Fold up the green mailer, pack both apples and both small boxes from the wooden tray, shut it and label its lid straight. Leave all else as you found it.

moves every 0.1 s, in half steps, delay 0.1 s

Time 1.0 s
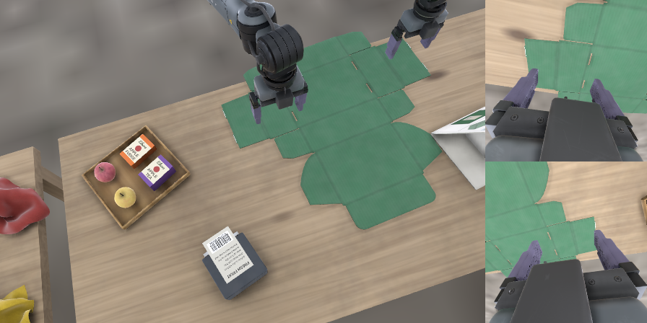C566 R507681359500600500405500469094e459639435 L597699417500600500405500469094e560648499

hold
R500506500 L500506500
R500518500e500518500 L500520500e500518500
R500536500e500536500 L500536500e500536500
R499548501e500544500 L499546501e500544500
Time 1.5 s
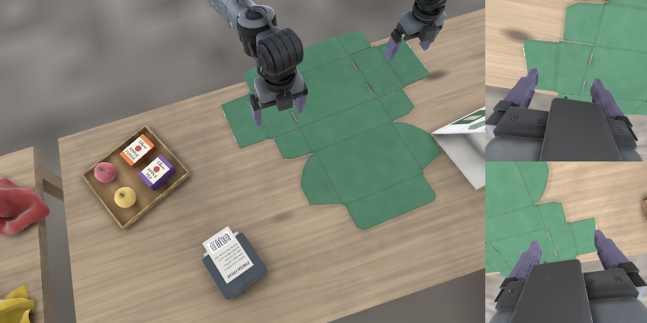C566 R507685359500600500405500469094e459642435 L597703417500600500405500469094e560652499

R500548500e500542500 L500548500e500542500
R500544500e500542500 L500546500e500542500
R500540500e500542500 L500540500e500542500
R500534500e500540500 L500532500e500542500
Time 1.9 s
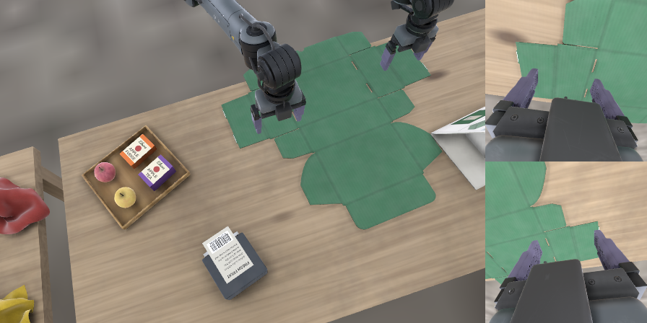C566 R507695359500600500405500469094e459652435 L597713417500600500405500469094e560661499

R500518500e501530499 L500518500e500530500
hold
hold
hold
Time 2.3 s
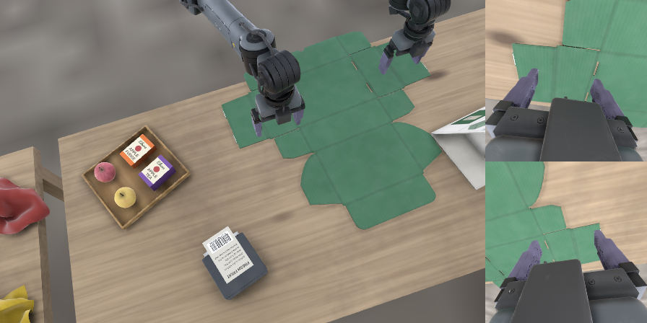C566 R507697359500600500405500469094e460655435 L597715417500600500405500469094e560665499

hold
R484518536481498488460 L496502531485500492460
R468530575463494477460 L490502560470500484460
R453540609466492480460 L480508591471498483460
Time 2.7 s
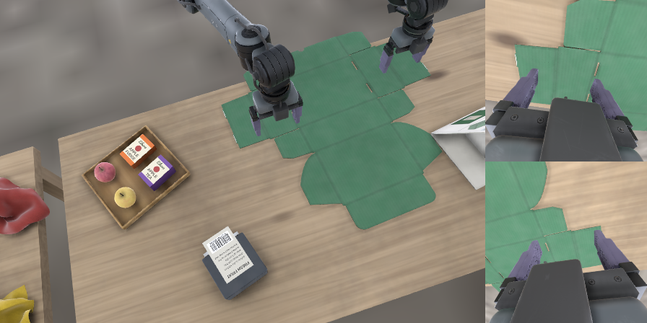C566 R504701366509599487406504467090e451662449 L597715422506599489405502469094e555666511

R456532601474494486460 L483504585478498485500
R461528591485494492460 L489500574484498488460
R458532597495492497460 L486504583492498491460
R455534602499492499460 L483512588499498496460
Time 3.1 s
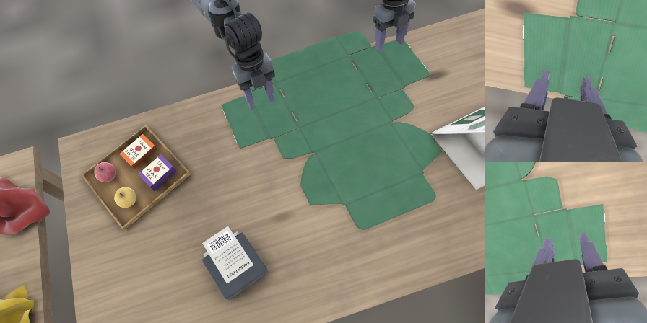C566 R494708388517595475408506461032e433665476 L593716441515596477406507467041e545660535

R456536601500494500468 L483518580506498500460
R458542591508496506500 L486522559512500505500
R462550580516496512500 L489526542519500510500
R473550559522496518500 L494528529522500512500
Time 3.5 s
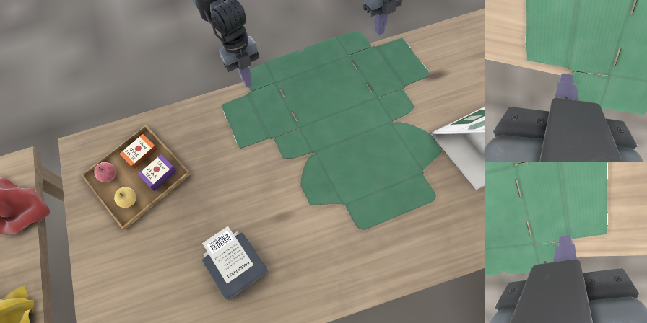C566 R485717408514597481409504458000e421661490 L590721455512598485406507467000e540656542

R479548543526498520500 L494528524523500514500
R483544532527500521500 L493528519523500514500
R487540528526502520500 L495524518521500514500
R492524515516500512500 L497514511514500509500
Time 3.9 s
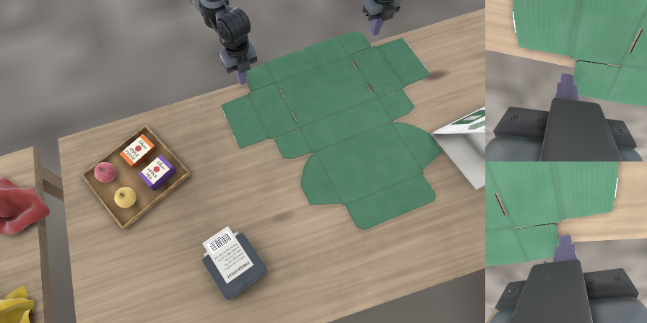C566 R481727416498600500409498458000e423663485 L588727460502600502405502468000e541659536

R497508505 L497506503
hold
hold
hold
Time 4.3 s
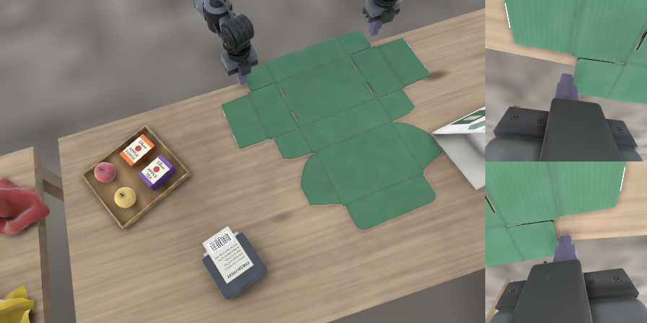C566 R480728417497600502409498458000e424663485 L588728460500600504405502468000e541660535

R500500500
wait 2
R500512500 L500512500
R503526500 L497526500
R504528502 L494528500
R504522502 L496522498
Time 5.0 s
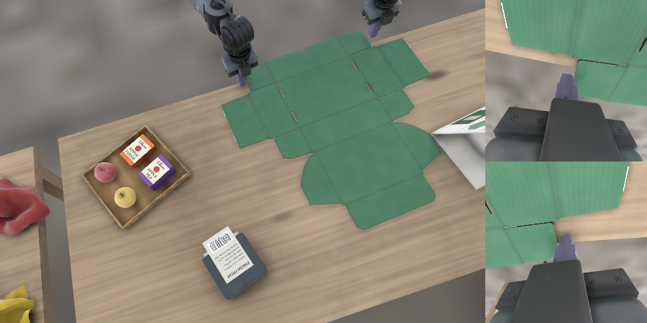C566 R481731417497600502409498458000e425663484 L587731460500600504405502468000e542660535

R507514502 L493514498
R512504505 L488504495
R515502505 L490500495
R514502506 L494498497
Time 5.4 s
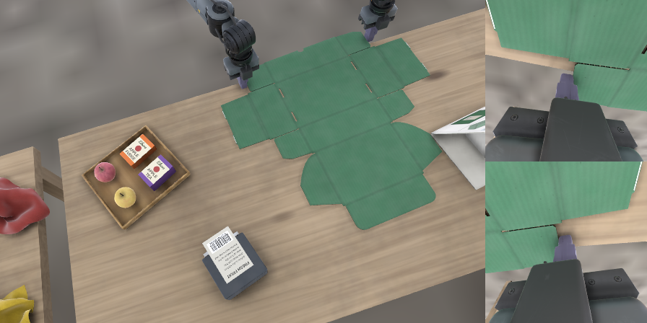C566 R482733418496600502409497458000e424663483 L585733460500600504405502468000e543660535

R512498505490498492500 L492496497489500497500
R514492504477498486500 L492490497475500493500e461480535
R511484506468498483500 L489486499465502491500e445472541
R511480506467498481500 L486482496464502490500e436468536
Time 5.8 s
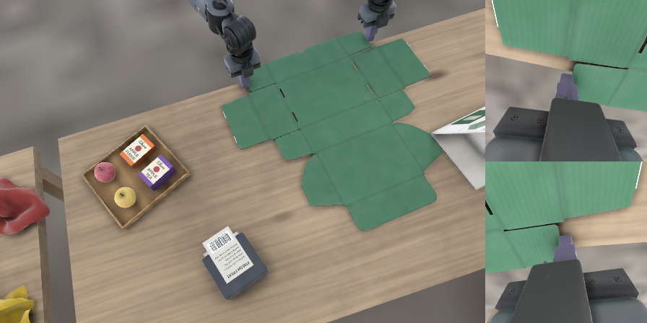C566 R482732418501600491409497459000e414661483 L586732460506600493406503467000e538656542

R517476507471504483500 L483478493468496491500e445468531
R519474507478512488500 L482476492476488494500e463472531
R500480497488514492500 L472484474486492496500e492488518
R471492483495512494500 L455494447494502500500e521506500
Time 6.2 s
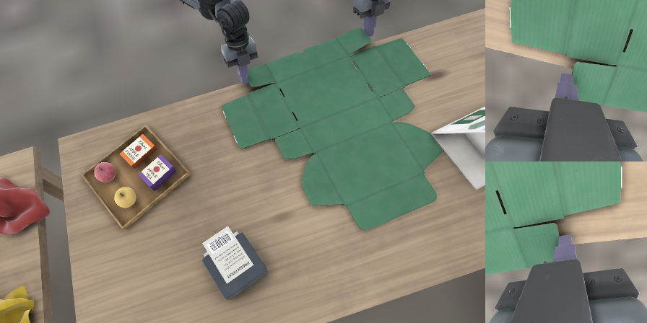C566 R483728418507596471406497465000e400657473 L584727459514596474408503460000e532651548

R452498473499510496500 L443500430497508503500e539520484
R449498473500508497500 L439502429498510504500e542524475
R474482486503502497500 L445486448501510504500e541520479
R511460501507496499500 L452462468504510504500e544514490
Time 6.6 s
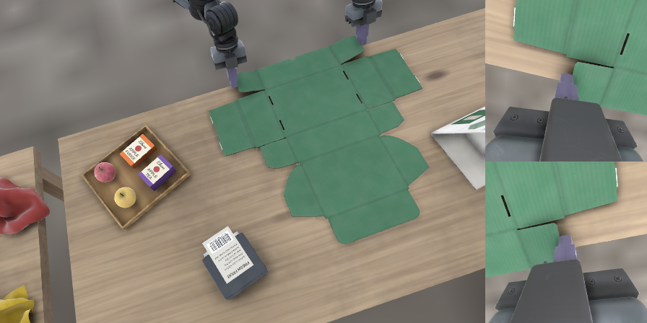C566 R472727412505595470404497472000e399655482 L575726446513595473406503465000e543656545

R542452514506494497500 L449454479503508506500
R556458520504496496500 L442458480501504507500
R563478522505498493500 L433478479500504508500
R567498521502498493500 L432500478498504507500
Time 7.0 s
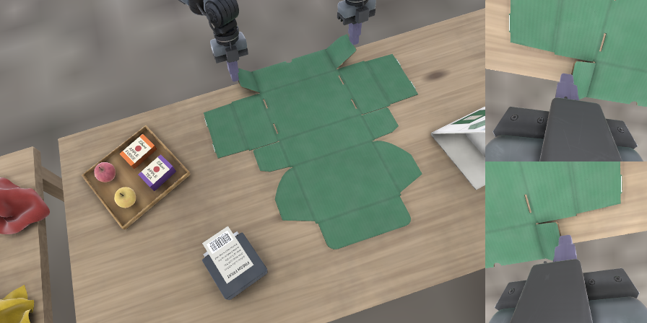C566 R480717414507596474405499469000e401657477 L565717442509596474405501469000e556658544

R564508520502494493500 L434508481497504508500
R563516519503490492500 L439512480497508508500
R558522520503490489500 L441522483498510510500
R551530518503492489500 L450530483498510510500
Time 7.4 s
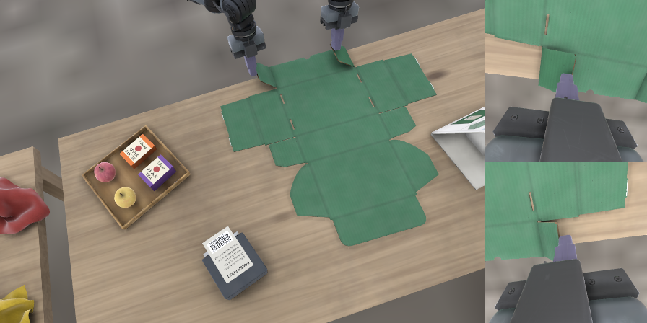C566 R494720419514596476407504464000e408660476 L551719437503596472403496474000e552659540

R538534512502494493500 L458534486498506507500
R529536509 L471536491
R520534504 L483534493
R511530503 L489530497
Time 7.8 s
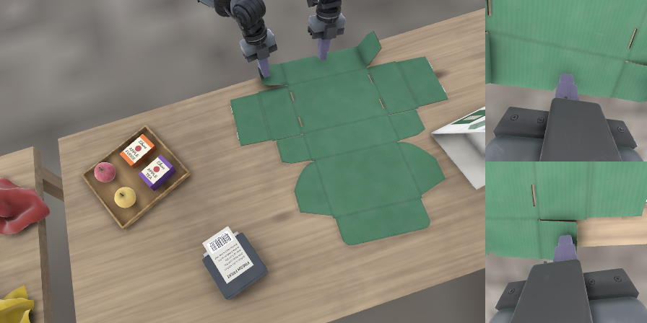C566 R502727421519596478408509461000e414662477 L544727435498596472403492478000e544659538

R504520504 L494520500
hold
R500502500
hold
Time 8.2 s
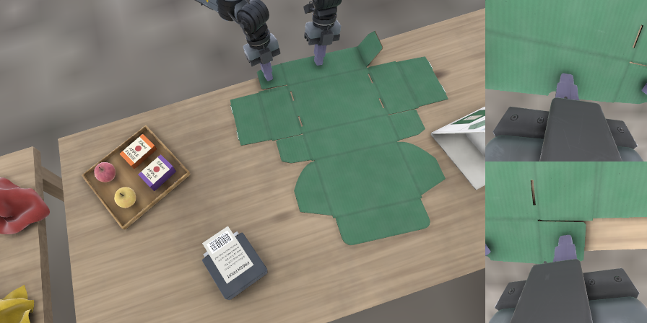C566 R502731422519596478408509461000e414662477 L542730435498596472403491478000e542659538

hold
R482490495501500501500 L524484473500502500500
R464480487503500503500 L548470446501504499500
R457478482504500504500 L560474430504506496500
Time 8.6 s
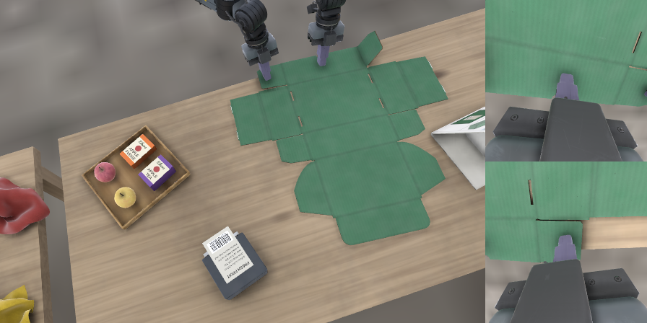C566 R498728420518596479408508461000e413661479 L548727429498596472403492479000e543661533

R457480482507500505500 L565492431507510493500
R454488485508502506500 L569500436507512493500
R451496485511502509500 L566502435507512493500
R449500482512500511500 L562512434506508495500
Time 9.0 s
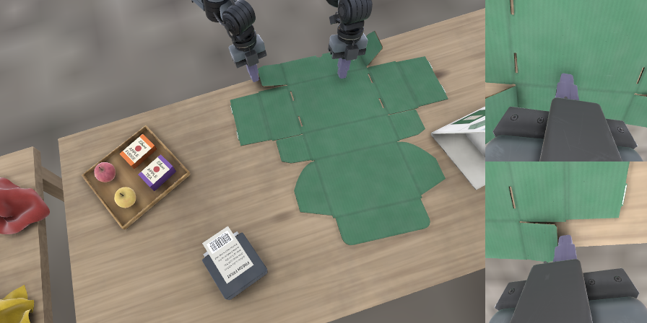C566 R488726417513598485408506462000e417661488 L562727414501597477401498487000e548665516

R451500482512500511500 L556522439504506496500
R450502483512502511500 L533522465
R448502485512502511500 L509520489
R451504487512502511500 L500526503
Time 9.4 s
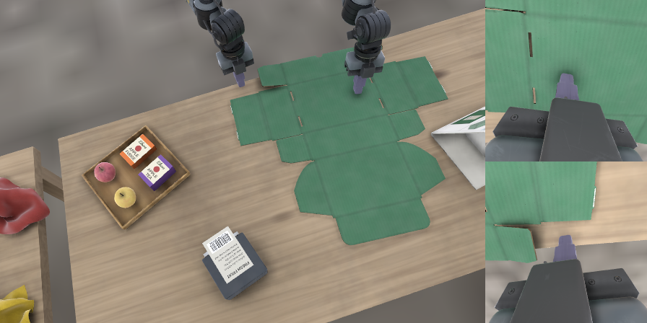C566 R477726413505600494407503463000e425662492 L570731406502598480401499490000e550666505

R454506485511502512500 L496528501
R457508482509500510500 L476524497499498499500
R457508485510500508500 L451524496500496500500
R471504491507502505500 L431524498501494501500
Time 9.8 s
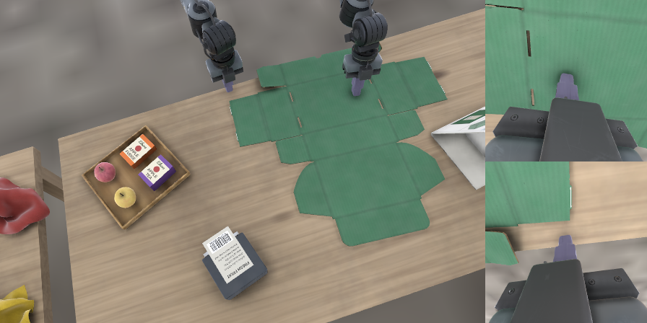C566 R469728410499600502407499464000e429663489 L567732405503598479401500488000e551665505

L423524502501494501500
L426524505501494501500
L426524505501494501500
L426524505501494501500
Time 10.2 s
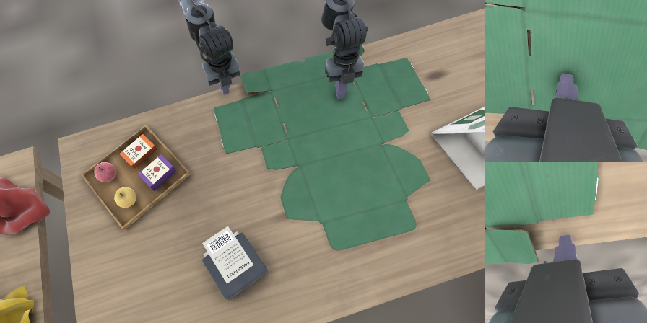C566 R468728409498600503407499465000e429663489 L553732403505598479402501483000e552666503

L430524503
L452524506501498504500
L474524510
hold
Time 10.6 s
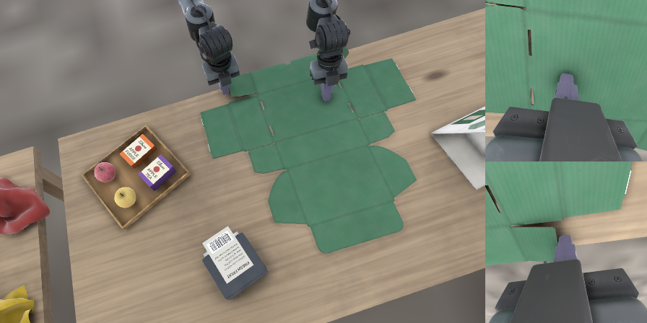C566 R467728409498600503407499465000e429663489 L545732402505598479402500480000e551665501

L489524512501500501500
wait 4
R493500504
R491500505
hold
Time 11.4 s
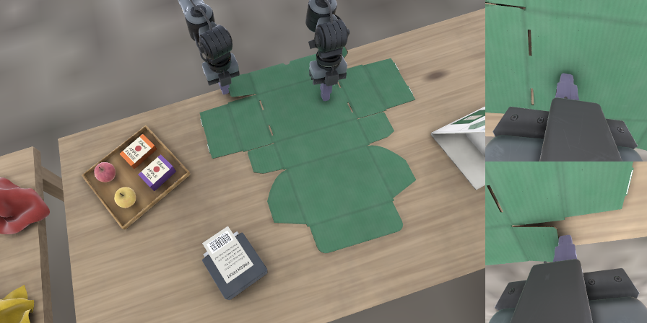C566 R467728409498600503407499465000e429663489 L545732402505598479402501480000e551665501

hold
hold
R489504502
R484510501499504501500
R489518502
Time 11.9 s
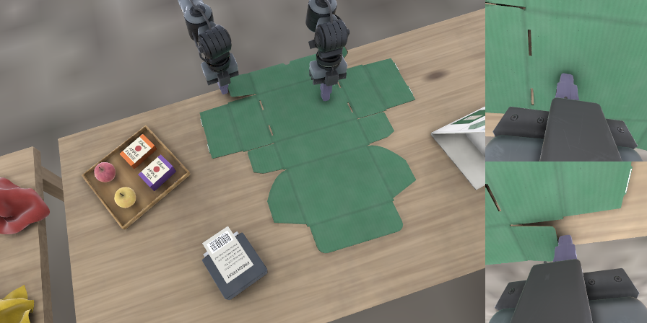C566 R466728409498600503406499465000e428663489 L545732402505598479402501480000e551665501

R494522503
R500522503
R503518503
R507510507
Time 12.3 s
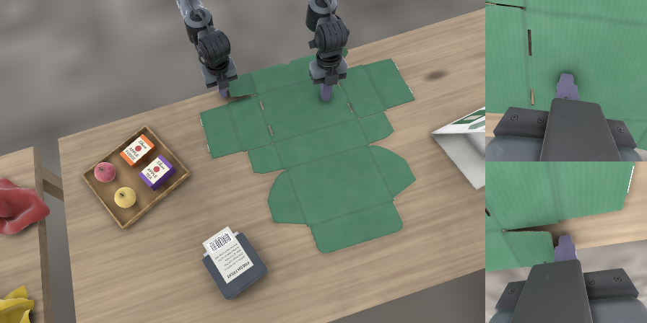C566 R466733409497600502406498466000e428663488 L545732402505598479402501480000e551665501

R511504509
R511502509
R508500506
R505496506488498495500
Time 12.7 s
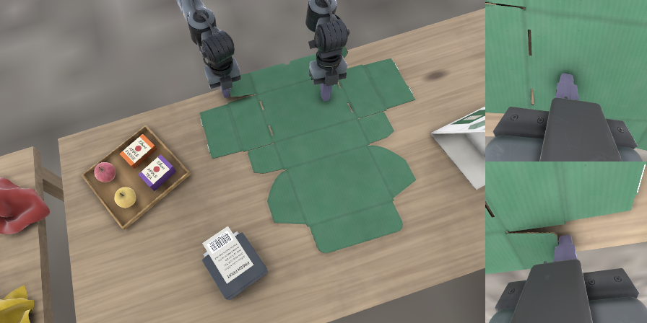C566 R468733410497600502406498467000e427663487 L545732402505598479402501480000e551665501

R504490504472498490500
R504486507467498487500
R505482509467500487500
R508478509472508490500
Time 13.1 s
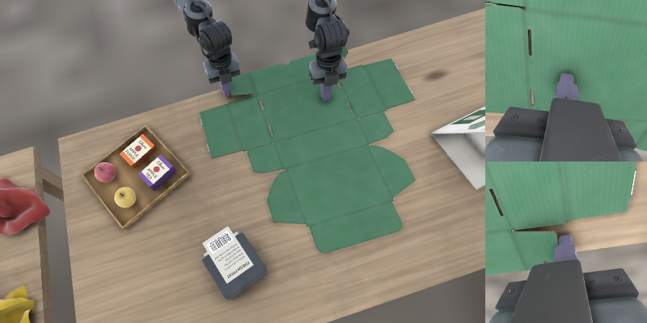C566 R469731409504598482406498467000e411658491 L545732402505598479402501480000e551665501

R509474510481514493500
R515464511492508497500
R521454511503498500500
R533452513507496499500
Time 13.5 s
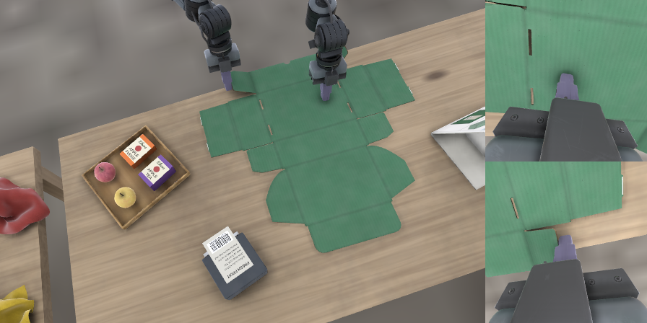C566 R472724411506596471404498473000e402656486 L545732402505598479402500480000e551665501

R544458517504496496500
R553478520
R556500520502496496500
R557514519502494493500
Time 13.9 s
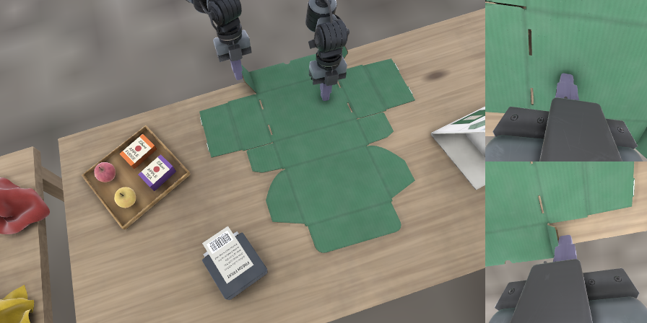C566 R483717414509596474405500470000e403658478 L545732402505598479402500480000e551665501

R558520523503492492500
R550528520503490492500
R549538518503490492500
R535538515503494495500
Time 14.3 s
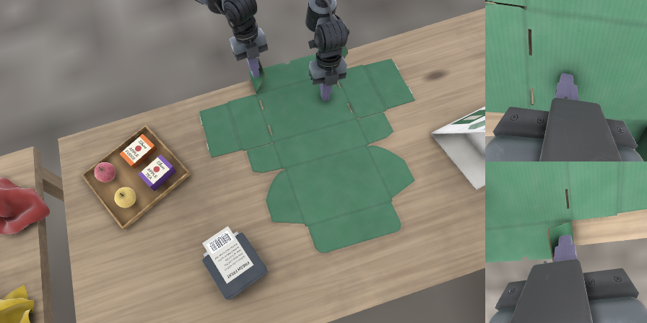C566 R495722418516596477407507465000e412661480 L545732402505598479402500480000e551665501

R522536510
R511534506e508502490
R505530506e505502490
R498522504e504502499
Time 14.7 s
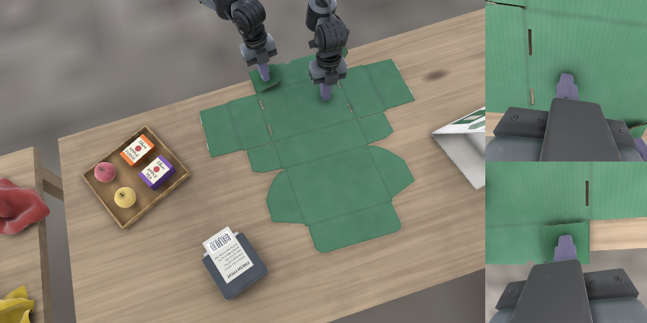C566 R500729419518596478408509463000e415662479 L545732402505598479402500480000e551665501

R497516505500500500500e505502503
R496516504
hold
hold
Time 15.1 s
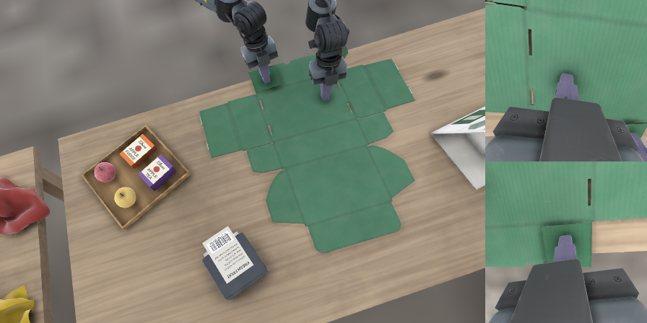C566 R501730419518596477408509463000e415662480 L545732402505598479402501480000e551665501

L508490517
L527458527500498500500
L558450534496496498500
L576468542494494500500
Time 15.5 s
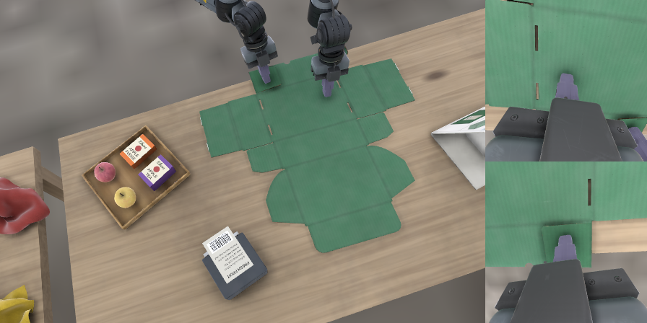C566 R501730419519596477408509463000e416662480 L549726405505598479402501479000e555666507

L582480550496492498500
L582480550495492497500
L573480558495494497500
L553484571496496498500
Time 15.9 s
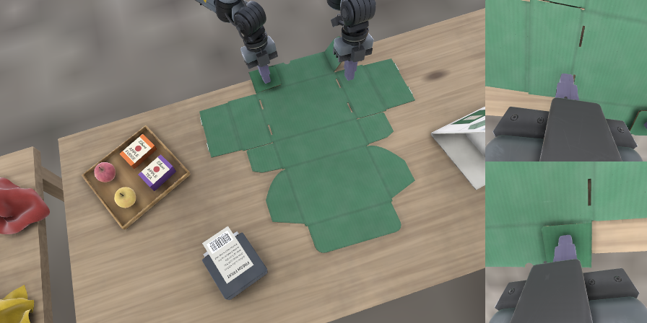C566 R501730419519596477408509463000e415662480 L567721416508597475403501474000e554665521

L520490585497496497500
L485494588e493476585
L459490574501500501500e506476573
L444484548498500504500
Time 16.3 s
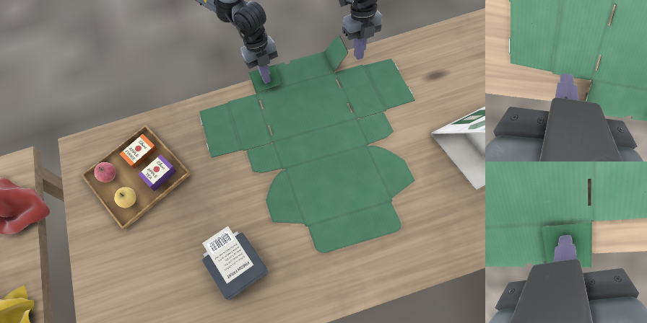C566 R501730419519596477408509463000e416662480 L569719434509596474404502472000e551660538

L441490518498502504500
L438504494500504506500
L439514483500506506500
L440518484500508508500
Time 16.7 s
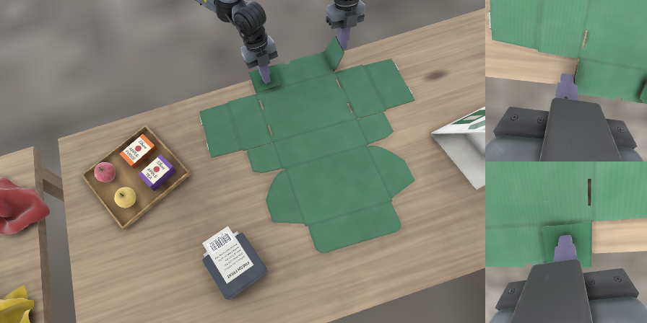C566 R501730419519596477408509463000e416662480 L556718436505596473403498474000e556659539

L444526486498510510500
L447536486498510510500
L461538489
L475536493
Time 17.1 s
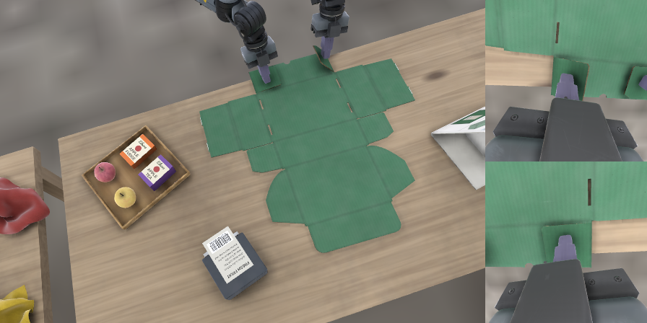C566 R501730419519596477408509463000e416662480 L544724433497596472402492480000e545660536

L485534498
L490530498
L496518501
R496510504 L500500503
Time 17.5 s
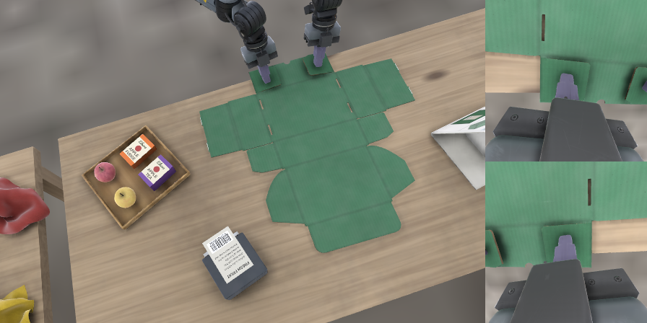C566 R501730419519596477408509463000e416662480 L541730432497596472402492480000e543660535

R487484506 L508478503
R476456506500504503500 L519456507
R463444495498506504500 L535450512500496497500
R450454486498508507500 L552456515502492493500
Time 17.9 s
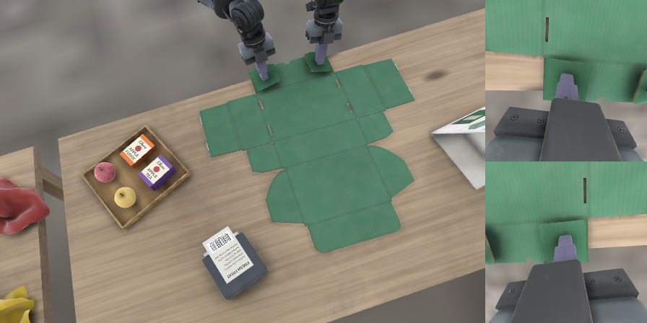C566 R497724420517596477407508465000e410660479 L544724433498596472402492480000e547660537

R425468479498510510500 L575470521502490490500
R412482468497510511500 L592482519503490489500
R432494443501508510500 L586496488507494493500
R465504413510502508500 L575504446511498498500
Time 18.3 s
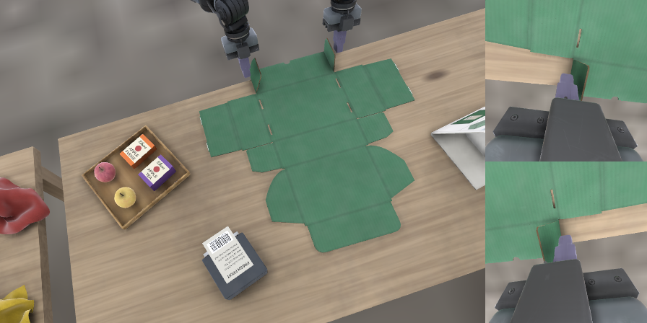C566 R481718414509596475404501471000e406658482 L561718437506596474404499473000e553660537

R490508396514500506500 L565506417514500501500
R501508397514498506500 L557506411515502502500
R504508397514498506500 L547508409517504504500
R504508397517498507500 L547508409517502504500
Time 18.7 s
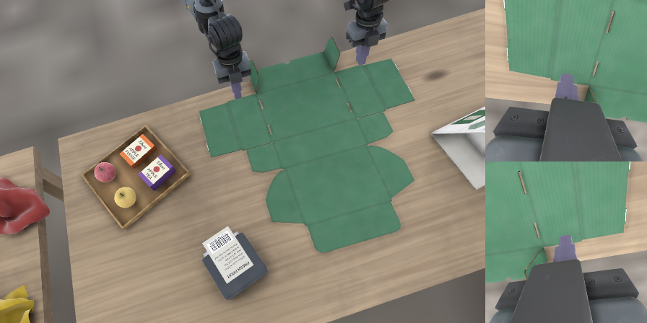C566 R479720392504599484404499471000e431665476 L574720420505599485403501474000e555665512

R506506395515498505500 L553506409515502502500
R504506397514496506500 L551506411515502502500
R503508398514496506500 L550508412515502502500
R504510397514498506500 L549512411514504504500
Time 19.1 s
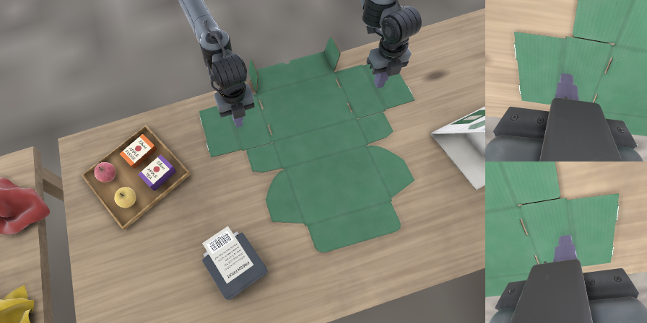C566 R480722370500600496405499468000e445664451 L586721400502600497403501476000e562662485

R512524403508500503500 L543526410510502502500
R514538414504500502500 L533540420506500500500
R508530452 L517530456
R504512486
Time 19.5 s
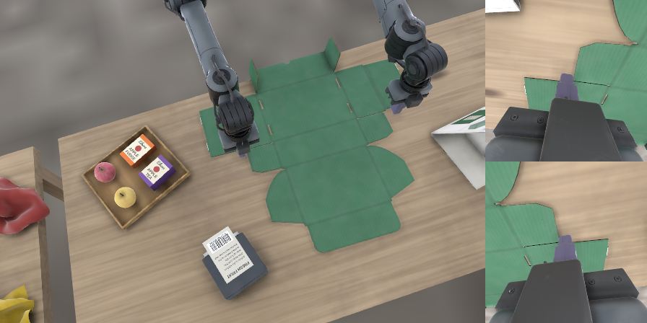C566 R482727350497600503405498467000e452655431 L594727382501600504403502477000e567652463

R498506507500500500500
L498504504
R500500497
hold
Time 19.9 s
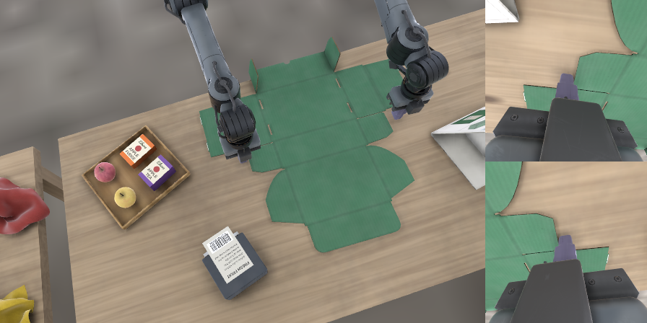C566 R482728350497600503406498467000e452655431 L594727381501600504403502477000e567652463

hold
hold
Le507502505
hold
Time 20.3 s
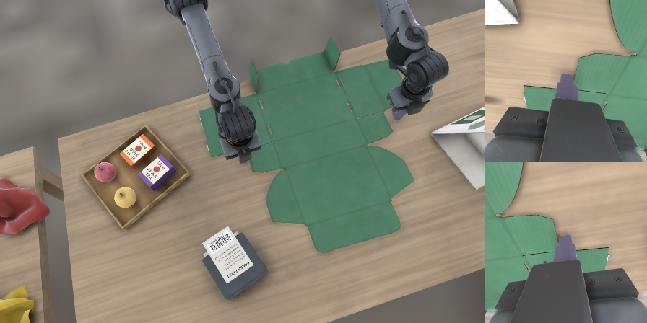C566 R482728349497600503405498467000e452655431 L594728381501600504403502477000e567652463

Le512502505
R501510501 L499510499
R504526502 L500524497
R504530502 L496528496500502500500
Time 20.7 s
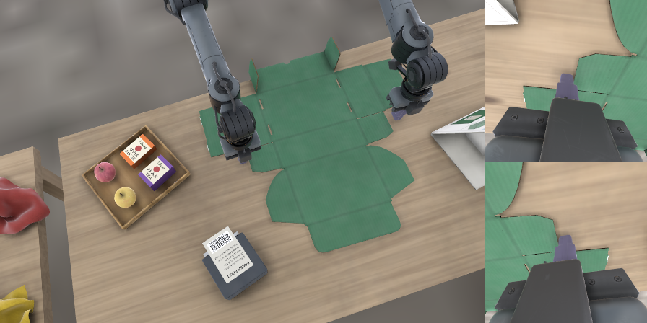C566 R482729350497600503405498467000e452655430 L594729381501600504403502477000e569652463

R504522499 L496524498
R508512500 L493514498
R511504503 L489506497
R512502505 L488502495
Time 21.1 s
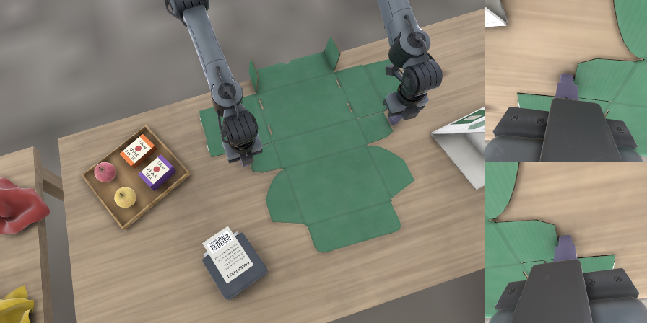C566 R484733350497600503405498468000e453654429 L593733381501600504403502478000e569651461

R511502503 L489500497
R510498502492500497500 L490498498490500498500
R510492502476498492500 L490492498476502497500
R508488506467498487500 L487488501466502495500e483544577
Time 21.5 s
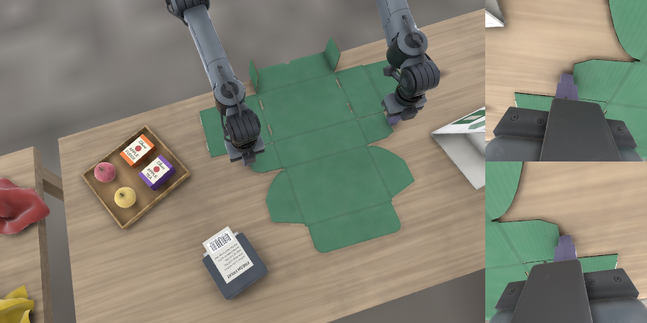C566 R485733349498600497405497468000e451657434 L592733380503600499403503477000e567655467

R510484508465498485500 L486484499462502494500
R515478505470504487500 L486478496468498494500
R517476504476512492500 L482474495475488496500
R524466506481510493500 L475466493479490497500
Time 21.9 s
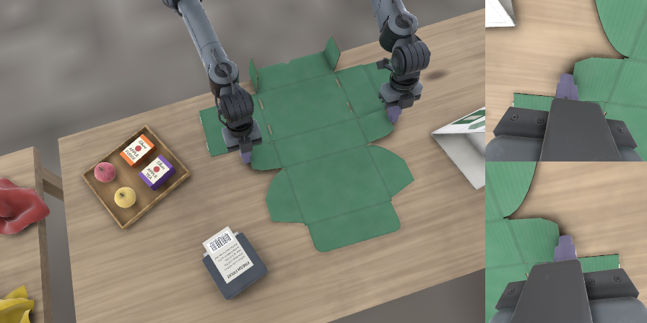C566 R485729350505596474404497472000e444662446 L591729380509597476404503473000e564661481

R533452510482498492500 L468454491482500498500
R546448512488494492500 L455450489486506499500
R556456517496496493500 L444456486491504502500
R563476519499496493500 L436476482497504505500
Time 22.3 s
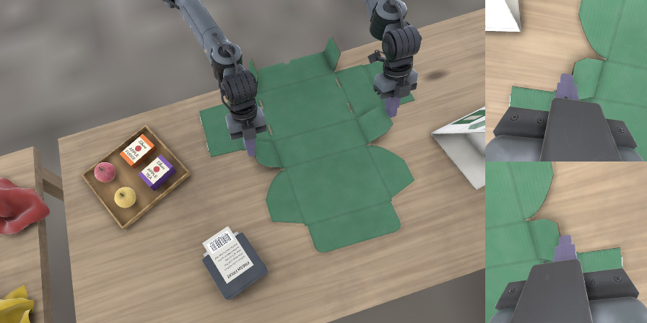C566 R491718352508593464404498473000e442663450 L585718378512593465404502472000e562663487

R568498519502496493500 L430500482498504507500
R564510518502494493500 L436510482498506507500
R564514518502492490500 L439514483497508508500
R556522517503490492500 L443522484498510510500
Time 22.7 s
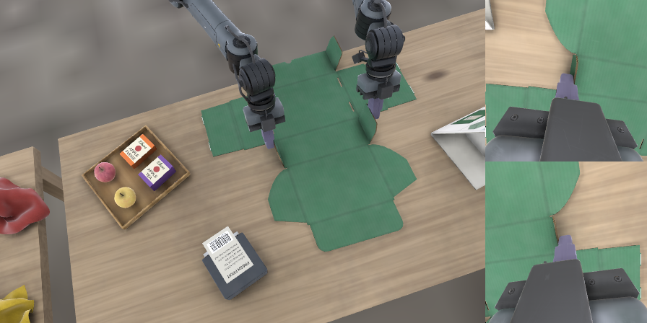C566 R505717356514593465405503470000e448663450 L572717374507593463403497475000e557662484

R550538517503490492500 L447532486498510510500
R543538512502494493500 L461534489498506507500
R531538510 L469536493
R518536505 L479536495
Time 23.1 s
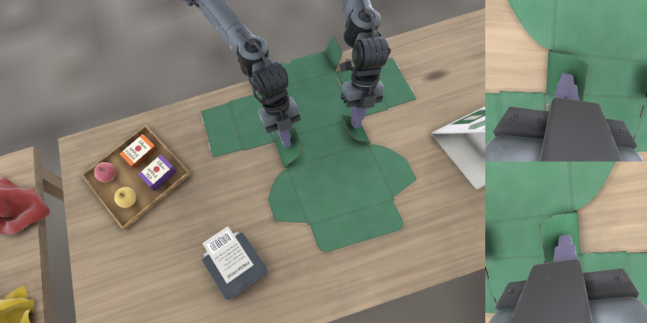C566 R516725359520592468407508465000e454662451 L561724371499592462402491481000e553662481

R510532502 L487532498
R504522502 L494522500
hold
R494488500 L504490502
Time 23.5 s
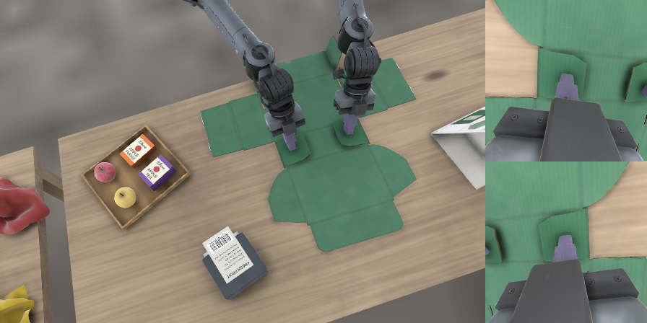C566 R518730359521592468407508465000e455662450 L559730371499592462402491481000e552661480

R485464498 L512466505
R471450491499502501500 L529450509500498497500
R457452488497506505500 L546452512502494493500
R436462482497508508500 L566464519503492492500
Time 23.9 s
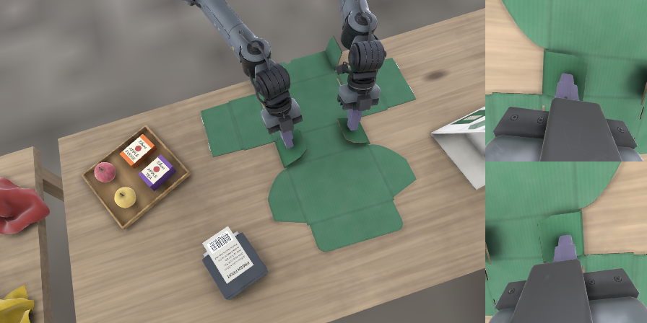C566 R513722358519592467406507466000e451663451 L563722372501592462402493480000e555662483

R415476477498510510500 L587474524502490490540
R421478499498502513500 L569480532505504488540
R450468537496486514500 L526480538509528486540
R472460568495474512500 L491478543514546485540
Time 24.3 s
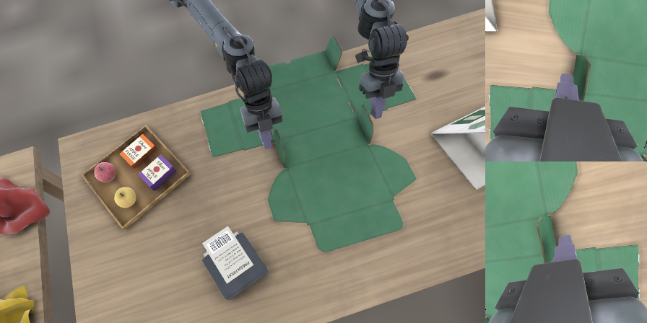C566 R497716357511593464405499468000e440664454 L578716378509593465402502481011e561663488

R487458581497470511540 L471476542515552484540
R500460584496468514540 L464474538515554484540
R507466580496466514540 L464472538515556487540
R515476583496460517540 L461478535513556488533
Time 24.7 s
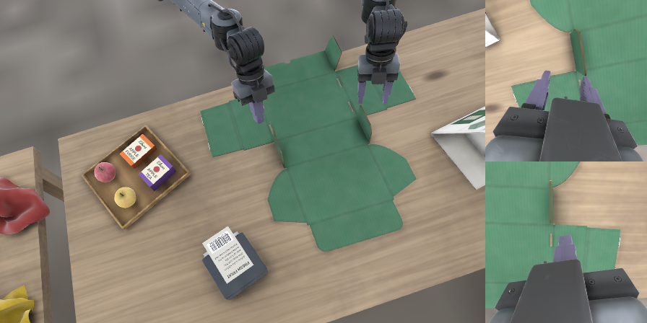C566 R495707374510593463416488447003e426664460 L572710387507596472403513521068e562664493

R525484593496450520540 L457490527515556489500
R529492598496446520535 L455506516517556492500
R532496595495446521500 L450520504517556495500
R533498594495446521500 L449528500517556498500
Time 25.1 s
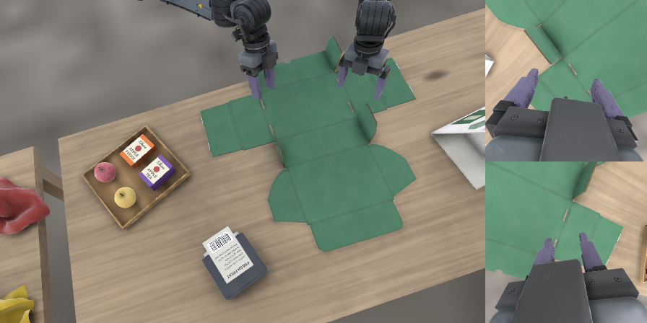C566 R500703395510593464443476422060e413660454 L562710392504598481422515561094e559664491

R533498594495446521500 L448530499518556500500
R533508594496446520500 L449530500519554497500
R529524589496448520500 L449532500519554497500
R521546580495452518500 L460550498514544498500
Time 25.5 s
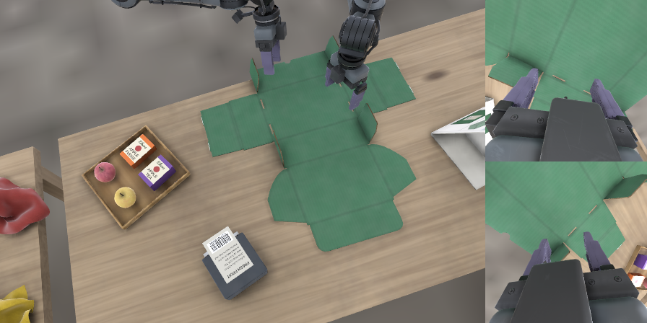C566 R507704415510593464483466408060e411657442 L551716392501600494455506589094e555662483

R513566569496458517500 L475578499508528500500
R508580560498462515500 L490576501504514502500
R510584559498464513500 L499546501
R504562540498472510500 L500526500
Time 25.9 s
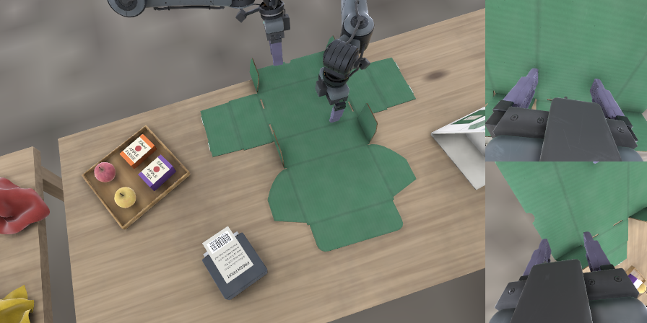C566 R509719431510593464516462409060e418653431 L546731392500600500473500596094e559660478

R501528516 L498524504
L498520507
hold
hold
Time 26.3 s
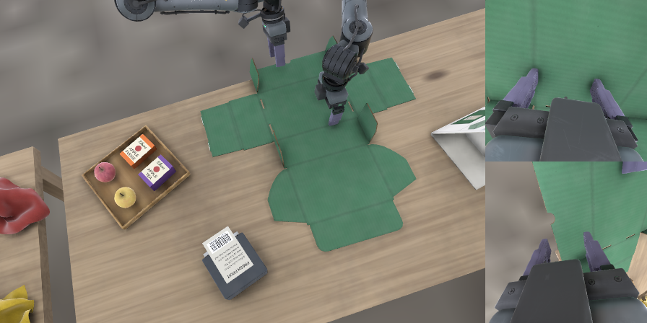C566 R510725434510593464526462411060e419653429 L546733392500600500473500596094e559660478

hold
hold
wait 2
R500500500
hold
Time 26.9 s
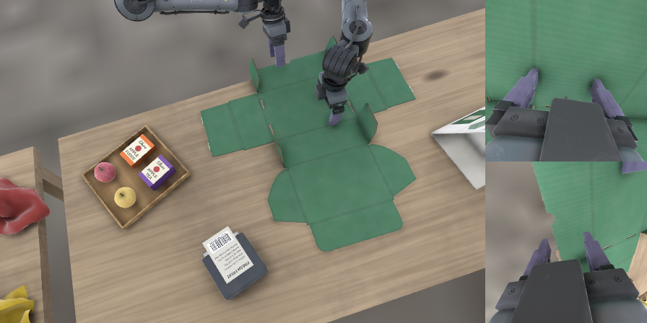C566 R510725434510593464525462411060e419653430 L546733392500600500473500596094e559660478

hold
R499504501
R501534499
R503562492500498500500
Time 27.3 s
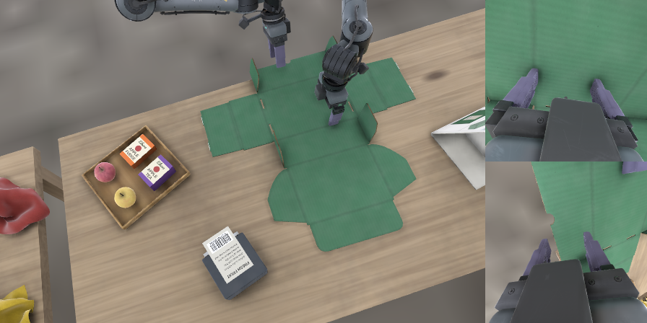C566 R510728433510593464525463411060e421653429 L546733392500600500473500596094e559660478

R507546481
R507512472
R506476476
R502454487
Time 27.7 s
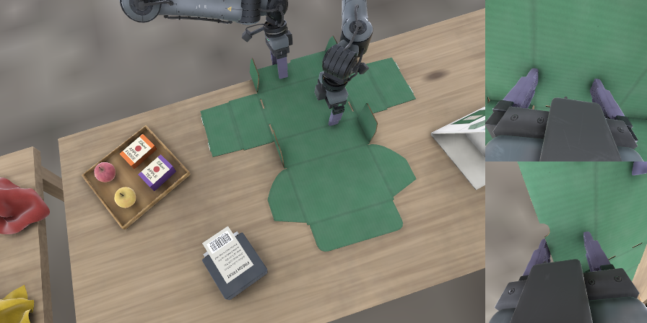C566 R512732429510593464526463411060e422654429 L546733392500600500473500596094e559660478

R507438481507500502500
R513434470514500504489
R516440458517502504500
R515448448517502504460
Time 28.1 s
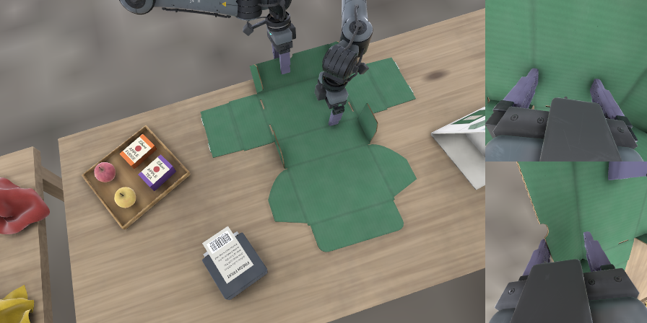C566 R514720424508596473527472408060e421661448 L546733392500600500473500596094e559660477

R513464445519500507500
R510482448522500507460
R506518468519500507465
R499552490514500504500
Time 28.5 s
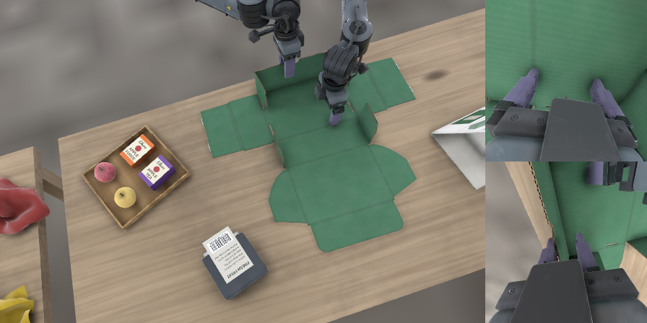C566 R516717414503599489528489405020e439666465 L546733392500600500473500596094e559660478

R496570504512500505500
R494570508515500505500
R497552508513500502500
R497536505
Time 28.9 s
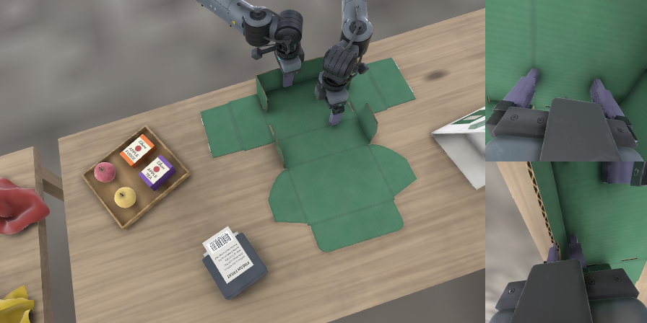C566 R516730415500600500529499404014e442665464 L546733392500600500473500596094e559660478

R497524500
R499520499
R497522503501500501485
R495522507
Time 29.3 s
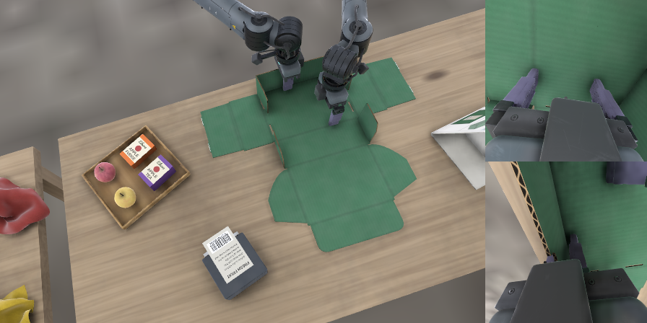C566 R516732415501600499529499404015e442665463 L546733392500600500473500596094e559660478

hold
hold
L498518510
hold
hold
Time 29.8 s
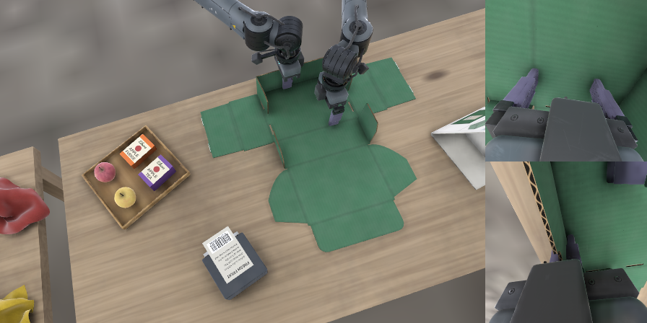C566 R516732415501600499529499404006e442665463 L546733392500600500473500596094e559660478

hold
L509486495499500499500
L523456474
L543448443493498498500
L555466424493498498500
L561478418493498498500
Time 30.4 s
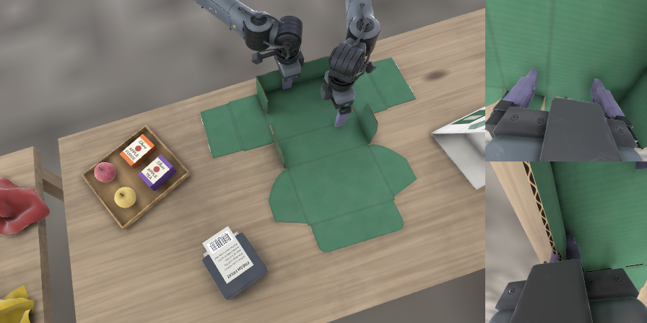C566 R516732415501600499529499404006e442665463 L552725384501600497472503596094e561657470

L559480422493498498500
L556488460496498498500
L551496497
L549502518
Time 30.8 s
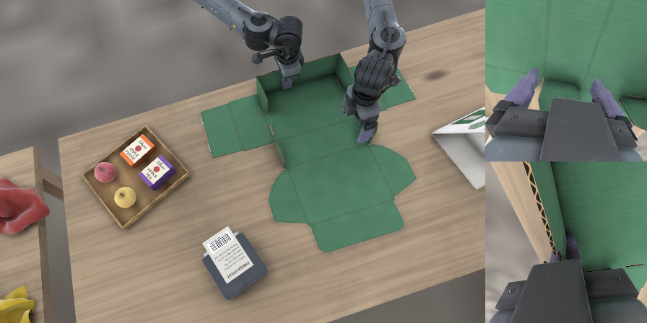C566 R516732415501600499529499404006e442665463 L565722371502600494471506595094e567652462

L546500518
L526500523
L503500524
L493498522
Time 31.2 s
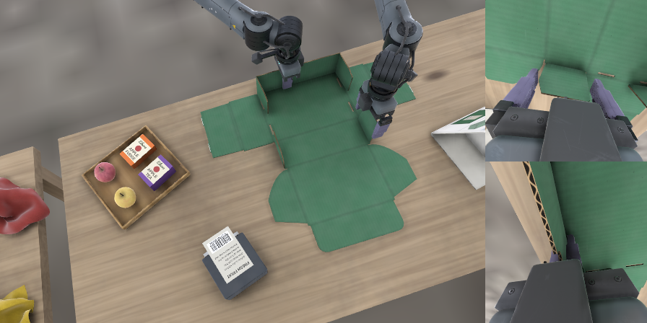C566 R516732415501600499529499404006e442665463 L572722375502600493471507595094e568654466

L492496526
L490490533
L489484539507502502500
L486480547511502503500
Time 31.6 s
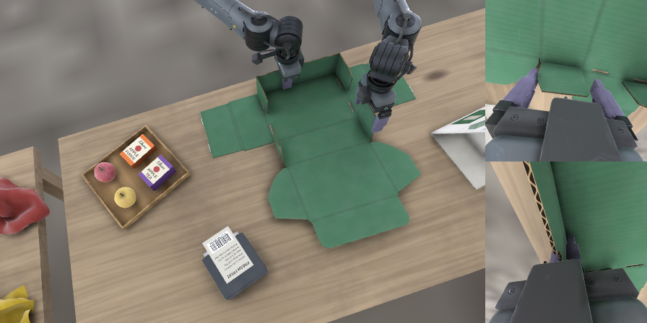C566 R516732415501600500529500404006e442665463 L571718378503600491471509595094e566657471

L483478556511500503500
L480482561513500502500
L478486565513500502492
L475494568513500502500
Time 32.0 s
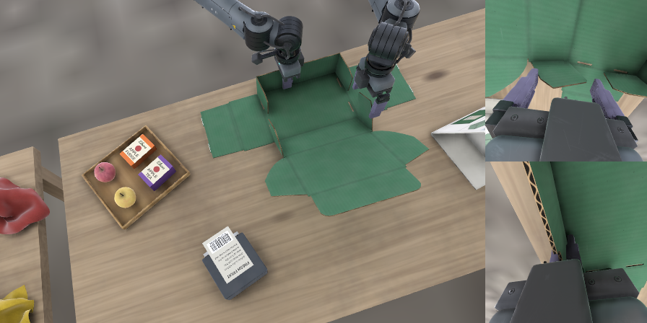C566 R516732415501600500529500404006e442665463 L568711387501600495471505596094e557660478

L475500568513500502500
L475512568514500504500
L475520565
L480530553510502502500
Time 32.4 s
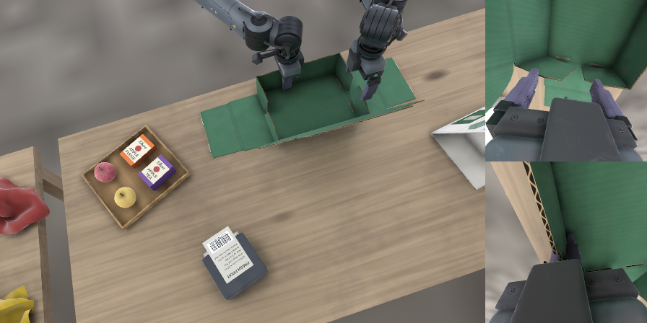C566 R516732415501600500529499404006e442665463 L563709400500600500470500596086e549663487

L487532536508502503500
L492528521
hold
L497522508507500502500
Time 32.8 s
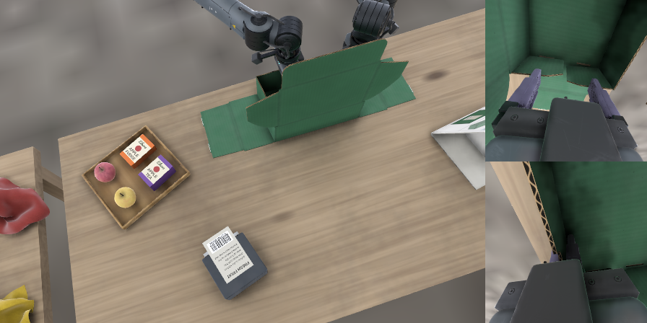C566 R516732415501600499529499404006e442665463 L561712406500600501471499596085e548663490

hold
R496524504501500501514
R497518505
R496510504501500501518
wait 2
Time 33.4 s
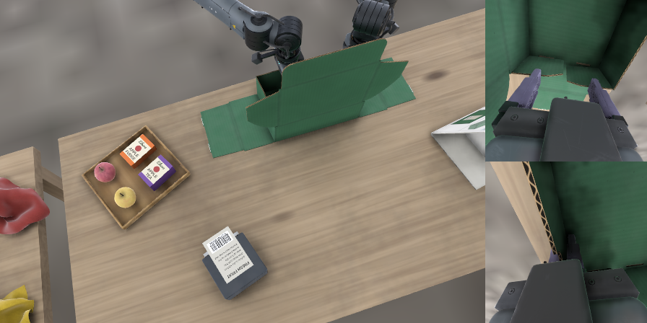C566 R516732415501600499529499404023e442665463 L561712406500600501471499596085e547664490

hold
R497500503
R497462503496500498500
R500418500489500497500
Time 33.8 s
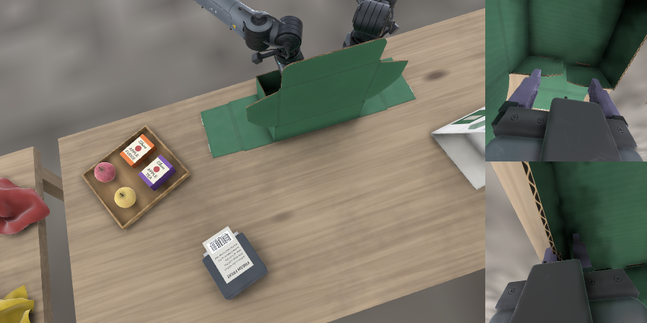C566 R516728415501600498529498404024e441666464 L561712406500600501471498596085e547664490

R500396497485500495500
R496398496485504495476
R481422488486516494500
R466450480489526491500
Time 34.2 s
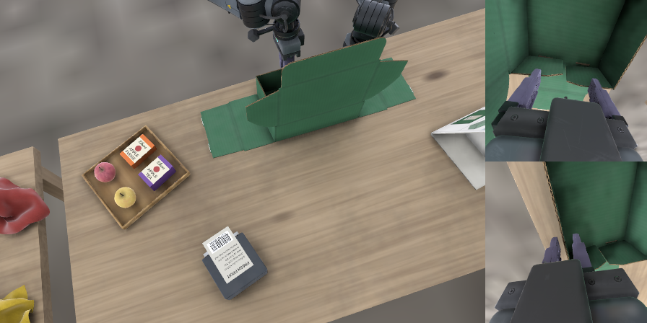C566 R514708413505599487523486404017e439666469 L561712406500600502471498596085e547663490

R457474474491532490500
R457490474492534488500
R455496474492536488500
R456496475492536488500
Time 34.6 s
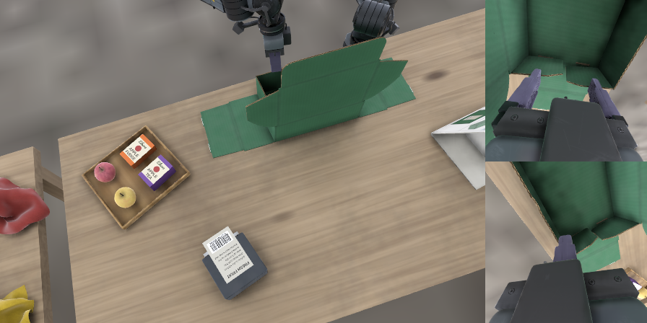C566 R505704407509597478497479402000e428665470 L561712406500600502471498596085e547663490

R456496475492534488500
R455496474492534488500
R455496474492534488500
R453498472493534490500
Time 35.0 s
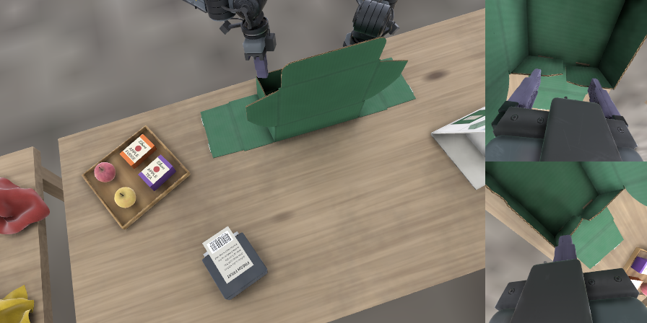C566 R496703402511595470469475408000e416663469 L561712406500600502471498596085e547663490

R449502470498536491500
R445506469502536493500
R441514464507536496500
R438520461511534498500
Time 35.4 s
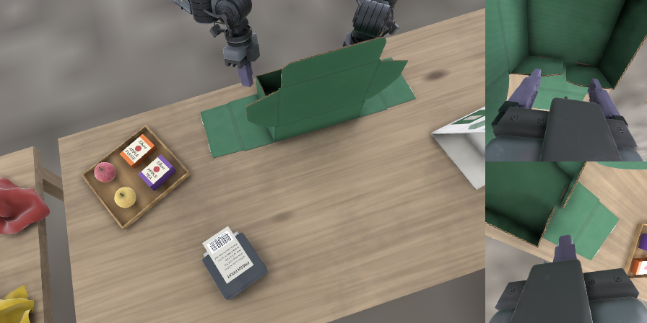C566 R484704394508595469444478420000e415662473 L561712406500600502471498596085e547663490

R437526460516532499500
R435528461518532502500
R435528461518532502500
R434526460517532501500
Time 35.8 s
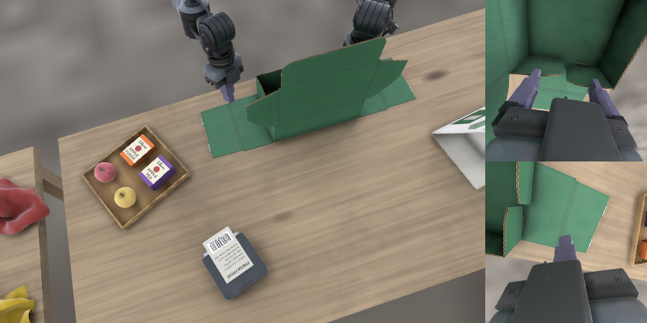C566 R470710385501598480426488434000e429665476 L561712406500600502471498596085e547663490

R435526461517534501500
R437526460518534502500
R438528461518532502500
R440532463517530501500
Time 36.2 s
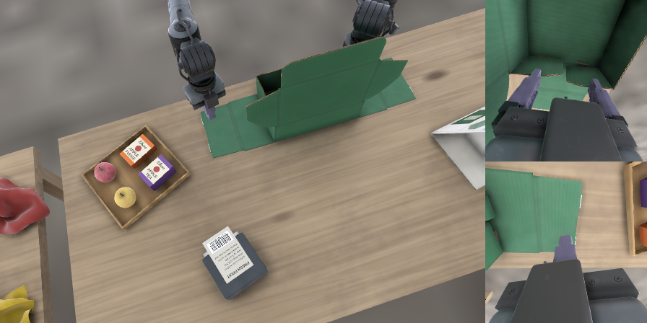C566 R457716376498600494412495453000e437666467 L561712406500600502471498596085e547663490

R453552472514526501500
R471568480511518501500
R485548492506510500500
R493516498
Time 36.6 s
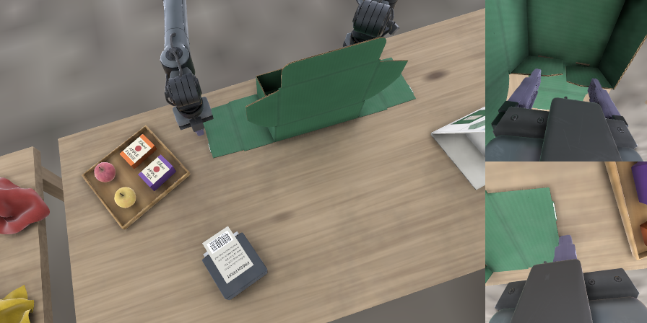C566 R450728371498600503406499466000e438665459 L561712406500600502471498596085e547663490

hold
hold
R501516499
R503530497
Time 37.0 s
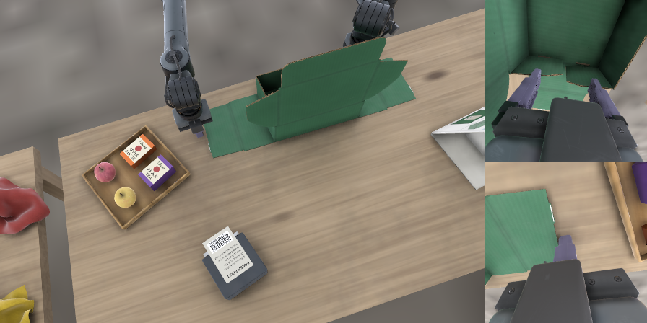C566 R450729371497600503406499466000e438665459 L561712406500600502471498596085e547663490

R503528500500498500500
R504520502
R510510505
R512502505
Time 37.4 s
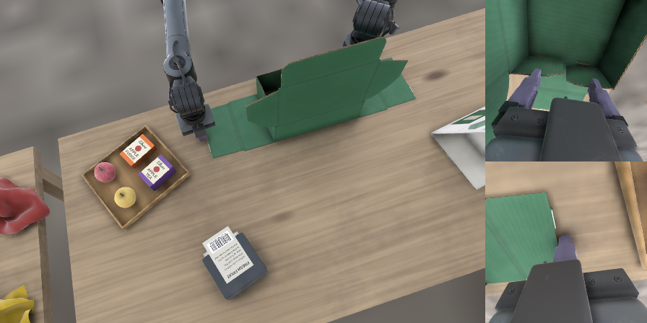C566 R451733371497600503406498466000e438665458 L561712406500600502471498596085e547663490

R514502506
R510502505497500500500
R510496505486500494500
R510490505474498489500
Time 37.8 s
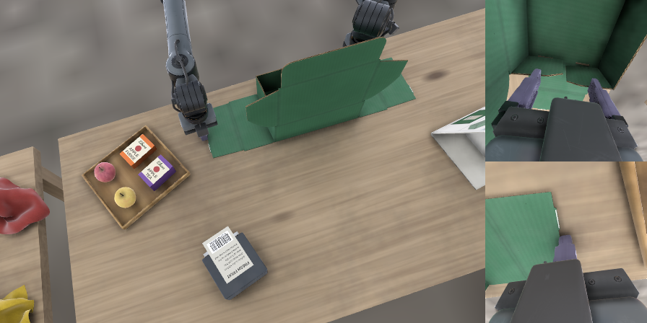C566 R452733371498600498406498466000e437665461 L561711406500600502471498596085e547663490

R511486506467498487500
R511482506467500487500
R515480508471508489500
R518476508481514490500
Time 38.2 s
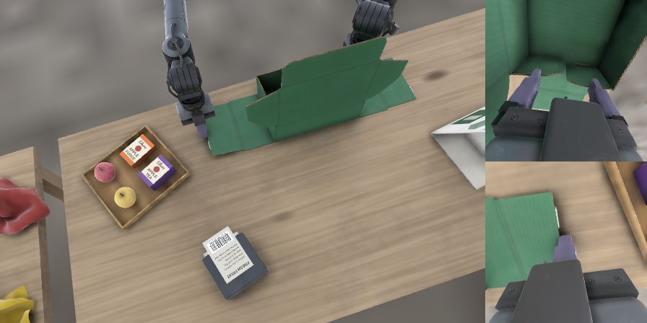C566 R453728372505596472404497472000e436665475 L561712406500600502471498596085e547663489

R528460510493506495500
R540446512504496499500
R559442517517494501500
R574448522525498501500
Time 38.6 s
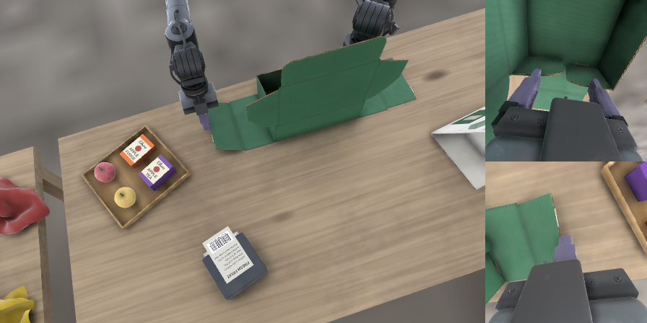C566 R459718374505597476404498471000e436665475 L561712406500600502471498596085e547663489

R589476527530498503500
R588514529528498504500
R550550517517500504500
R512576508
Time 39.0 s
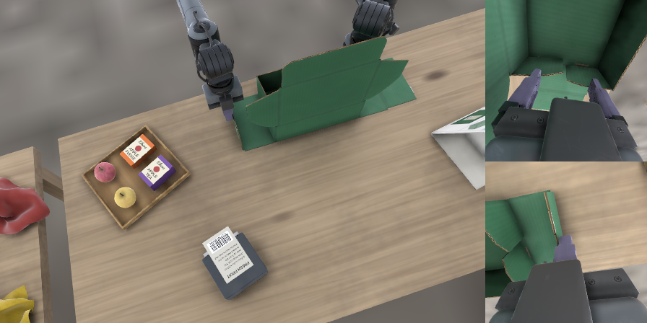C566 R475718378502600493404499471000e439666466 L561712406499600502471498596085e547663489

R494576505
R496540501499500499500
R508488503492500497500
R521450508485500495500
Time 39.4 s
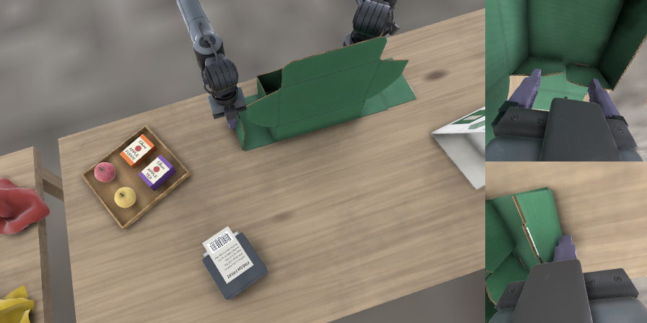C566 R475726378502600491404500471000e438666467 L561712406499600502471498596085e547663489

R533428513478500493500
R543422515475500493540
R554426518474500492540
R565436522475500490540
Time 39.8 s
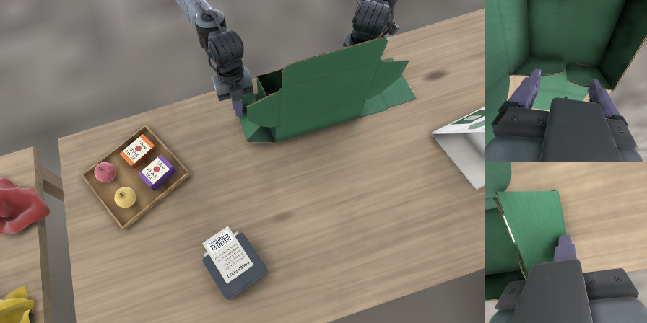C566 R483711381507596473404499471000e428665470 L561712406500600502471498596085e547663489

R570456524486498494540
R564476523496498498540
R556490520499500499534
R543498515
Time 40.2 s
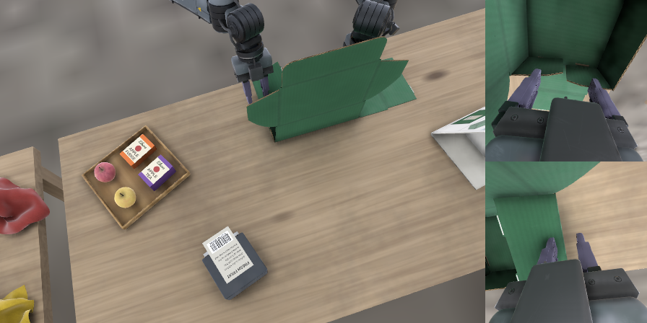C566 R497704385509594467404499471051e422664461 L561712406499600502471498596085e547663489

R525500510501500499500
hold
hold
hold
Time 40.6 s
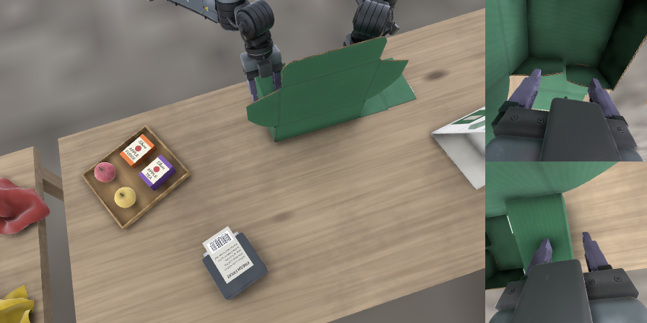C566 R500704386510594467404500471056e424664459 L561712406499600502471498596085e547663489

hold
hold
R500504503
hold
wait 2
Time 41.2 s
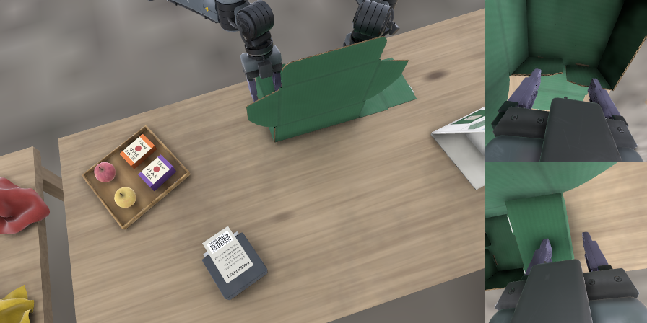C566 R500704386510594467404500471056e424664460 L561712406499600502471498596085e547663489

R504514504
R508528506501500501494
R511544506504500502500
R511558506508500503486
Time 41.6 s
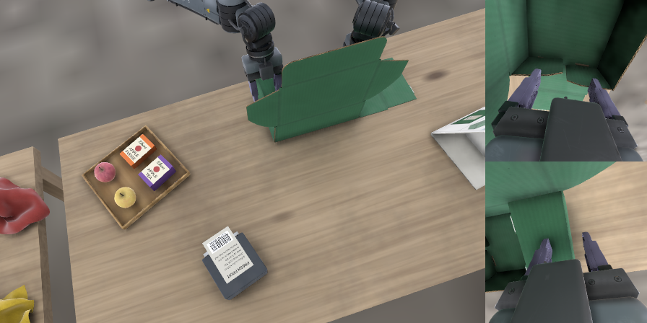C566 R501708387509594468404500471056e425664459 L561712406499600502471498596085e547663489

R505566503515500505500
R499564501522500507484
R494560500526500508500
R496552498526500508492
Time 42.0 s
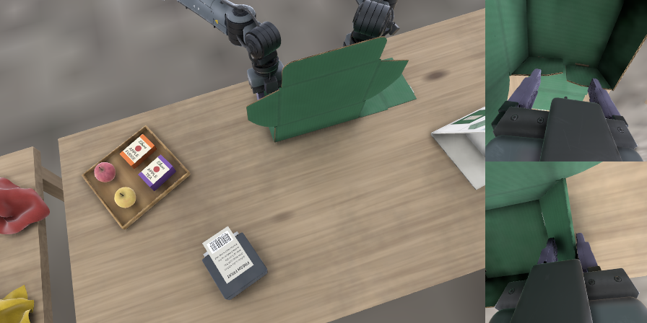C566 R503721387506598481404500471034e437665462 L561712406499600502471498596085e547663489

R490544507522500507494
R489542521518498505472
R486532521512500505500
R487516512507500505500
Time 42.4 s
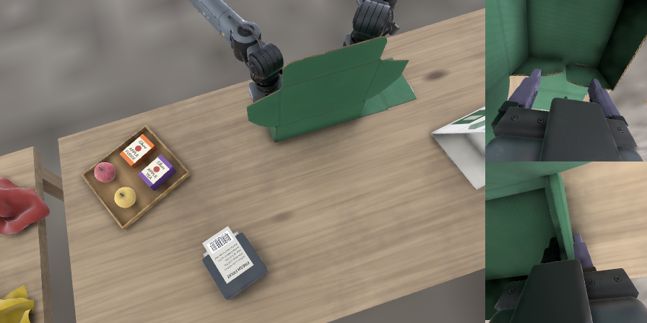C566 R501729388502600496404501471027e444665461 L561712406499600502471498596085e547663489

R487504504504500502500
hold
R496502504501498501500
R493502504503498503500
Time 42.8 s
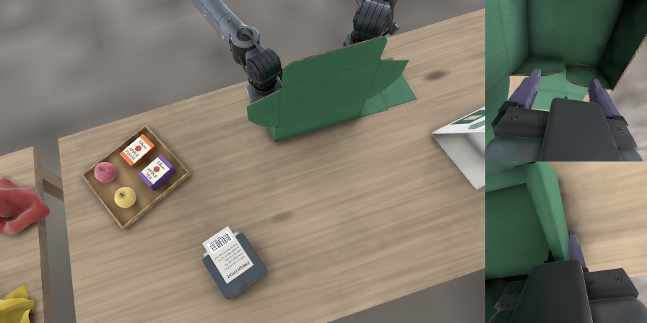C566 R500730388501600499404500471013e445665461 L561712406500600502471498596085e547663489

hold
hold
R496500504503500500500
R496504504503500500509
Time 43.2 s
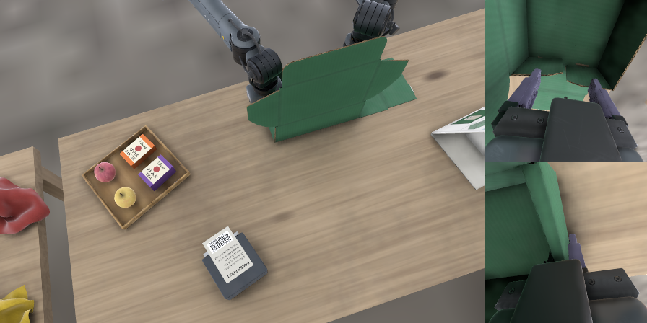C566 R499730388500600499404500471012e444665461 L561712406499600502471498596085e547663489

R495514507
R495524510
R497536511
R496544514
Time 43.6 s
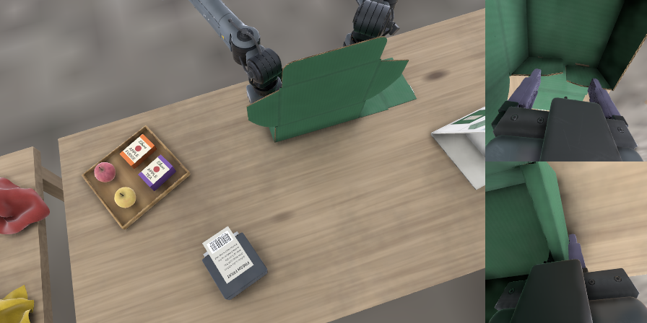C566 R499731389500600499404500471014e445665461 L561712406500600502471498596085e547663490

R495540512500498500509
hold
hold
R497530511 L504494510501490501460
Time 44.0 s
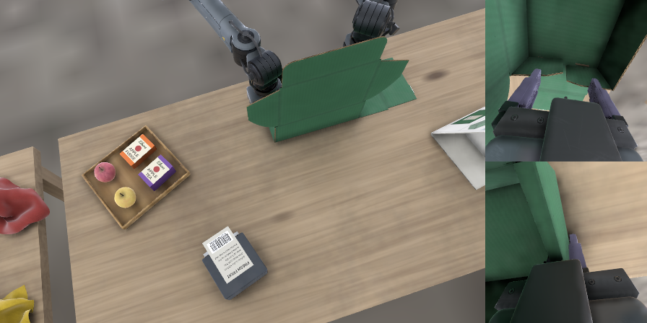C566 R499732389500600500404500471014e445665461 L561712406500600502471498596085e547663490

R497526511 L512470513497482503460
R497522508 L522468512492474500460
R498518507 L528484513489468499460
L532496514487466501460
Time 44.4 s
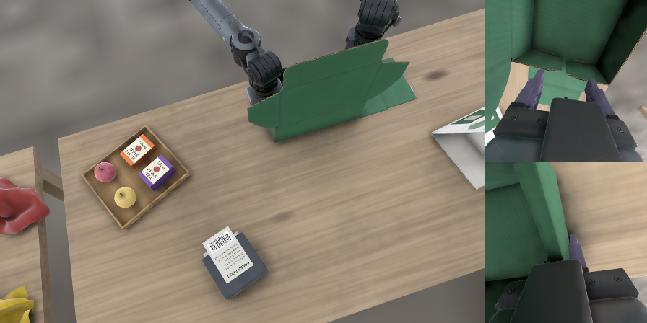C566 R499732389500600500404500471014e445665461 L565707407499600497457502590059e545664493

L533498513486464499460
L533498513486464499460
L533498513486466499472
L533500513489466499500
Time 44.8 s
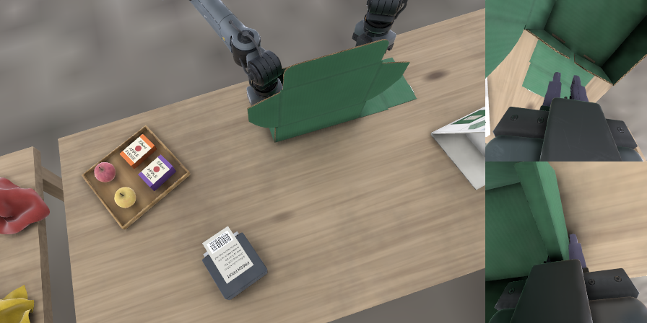C566 R499732389500600500404500471014e445665461 L571706410501599487435511575006e548665501

L536500513489464499500
L539504513492462500500
L543508515496464501500
L547514514500464503500
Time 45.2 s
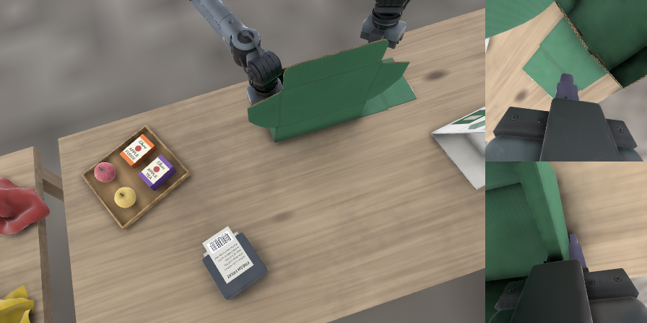C566 R499732389500600500404500471014e445665461 L580706412506598481417516553000e553666507

L552518515504464504500
L552520515507464505500
L552522515510464505500
L552522515511464506500
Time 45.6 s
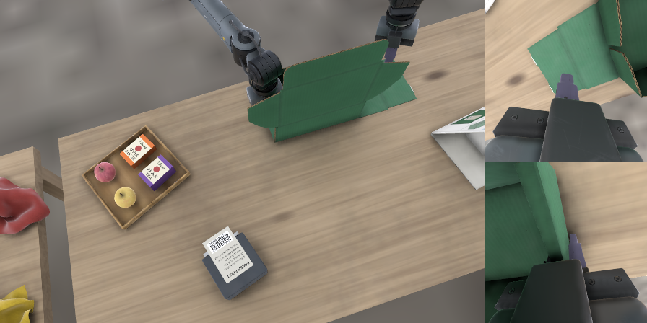C566 R499732389500600500404500471014e445665461 L590710415507599486405511529000e556666505

L552522515511464506500
L552522515511464506500
L554522516510464505500
L552522515510464505500
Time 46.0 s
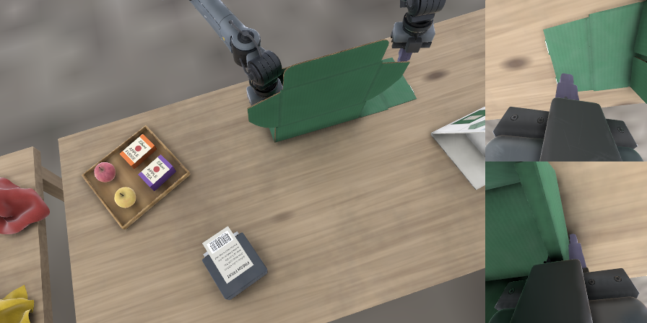C566 R499732389500600500404500471014e445665461 L602715418505600496400505502000e559665500

L549528515510466505500
L536550510508472503500
L525568510507478502500
L512546508504488502500
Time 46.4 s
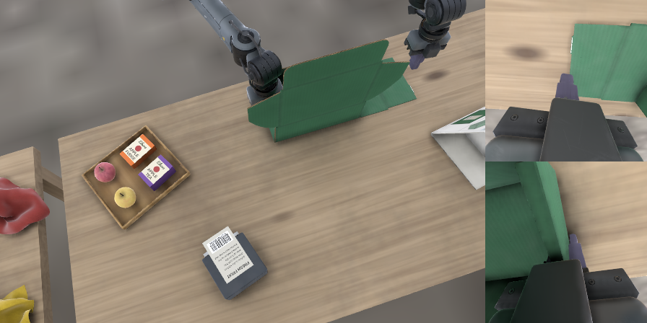C566 R499732389500600500404500471014e445665461 L611724420502600503402502479000e565664496

L504516504
hold
hold
hold
hold
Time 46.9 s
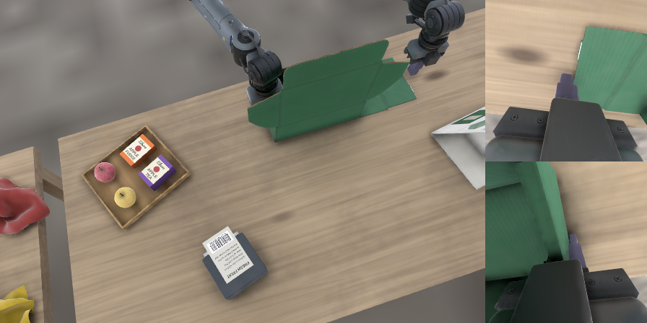C566 R499732389500600500404500471014e445665461 L612728420501600504403502476000e566664495

L501500504
L503500506
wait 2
R498518507500500500500
hold
L500510503
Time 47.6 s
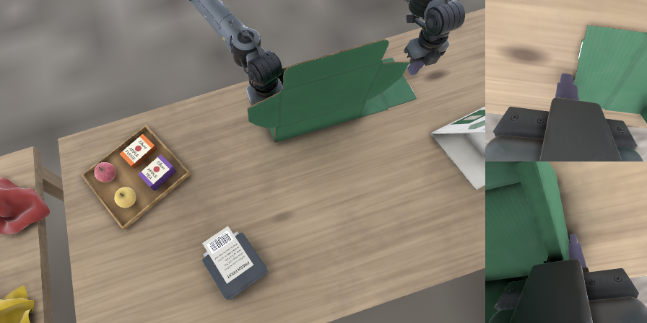C566 R499732389500600500404500471014e445665461 L612728421501600504403502476000e566664496

L499524501
L499530501
L499524501
L493514501
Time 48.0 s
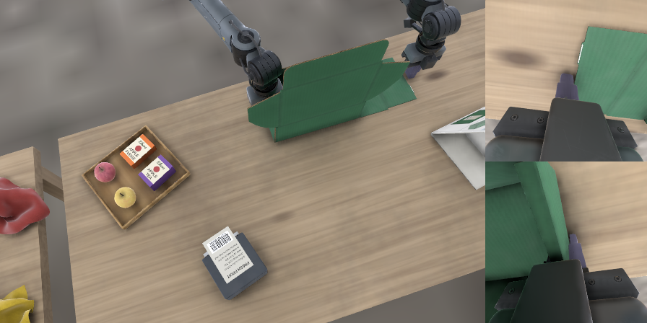C566 R499732389500600500404500471014e445665461 L612733420501600504403502476000e567664496

L487506498
L485502498
L486502499
L490500501492500500500
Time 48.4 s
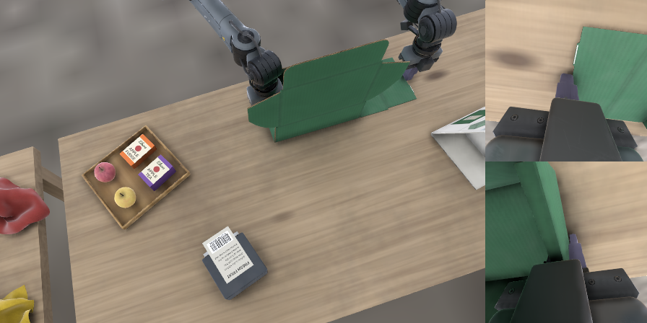C566 R499732389500600500404500471014e445665461 L610733420502600504403503475000e567664496

L490494501478502496500
L489488499468502494500
L486484499464502492500
L483482499468498494500
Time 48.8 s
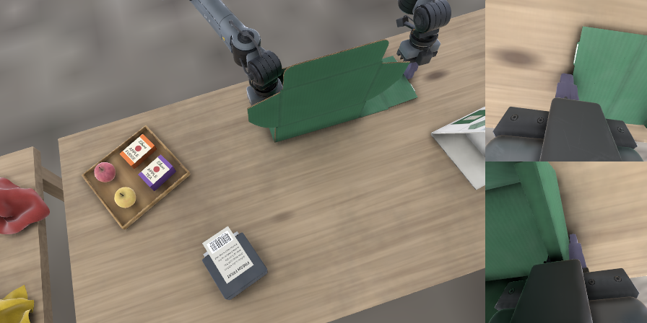C566 R499732389500600500404500471014e445665461 L610730419507598483403503474000e559666505

L482480500475488496500
L476470497486488499500
L466454493499500501500
L450444486508506506500
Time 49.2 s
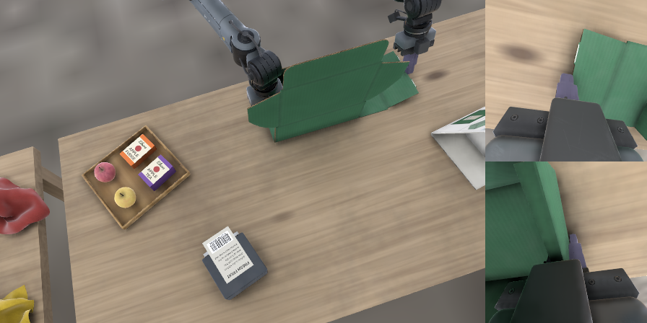C566 R499732389500600500404500471014e445665461 L607723419512596474405503469000e554666511

L433442479518504511500
L416462476523502514500
L408496472526500514500
L432532481521500508500
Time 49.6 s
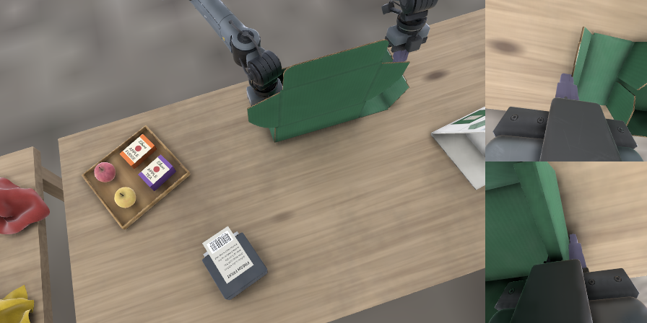C566 R499732389500600500404500471014e445665461 L591715414504599489404500470000e556666504

L472568493511500503500
L498576504
L503566506
L500514503494500500500
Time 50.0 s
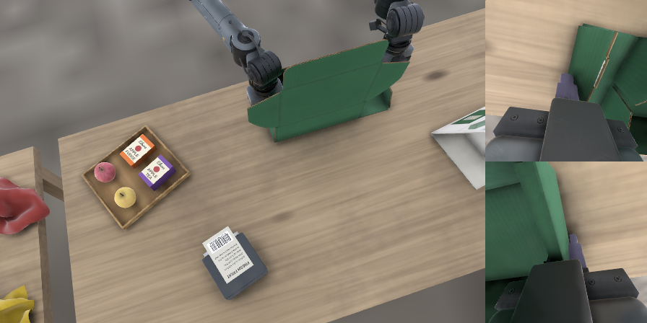C566 R499732389500600500404500471014e445665461 L588728412502600494404500470000e559665502

L484470501487500498500
L469438496480500496500
L458422492475500493500
L450424489474500492540
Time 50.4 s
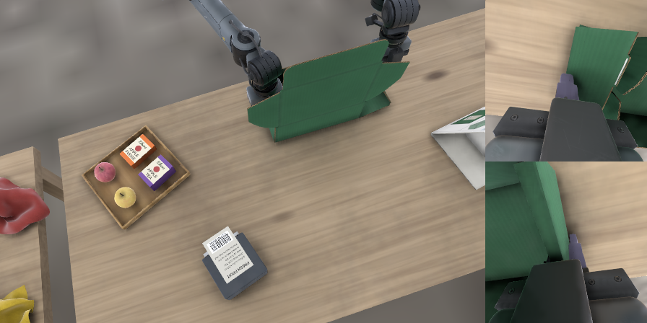C566 R499732389500600500404500471014e445665461 L583717411506598481405500470000e556666509

L441432486474500492540
L433446482479500495540
L430464482489500499540
L439482483499500501539
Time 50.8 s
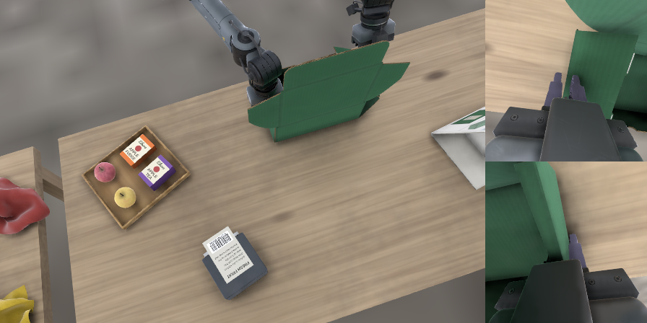C566 R499732389500600500404500471014e445665460 L569705407511594467405500470032e565665515

L451494488
L466500493
L483500499499502501500
hold
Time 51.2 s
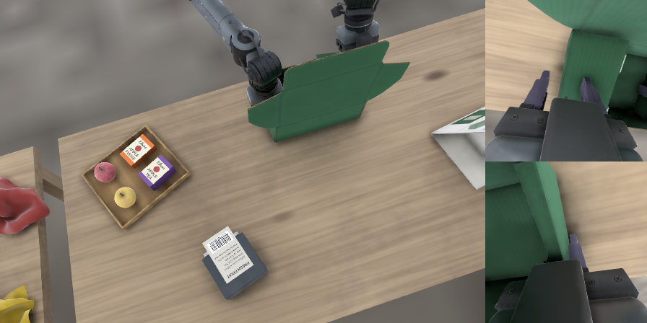C566 R499732389500600500404500471014e445665461 L562704405510594468404500470056e569665512

L501502504500500500500
hold
hold
L497512500
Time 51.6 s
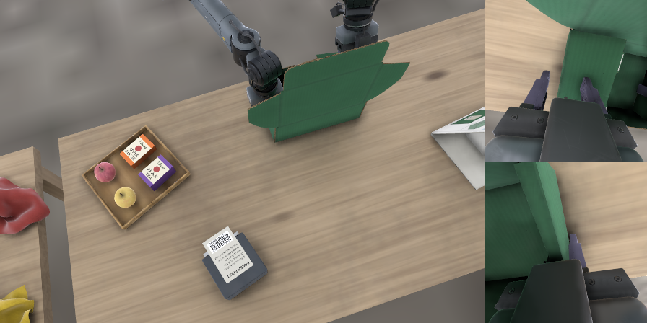C566 R499732389500600500404500471014e445665461 L562704405510594467405500470057e569664512

L492526500500500500494
L490544498504500502500
L492560500510500502486
L493566501517500504500
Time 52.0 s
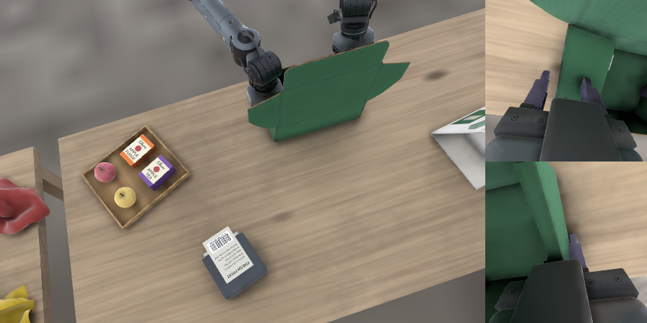C566 R499732389500600500404500471014e445665461 L560713404509595470405500470045e567665510

L500564503522500507489
L506558500526500508500
L503554500526500508494
L504546513522500507500
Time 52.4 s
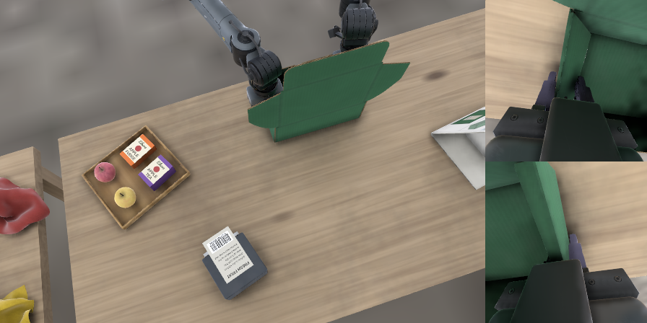C566 R499732389500600500404500471014e445665461 L561724404504599488405500470030e559665501

L497544524518500505490
L499532525513500502470
L495522521507500502500
L491516516506500500500
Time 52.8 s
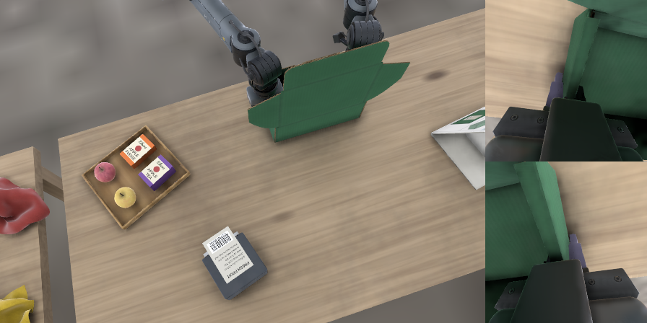C566 R499732389500600500404500471014e445665461 L562728405501600496404499470013e557665498

L493516517506500500500
L495514518507500502500
L496514517
L496514517
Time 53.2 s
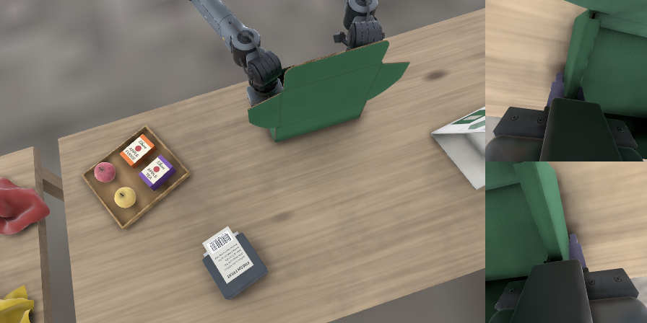C566 R499732389500600500404500471014e445665461 L562728406501600497404500471013e557665498

hold
hold
L496526520507500502509
L495536521
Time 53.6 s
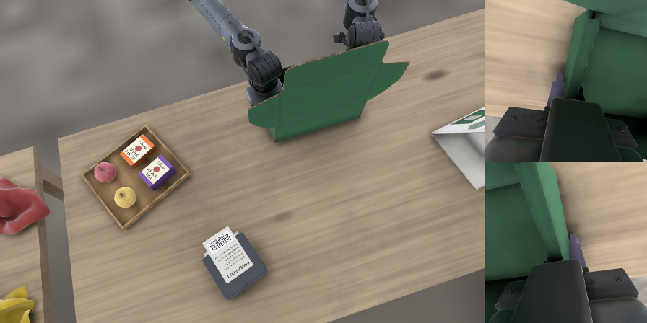C566 R499732389500600500404500471014e445665461 L562728406501600498404500471012e557665498

L494548524
L494556524
L496540517501500501509
hold
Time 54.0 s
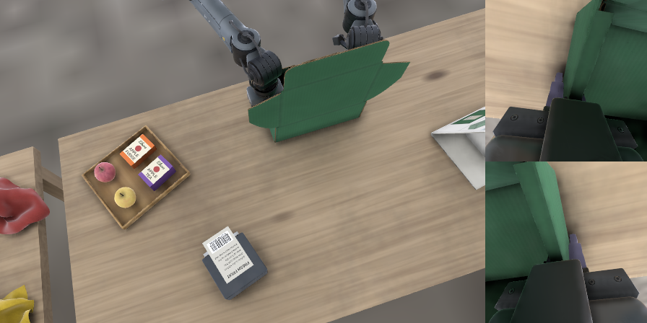C566 R499732389500600500404500471014e445665461 L562732407500600500404500471014e557665497

hold
hold
R498502507500500500507 L498508510500500500507
R500488503 L500486506
R501486501 L501484501500500500500
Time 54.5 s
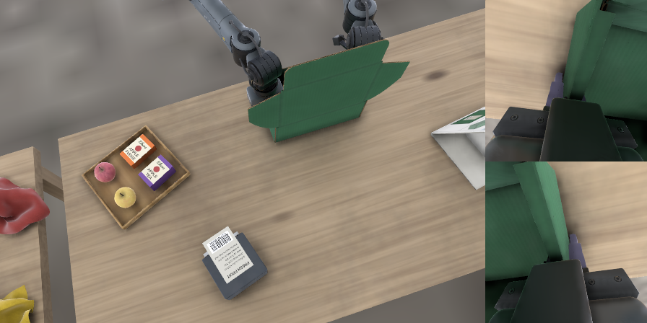C566 R499731389500600500404500471014e445665461 L562731407500600500404500471014e556665497

R502490496
hold
hold
hold
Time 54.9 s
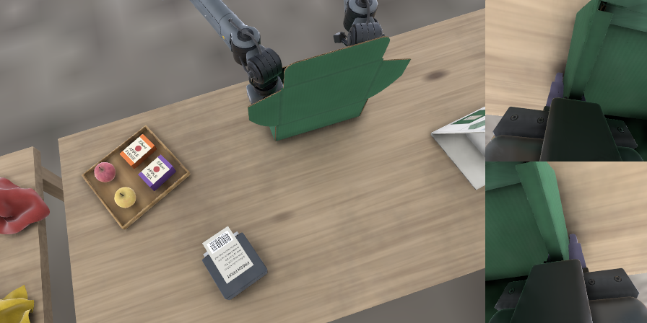C566 R499730389500600500404500471014e445665461 L562729407500600500404500471014e556665497

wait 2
L500500500
hold
R500502497 L500500497
L499500496
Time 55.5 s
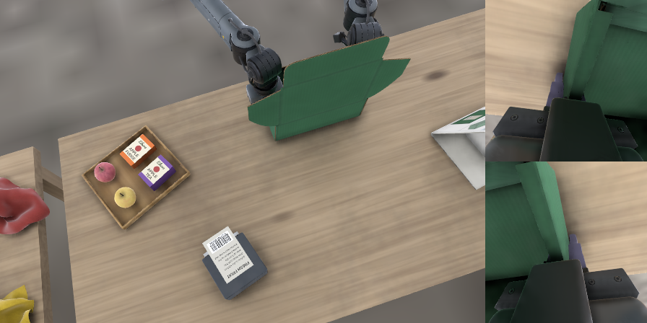C566 R499730389500600500404500471014e445665461 L562729407500600500404500471014e556665497

hold
R500500500
hold
B501500500
L500500500 B509500500
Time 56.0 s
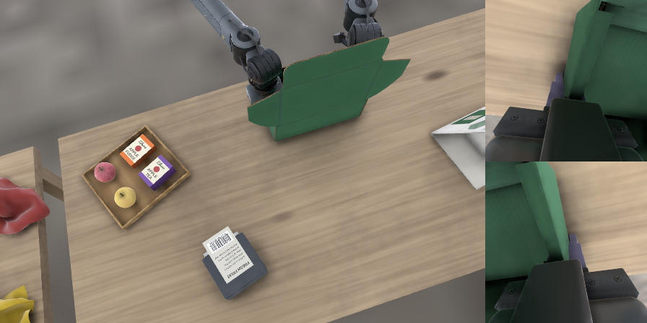C566 R499730389500600500404500471014e445665460 L562729407500600500404500471014e556665496

B524501500
B539502501
B548502501
B550502501
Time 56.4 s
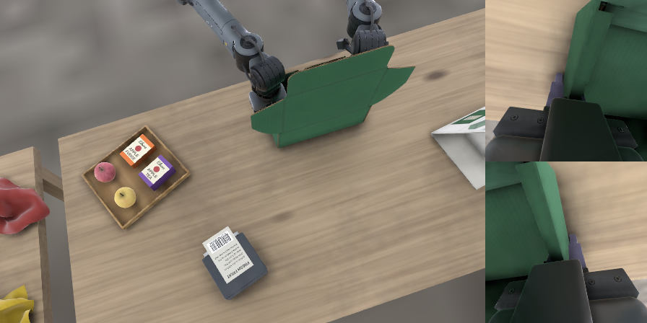C566 R504730377500600500404500471014e451665446 L566729396500600500404500471014e562665483

B545502500
B532501500
hold
hold
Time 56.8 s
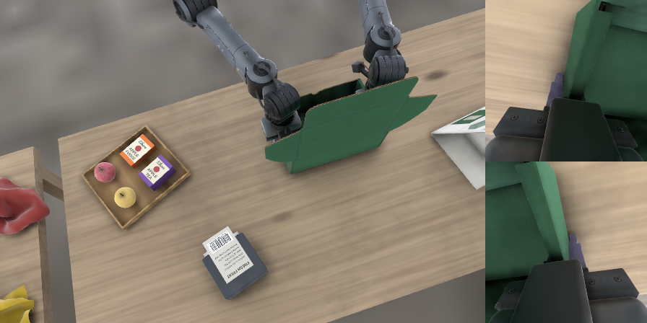C566 R510729360500600500404500471014e456665433 L573729378500600500404500470014e566665469

hold
hold
hold
hold
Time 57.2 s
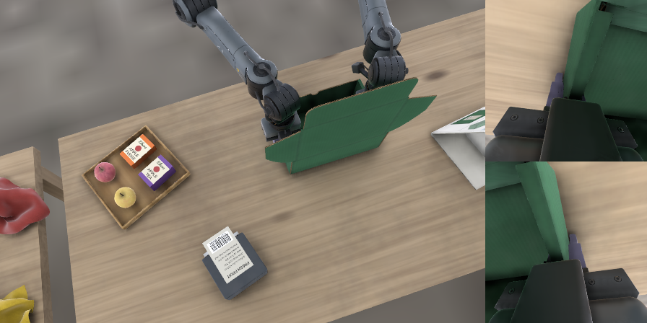C566 R510730362500600500404500471014e455665434 L572729380500600500404500470014e566665470

hold
hold
hold
R481500458500500500490 L481500458500500500490
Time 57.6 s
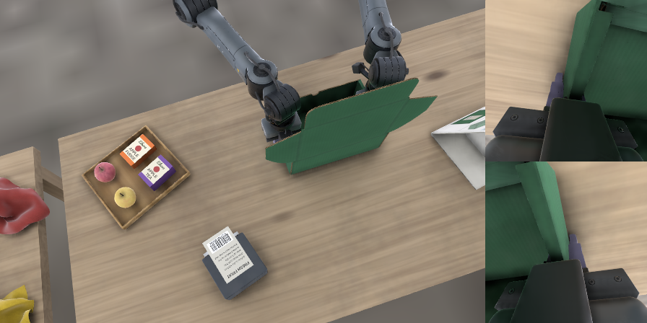C566 R509730362500600500404500471014e455665434 L572729380500600500404500470014e566665470

R462500416 L461500417
R455496390 L454496391
R456498394499498501500 L455498398
R457502404 L457502407500498500500
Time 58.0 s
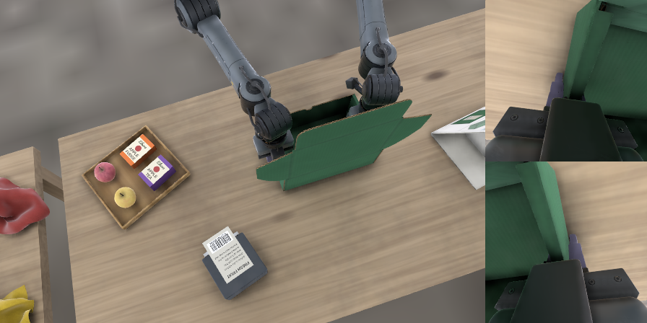C566 R502730344500600500405500470013e459662421 L564729363500600500405500470013e565660450

R460500410 L458502411
R475504442 L474504440
R491510481499500499519 L491510481497500500519
R501512507
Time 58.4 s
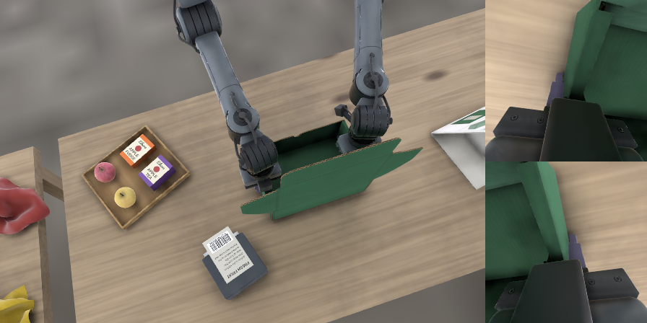C566 R495730328500600500405500469013e461658411 L557730347500600500405500469013e562652435

L501506507500500500500
R501502499500500500500
hold
hold
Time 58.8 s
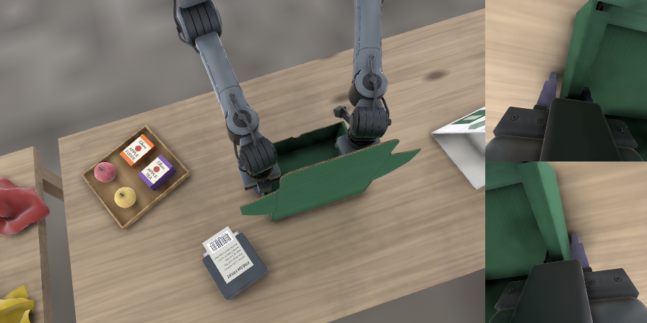C566 R495731329500600500405500469032e461658411 L557731348500600500405500469032e562652435

R500496503500500500508 L501498501500500500508
R500468500496500498500 L500470500496500498500
R501438499490500498500 L501438499489500497500
R500424497489500497500 L501422499488500495500
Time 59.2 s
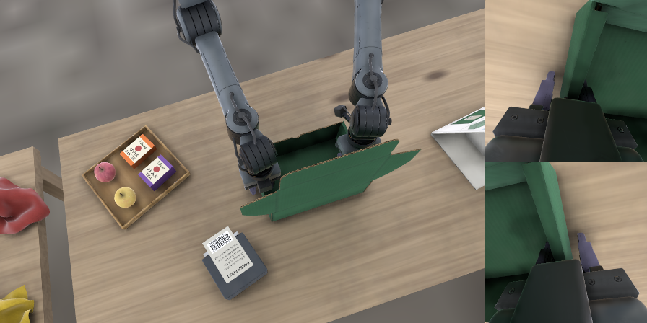C566 R495726329501600498405500469040e460660413 L557726348501600497405500469040e563655439

R500422497489500497500 L501420499489500497500
R502422496488500495500 L502422496489500497500
R493428498489500497536 L506426497487500498540
R449454506492500500500 L531450510479498500540
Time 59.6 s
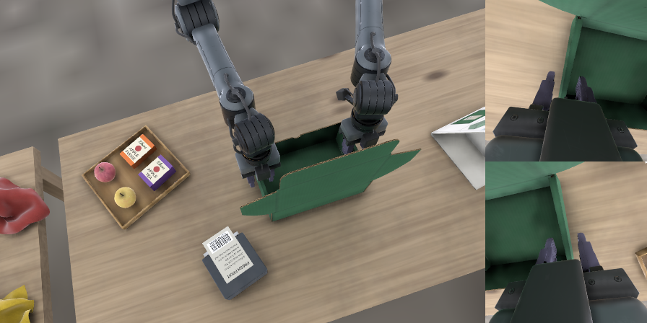C566 R495709328504599488405500469040e458662418 L558709347504599488405500469040e565658445

R400482509494500503500 L560474522469498501540
R376498514496500504500 L572488532466498501540
R376498514494500505500 L575486530464498502539
R378496510494500505500 L576482525463496504500
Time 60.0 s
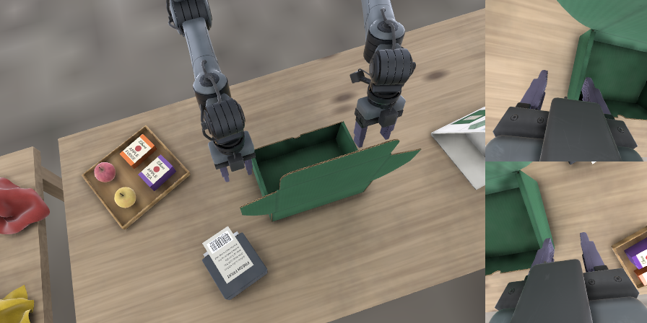C566 R474705330503599484405497469063e451664427 L570703352503594466405492469077e567664463

R378498510494500505500 L569484527466496504500
R376498512496500504500 L543492518479498500500
R376496512496500504500 L515498505
R378496510493502504500
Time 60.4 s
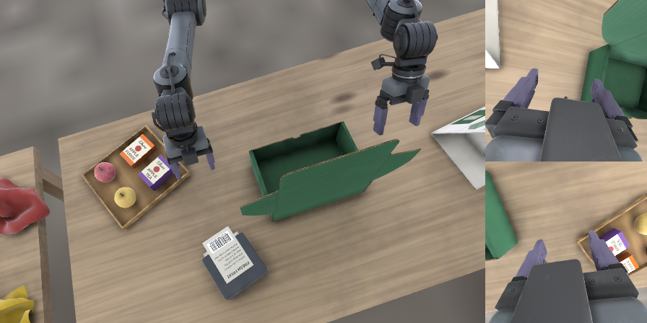C566 R447704333500598480405493469076e450665433 L582700357502585448406484470094e561665473

R378496510494502505500
R377496513494500505500
R378496510494500505500
R379498512
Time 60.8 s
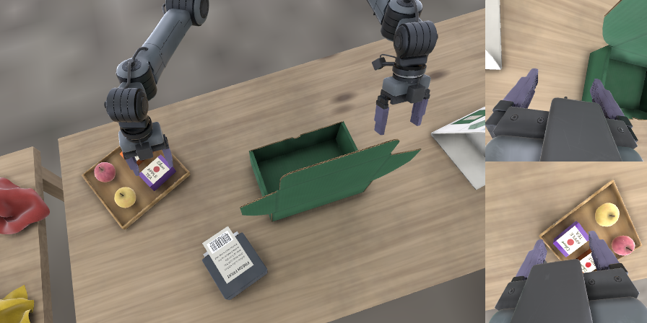C566 R420703335497597475405489470076e451665432 L582700356503585448406485470094e561665473

R379502512
R389516514506500497500
R399530516514500495500
R407542516520500493500
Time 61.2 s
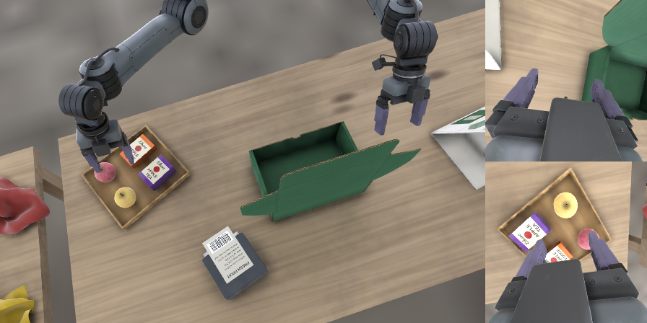C566 R395706338498597477405491470076e445663422 L582700356503585448406485470094e561665473

R417546515523500490500
R450530510516502494500
R484508503506502497500
hold
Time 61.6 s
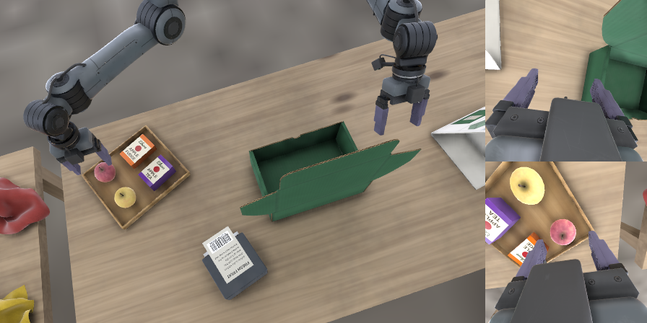C566 R380713340503599490405500469076e435660415 L582700356503585448406484470094e561665472

R503500500
R500504500
R507532499
R514560501500498500500
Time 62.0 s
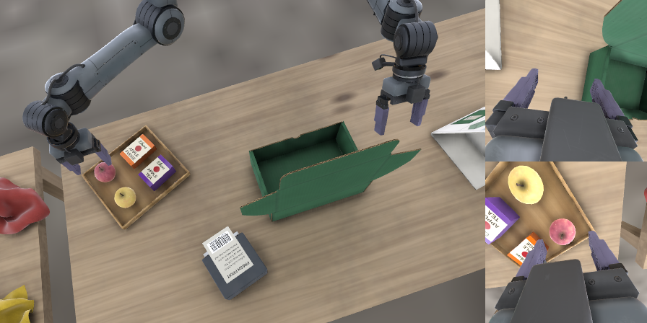C566 R381714340503599490405500470076e435660416 L582700356503585448406485470094e561665472

R513568499
R504560496
R499534496
hold
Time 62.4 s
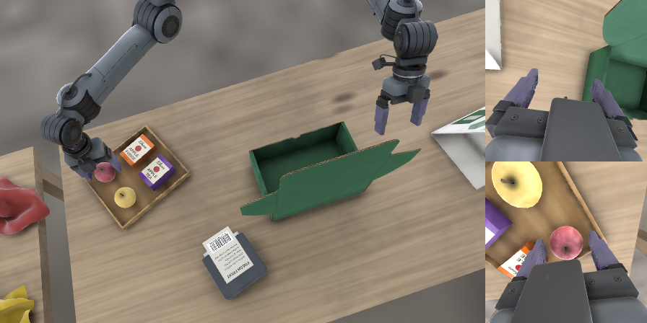C566 R383728340504599490405500469076e432660417 L582700356503585448406485470094e561665472

R501500499
R501500499500500500497
R500500500500500500496
hold
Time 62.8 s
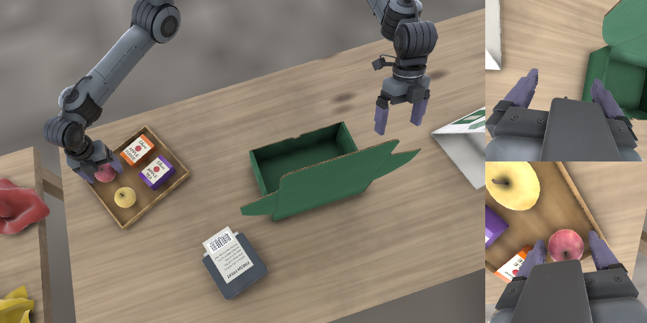C566 R383728340504599490405500469076e433660417 L582700356503585448406485470094e561665472

hold
hold
R500500500500500500497
hold
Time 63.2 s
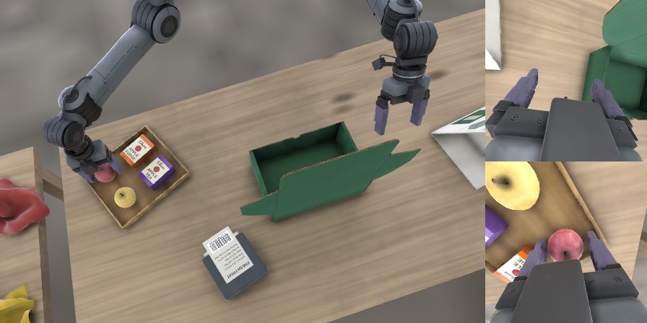C566 R383728340504599490405500469069e433660417 L582700356503585448406485470094e561665472

R500500500500500500497
hold
R500500500500500500497
hold
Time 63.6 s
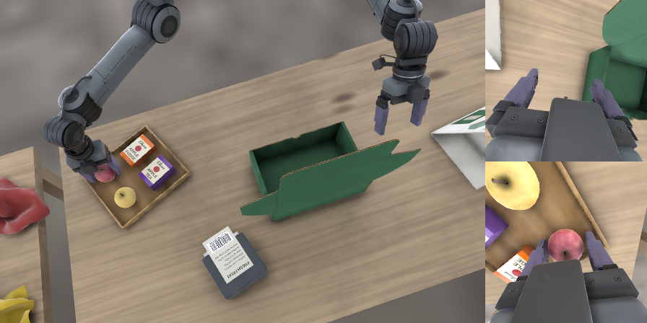C566 R383728340504599490405500469063e433660417 L582700356503585448406485470094e561665472

R500500500500500500497
hold
R500500500500500500497
hold
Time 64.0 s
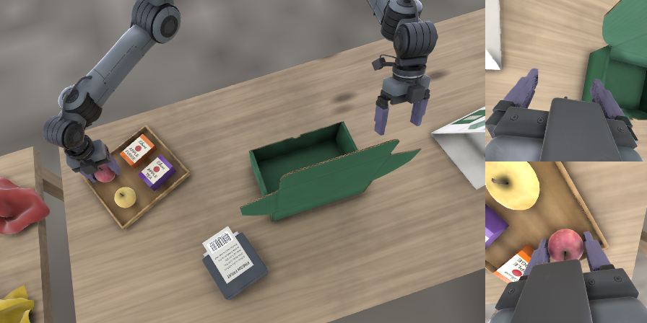C566 R383728340504599490405500469057e433660417 L582700356503585448406485470094e561665472

R500500500500500500497
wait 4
R509456498497500503500
R520412495491500505500
R544396490481500509500
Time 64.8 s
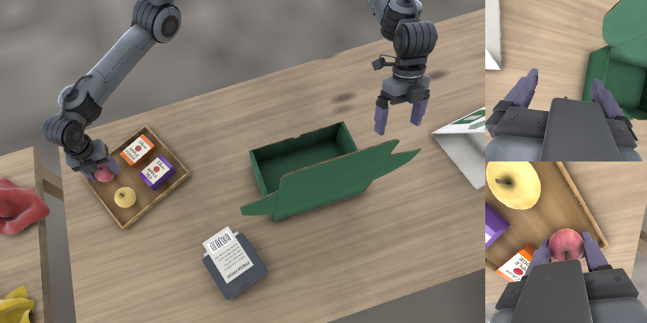C566 R384721339502599488405498469056e437661419 L582700356503586448406485470094e561665473

R569404487475500511500
R590424487477500510500
R604444487484500506500
R617468487
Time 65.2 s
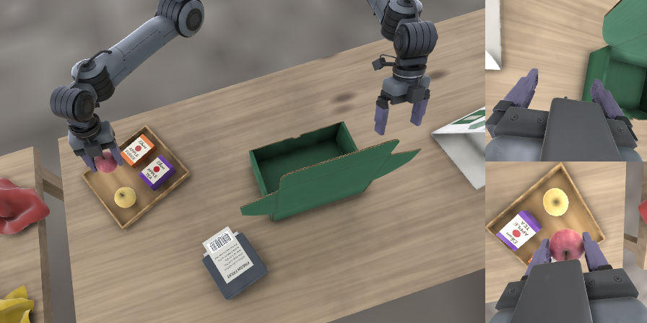C566 R400703337495596472406486470056e450665429 L582700356503586448406485470094e561665472

R623490487499500499500
R624500488500500494500
R625500490
R625500490502500496500
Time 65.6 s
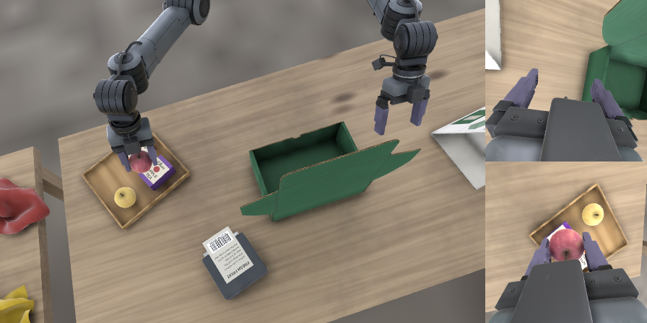C566 R427700334496596471405487471056e450665437 L582700356503586448406485470094e561665472

R624500491503498495500
R625500490503498495500
R627500489502500496500
R624500488502500496500
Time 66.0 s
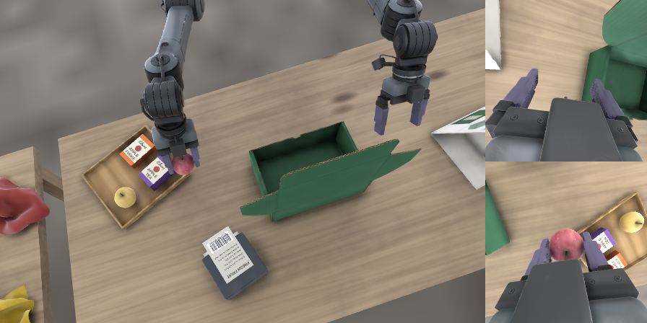C566 R454700332499596473405490470056e446665435 L582700356503585448406485470094e561665472

R622500490503500495500
R624500488503500495500
R625500490502498493500
R625498490
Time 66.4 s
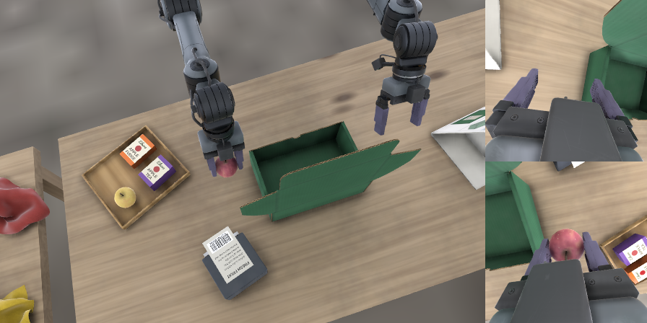C566 R482700330502597474405494470056e449664426 L582700356503585448406485470094e561665473

R625498490502500496500
R624498488502500496500
R625500490503498495500
R622506490503498495500
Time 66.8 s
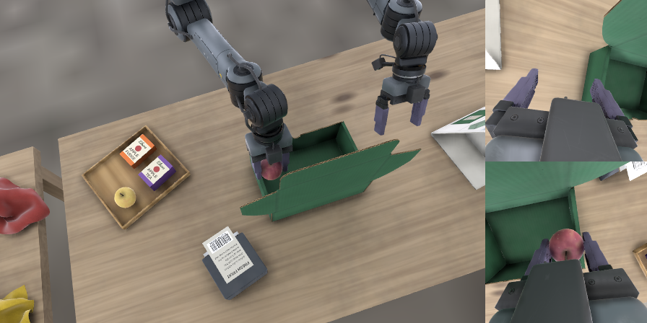C566 R509700328505597476405497469056e458660415 L582700356503585448406485470094e561665473

R615516491
R580548490500500497500
R540580491
R512600492
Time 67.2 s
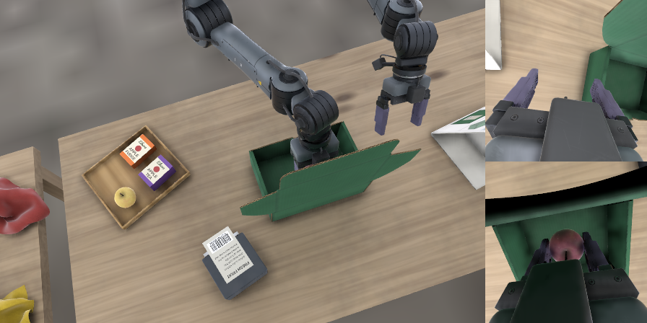C566 R530708326507597477405499469056e469656408 L582700356503585448406485470094e561665473

R502598493
R499576496
R499550499499500499511
R497524500
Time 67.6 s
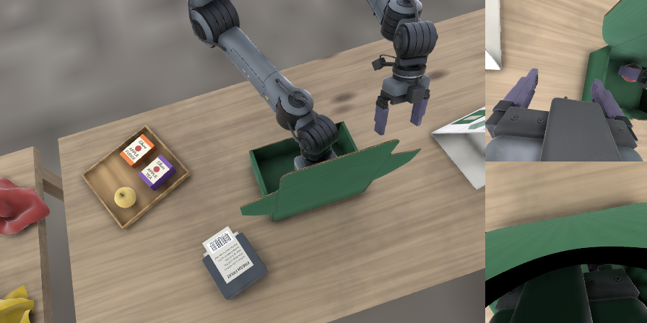C566 R531726325507597477405499469056e471654406 L582700356503585448406485470094e561665473

hold
hold
hold
hold
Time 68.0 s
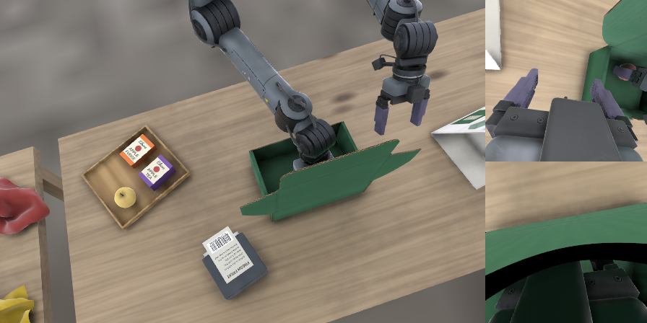C566 R531728325507597477405500469067e471654406 L582700356503585448406485470094e561665472

R500494500
R500468500
R500438500
R499422501
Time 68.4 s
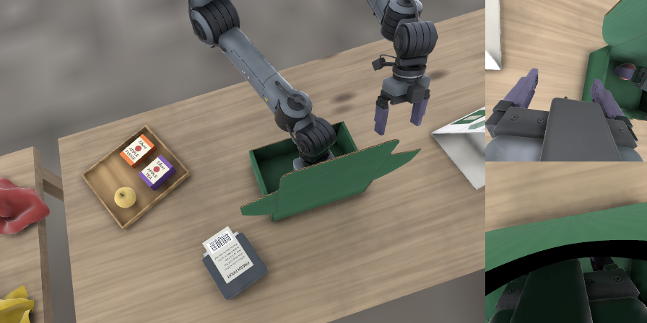C566 R531721325508597476405500469067e470655407 L582700356503586448406485470094e561665472

R498416504
R498414507
R488418508501500501509
R445450504
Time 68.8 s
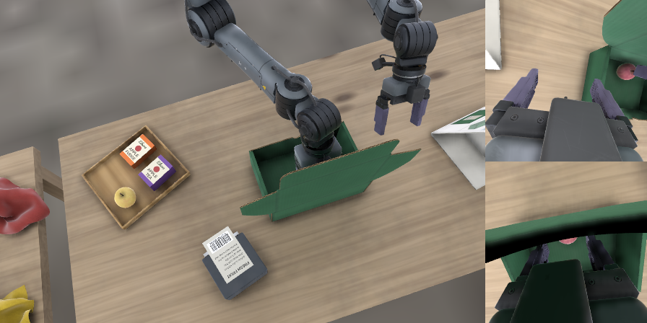C566 R530704326508597476405500469067e468656409 L582700356503585448406485470094e561665472

R397486499
R373504496500500503500
R374504494
R376504493500500503500
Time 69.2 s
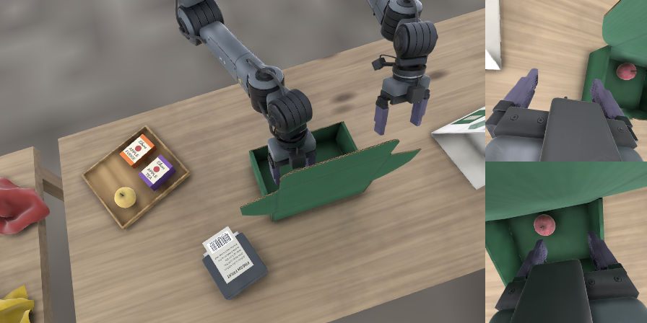C566 R509701326506597477405499469076e457661416 L582700356503586448406484470094e561665472

R374504494498502504500
R373504496498502504500
R374502494
R376502493500500503500
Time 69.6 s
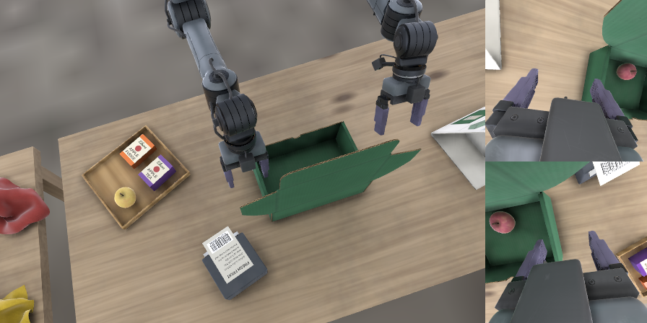C566 R481701324504597476405497469076e452663424 L582700356503586448406484470094e561665472

R377502495498500504500
R374504494498500504500
R376504493498500504500
R377502492
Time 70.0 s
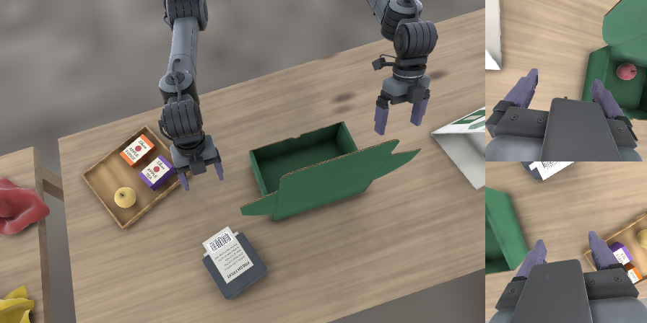C566 R453702323503597475405495469076e451664426 L582700356503586448406485470094e561665472

R376502493500502503500
R376506496501502504500
R377510497503500503500
R385522498508500500500
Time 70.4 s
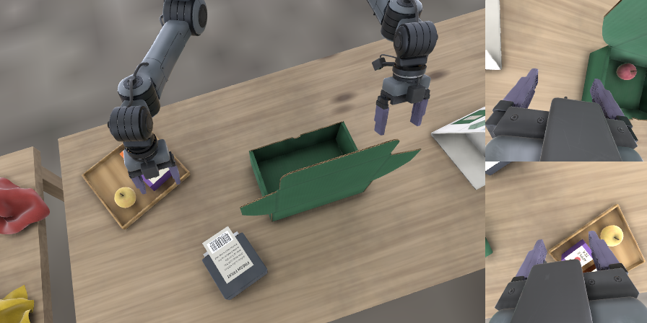C566 R426703322501597475405493469076e448663420 L582700356503585448406485470094e561665473

R397534499514500498500
R405542499519500497500
R413542502519502497500
R448526501511502498500
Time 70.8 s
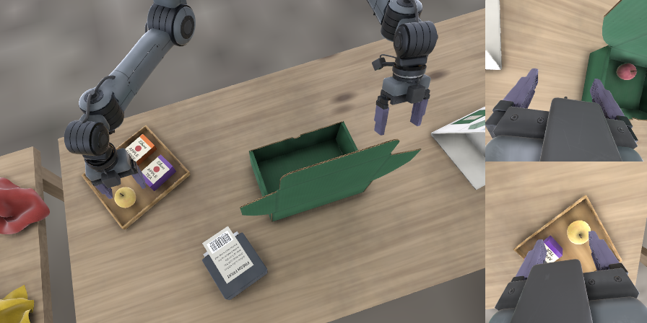C566 R404711321503599486405499469076e438658409 L582700356503585448406485470094e561665473

R484508501
R501502501
hold
hold
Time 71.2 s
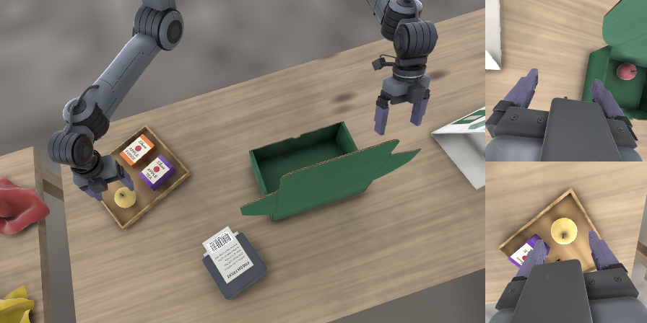C566 R399713322504599490405500469076e436658408 L582700356503585448406485470094e561665473

hold
R506532497
R510564493
R509572495
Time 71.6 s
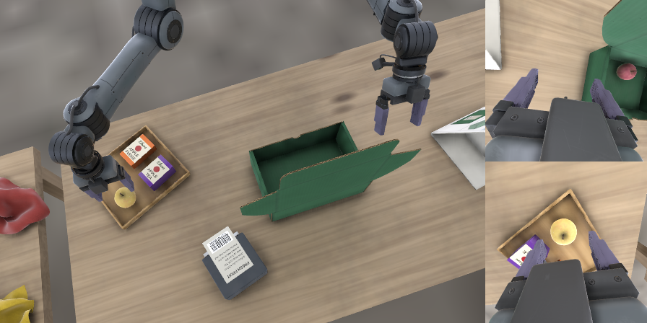C566 R400718321504599490405500469076e435657408 L582700356503585448406485470094e561665472

R503558495
R502534496
hold
R500500500
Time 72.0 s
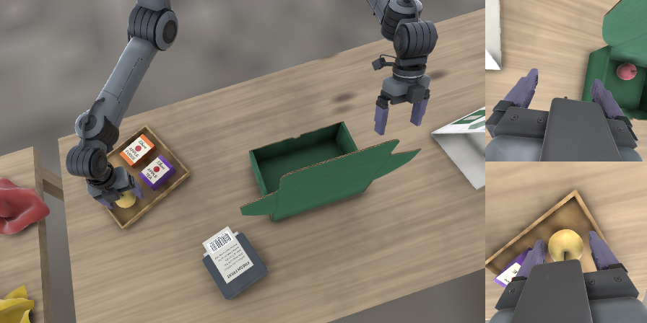C566 R401728320504599490405500469076e433657407 L582700356503585448406485470094e561665472

R500500500500500500497
R500500500501500501496
hold
hold
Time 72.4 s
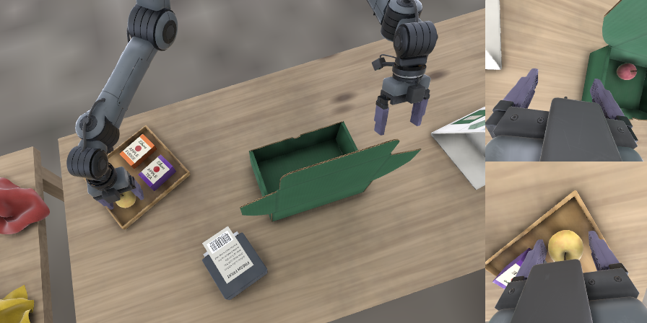C566 R401728320503599490405500469072e433656407 L582700356503585448406485470094e561665472

R501500501499500499497
hold
R500500500500500500497
hold
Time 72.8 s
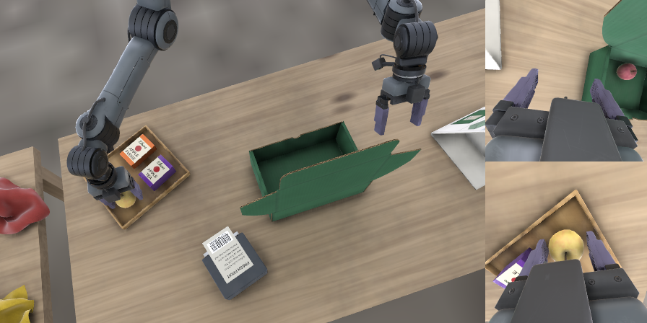C566 R401728320503599490405500469066e433657408 L582700356503586448406485470094e561665472

R499500499500500500497
R500500500
R500500500500500500497
hold
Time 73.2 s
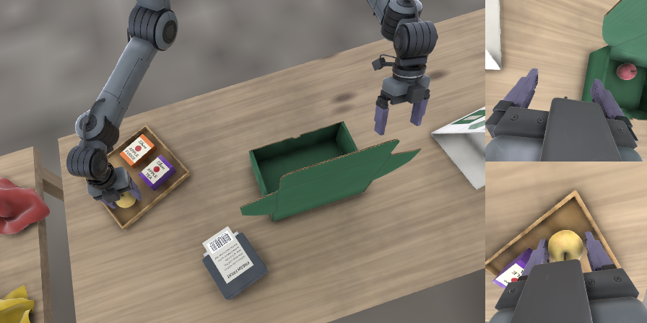C566 R401728320503599490405500469060e433657407 L582700356503585448406485470094e561665472

R500500500500500500497
hold
R500500500500500500497
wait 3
R508454500497500500500
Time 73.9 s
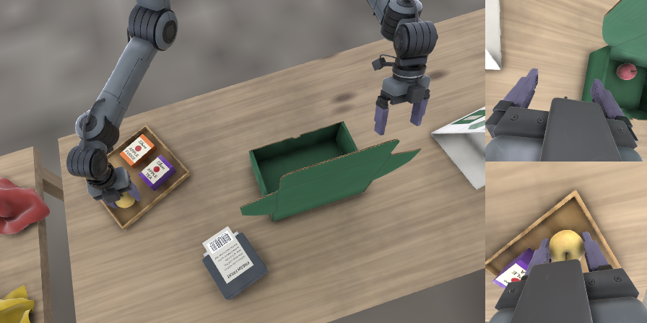C566 R401728320503599490405500469056e433657407 L582700356503585448406485470094e561665472

R521406503491500502500
R544390504484500506500
R568400507478500506500
R594424512481498503500
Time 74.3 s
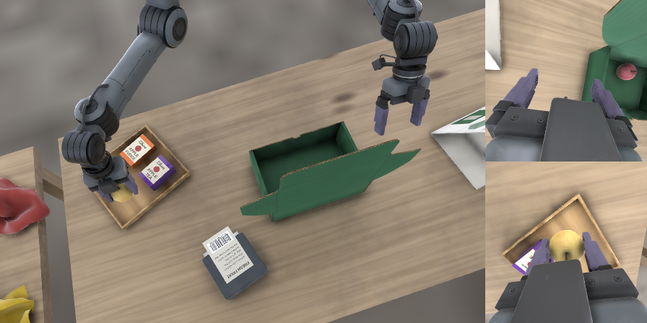C566 R408709321500598481405494469056e443661416 L582700356503585448406485470094e561665472

R611450519487500501500
R622474522495500497500
R627492525500500494500
R629500524500500494500
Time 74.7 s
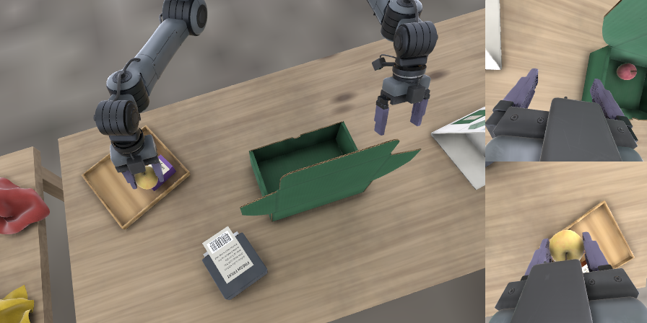C566 R432700325501596473405492470056e452664427 L582700356503586448406485470094e561665472

R629500524500498494500
R627500525502498493500
R629500524502500493500
R628500523502500493500
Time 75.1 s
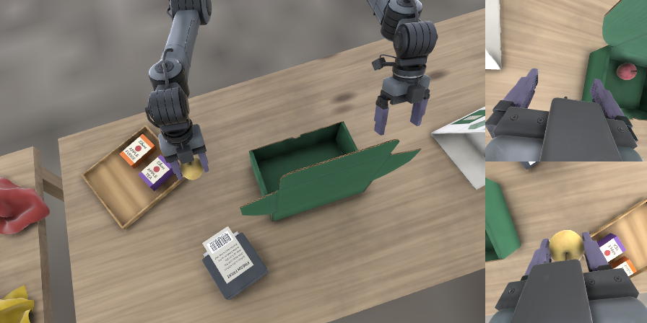C566 R460700331505596474405497469056e452665434 L582700356503586448406485470094e561665472

R626500524502498493500
R627500525502498493500
R627500525502498493500
R626498524502500493500
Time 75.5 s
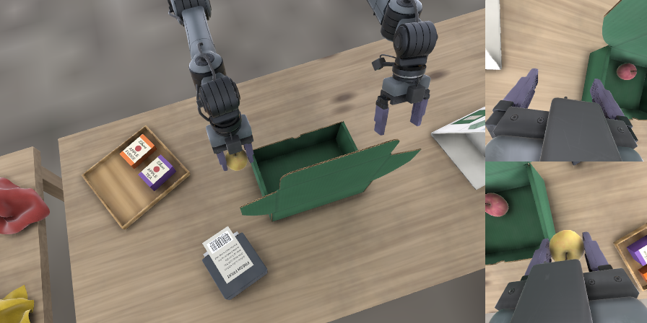C566 R488700337509596475405501469056e453665433 L582700356503586448406485470094e561665473

R628498523502500493500
R626502524
R620512524504498496500
R584546516510500502500
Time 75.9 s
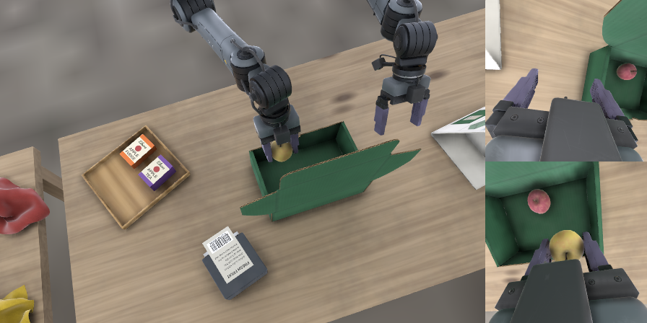C566 R516701342512596477405505469056e457664426 L582700356503585448406485470094e561665473

R546582507516500509500
R516602499520500514500
R503602497520498514500
R499578499514498509500
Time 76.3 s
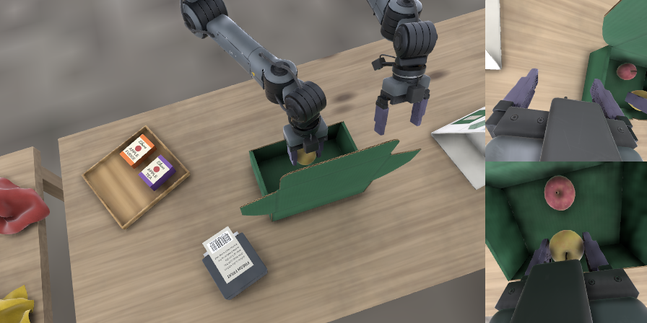C566 R525719343505599489405501469056e466660418 L582700356503585448406485470094e561665473

R499550501505500503511
R497524500
R497508500
hold
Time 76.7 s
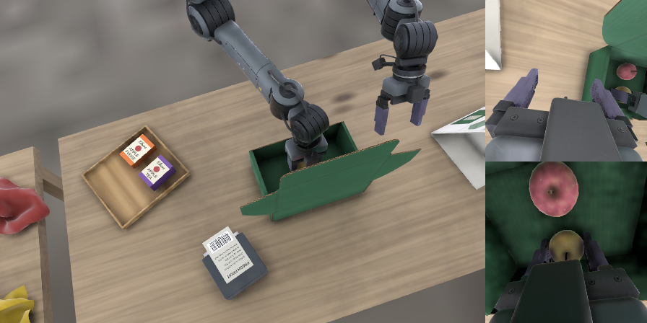C566 R525729343502600494405500469065e468659416 L582700356503586448406485470094e561665473

hold
hold
R500494500
R500466500
R500436500499500499500
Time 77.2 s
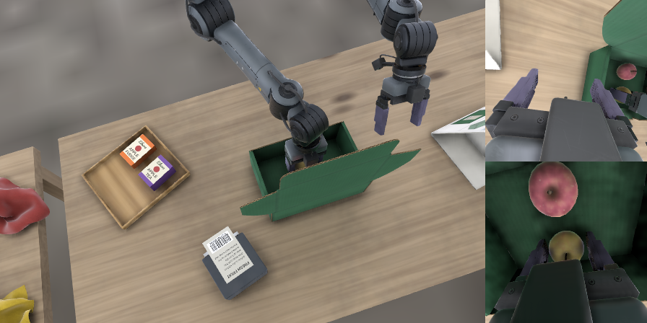C566 R525727343502600494405500469067e467659417 L582700356503586448406485470094e561665472

R500420500493500495500
R501416501489500491500
R501412504481500485500
R493414504474504480506
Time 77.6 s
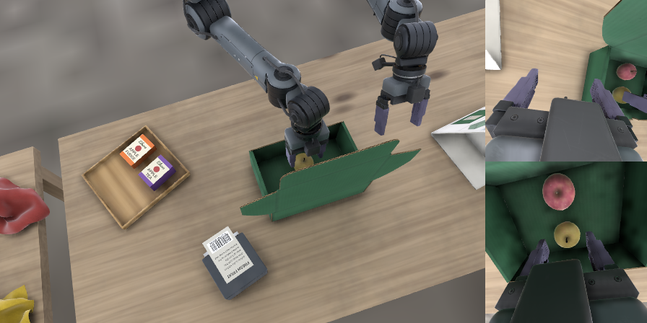C566 R525710343508599487405503469067e463662422 L582700356503586448406485470094e561665472

R446448508481516488500
R396484510490530495500
R372502510495538497500
R369504513496540498500
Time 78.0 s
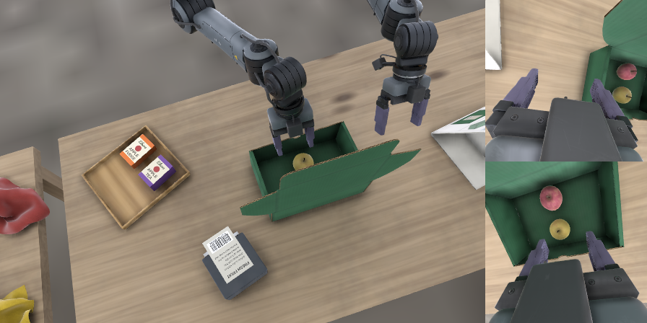C566 R510700345512596473402508483073e448665433 L582700356503586448406484470094e561665472

R370504514496540498500
R370504511496538498500
R370504511496538498500
R370502511496540498500
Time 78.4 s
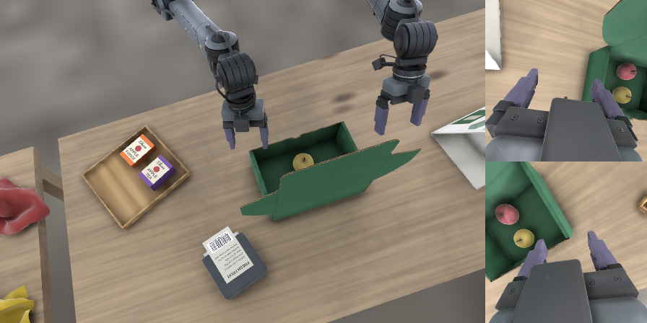C566 R481701348505594468401510512073e436665446 L582700356503586448406484470094e561665472

R370502511496540498500
R372502513497538500500
R372504513497538500500
R370504514496538498500
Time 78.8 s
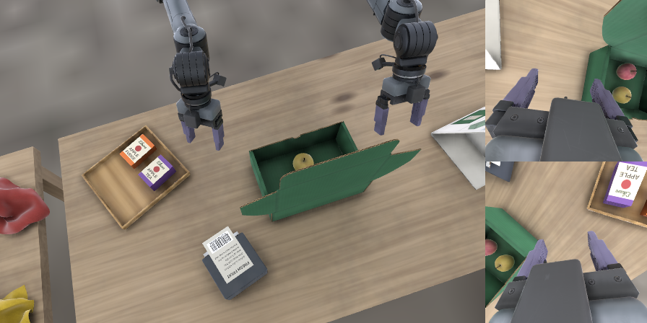C566 R453701350496594465409512541073e437663458 L582700356503586448406485470094e561665472

R370506514499538499500
R373510514501536499500
R382520512513526496500
R394536517526516493500
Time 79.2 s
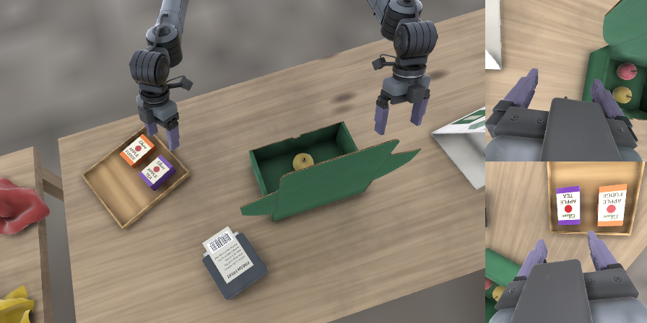C566 R425703354489594467424513564073e449664458 L582700356503585448406485470094e561665472

R404548519537508491500
R415550519542502490500
R448528511527502492500
R484508503
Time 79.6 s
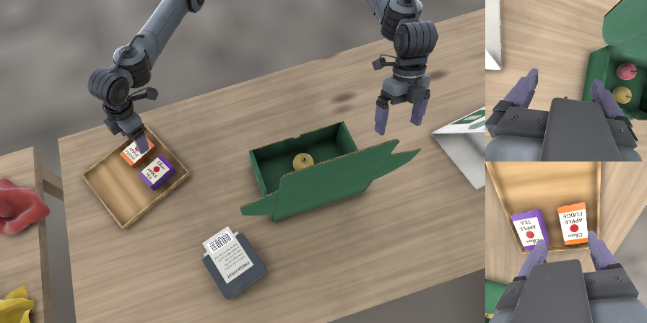C566 R405713358495600493428501569073e445666443 L582700356503585448406484470094e561665473

hold
R503502500
R499506499
R500532500
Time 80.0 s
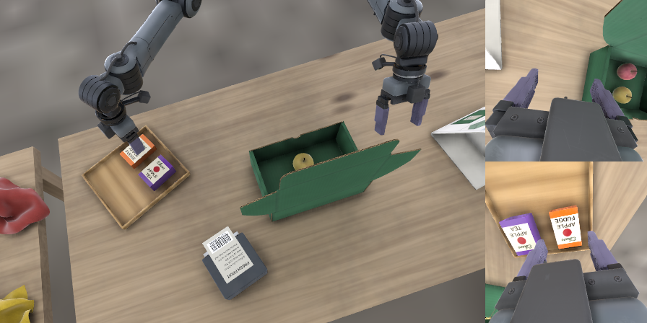C566 R404713358495600495428500570073e445666443 L582700356503585448406485470094e561665472

R500560503
R499568501
R497558497
R500534497
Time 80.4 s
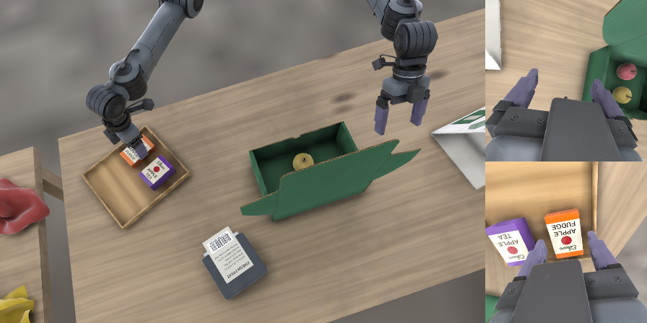C566 R404725358495600495428500570073e447666441 L582700356503586448406485470094e561665472

hold
hold
R499500501500502500497
R499500499500502500496
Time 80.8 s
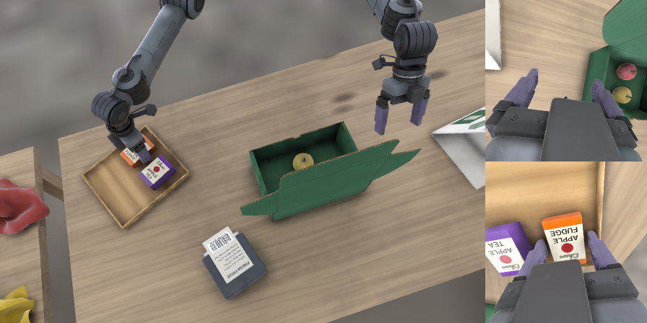C566 R404728358495600495428500570073e447666441 L582700356503585448406485470094e561665472

R500500500500500500500
R500498500
hold
R500500500500500500497
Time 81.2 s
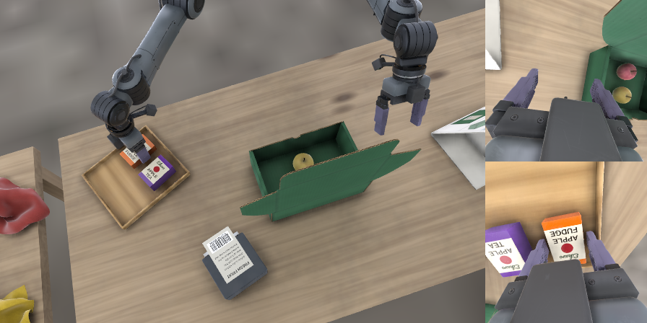C566 R404728358495600495429500570069e447666441 L582700356503585448406485470094e561665472

hold
R500500500500500500497
hold
R500500500500500500497
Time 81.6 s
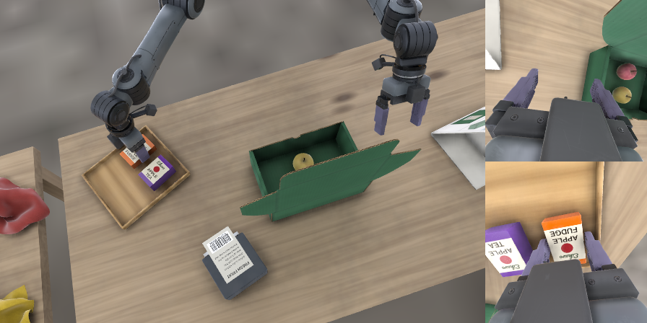C566 R404728358495600495429500570063e447666441 L582700356503585448406485470094e561665472

hold
R500500500500500500497
hold
R500500500500500500497
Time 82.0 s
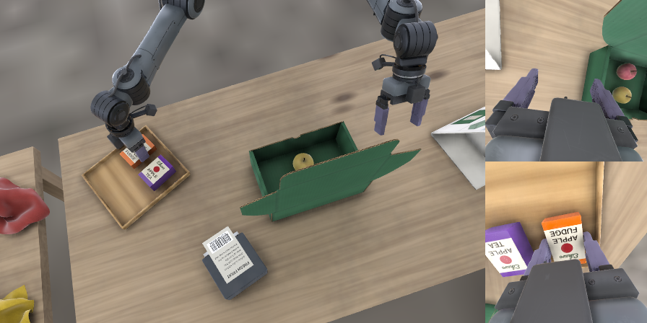C566 R404728358495600495429500570057e447666441 L582700356503585448406485470094e561665472

hold
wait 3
R509454498494500503500
R520408493484500506500
R543392485470498511500
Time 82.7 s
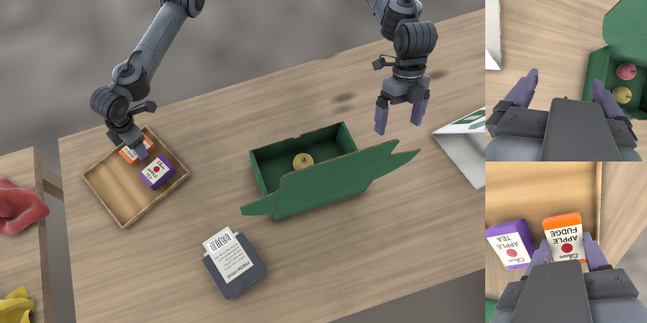C566 R406718357493599489429503570057e448666445 L582700356503586448406485470094e561665472

R571400480461496513500
R596420478465490512500
R612444478475482509500
R622472480490474504500
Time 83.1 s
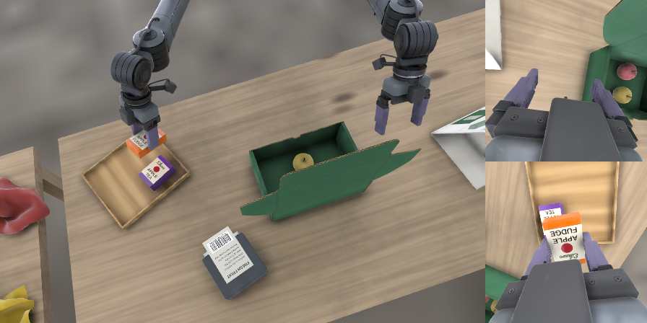C566 R425701353487593465423512562057e443664460 L582700357503586448406485470094e561665472

R630492483501470501500
R634500485506468500500
R632502486506468500500
R634502485506468500500
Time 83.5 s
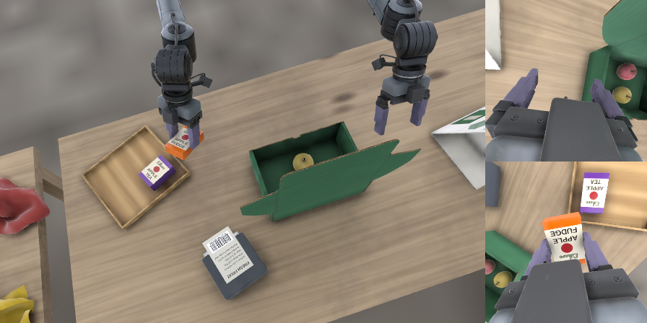C566 R454700350494593465411510543057e429663454 L582700356503586448406485470094e561665472

R633500483507466502500
R633500483508466500500
R632500486507468499500
R635500486506468500500
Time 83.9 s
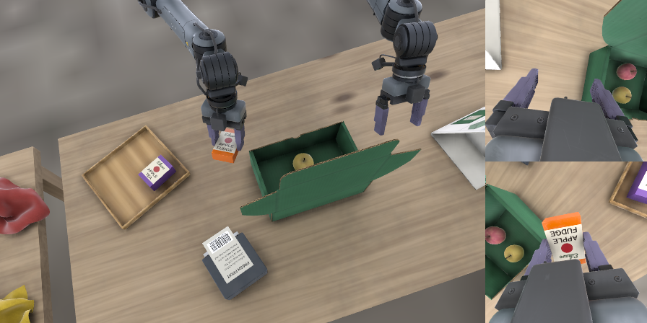C566 R483700347501595469403508521057e433664438 L582700356503585448406485470094e561665473

R631500485506468500500
R628498484506468500500
R631500487506468500500
R631500487506466500500
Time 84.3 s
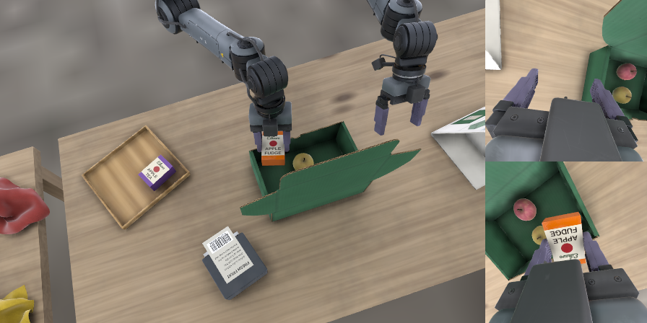C566 R511700344507596474400506497057e449664425 L582700356503585448406485470094e561665473

R630500486506468500500
R630500486506468500500
R621510488507470502500
R586546491511478506500
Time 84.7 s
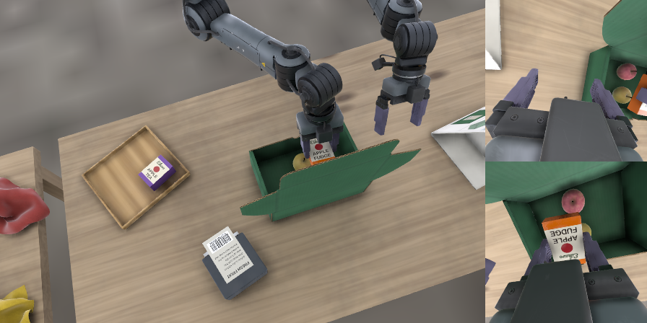C566 R539702341511598481404506474057e470658415 L582700356503585448406485470094e561665473

R544582493514488509500
R516602494515496511500
R502604493512500511500e533468462
R496580496507502507500
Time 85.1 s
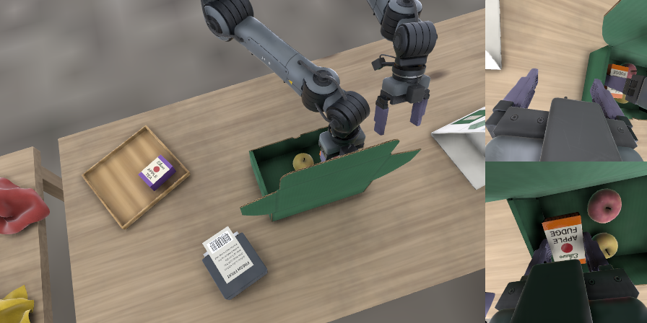C566 R546722340503600492405501468057e481651407 L582700356503585448406485470094e561665473

R494554500503502503511
R496526501
R497508500
hold
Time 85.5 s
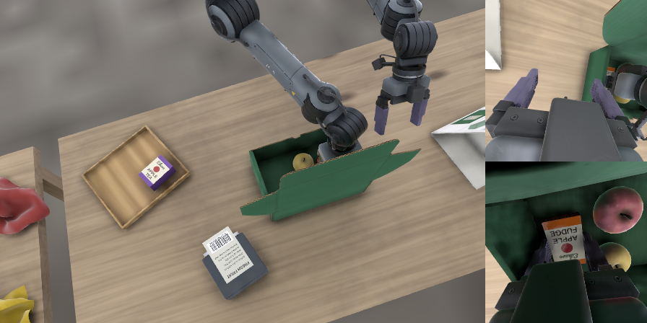C566 R546729340502600493405500469058e483649405 L582700356503586448406485470094e561665473

hold
hold
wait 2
R500496500
R500466500
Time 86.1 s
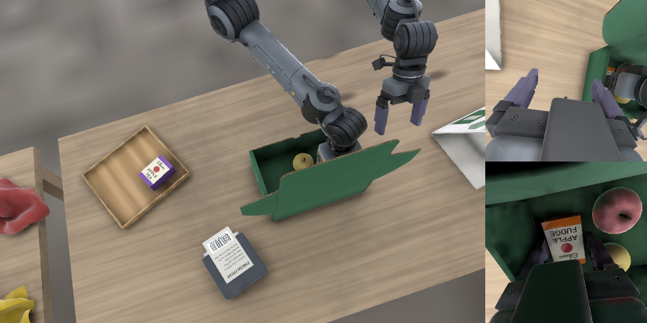C566 R545729340502600493405500469068e482649405 L582700356503585448406485470094e561665472

R500436500
R500420500497500497500
R500416503493500493500
R500412506487500488500
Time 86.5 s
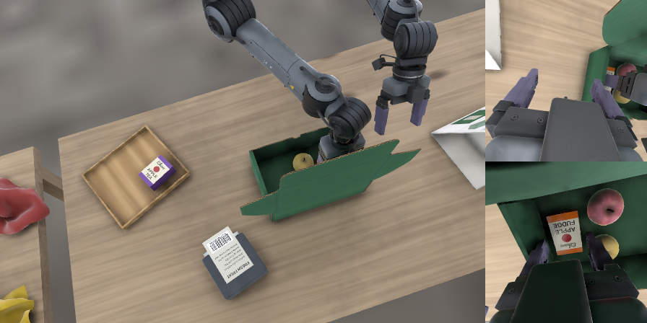C566 R545714340504600491405501469068e478653409 L582700356503585448406485470094e561665472

R493416507484502485503
R450448501488514489500
R404484498492528494500
R380502498496534496500
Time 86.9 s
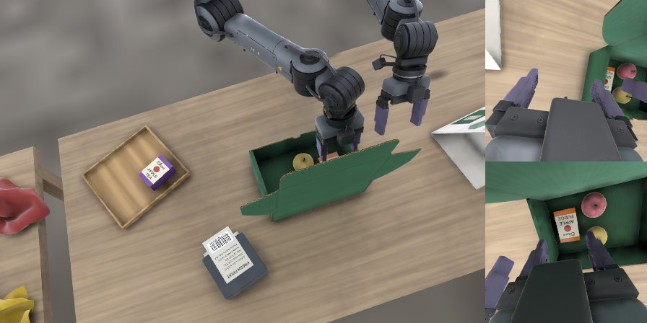C566 R538700341512597481403507476069e467660417 L582700356503586448406485470094e561665472

R378504496497534497500
R383504495496534498500
R381504496496536498500
R380504498497536497500
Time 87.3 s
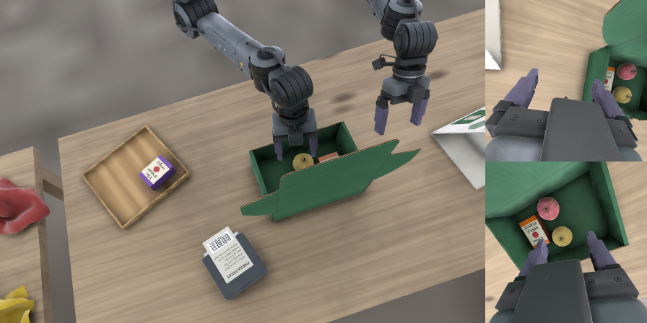C566 R512701340509597475400509501071e451664426 L582700356503586448406485470094e561665472

R381502496497534497500
R380502495496534498500
R380504495496534498500
R380504498496534498500
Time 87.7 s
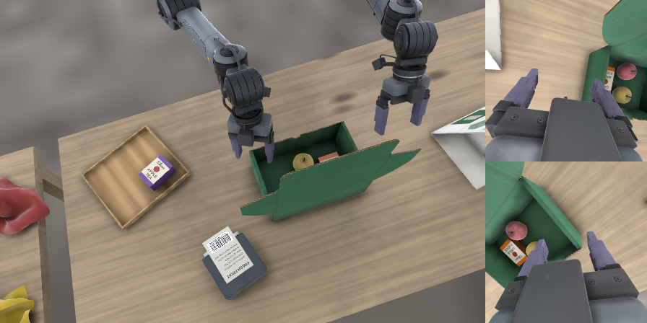C566 R485701339504596471405512527071e442665435 L582700356503586448406485470094e561665472

R383502498496534498500
R383502498496534498500
R380502498497534497500
R381508499500532497500
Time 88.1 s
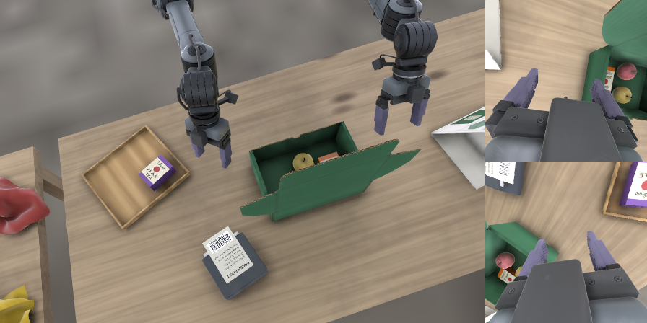C566 R459702338498595468415515550071e441665443 L582700356503585448406484470094e561665472

R384514499504530499500
R394524501514522501500
R402534504524512500500
R410542505533506498500
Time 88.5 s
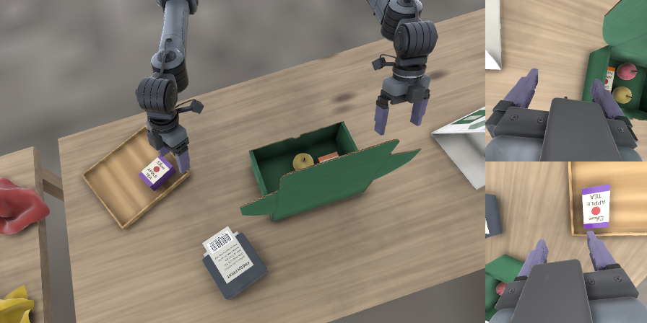C566 R435706339494597476426512567071e444665439 L582700356503585448406485470094e561665473

R420544507534502496500
R450526504520500498500
hold
R501502501501500501500
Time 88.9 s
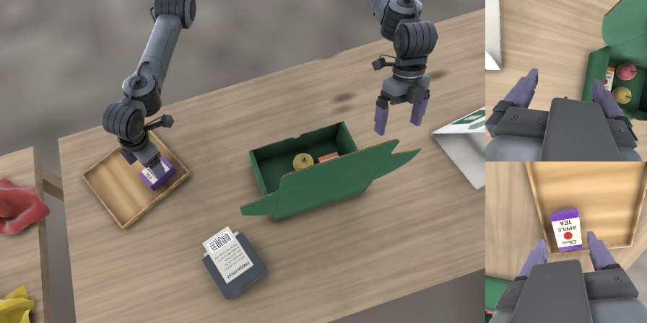C566 R421713339496600494427501569071e442665431 L582700356503585448406484470094e561665472

R503500500
hold
hold
hold
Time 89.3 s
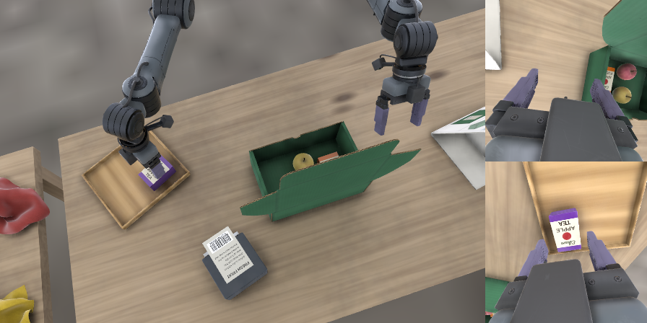C566 R421713340495600495427500569071e441665431 L582700356503586448406485470094e561665472

R500532500
R500562500500502500500
R501570501
R499560499
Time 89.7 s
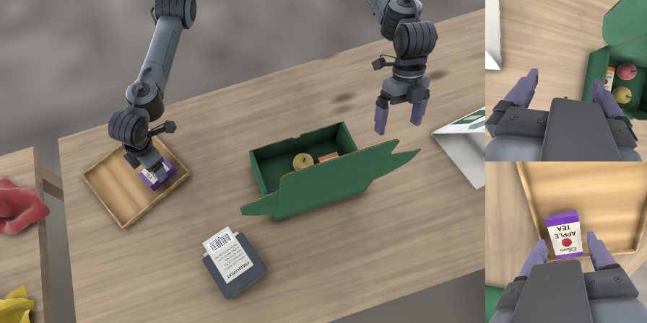C566 R421724340495600495428500569071e443665430 L582700356503586448406485470094e561665472

R499536499
hold
hold
R500500500500500500497
R500500500500500500496
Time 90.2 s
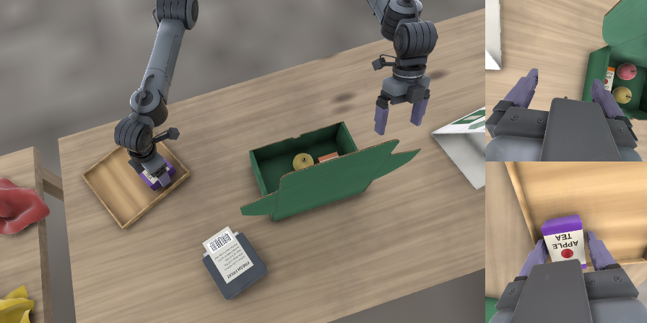C566 R421728339495600495428500569071e444665430 L582700356503585448406485470094e561665472

hold
hold
hold
R499500501500500500497
hold
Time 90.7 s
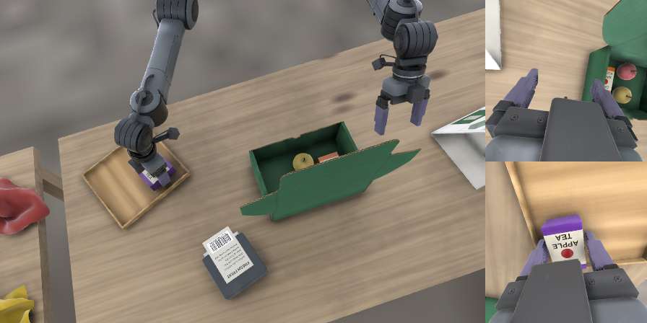C566 R421728340495600495428500569064e444665430 L582700356503585448406485470094e561665472

R500500500500500500497
hold
R500500500500500500497
R500500500
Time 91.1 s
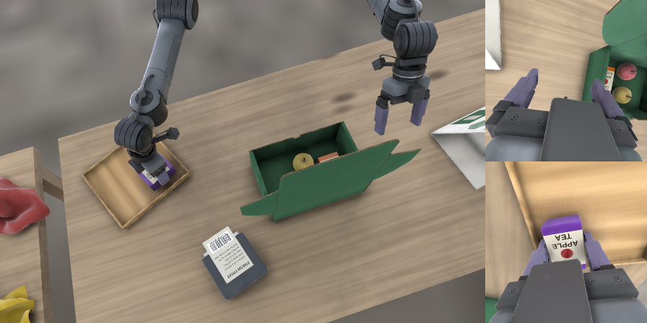C566 R421728340495600495428500569058e444665430 L582700356503585448406485470094e561665472

R500500500500500500497
hold
R500500500500500500497
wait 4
R506456497496500501500
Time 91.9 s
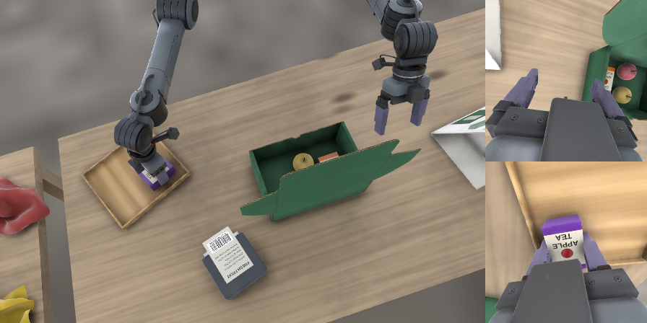C566 R421728339495600495428500569054e444665430 L582700356503585448406485470094e561665472

R514410495489500502500
R530390489473498506500
R553396485463494506500
R583422485467482505500
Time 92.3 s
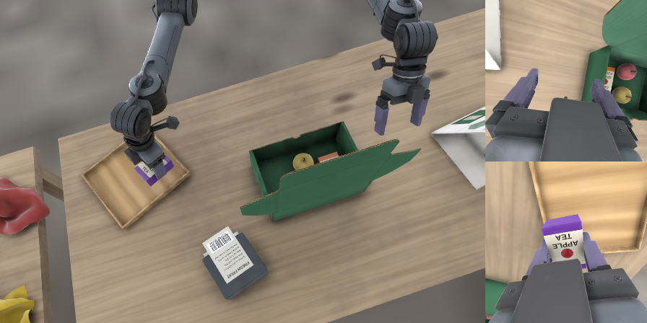C566 R426709338492598480427508568054e443665439 L582700356503585448406484470094e561665472

R606448483480470505500
R619474482493460504500
R623492484498454504500
R627500486503452506500
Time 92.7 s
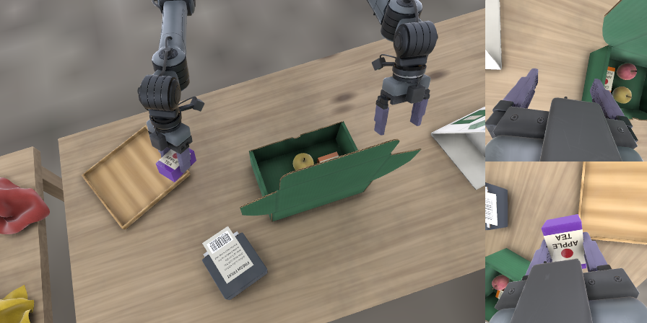C566 R449700334496594467413513547054e442665440 L582700356503586448406485470094e561665472

R627500489504452504500
R624498488504452504500
R627500489504452504500
R625500487504454504500
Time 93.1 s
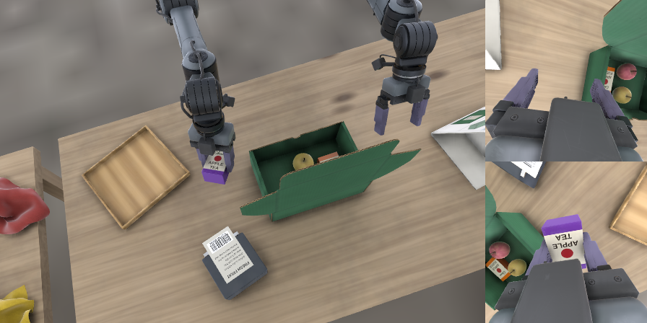C566 R476700332503595469401507513054e446665432 L582700356503585448406485470094e561665473

R624500488505454503500
R622508490507454505500
R612520491508456506500
R573552491514470506500
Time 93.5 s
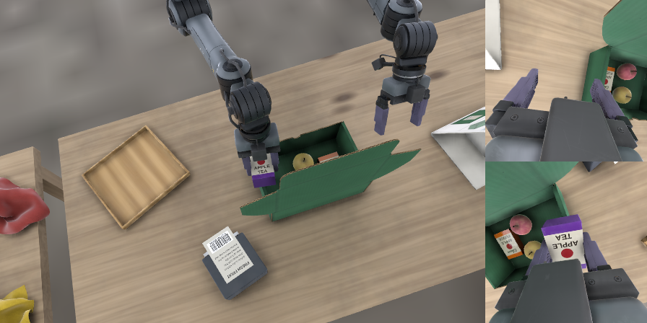C566 R503702330509597476402504478054e458662420 L582700356503585448406485470094e561665473

R533584495518488508500
R509600498519496510500
R501598499519500510500
R499574499
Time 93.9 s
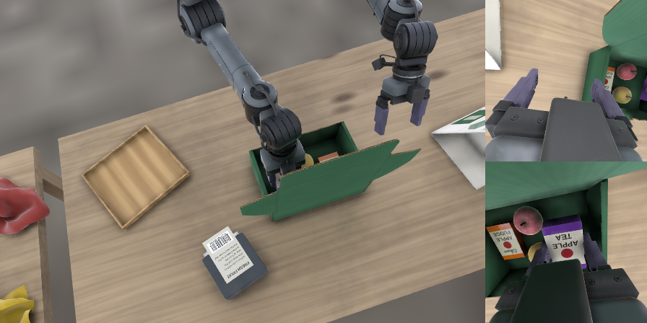C566 R511720329504599490405501469054e464658411 L582700356503585448406485470094e561665473

R497546500504500502511
R497522503
hold
hold
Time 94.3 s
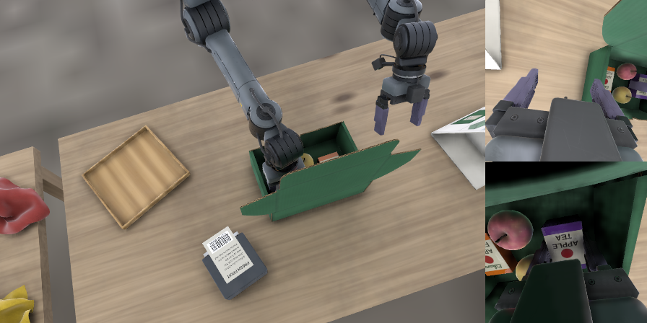C566 R511729329502600494405500469065e465657410 L582700356503585448406485470094e561665473

hold
hold
R499496499
R499468499
R500436500497500500500
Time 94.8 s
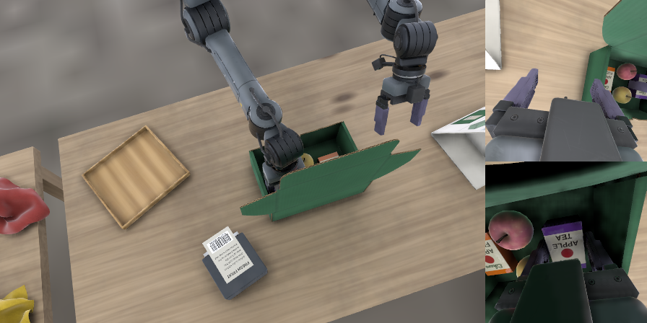C566 R511726329502600494405500469065e465657410 L582700356503586448406485470094e561665472

R501418501495500497500
R500416503489500494500
R500412503479500489500
R500414503475500487500
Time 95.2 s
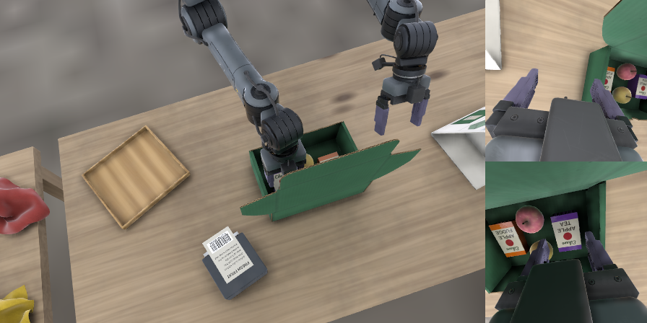C566 R511707329507598484405502469065e462660416 L582700356503585448406485470094e561665472

R500446503484500491500
hold
Re497498494
hold
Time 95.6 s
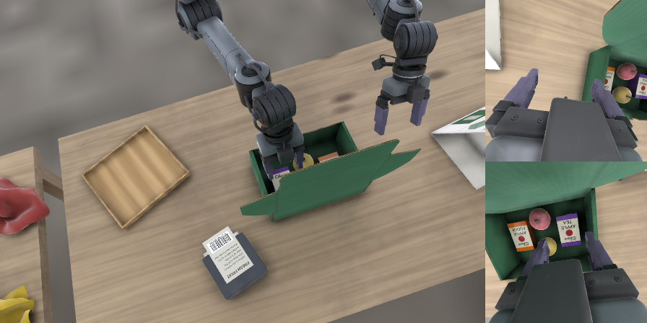C566 R511700329511597477405504468065e460661419 L582700356503586448406485470094e561665472

Re499498487
hold
R501490499496500498497e499498490 L496502498
R506448492482494492496e494502503 L471518491
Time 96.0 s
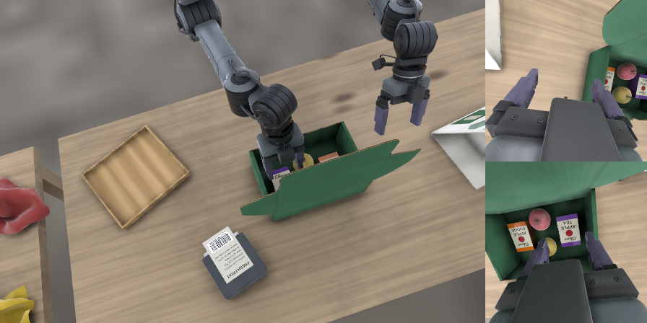C566 R511700329512596476405504468065e459661417 L582700356503585448406485470094e561665473

R508402482467486484500e490506519 L446536484
R512380481460484479500e492506524 L444542486
R514376482457484479497 L459538491
R514374480457484479500 L479530497
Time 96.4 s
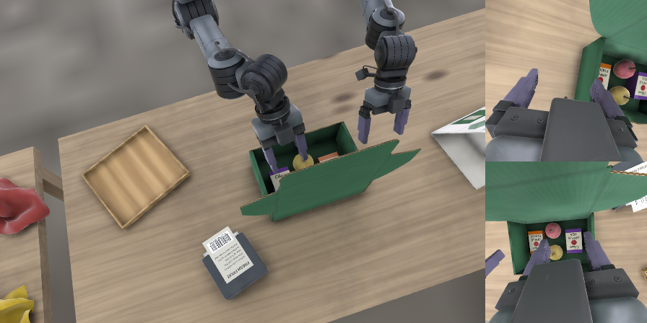C566 R513675325528583452410506457058e457662421 L571708353503586448406485470094e565665472

R512374481457484479497 L491526502
R515372481457482479500 L497526505
R514372482457484479497e493498490 L500528506
R512372484457484479500e479496479 L500528506
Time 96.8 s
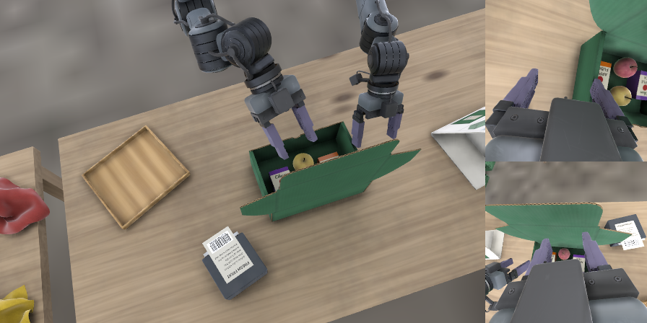C566 R517647321547559434417504445052e457662421 L570711353501584447406483470094e563665473

R509380489460484479497e481496476
R506426495475490487500
R501476499492496497497
R500498500499500499500
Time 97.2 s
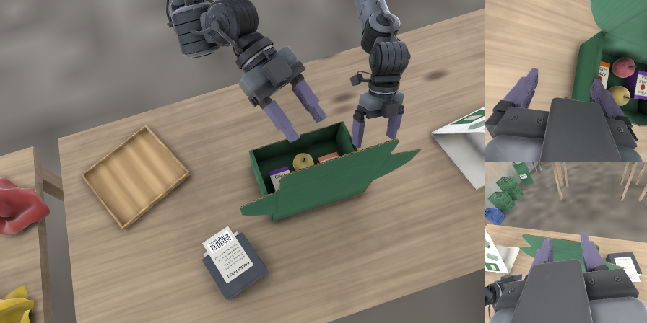C566 R518631320557541428422500438046e454662417 L570711353500584446406481470094e562665473

R499502501500500500497
R499502501500500500500
hold
R512512487499500499460
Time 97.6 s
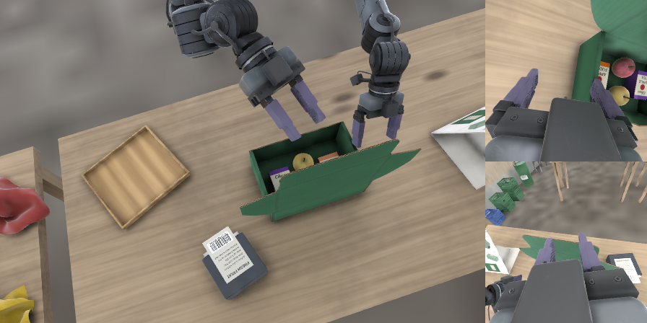C566 R518631319557540428421500438043e454662418 L570711353500584446406480470094e561665473

R535532458496500496460
R546550443493500495471
R540556448493502495500
R521550476492502494500
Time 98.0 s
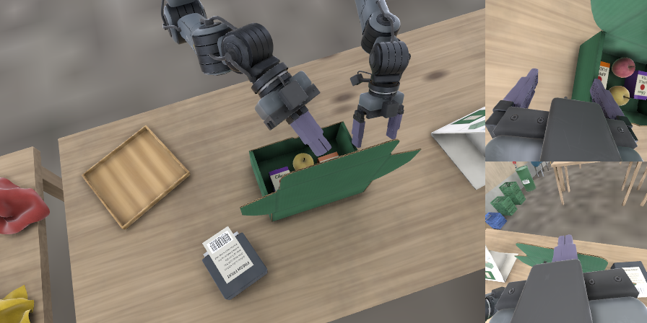C566 R527640309558536427421500438000e451661416 L570711353500584446406480470094e561665473

R501536513492500494500
R487526539486500491500
R483516550481500485500
R483522553478500482500
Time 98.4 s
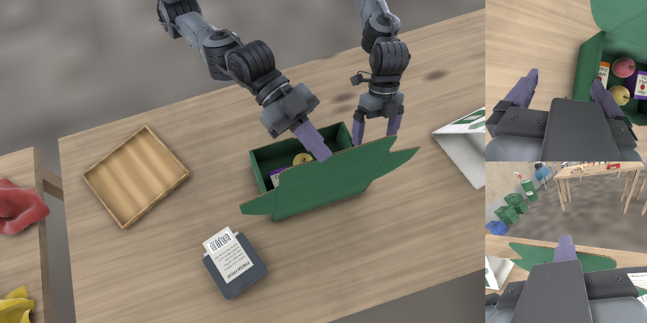C566 R525644315560521423421500438000e445664427 L570711353500584446406481470094e561665473

R483530547476500482500
R485538543476500482500
R487548539477500480500
R488566535480500483500
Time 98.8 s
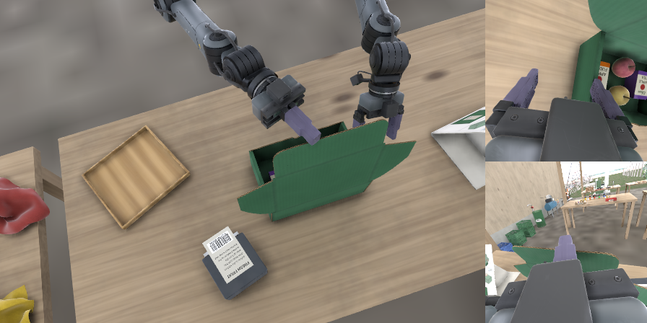C566 R522645324561491422421500438000e440665442 L570711353500584446406481471094e561665473

R490582531484500488500
R493574519485500489500
R497576505493500493500
R503566489504500502500
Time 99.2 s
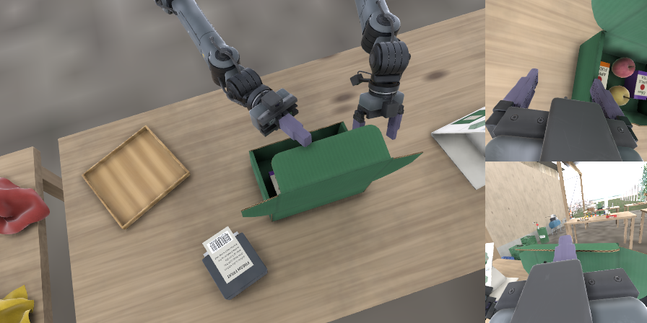C566 R521661328560477423421500439000e440665447 L570711353500584446406480470094e561665473

R509552474516498512500
R512538465526498520500
R513530461528500523500
R514528458531500523500
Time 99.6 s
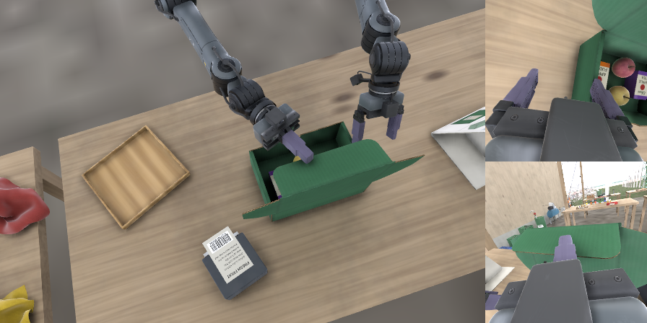C566 R523670321562496422422500438000e441665440 L570711353500584446406481470094e562665473

R514528455531500523500
R509522465523500520500
R505512485
R495494512500500500500
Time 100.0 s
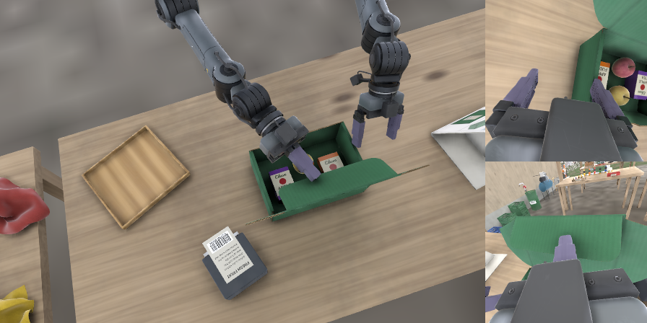C566 R526674313561517423422500438000e443665433 L570711353500584446406481470094e562665473

R485472543493500493500
R480450556 L508502506
R483436544501502501500 L522464507
R492428524511500509500 L534440499499502493500
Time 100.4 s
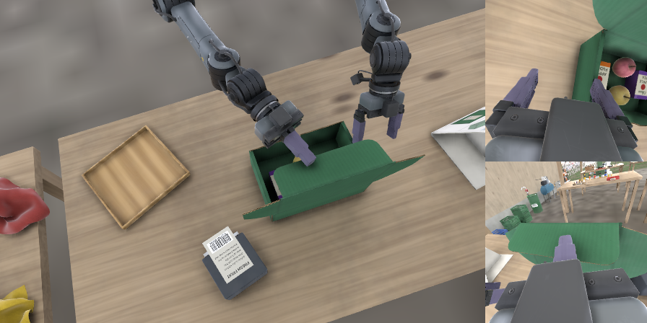C566 R522664323561514422421500438000e439665441 L571708354501585448406482470094e562665473

R501426504516500512500e507498478 L539444484488508492500
R487438509513500512500e501498483 L534462478482512492500
R468462539 L532468479479512492500
R441486536504498502540 L531472480479512495500
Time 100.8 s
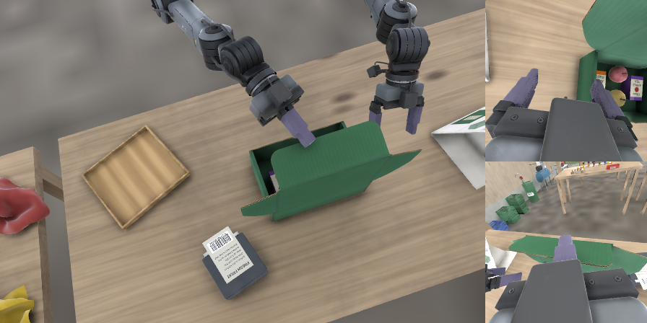C566 R519651327560526424421500438000e438665440 L579698350501578438404484479094e562665473

R421504498503494500540 L531472480479512495500
R410510462500492500540 L530468476478512493500
R406512452501492501540 L530468476479512495500
R406516458501492501540 L531470480479514495500
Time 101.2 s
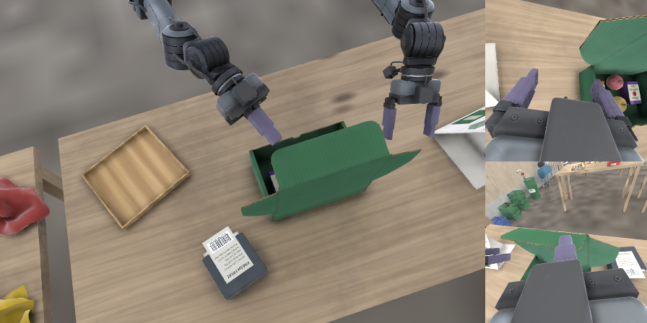C566 R500653323563527427424500435006e422661436 L586691346498567426401486490094e561665471

R405516456501490501540 L529470479478514496500
R406516458501490501540 L531470480478512496500
R406512455501492501540 L529468479479512495500
R409516455503492503540 L531468480479512495500
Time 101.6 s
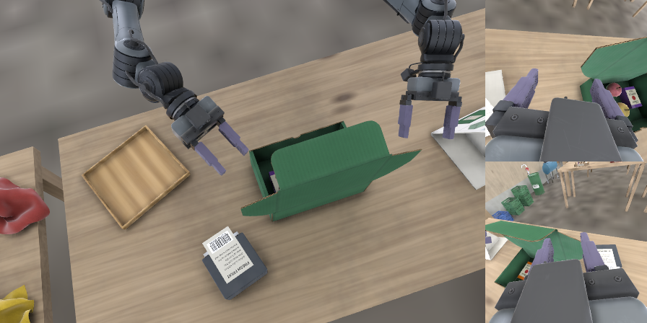C566 R479656313567529432429500430064e408654429 L593684341492555417401490502094e565665468

R410518454503492503530 L532468479479512495500
R427528445501494501500 L531470480479514495500
R453544432501494501500 L531468480479514495500
R487558426 L532468482479512495500
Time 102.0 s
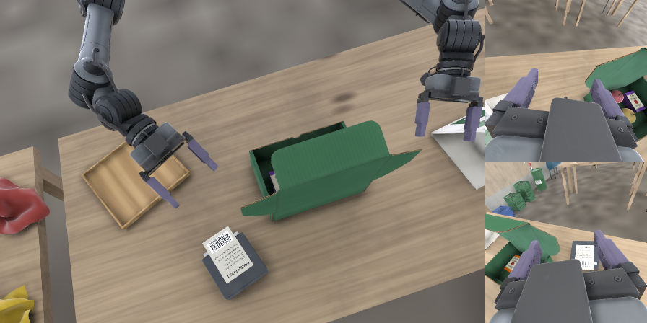C566 R464663301571531436433500426094e402648418 L599677337486541410401495514094e573664464

R514562423 L531466480478512496500
R523552442 L523476487483510496500
R516526473 L512488492
hold
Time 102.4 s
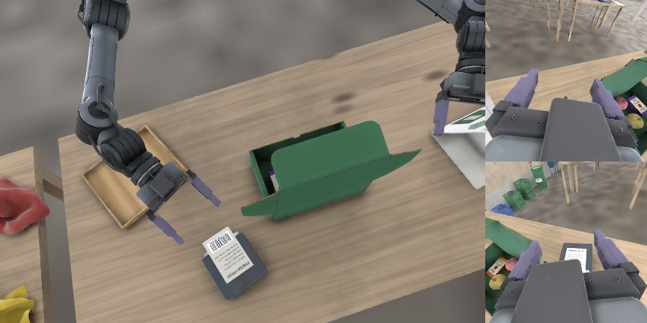C566 R467672289571530437434500425094e408647407 L604672334481531407402500520094e579662462

L497502503500500500500
hold
R519508485 L496508477
R548520460 L485520438
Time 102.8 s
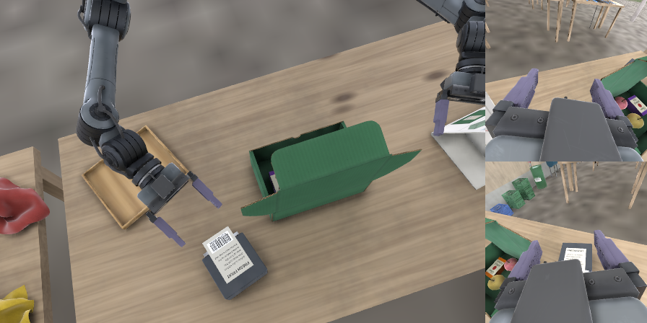C566 R468673288571531437433500426094e409647406 L604673332481531407402500520094e579662461

R573524443 L474526411
R583526442 L468528405
R565524474 L461524441
R534512523 L457512500
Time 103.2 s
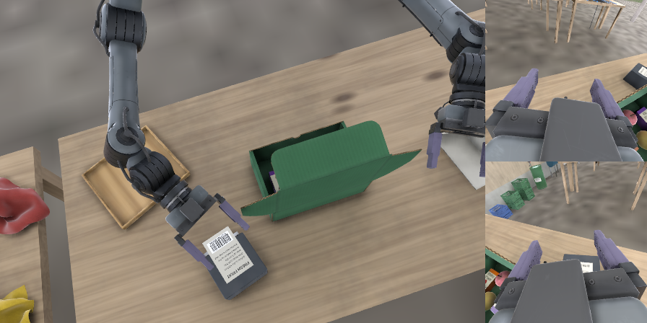C566 R484678277571531437433500425094e422646395 L597678314480531407402500521094e579658448

R509506561 L454506544
R504506577 L452504557
R520504573 L441502548e448520550
R526500568 L438502539e442516546
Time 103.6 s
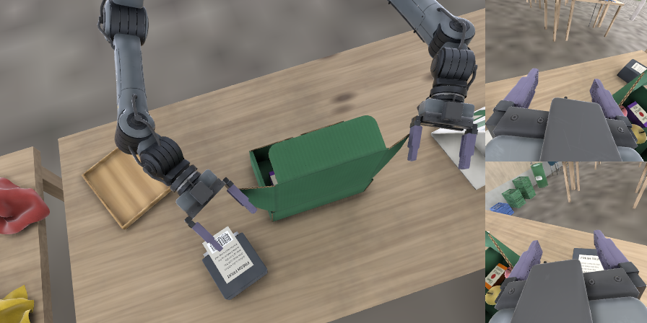C566 R486679291571531437434500425093e418652408 L588679325480531407402500521094e570663458

R533502564 L436504533e445510541
R539502559 L432502526
R531506558501500501500 L442506531501500499500
R508516563505500506500e491514553 L458514546507500499500
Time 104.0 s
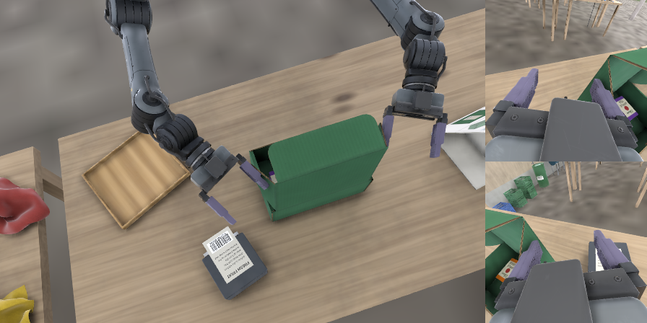C566 R492680304570532436433499426093e417656419 L575680331481532407402501520093e560664467

R492526569511500509500 L464526559514500498500
R486536569515500514500 L471536564520500495500
R485544564517498519500 L474544561526502496500
R484552560521498524500 L478552557530502495500
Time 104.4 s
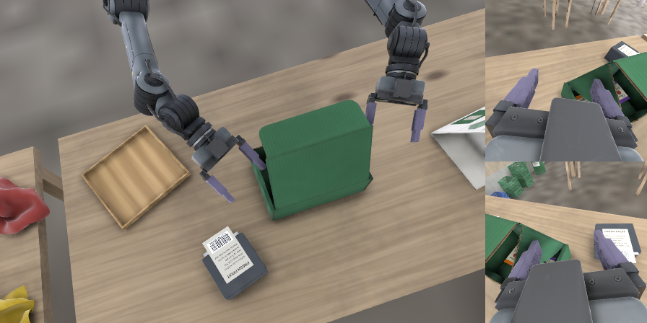C566 R488686318566545440433500426093e412656429 L569686344482545412402500520094e556665477

R486556553523498525500 L482554551533502492500
R488558546524498527500 L483556544535502491500e491498514
R489556536523498525500 L487554536533500492500
R491552526521498524500 L489552526532500493500
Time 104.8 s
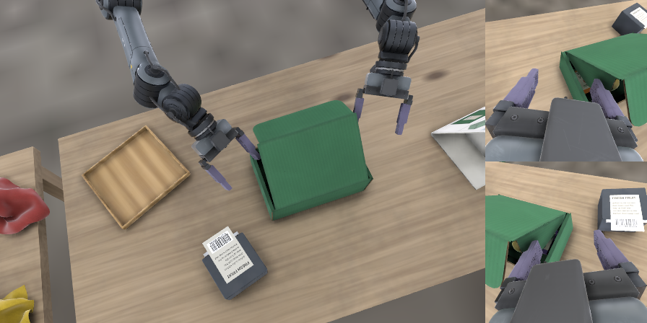C566 R485698327556565449433500426093e409655429 L567698354485565426402500520094e554665481

R491540514516500518500 L499540517523502496500
R488516495508500509500 L513516502511502498500
R485498484 L522498494
R484492476 L526492490
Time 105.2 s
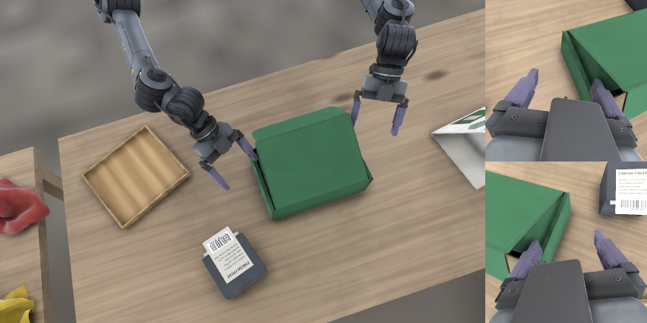C566 R483702328551573454433500426094e409654425 L568702356486573433402500521094e556665479

R478476487501506499460 L530494492501494501500
R467450508505514493460 L537494496505488503500
R470438524508526485460 L531498499509480508500
R494442527513542478500 L514504498511474509500
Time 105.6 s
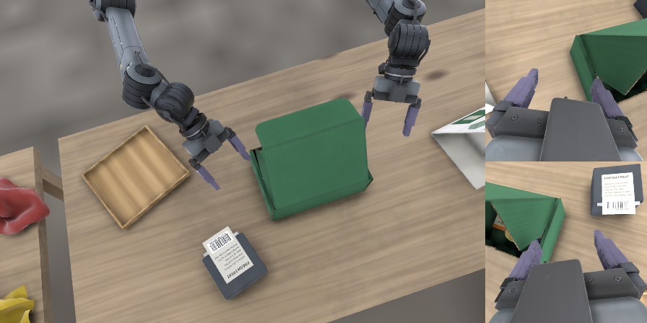C566 R477693328550572451426506433081e406653428 L575701354489575435401496512094e556665475

R517450528514552474469 L499510499512472508500
R523452528514554471500 L496510501512472508500
R520454528516552473500 L494510500514472509500
R518454527516552473500 L493510498512472511500
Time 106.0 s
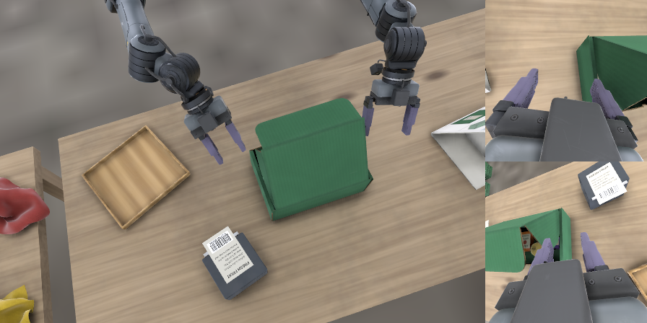C566 R481682335543569441410529469050e413658439 L575703354497581441401489491094e557665475

R520452525513554472500e564524550 L493510498511472509500
R520454528514554474500 L493510501512472508500
R523454528516552473500 L496508501511478506500
R523454525514552471500e492496509
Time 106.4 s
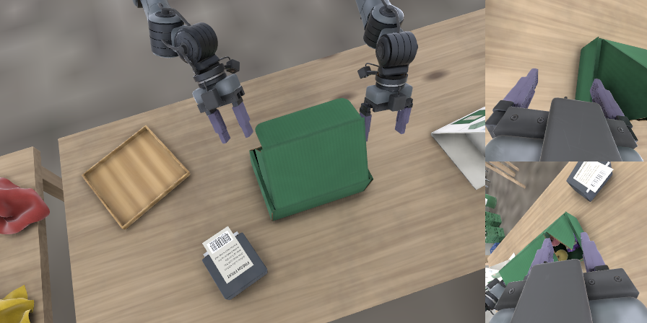C566 R485672341531568434414550510050e426663449 L573705354503585448406485470094e560665472

R527464524512548471500e413472454
R530476521510538472500e385456407
R533482516509534474500e398442371
R535488512507530475500e426434360
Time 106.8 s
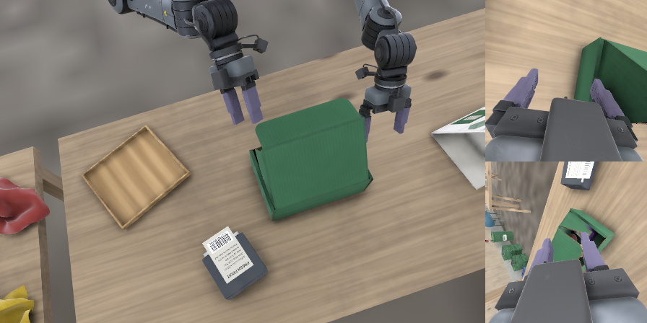C566 R492665345524568431434564539050e407654431 L573706354503586448406485469094e560665472

R535498512506524476500e454434367
R535500512504520478500
R538500512505518479500
R538500512505518479500
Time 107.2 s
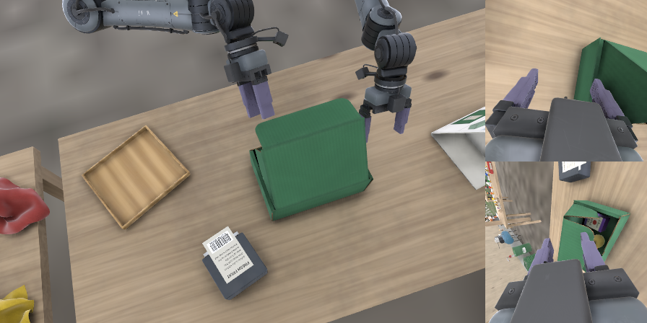C566 R499665347524566429453572552050e401640404 L573705354503585448406485470094e561665472

R539502513504520478500
R539500511504520478500
R539500511504520478500
R535502515504516483500
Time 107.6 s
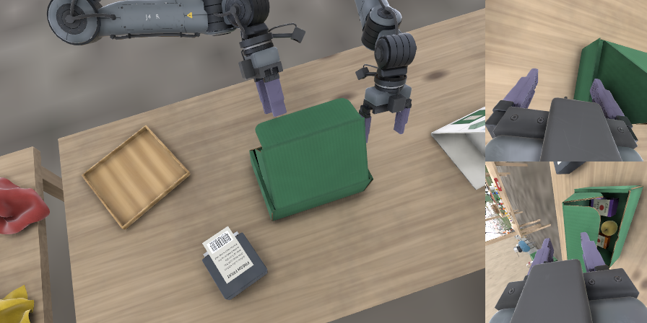C566 R507665350524564427475576559050e409624381 L573705354503585448406485470094e561665472

R515500505503508492500
hold
R500504506
hold
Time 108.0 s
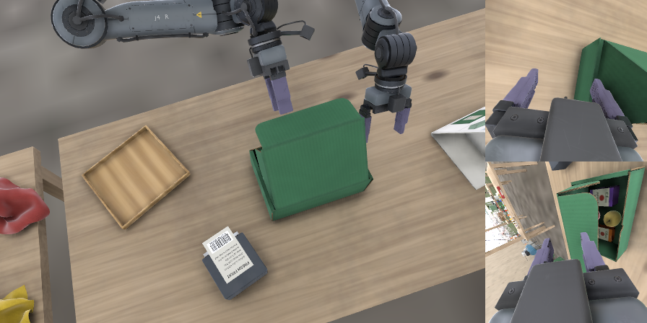C566 R509665350524565427480576562050e412623379 L573706354503586448406485470094e560665472

hold
hold
hold
R501498501
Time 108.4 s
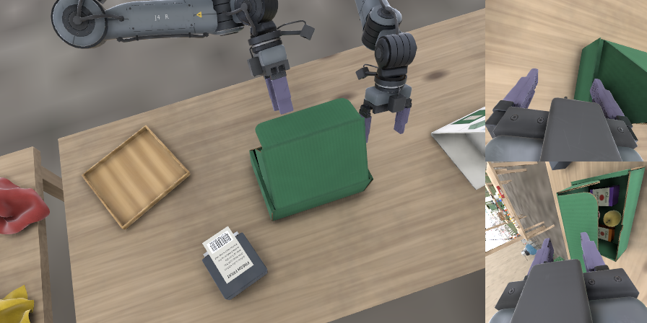C566 R509665350524565427480576561050e412623379 L573706354503586448406485470094e560665472

hold
hold
hold
L489514499
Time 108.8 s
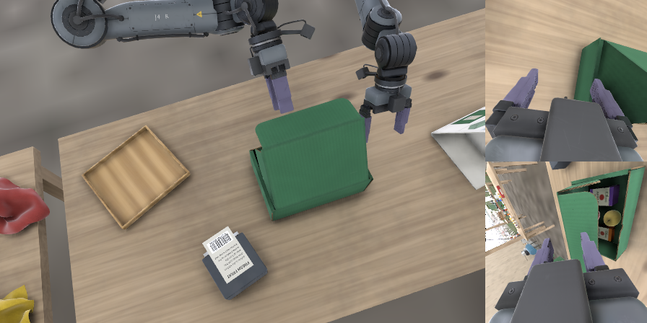C566 R510665350524565427480576561050e412623378 L573705354503586448406485470094e560665472

R501502499 L480526499
R508516488 L483526502
R513530475503500500500 L494518503
R512540471504500502500e510608593 L501518504
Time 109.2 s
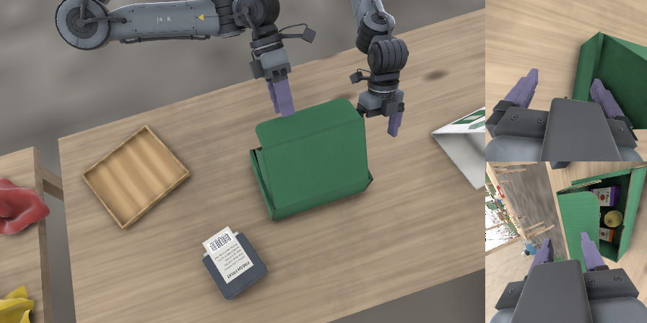C566 R511668348524565428480576562050e413631384 L570710354503585448406485470094e560665473

R503548476e510580577 L500522506
R500550482497500500500e506542546 L498528507
R499550487496500498500e502520523 L498528507
R499554496496500498500e502512514
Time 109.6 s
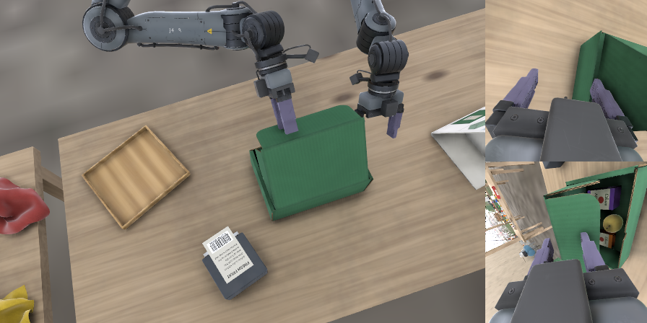C566 R512678344524565428480576562050e414644397 L570711354501584446406482470094e558665474

R497554500494500500500
R497554503494500500500
R499556501494500500500
R500558503493500498500
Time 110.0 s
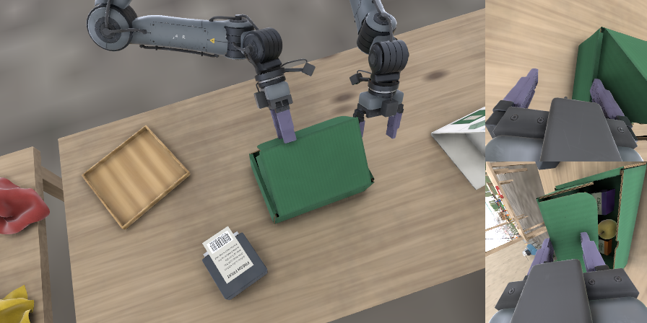C566 R512689344524561425481579558050e415646399 L570711353500584446407480470094e557665473

R501556504493500498500
R500556508492500497500e511512512
R499544511488500495500
R496532514485500495500
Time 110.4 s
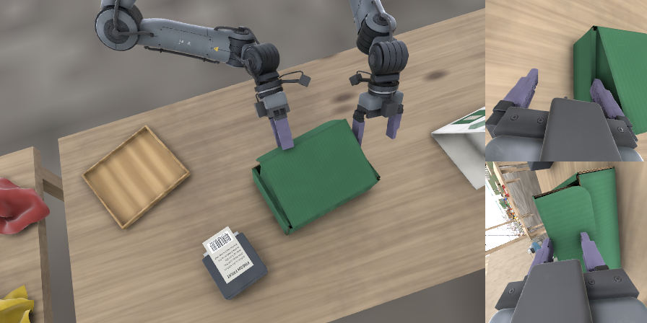C566 R511700345526554420484584551050e417649402 L570711353500584445407480469094e557665473

R496518520501500501500
R493504525522500507500
R493496525533500510500
R491500526535500512500
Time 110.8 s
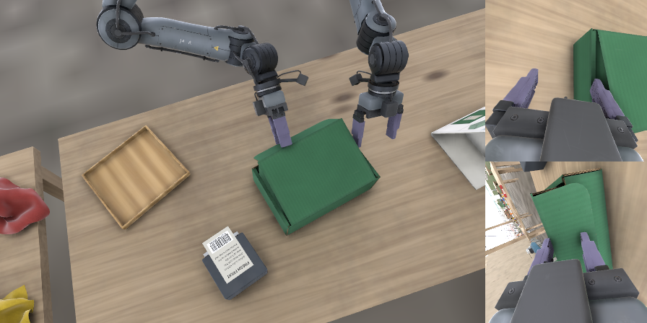C566 R510702349524563426481578560050e415648404 L570711353500584445407481470094e557665473

R496502522533500510500
R493508519531500510500e489516539
R492526515519500507500e498516534
R494544514e503510519
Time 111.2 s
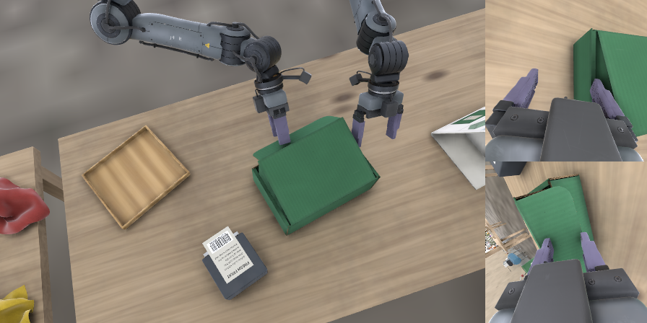C566 R509704353519578441476562574050e413650409 L570711353500584446407481470094e557665473

R497550511e505506509
R498546510e507506505
R498540507e507506505
R500534506e508506506
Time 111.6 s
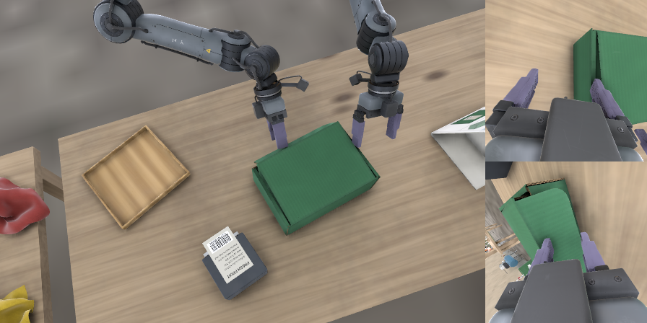C566 R508714354519578441476562575050e414652411 L570711353500584445407481470094e557665473

R500522503e505504503
R498502504 L502518511
R491462514 L511486509
R482430522 L518452508
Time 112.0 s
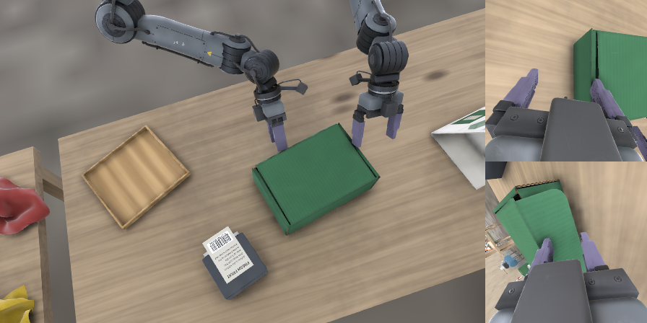C566 R508713355519578441476562575050e413651411 L571710354501585447407482469094e558665473

R485448516 L516454499503502495500e540500494
R493480501 L507480496e552500499
Le558500502
Le554498500
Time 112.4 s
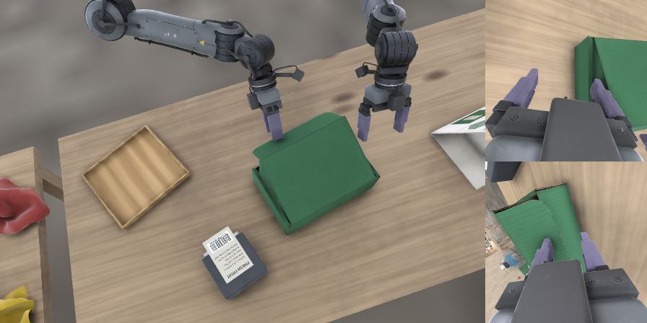C566 R506706357519579441476562575050e409649411 L573704354503585448406484470094e568665473

R500500500 Le551496497
R500500500500500500480 L500500500500502500460e550494496
R485484489496498498500e479486497 L496492493501510499460e529496485
R459460469489494494500e448466499 L485482481502522496460
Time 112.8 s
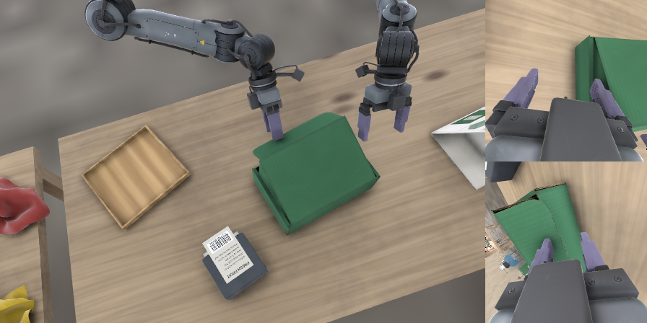C566 R505704357520578440476563574043e408648410 L573703354502586449405486472094e578664472

R435458440481490490500e429452505 L473478470502530496500
R427478418474488489500e429446505 L472484472503532495500
R427494407471486486500e439444498 L479488473503532495460
R426496402470486484500e449446494 L479488471502532493460
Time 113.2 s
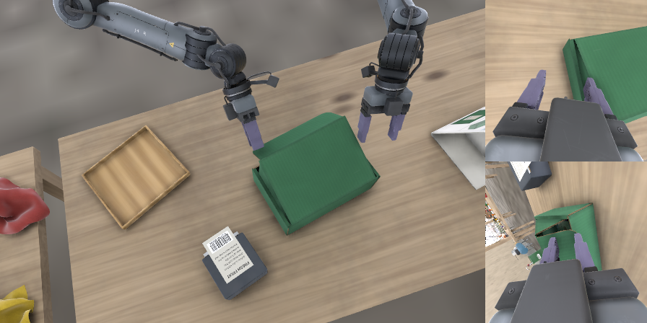C566 R490699340532564430476577559030e393637410 L567699348493587451401490495054e573663463

R423496402470486484500e463456495 L475488472502534493460
R425496404471486486500e476468494 L476488473503534495460
R426494405471486486500e488480492 L476488473503532495460
R425494404468488485500e499494490 L475488472503532495460
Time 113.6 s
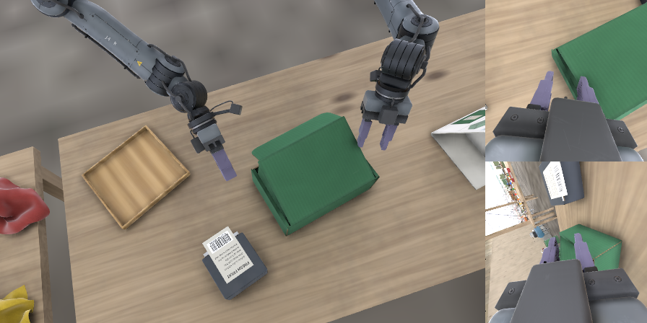C566 R473698319545543422480590538030e387629409 L562697342486588455402495520030e569661452

R434510411472488487500 L476490473502532493470
R449532419477488489500 L477488475502532493500e501476448
R475560436485492492500 L480488475505532493500
R502584458493498495500 L480488472503532495500
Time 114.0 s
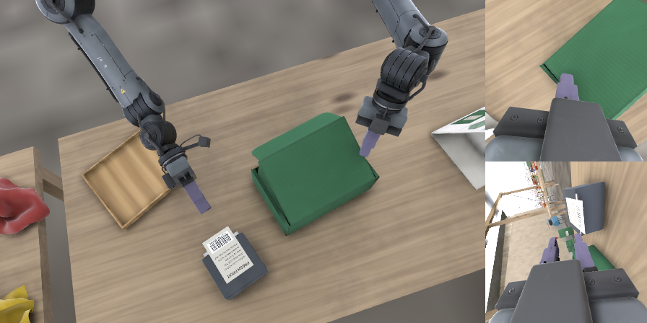C566 R462704301555525420486597521030e395636406 L557694336480590461410499544000e568656440

R513570478 L483492481502524496500
R506534495
hold
L499500501500500500500
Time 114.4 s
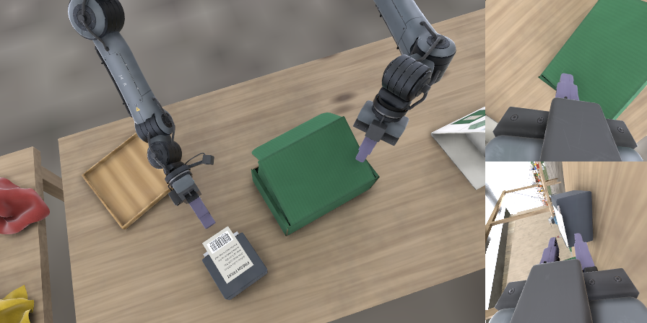C566 R463713298555524420487597520030e404643404 L555693334478591464415500553000e568653436

hold
L501500499
hold
hold
hold
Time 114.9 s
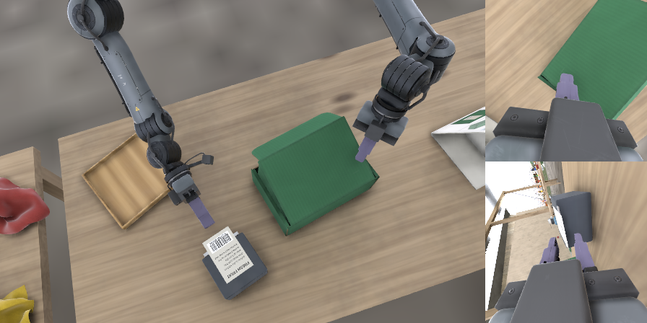C566 R463714298554524420487597520030e404643404 L555693333478591464415500553000e568653435

hold
R506498540501502501470 L508502509500486503540
R514496582503504503500 L516504518498472504540
R515498604504504502500e454486544 L518508527497466505540
R517494600503506500500e461486540 L520506522497466505540
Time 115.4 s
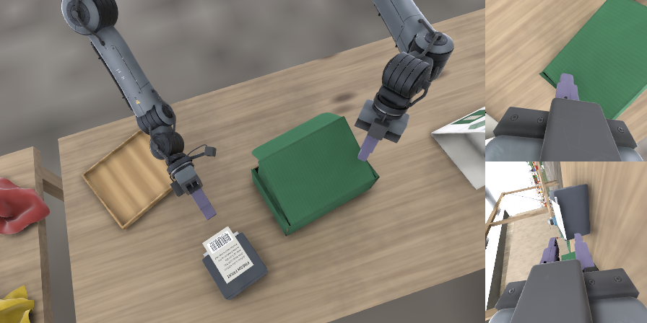C566 R465713310552526419486596522030e397641411 L557694336481590461409499541000e568656442

R519492596501506501500e468490539 L522502518497466505540
R520494597501504501500 L519504521497466505540
R519496599504504502500 L519506524497466505540
R522496596504504502500 L519504521497466505540
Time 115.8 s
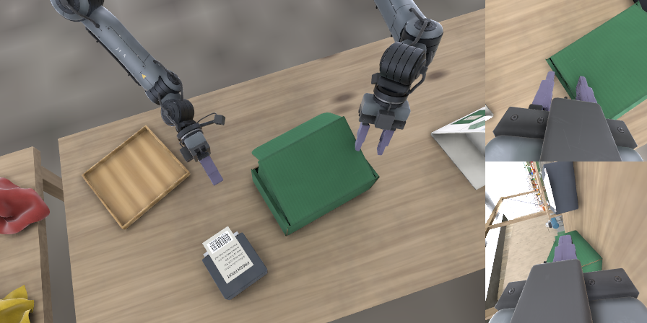C566 R469712331549529418485596525000e390639420 L561695341488588454401495516055e571660452

R533496588501504501500 L520504520497466505532
R549498582501504501500 L521504521498466504500
R568500570e527532527 L523504523498466504500
R582502556e541540519 L521504521497468505500
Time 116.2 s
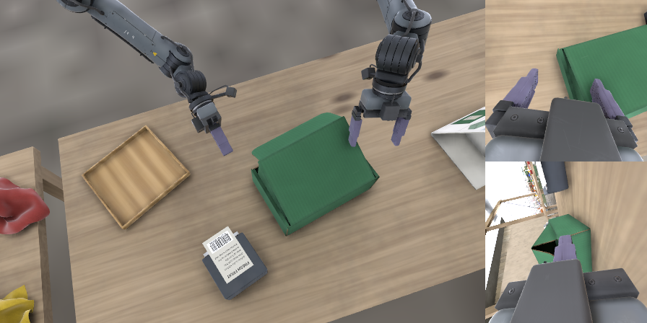C566 R478711351546531417485595527000e392643428 L566695345497587451401491490094e576662460

R590502543e551546518 L520504522497468505500
R589504533e556546517 L520504522496466504500
R574502498e552536501 L520506522497466505500
R556500463e545526484 L517512522498468504500
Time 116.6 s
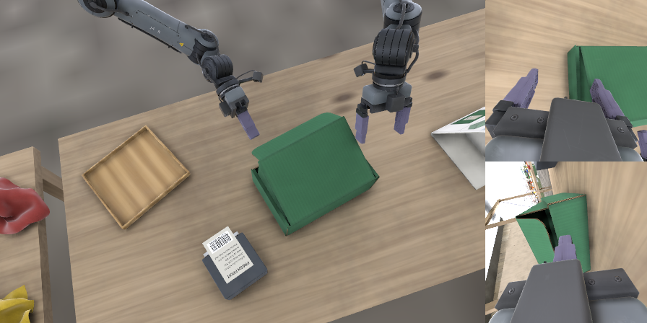C566 R496712360546531417485595527000e404652430 L570696350507586449407487466094e583663466

R543500443e540518472 L499540520497478503500
R537500445e534514472 L485566522499488501500
R522500467e521506481 L485562519
L490542507500498500500
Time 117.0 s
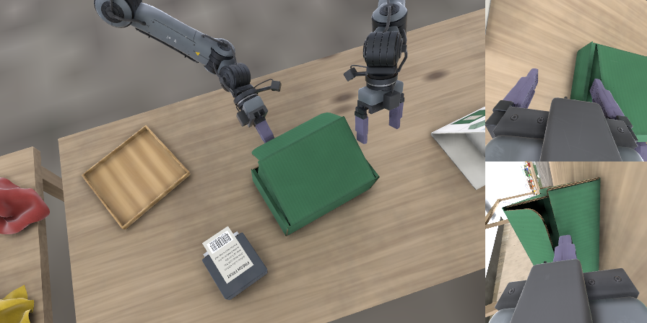C566 R506712348546531417485595527000e411655425 L570706355512586450413485453094e590661470

L493530501
L497528503
L500532506
R500496500 L500540508
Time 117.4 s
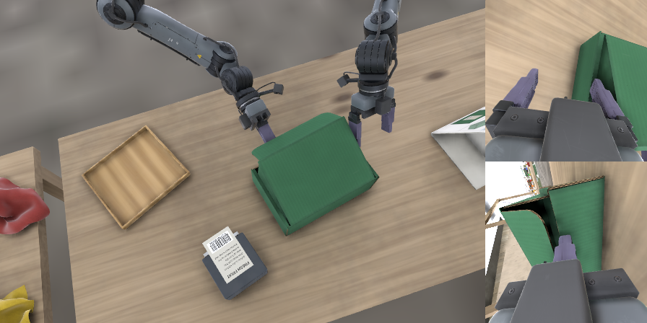C566 R506712348546531417485595527000e411655425 L568711355511584448414482453094e590661471

R499472501 L500540508
R497448500
R497438497
R502436493
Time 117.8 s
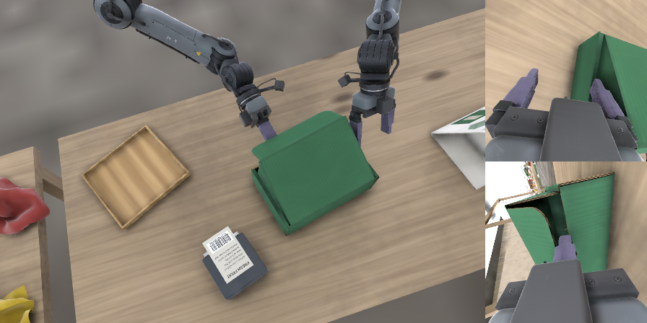C566 R506704348546531417485595527000e407653425 L568711355509583445414478453094e589662472

R505436488e487488482
R508436482e490490477
R511436477e497492476
R511444479
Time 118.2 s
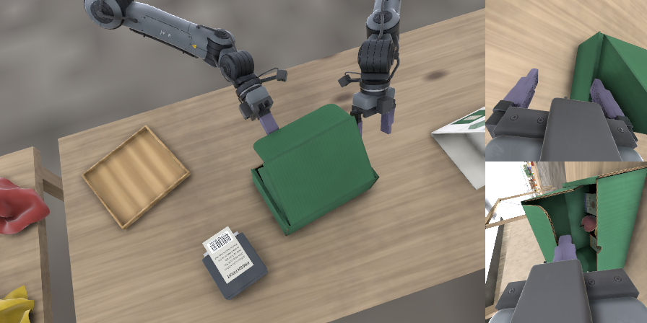C566 R508690344546531417485595527000e405650421 L568711355508583445414478453094e589662472

R500476518
R491508567500500500540
R499502586505500503540
R520472571514500506540e511514525
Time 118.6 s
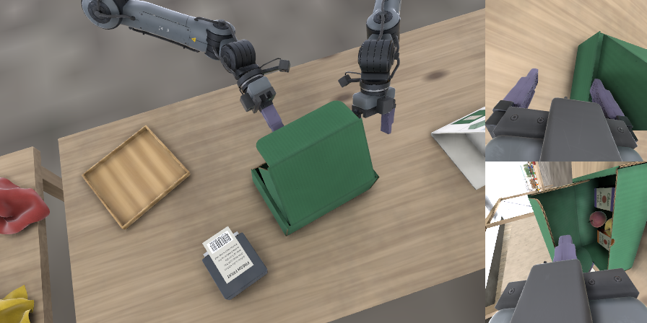C566 R508687352546532417484595528000e404651426 L568711355508583445414478453094e589662472

R544444522525502513540e542522490
R561426481533502519540e580532458
R570416459534500520532e611532433
R564422464534500520500e621518416
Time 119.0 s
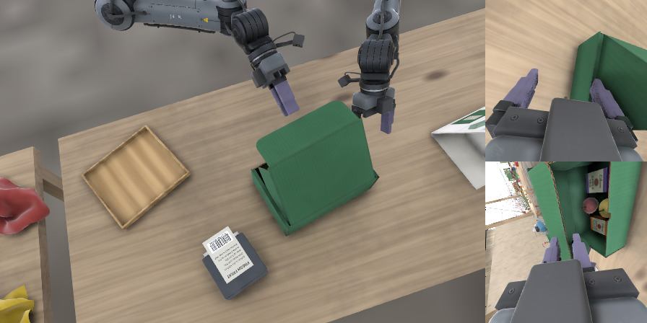C566 R519673354541552425475586546039e419657418 L568711355508583445414478453094e589662472

R539450481523500511500e583502437
hold
R494504505503500503500
hold
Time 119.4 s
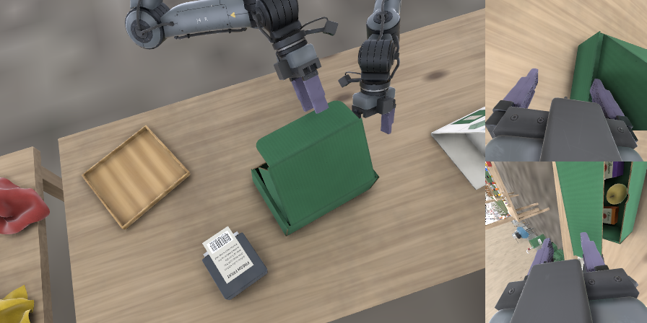C566 R527665350537564433469577556050e430657410 L568711355508583445414478453094e589662472

hold
hold
hold
hold
R496504501
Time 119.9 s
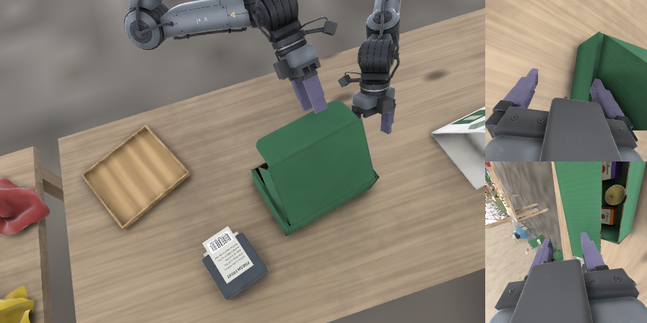C566 R527665350537564433469577556050e430657409 L568711355508583445414478453094e589662472

hold
R497500503
hold
hold
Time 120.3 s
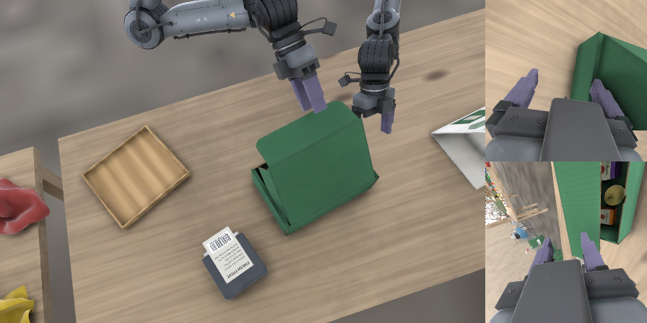C566 R526665350537564433469577556050e430657410 L568711355508583445414478453094e589662472

R506528486499500499500
R513556472
R511566479499498499500e513524566
R507554483496498498500e502510536
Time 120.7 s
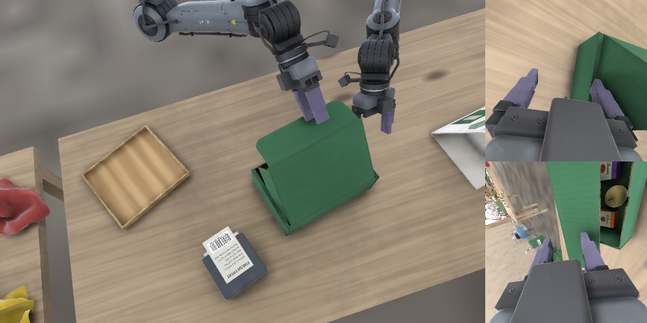C566 R529674346537563432469577556050e433662422 L568711355508583445414478453094e589662472

R503552489
R503554492
R502554496
R499552499
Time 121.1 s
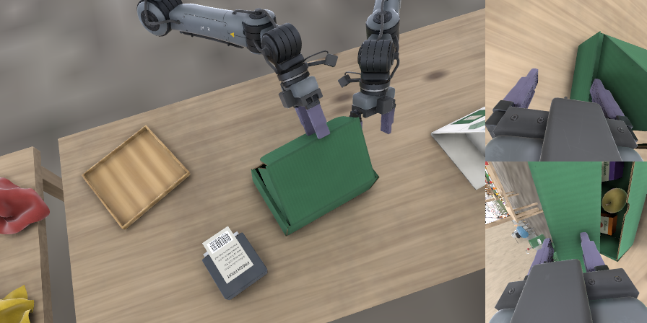C566 R530685344538563432470578555050e434663427 L568711355508583445414478453094e589662472

R497552500496500498500
R497548500495500497500e492500509
R497532503e494498503
hold
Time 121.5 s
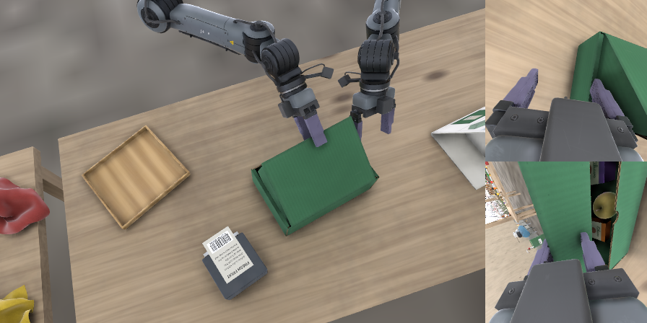C566 R530694344539560430471580553050e433663429 L568711355509583445414478453094e589662472

hold
hold
R499522501496500498500
R497542503490500495500
R494542508485500492500
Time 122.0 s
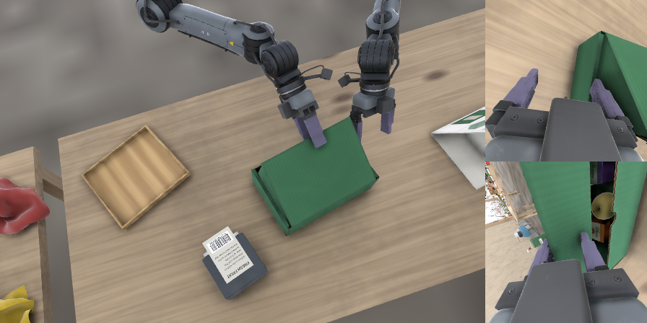C566 R530697344540558429472581551050e432663431 L568711355509583445414478453094e589662472

R492530512485500492500
R488516519501500501500
R484504525521500511500
R484498525529500517500e499500493
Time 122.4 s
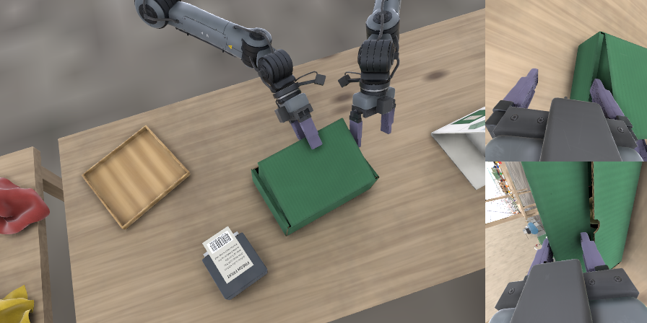C566 R528702347541555427473583548050e430663434 L568711355508583445414478453094e589662472

R486498520530500516500e508502488
R489502518530500516500
R491510516527500516500
R491528514518500511500
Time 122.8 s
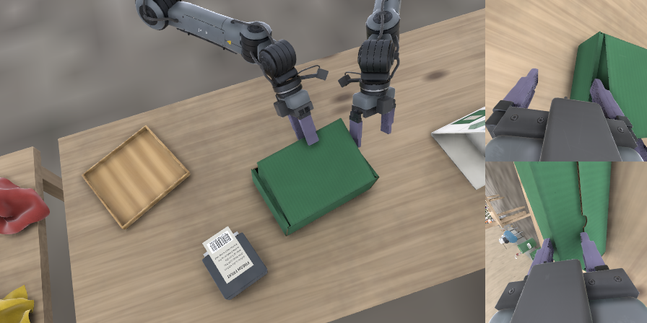C566 R526702351533574442464567565050e433664432 L568711355508583445414478453094e589662472

R492544512
R491550511
R494546508
R494540505
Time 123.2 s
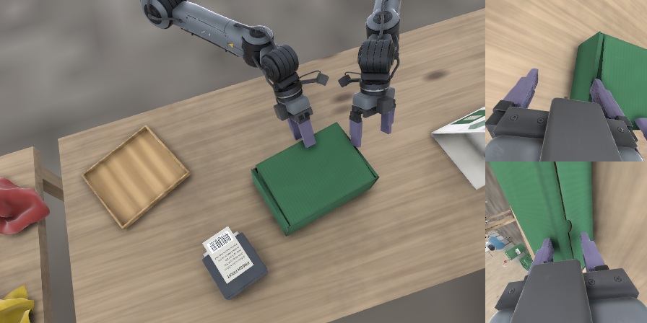C566 R525711353530578446462562568050e435664435 L568711355508583445414478453094e589662472

R496534504e503500500
R497520503e500500497
R494502503501500501500e497500497 L501530510
R484470509e484498501 L509496510
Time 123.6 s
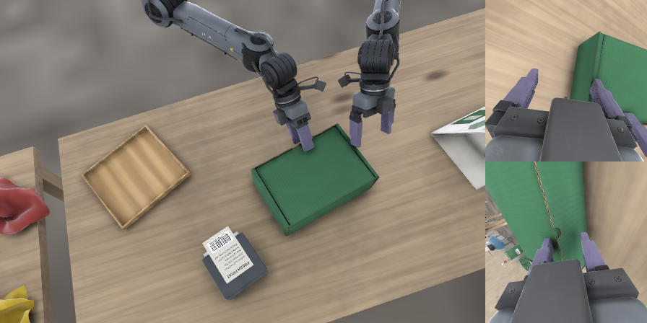C566 R525715353530578445462563568050e434664435 L568711355508583445414478453094e589662472

R469432514501500501480e467494505 L516460509512502489460
R457420500496500496500e455490513 L508442491508512491460
R443434473489498494500 L497450473505524490460
R425462446484498491500 L488472468505532490500
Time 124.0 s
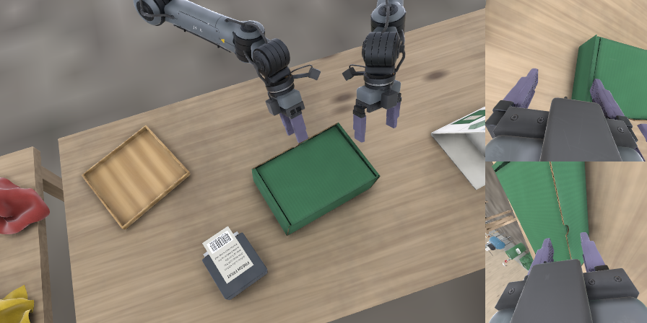C566 R517702354532577444463564567050e425663438 L570703355509586449411485458086e586663469

R415486429478496487500e446482527 L483484469505534493460
R414496422475496484500e440476508 L480490469503532495460
R414496419475496484500e441474494 L481488466503532495460
R412498420475496484500e447476489 L482488468503532495460
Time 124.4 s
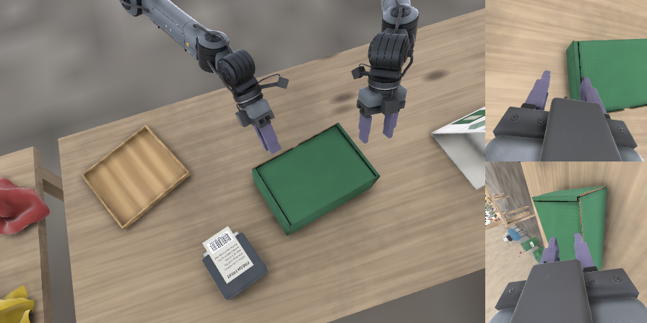C566 R499699338540563434468577555030e414658440 L566699348502587450402491481047e580662461

R412498420475496484500e453478483 L482488468503532495460
R414496422475496484500e463478480 L480490469506534495500
R412494420475496484500e472482474 L482490468506534495500
R412496420477496486500e480484469 L482488468503532495500
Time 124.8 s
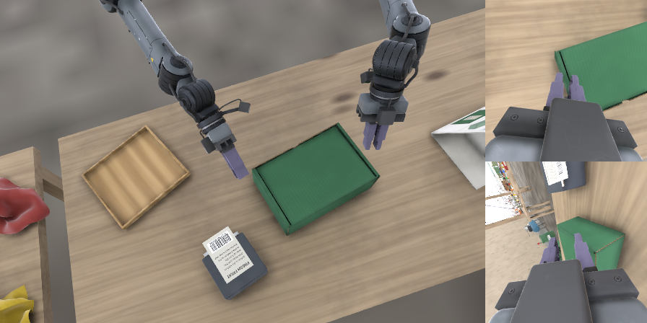C566 R480698321548545425476589538030e405653436 L562696341493589454400495506014e574660451

R415500423477498486500e491490463 L483488469503532495500
R432522427478498487500 L483488469505532493500
R451548434484498491500 L483490472503530495500
R483570451492498494500 L492494483502520496500
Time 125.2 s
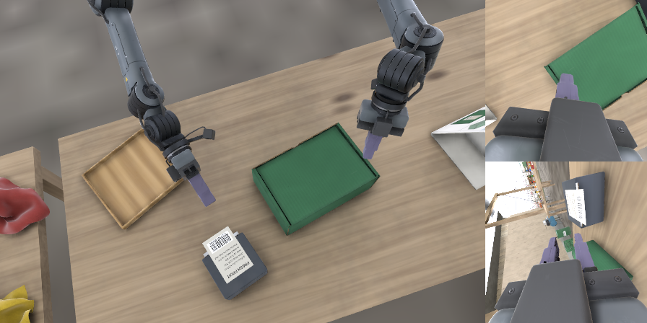C566 R463701304554527420485596523030e407653425 L558694334486590459405500530000e571655440

R506580471497500497500 L499498496
R512556489
R504522499
hold
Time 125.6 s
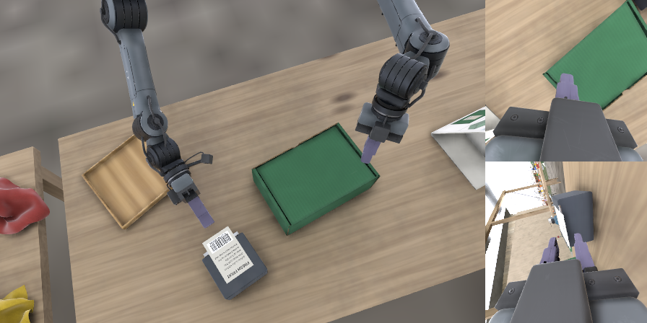C566 R464713298555524420487597520030e415655418 L558693333485591460407501536000e571654438

hold
hold
hold
hold
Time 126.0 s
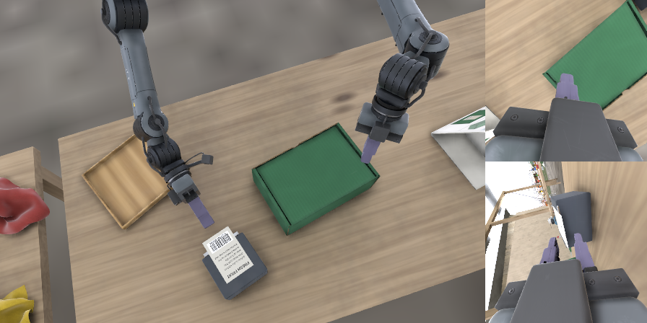C566 R463714298555524420487597520030e415655418 L558693333485591460407501536000e571654438

R501500499
hold
R501500499
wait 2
R511502482
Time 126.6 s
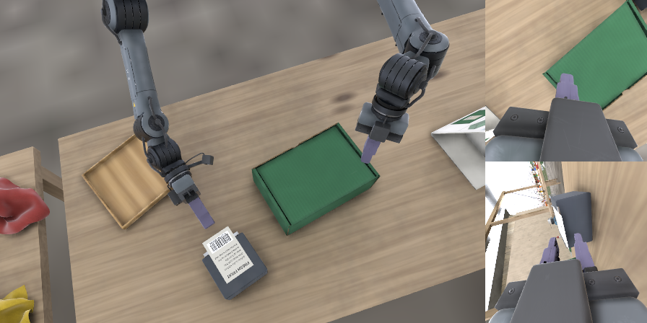C566 R464714298554524420487597520030e415655418 L558693333485591460407501536000e571654438

R520502466
R526500458
R522502462
R513502478
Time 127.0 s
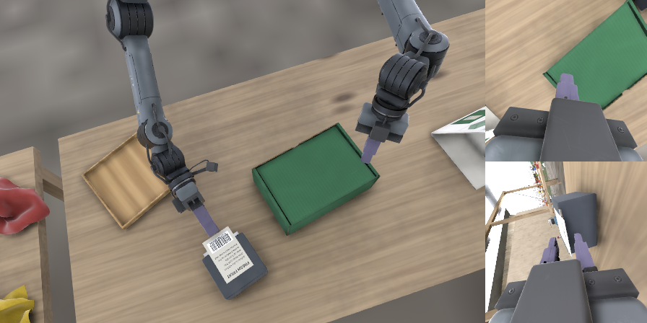C566 R468714291555524420487597520030e421654410 L558693332485591460407501536000e571654438

R505500493
hold
R499500501500500500470
hold
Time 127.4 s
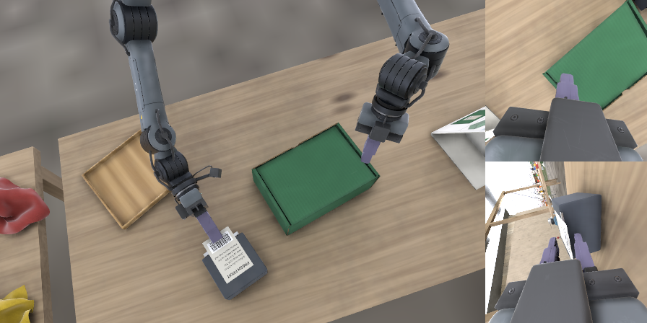C566 R469714289555524420487597520030e422654409 L558693333485591460407501536000e571654438

hold
hold
hold
hold
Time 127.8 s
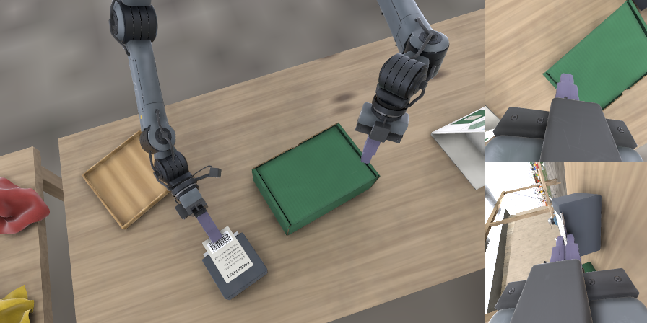C566 R469713289555524420487597520000e422654409 L558693333485591460407500536000e571654438

R500504500
hold
hold
R494484508
R488462519
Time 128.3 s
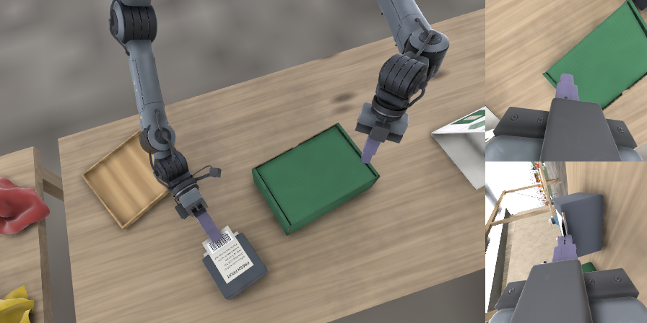C566 R469713289555524420487597520000e420654410 L558693332485591460407501536000e571654438

R475442535499502499500e443496556
R473428545496500498500
R490422555493500495500
R512430562493500495500
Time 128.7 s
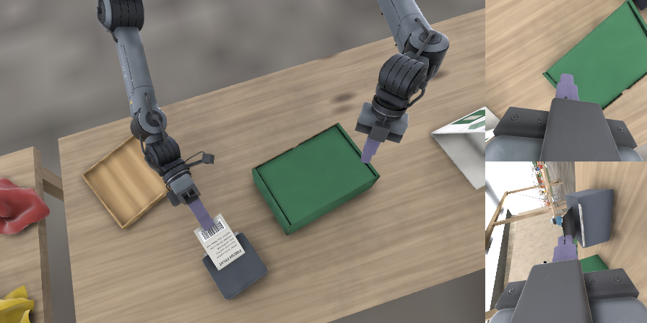C566 R464699297554522419488598518000e408653424 L558693333485591460407500536000e571654438

R548458562495502497500
R576482558495504497500
R592498555
R595502552497502497500
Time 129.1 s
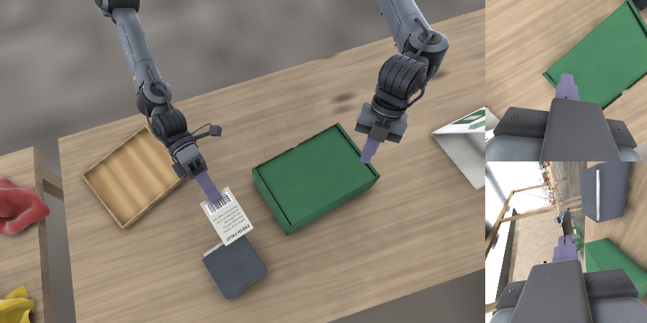C566 R476691311553518417490598515000e411657436 L558693333485591460407500536000e571654438

R592502549496504498500e548524532
R593502553496504498500
R593502553 L500500500
R592502552499502499500
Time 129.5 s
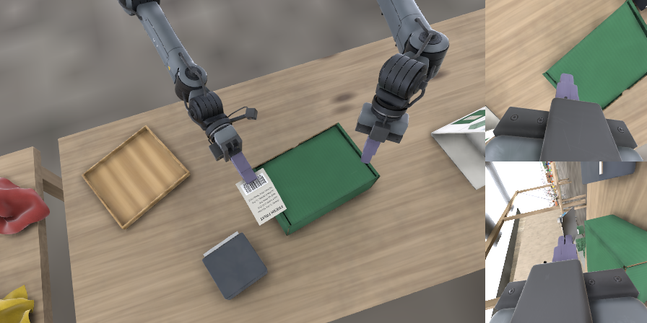C566 R496692322551515416492599513000e422662443 L558693333485591460407501536000e571654438

R591502550497504497500
R592502552497504497500
R593502553e562508525
R587502549497502500500e557506522
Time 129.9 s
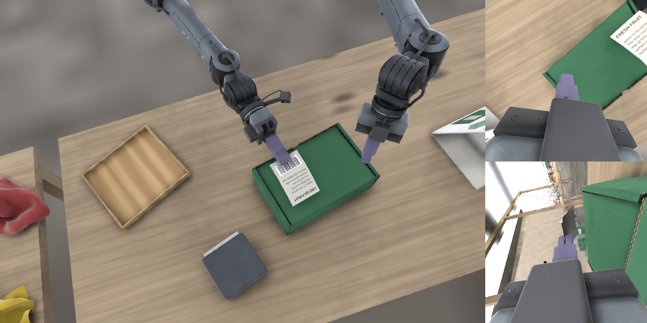C566 R516692334550513414494599512000e436664450 L558693333485591460407501536000e571654438

R552502528e538504512
Re514502504
R499500499
hold
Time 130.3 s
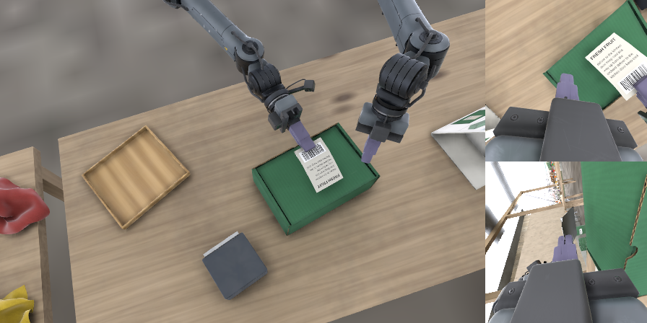C566 R526692339549512414494599510000e441665452 L558693332485591460407501536000e571654438

R501504501
R499522501503502500500
R497540500 L495502497
R500544500 L466514480
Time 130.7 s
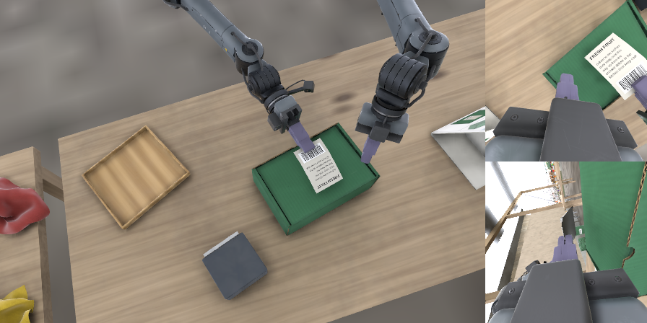C566 R526697339548513413494599512000e442665452 L557693332485591460407500536000e571654438

R499540501501500501500 L434528462
R497536500 L417534456
R497532500 L419536457
R500518500 L428544462
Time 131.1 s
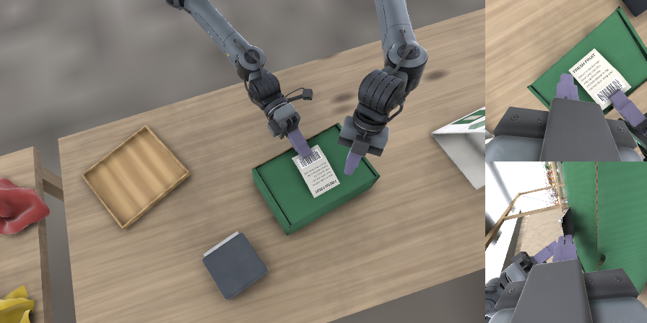C566 R525705339548514413493599512000e444665451 L543699325485591461407500536000e570649430

R500506500 L445552469
L468544483
R500500500500500500512 L490530495
L500516500
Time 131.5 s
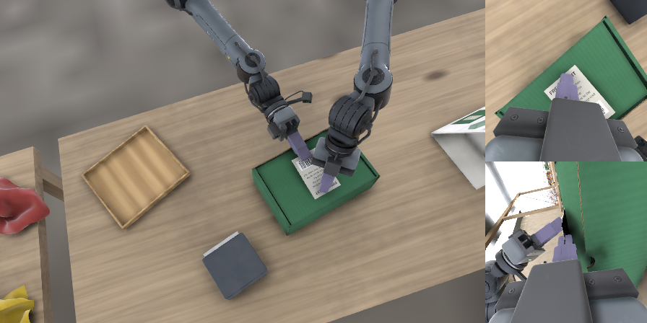C566 R525706339548514413493599512000e444665450 L534709319485591460407501536000e567645425

R501500501
hold
R497498508
R479492540e469494531
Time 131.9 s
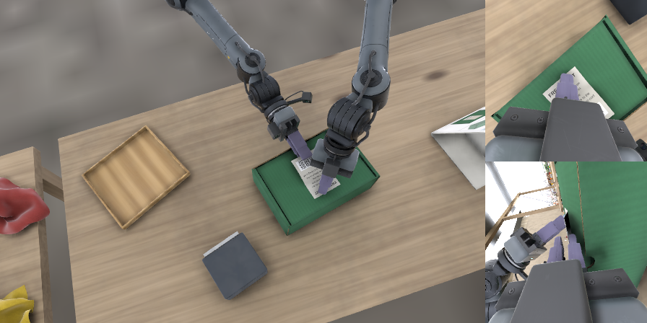C566 R525706339548514413493599512012e444665451 L534709319485591460407501536000e567645425

R456486571e446486559
R435492577505500503500e431480567
R430508560511500506500e435478553
R455546527516500509500e469488520
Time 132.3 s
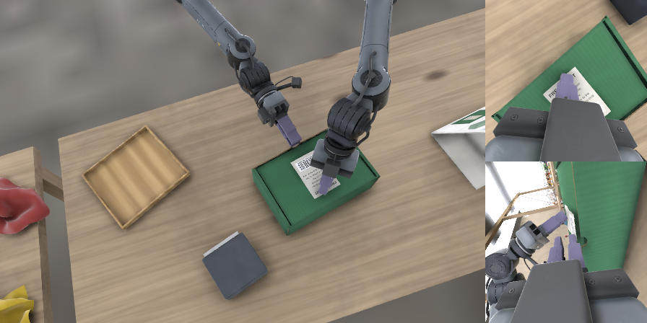C566 R515704353548517414492598515012e431661463 L534709319485590460407501536000e567645425

R490576504522500513500e509504489
R521566487519500510500e530512476
R532540485512500505500e534512475
R528518486505500503500
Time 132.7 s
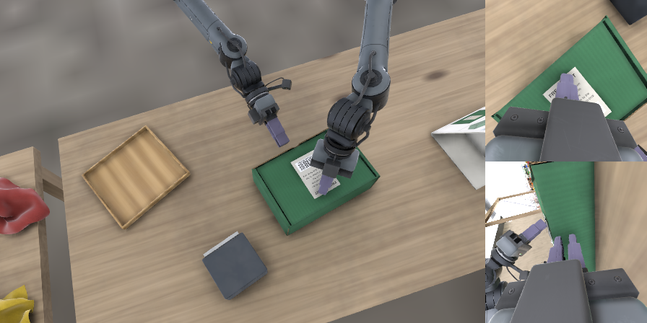C566 R514717353546532417485595528012e435663460 L534709319485590460407501536000e567645425

R513506488 L498510507
R505500493 L490512522
L479512543
L473514554
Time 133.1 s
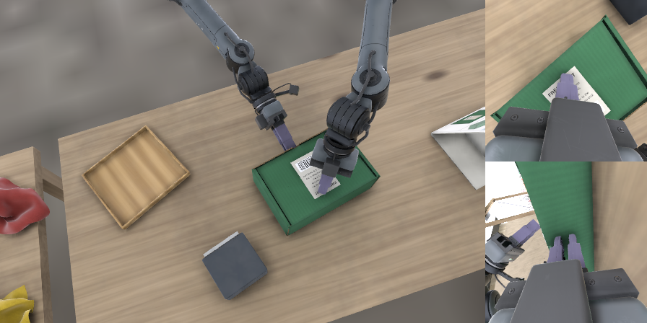C566 R516718351546534418484594529012e437663458 L533709321486590459407501536000e567648429

L469514555
L471514555504500502500
L471514555
R501500499 L471514555
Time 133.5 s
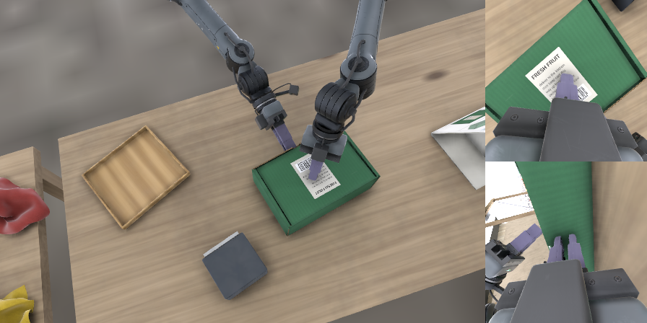C566 R516718351546534418484594529012e437663458 L527709331486590459407501536000e568654437

L473514548
L481514533
L490514519
hold
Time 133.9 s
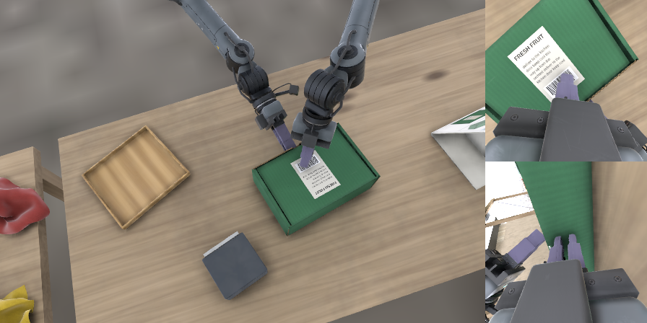C566 R516718351546534418484594530012e437663458 L523710338486590459407501536000e568656442

hold
L509478513504498502540
R497498503500500500538 L524448521503492500540
R475488520 L550446525500484500540
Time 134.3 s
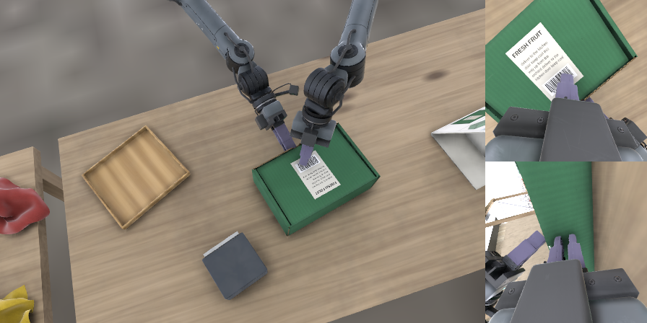C566 R516718351546534418484594529012e437663458 L525706340486591460406500534000e567658445

R449474533 L572472538501478501540
R434466522 L581488546501474501540
R430460493 L585488544500472500532
R431456473500500500500 L587486540500472500500
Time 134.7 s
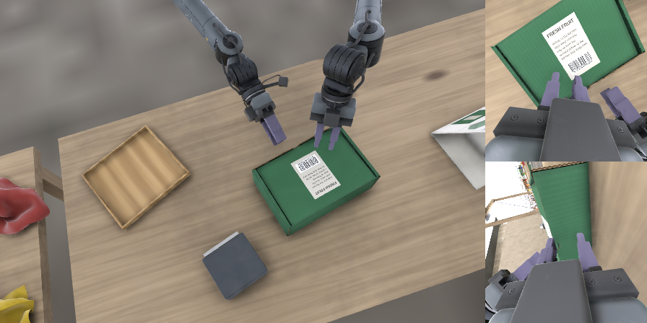C566 R505712355546534418484594530050e425659464 L540700348492591458402500518039e571662457

R432456469e441482491 L584488543501474499500
R432460472e441480488 L584488546501474499500
R435460472e448480490 L577488541500476500500
R461474484e469486495 L548494524500484500500
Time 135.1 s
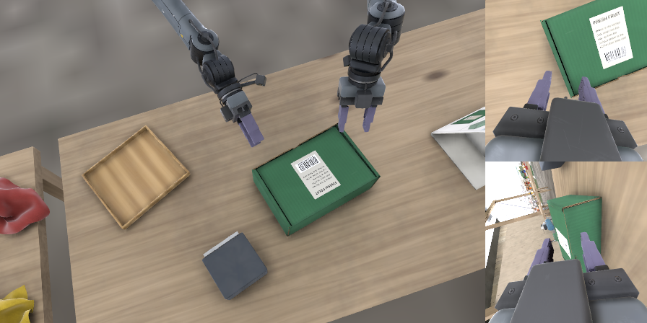C566 R490703349546534418483594530050e412655462 L559697358501591458400500498050e574664468

Re490496498 L516500509
hold
hold
L499500499
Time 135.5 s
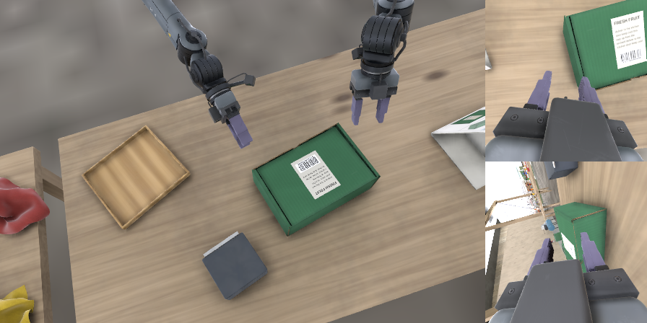C566 R487701348546534418484594530050e411654462 L563696360503591458400500493050e575664469

hold
hold
hold
hold
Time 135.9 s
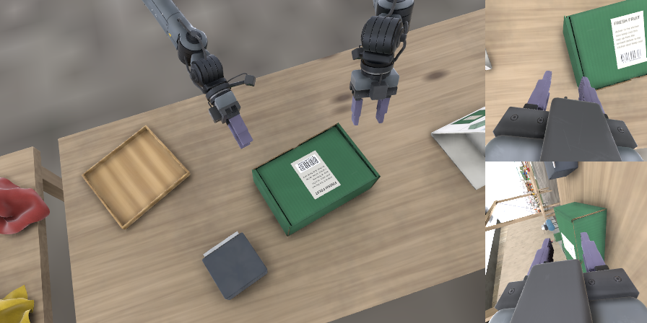C566 R487701348546534418484594530050e411654462 L563696360503591458400500493050e575664469

hold
hold
hold
hold
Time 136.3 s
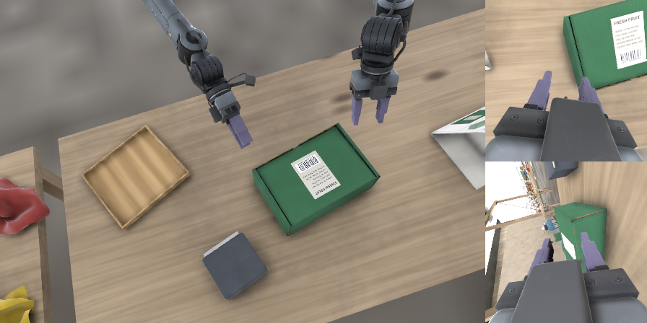C566 R487701348546534418484594530050e411654462 L563696360503591458400500493050e575664469

done
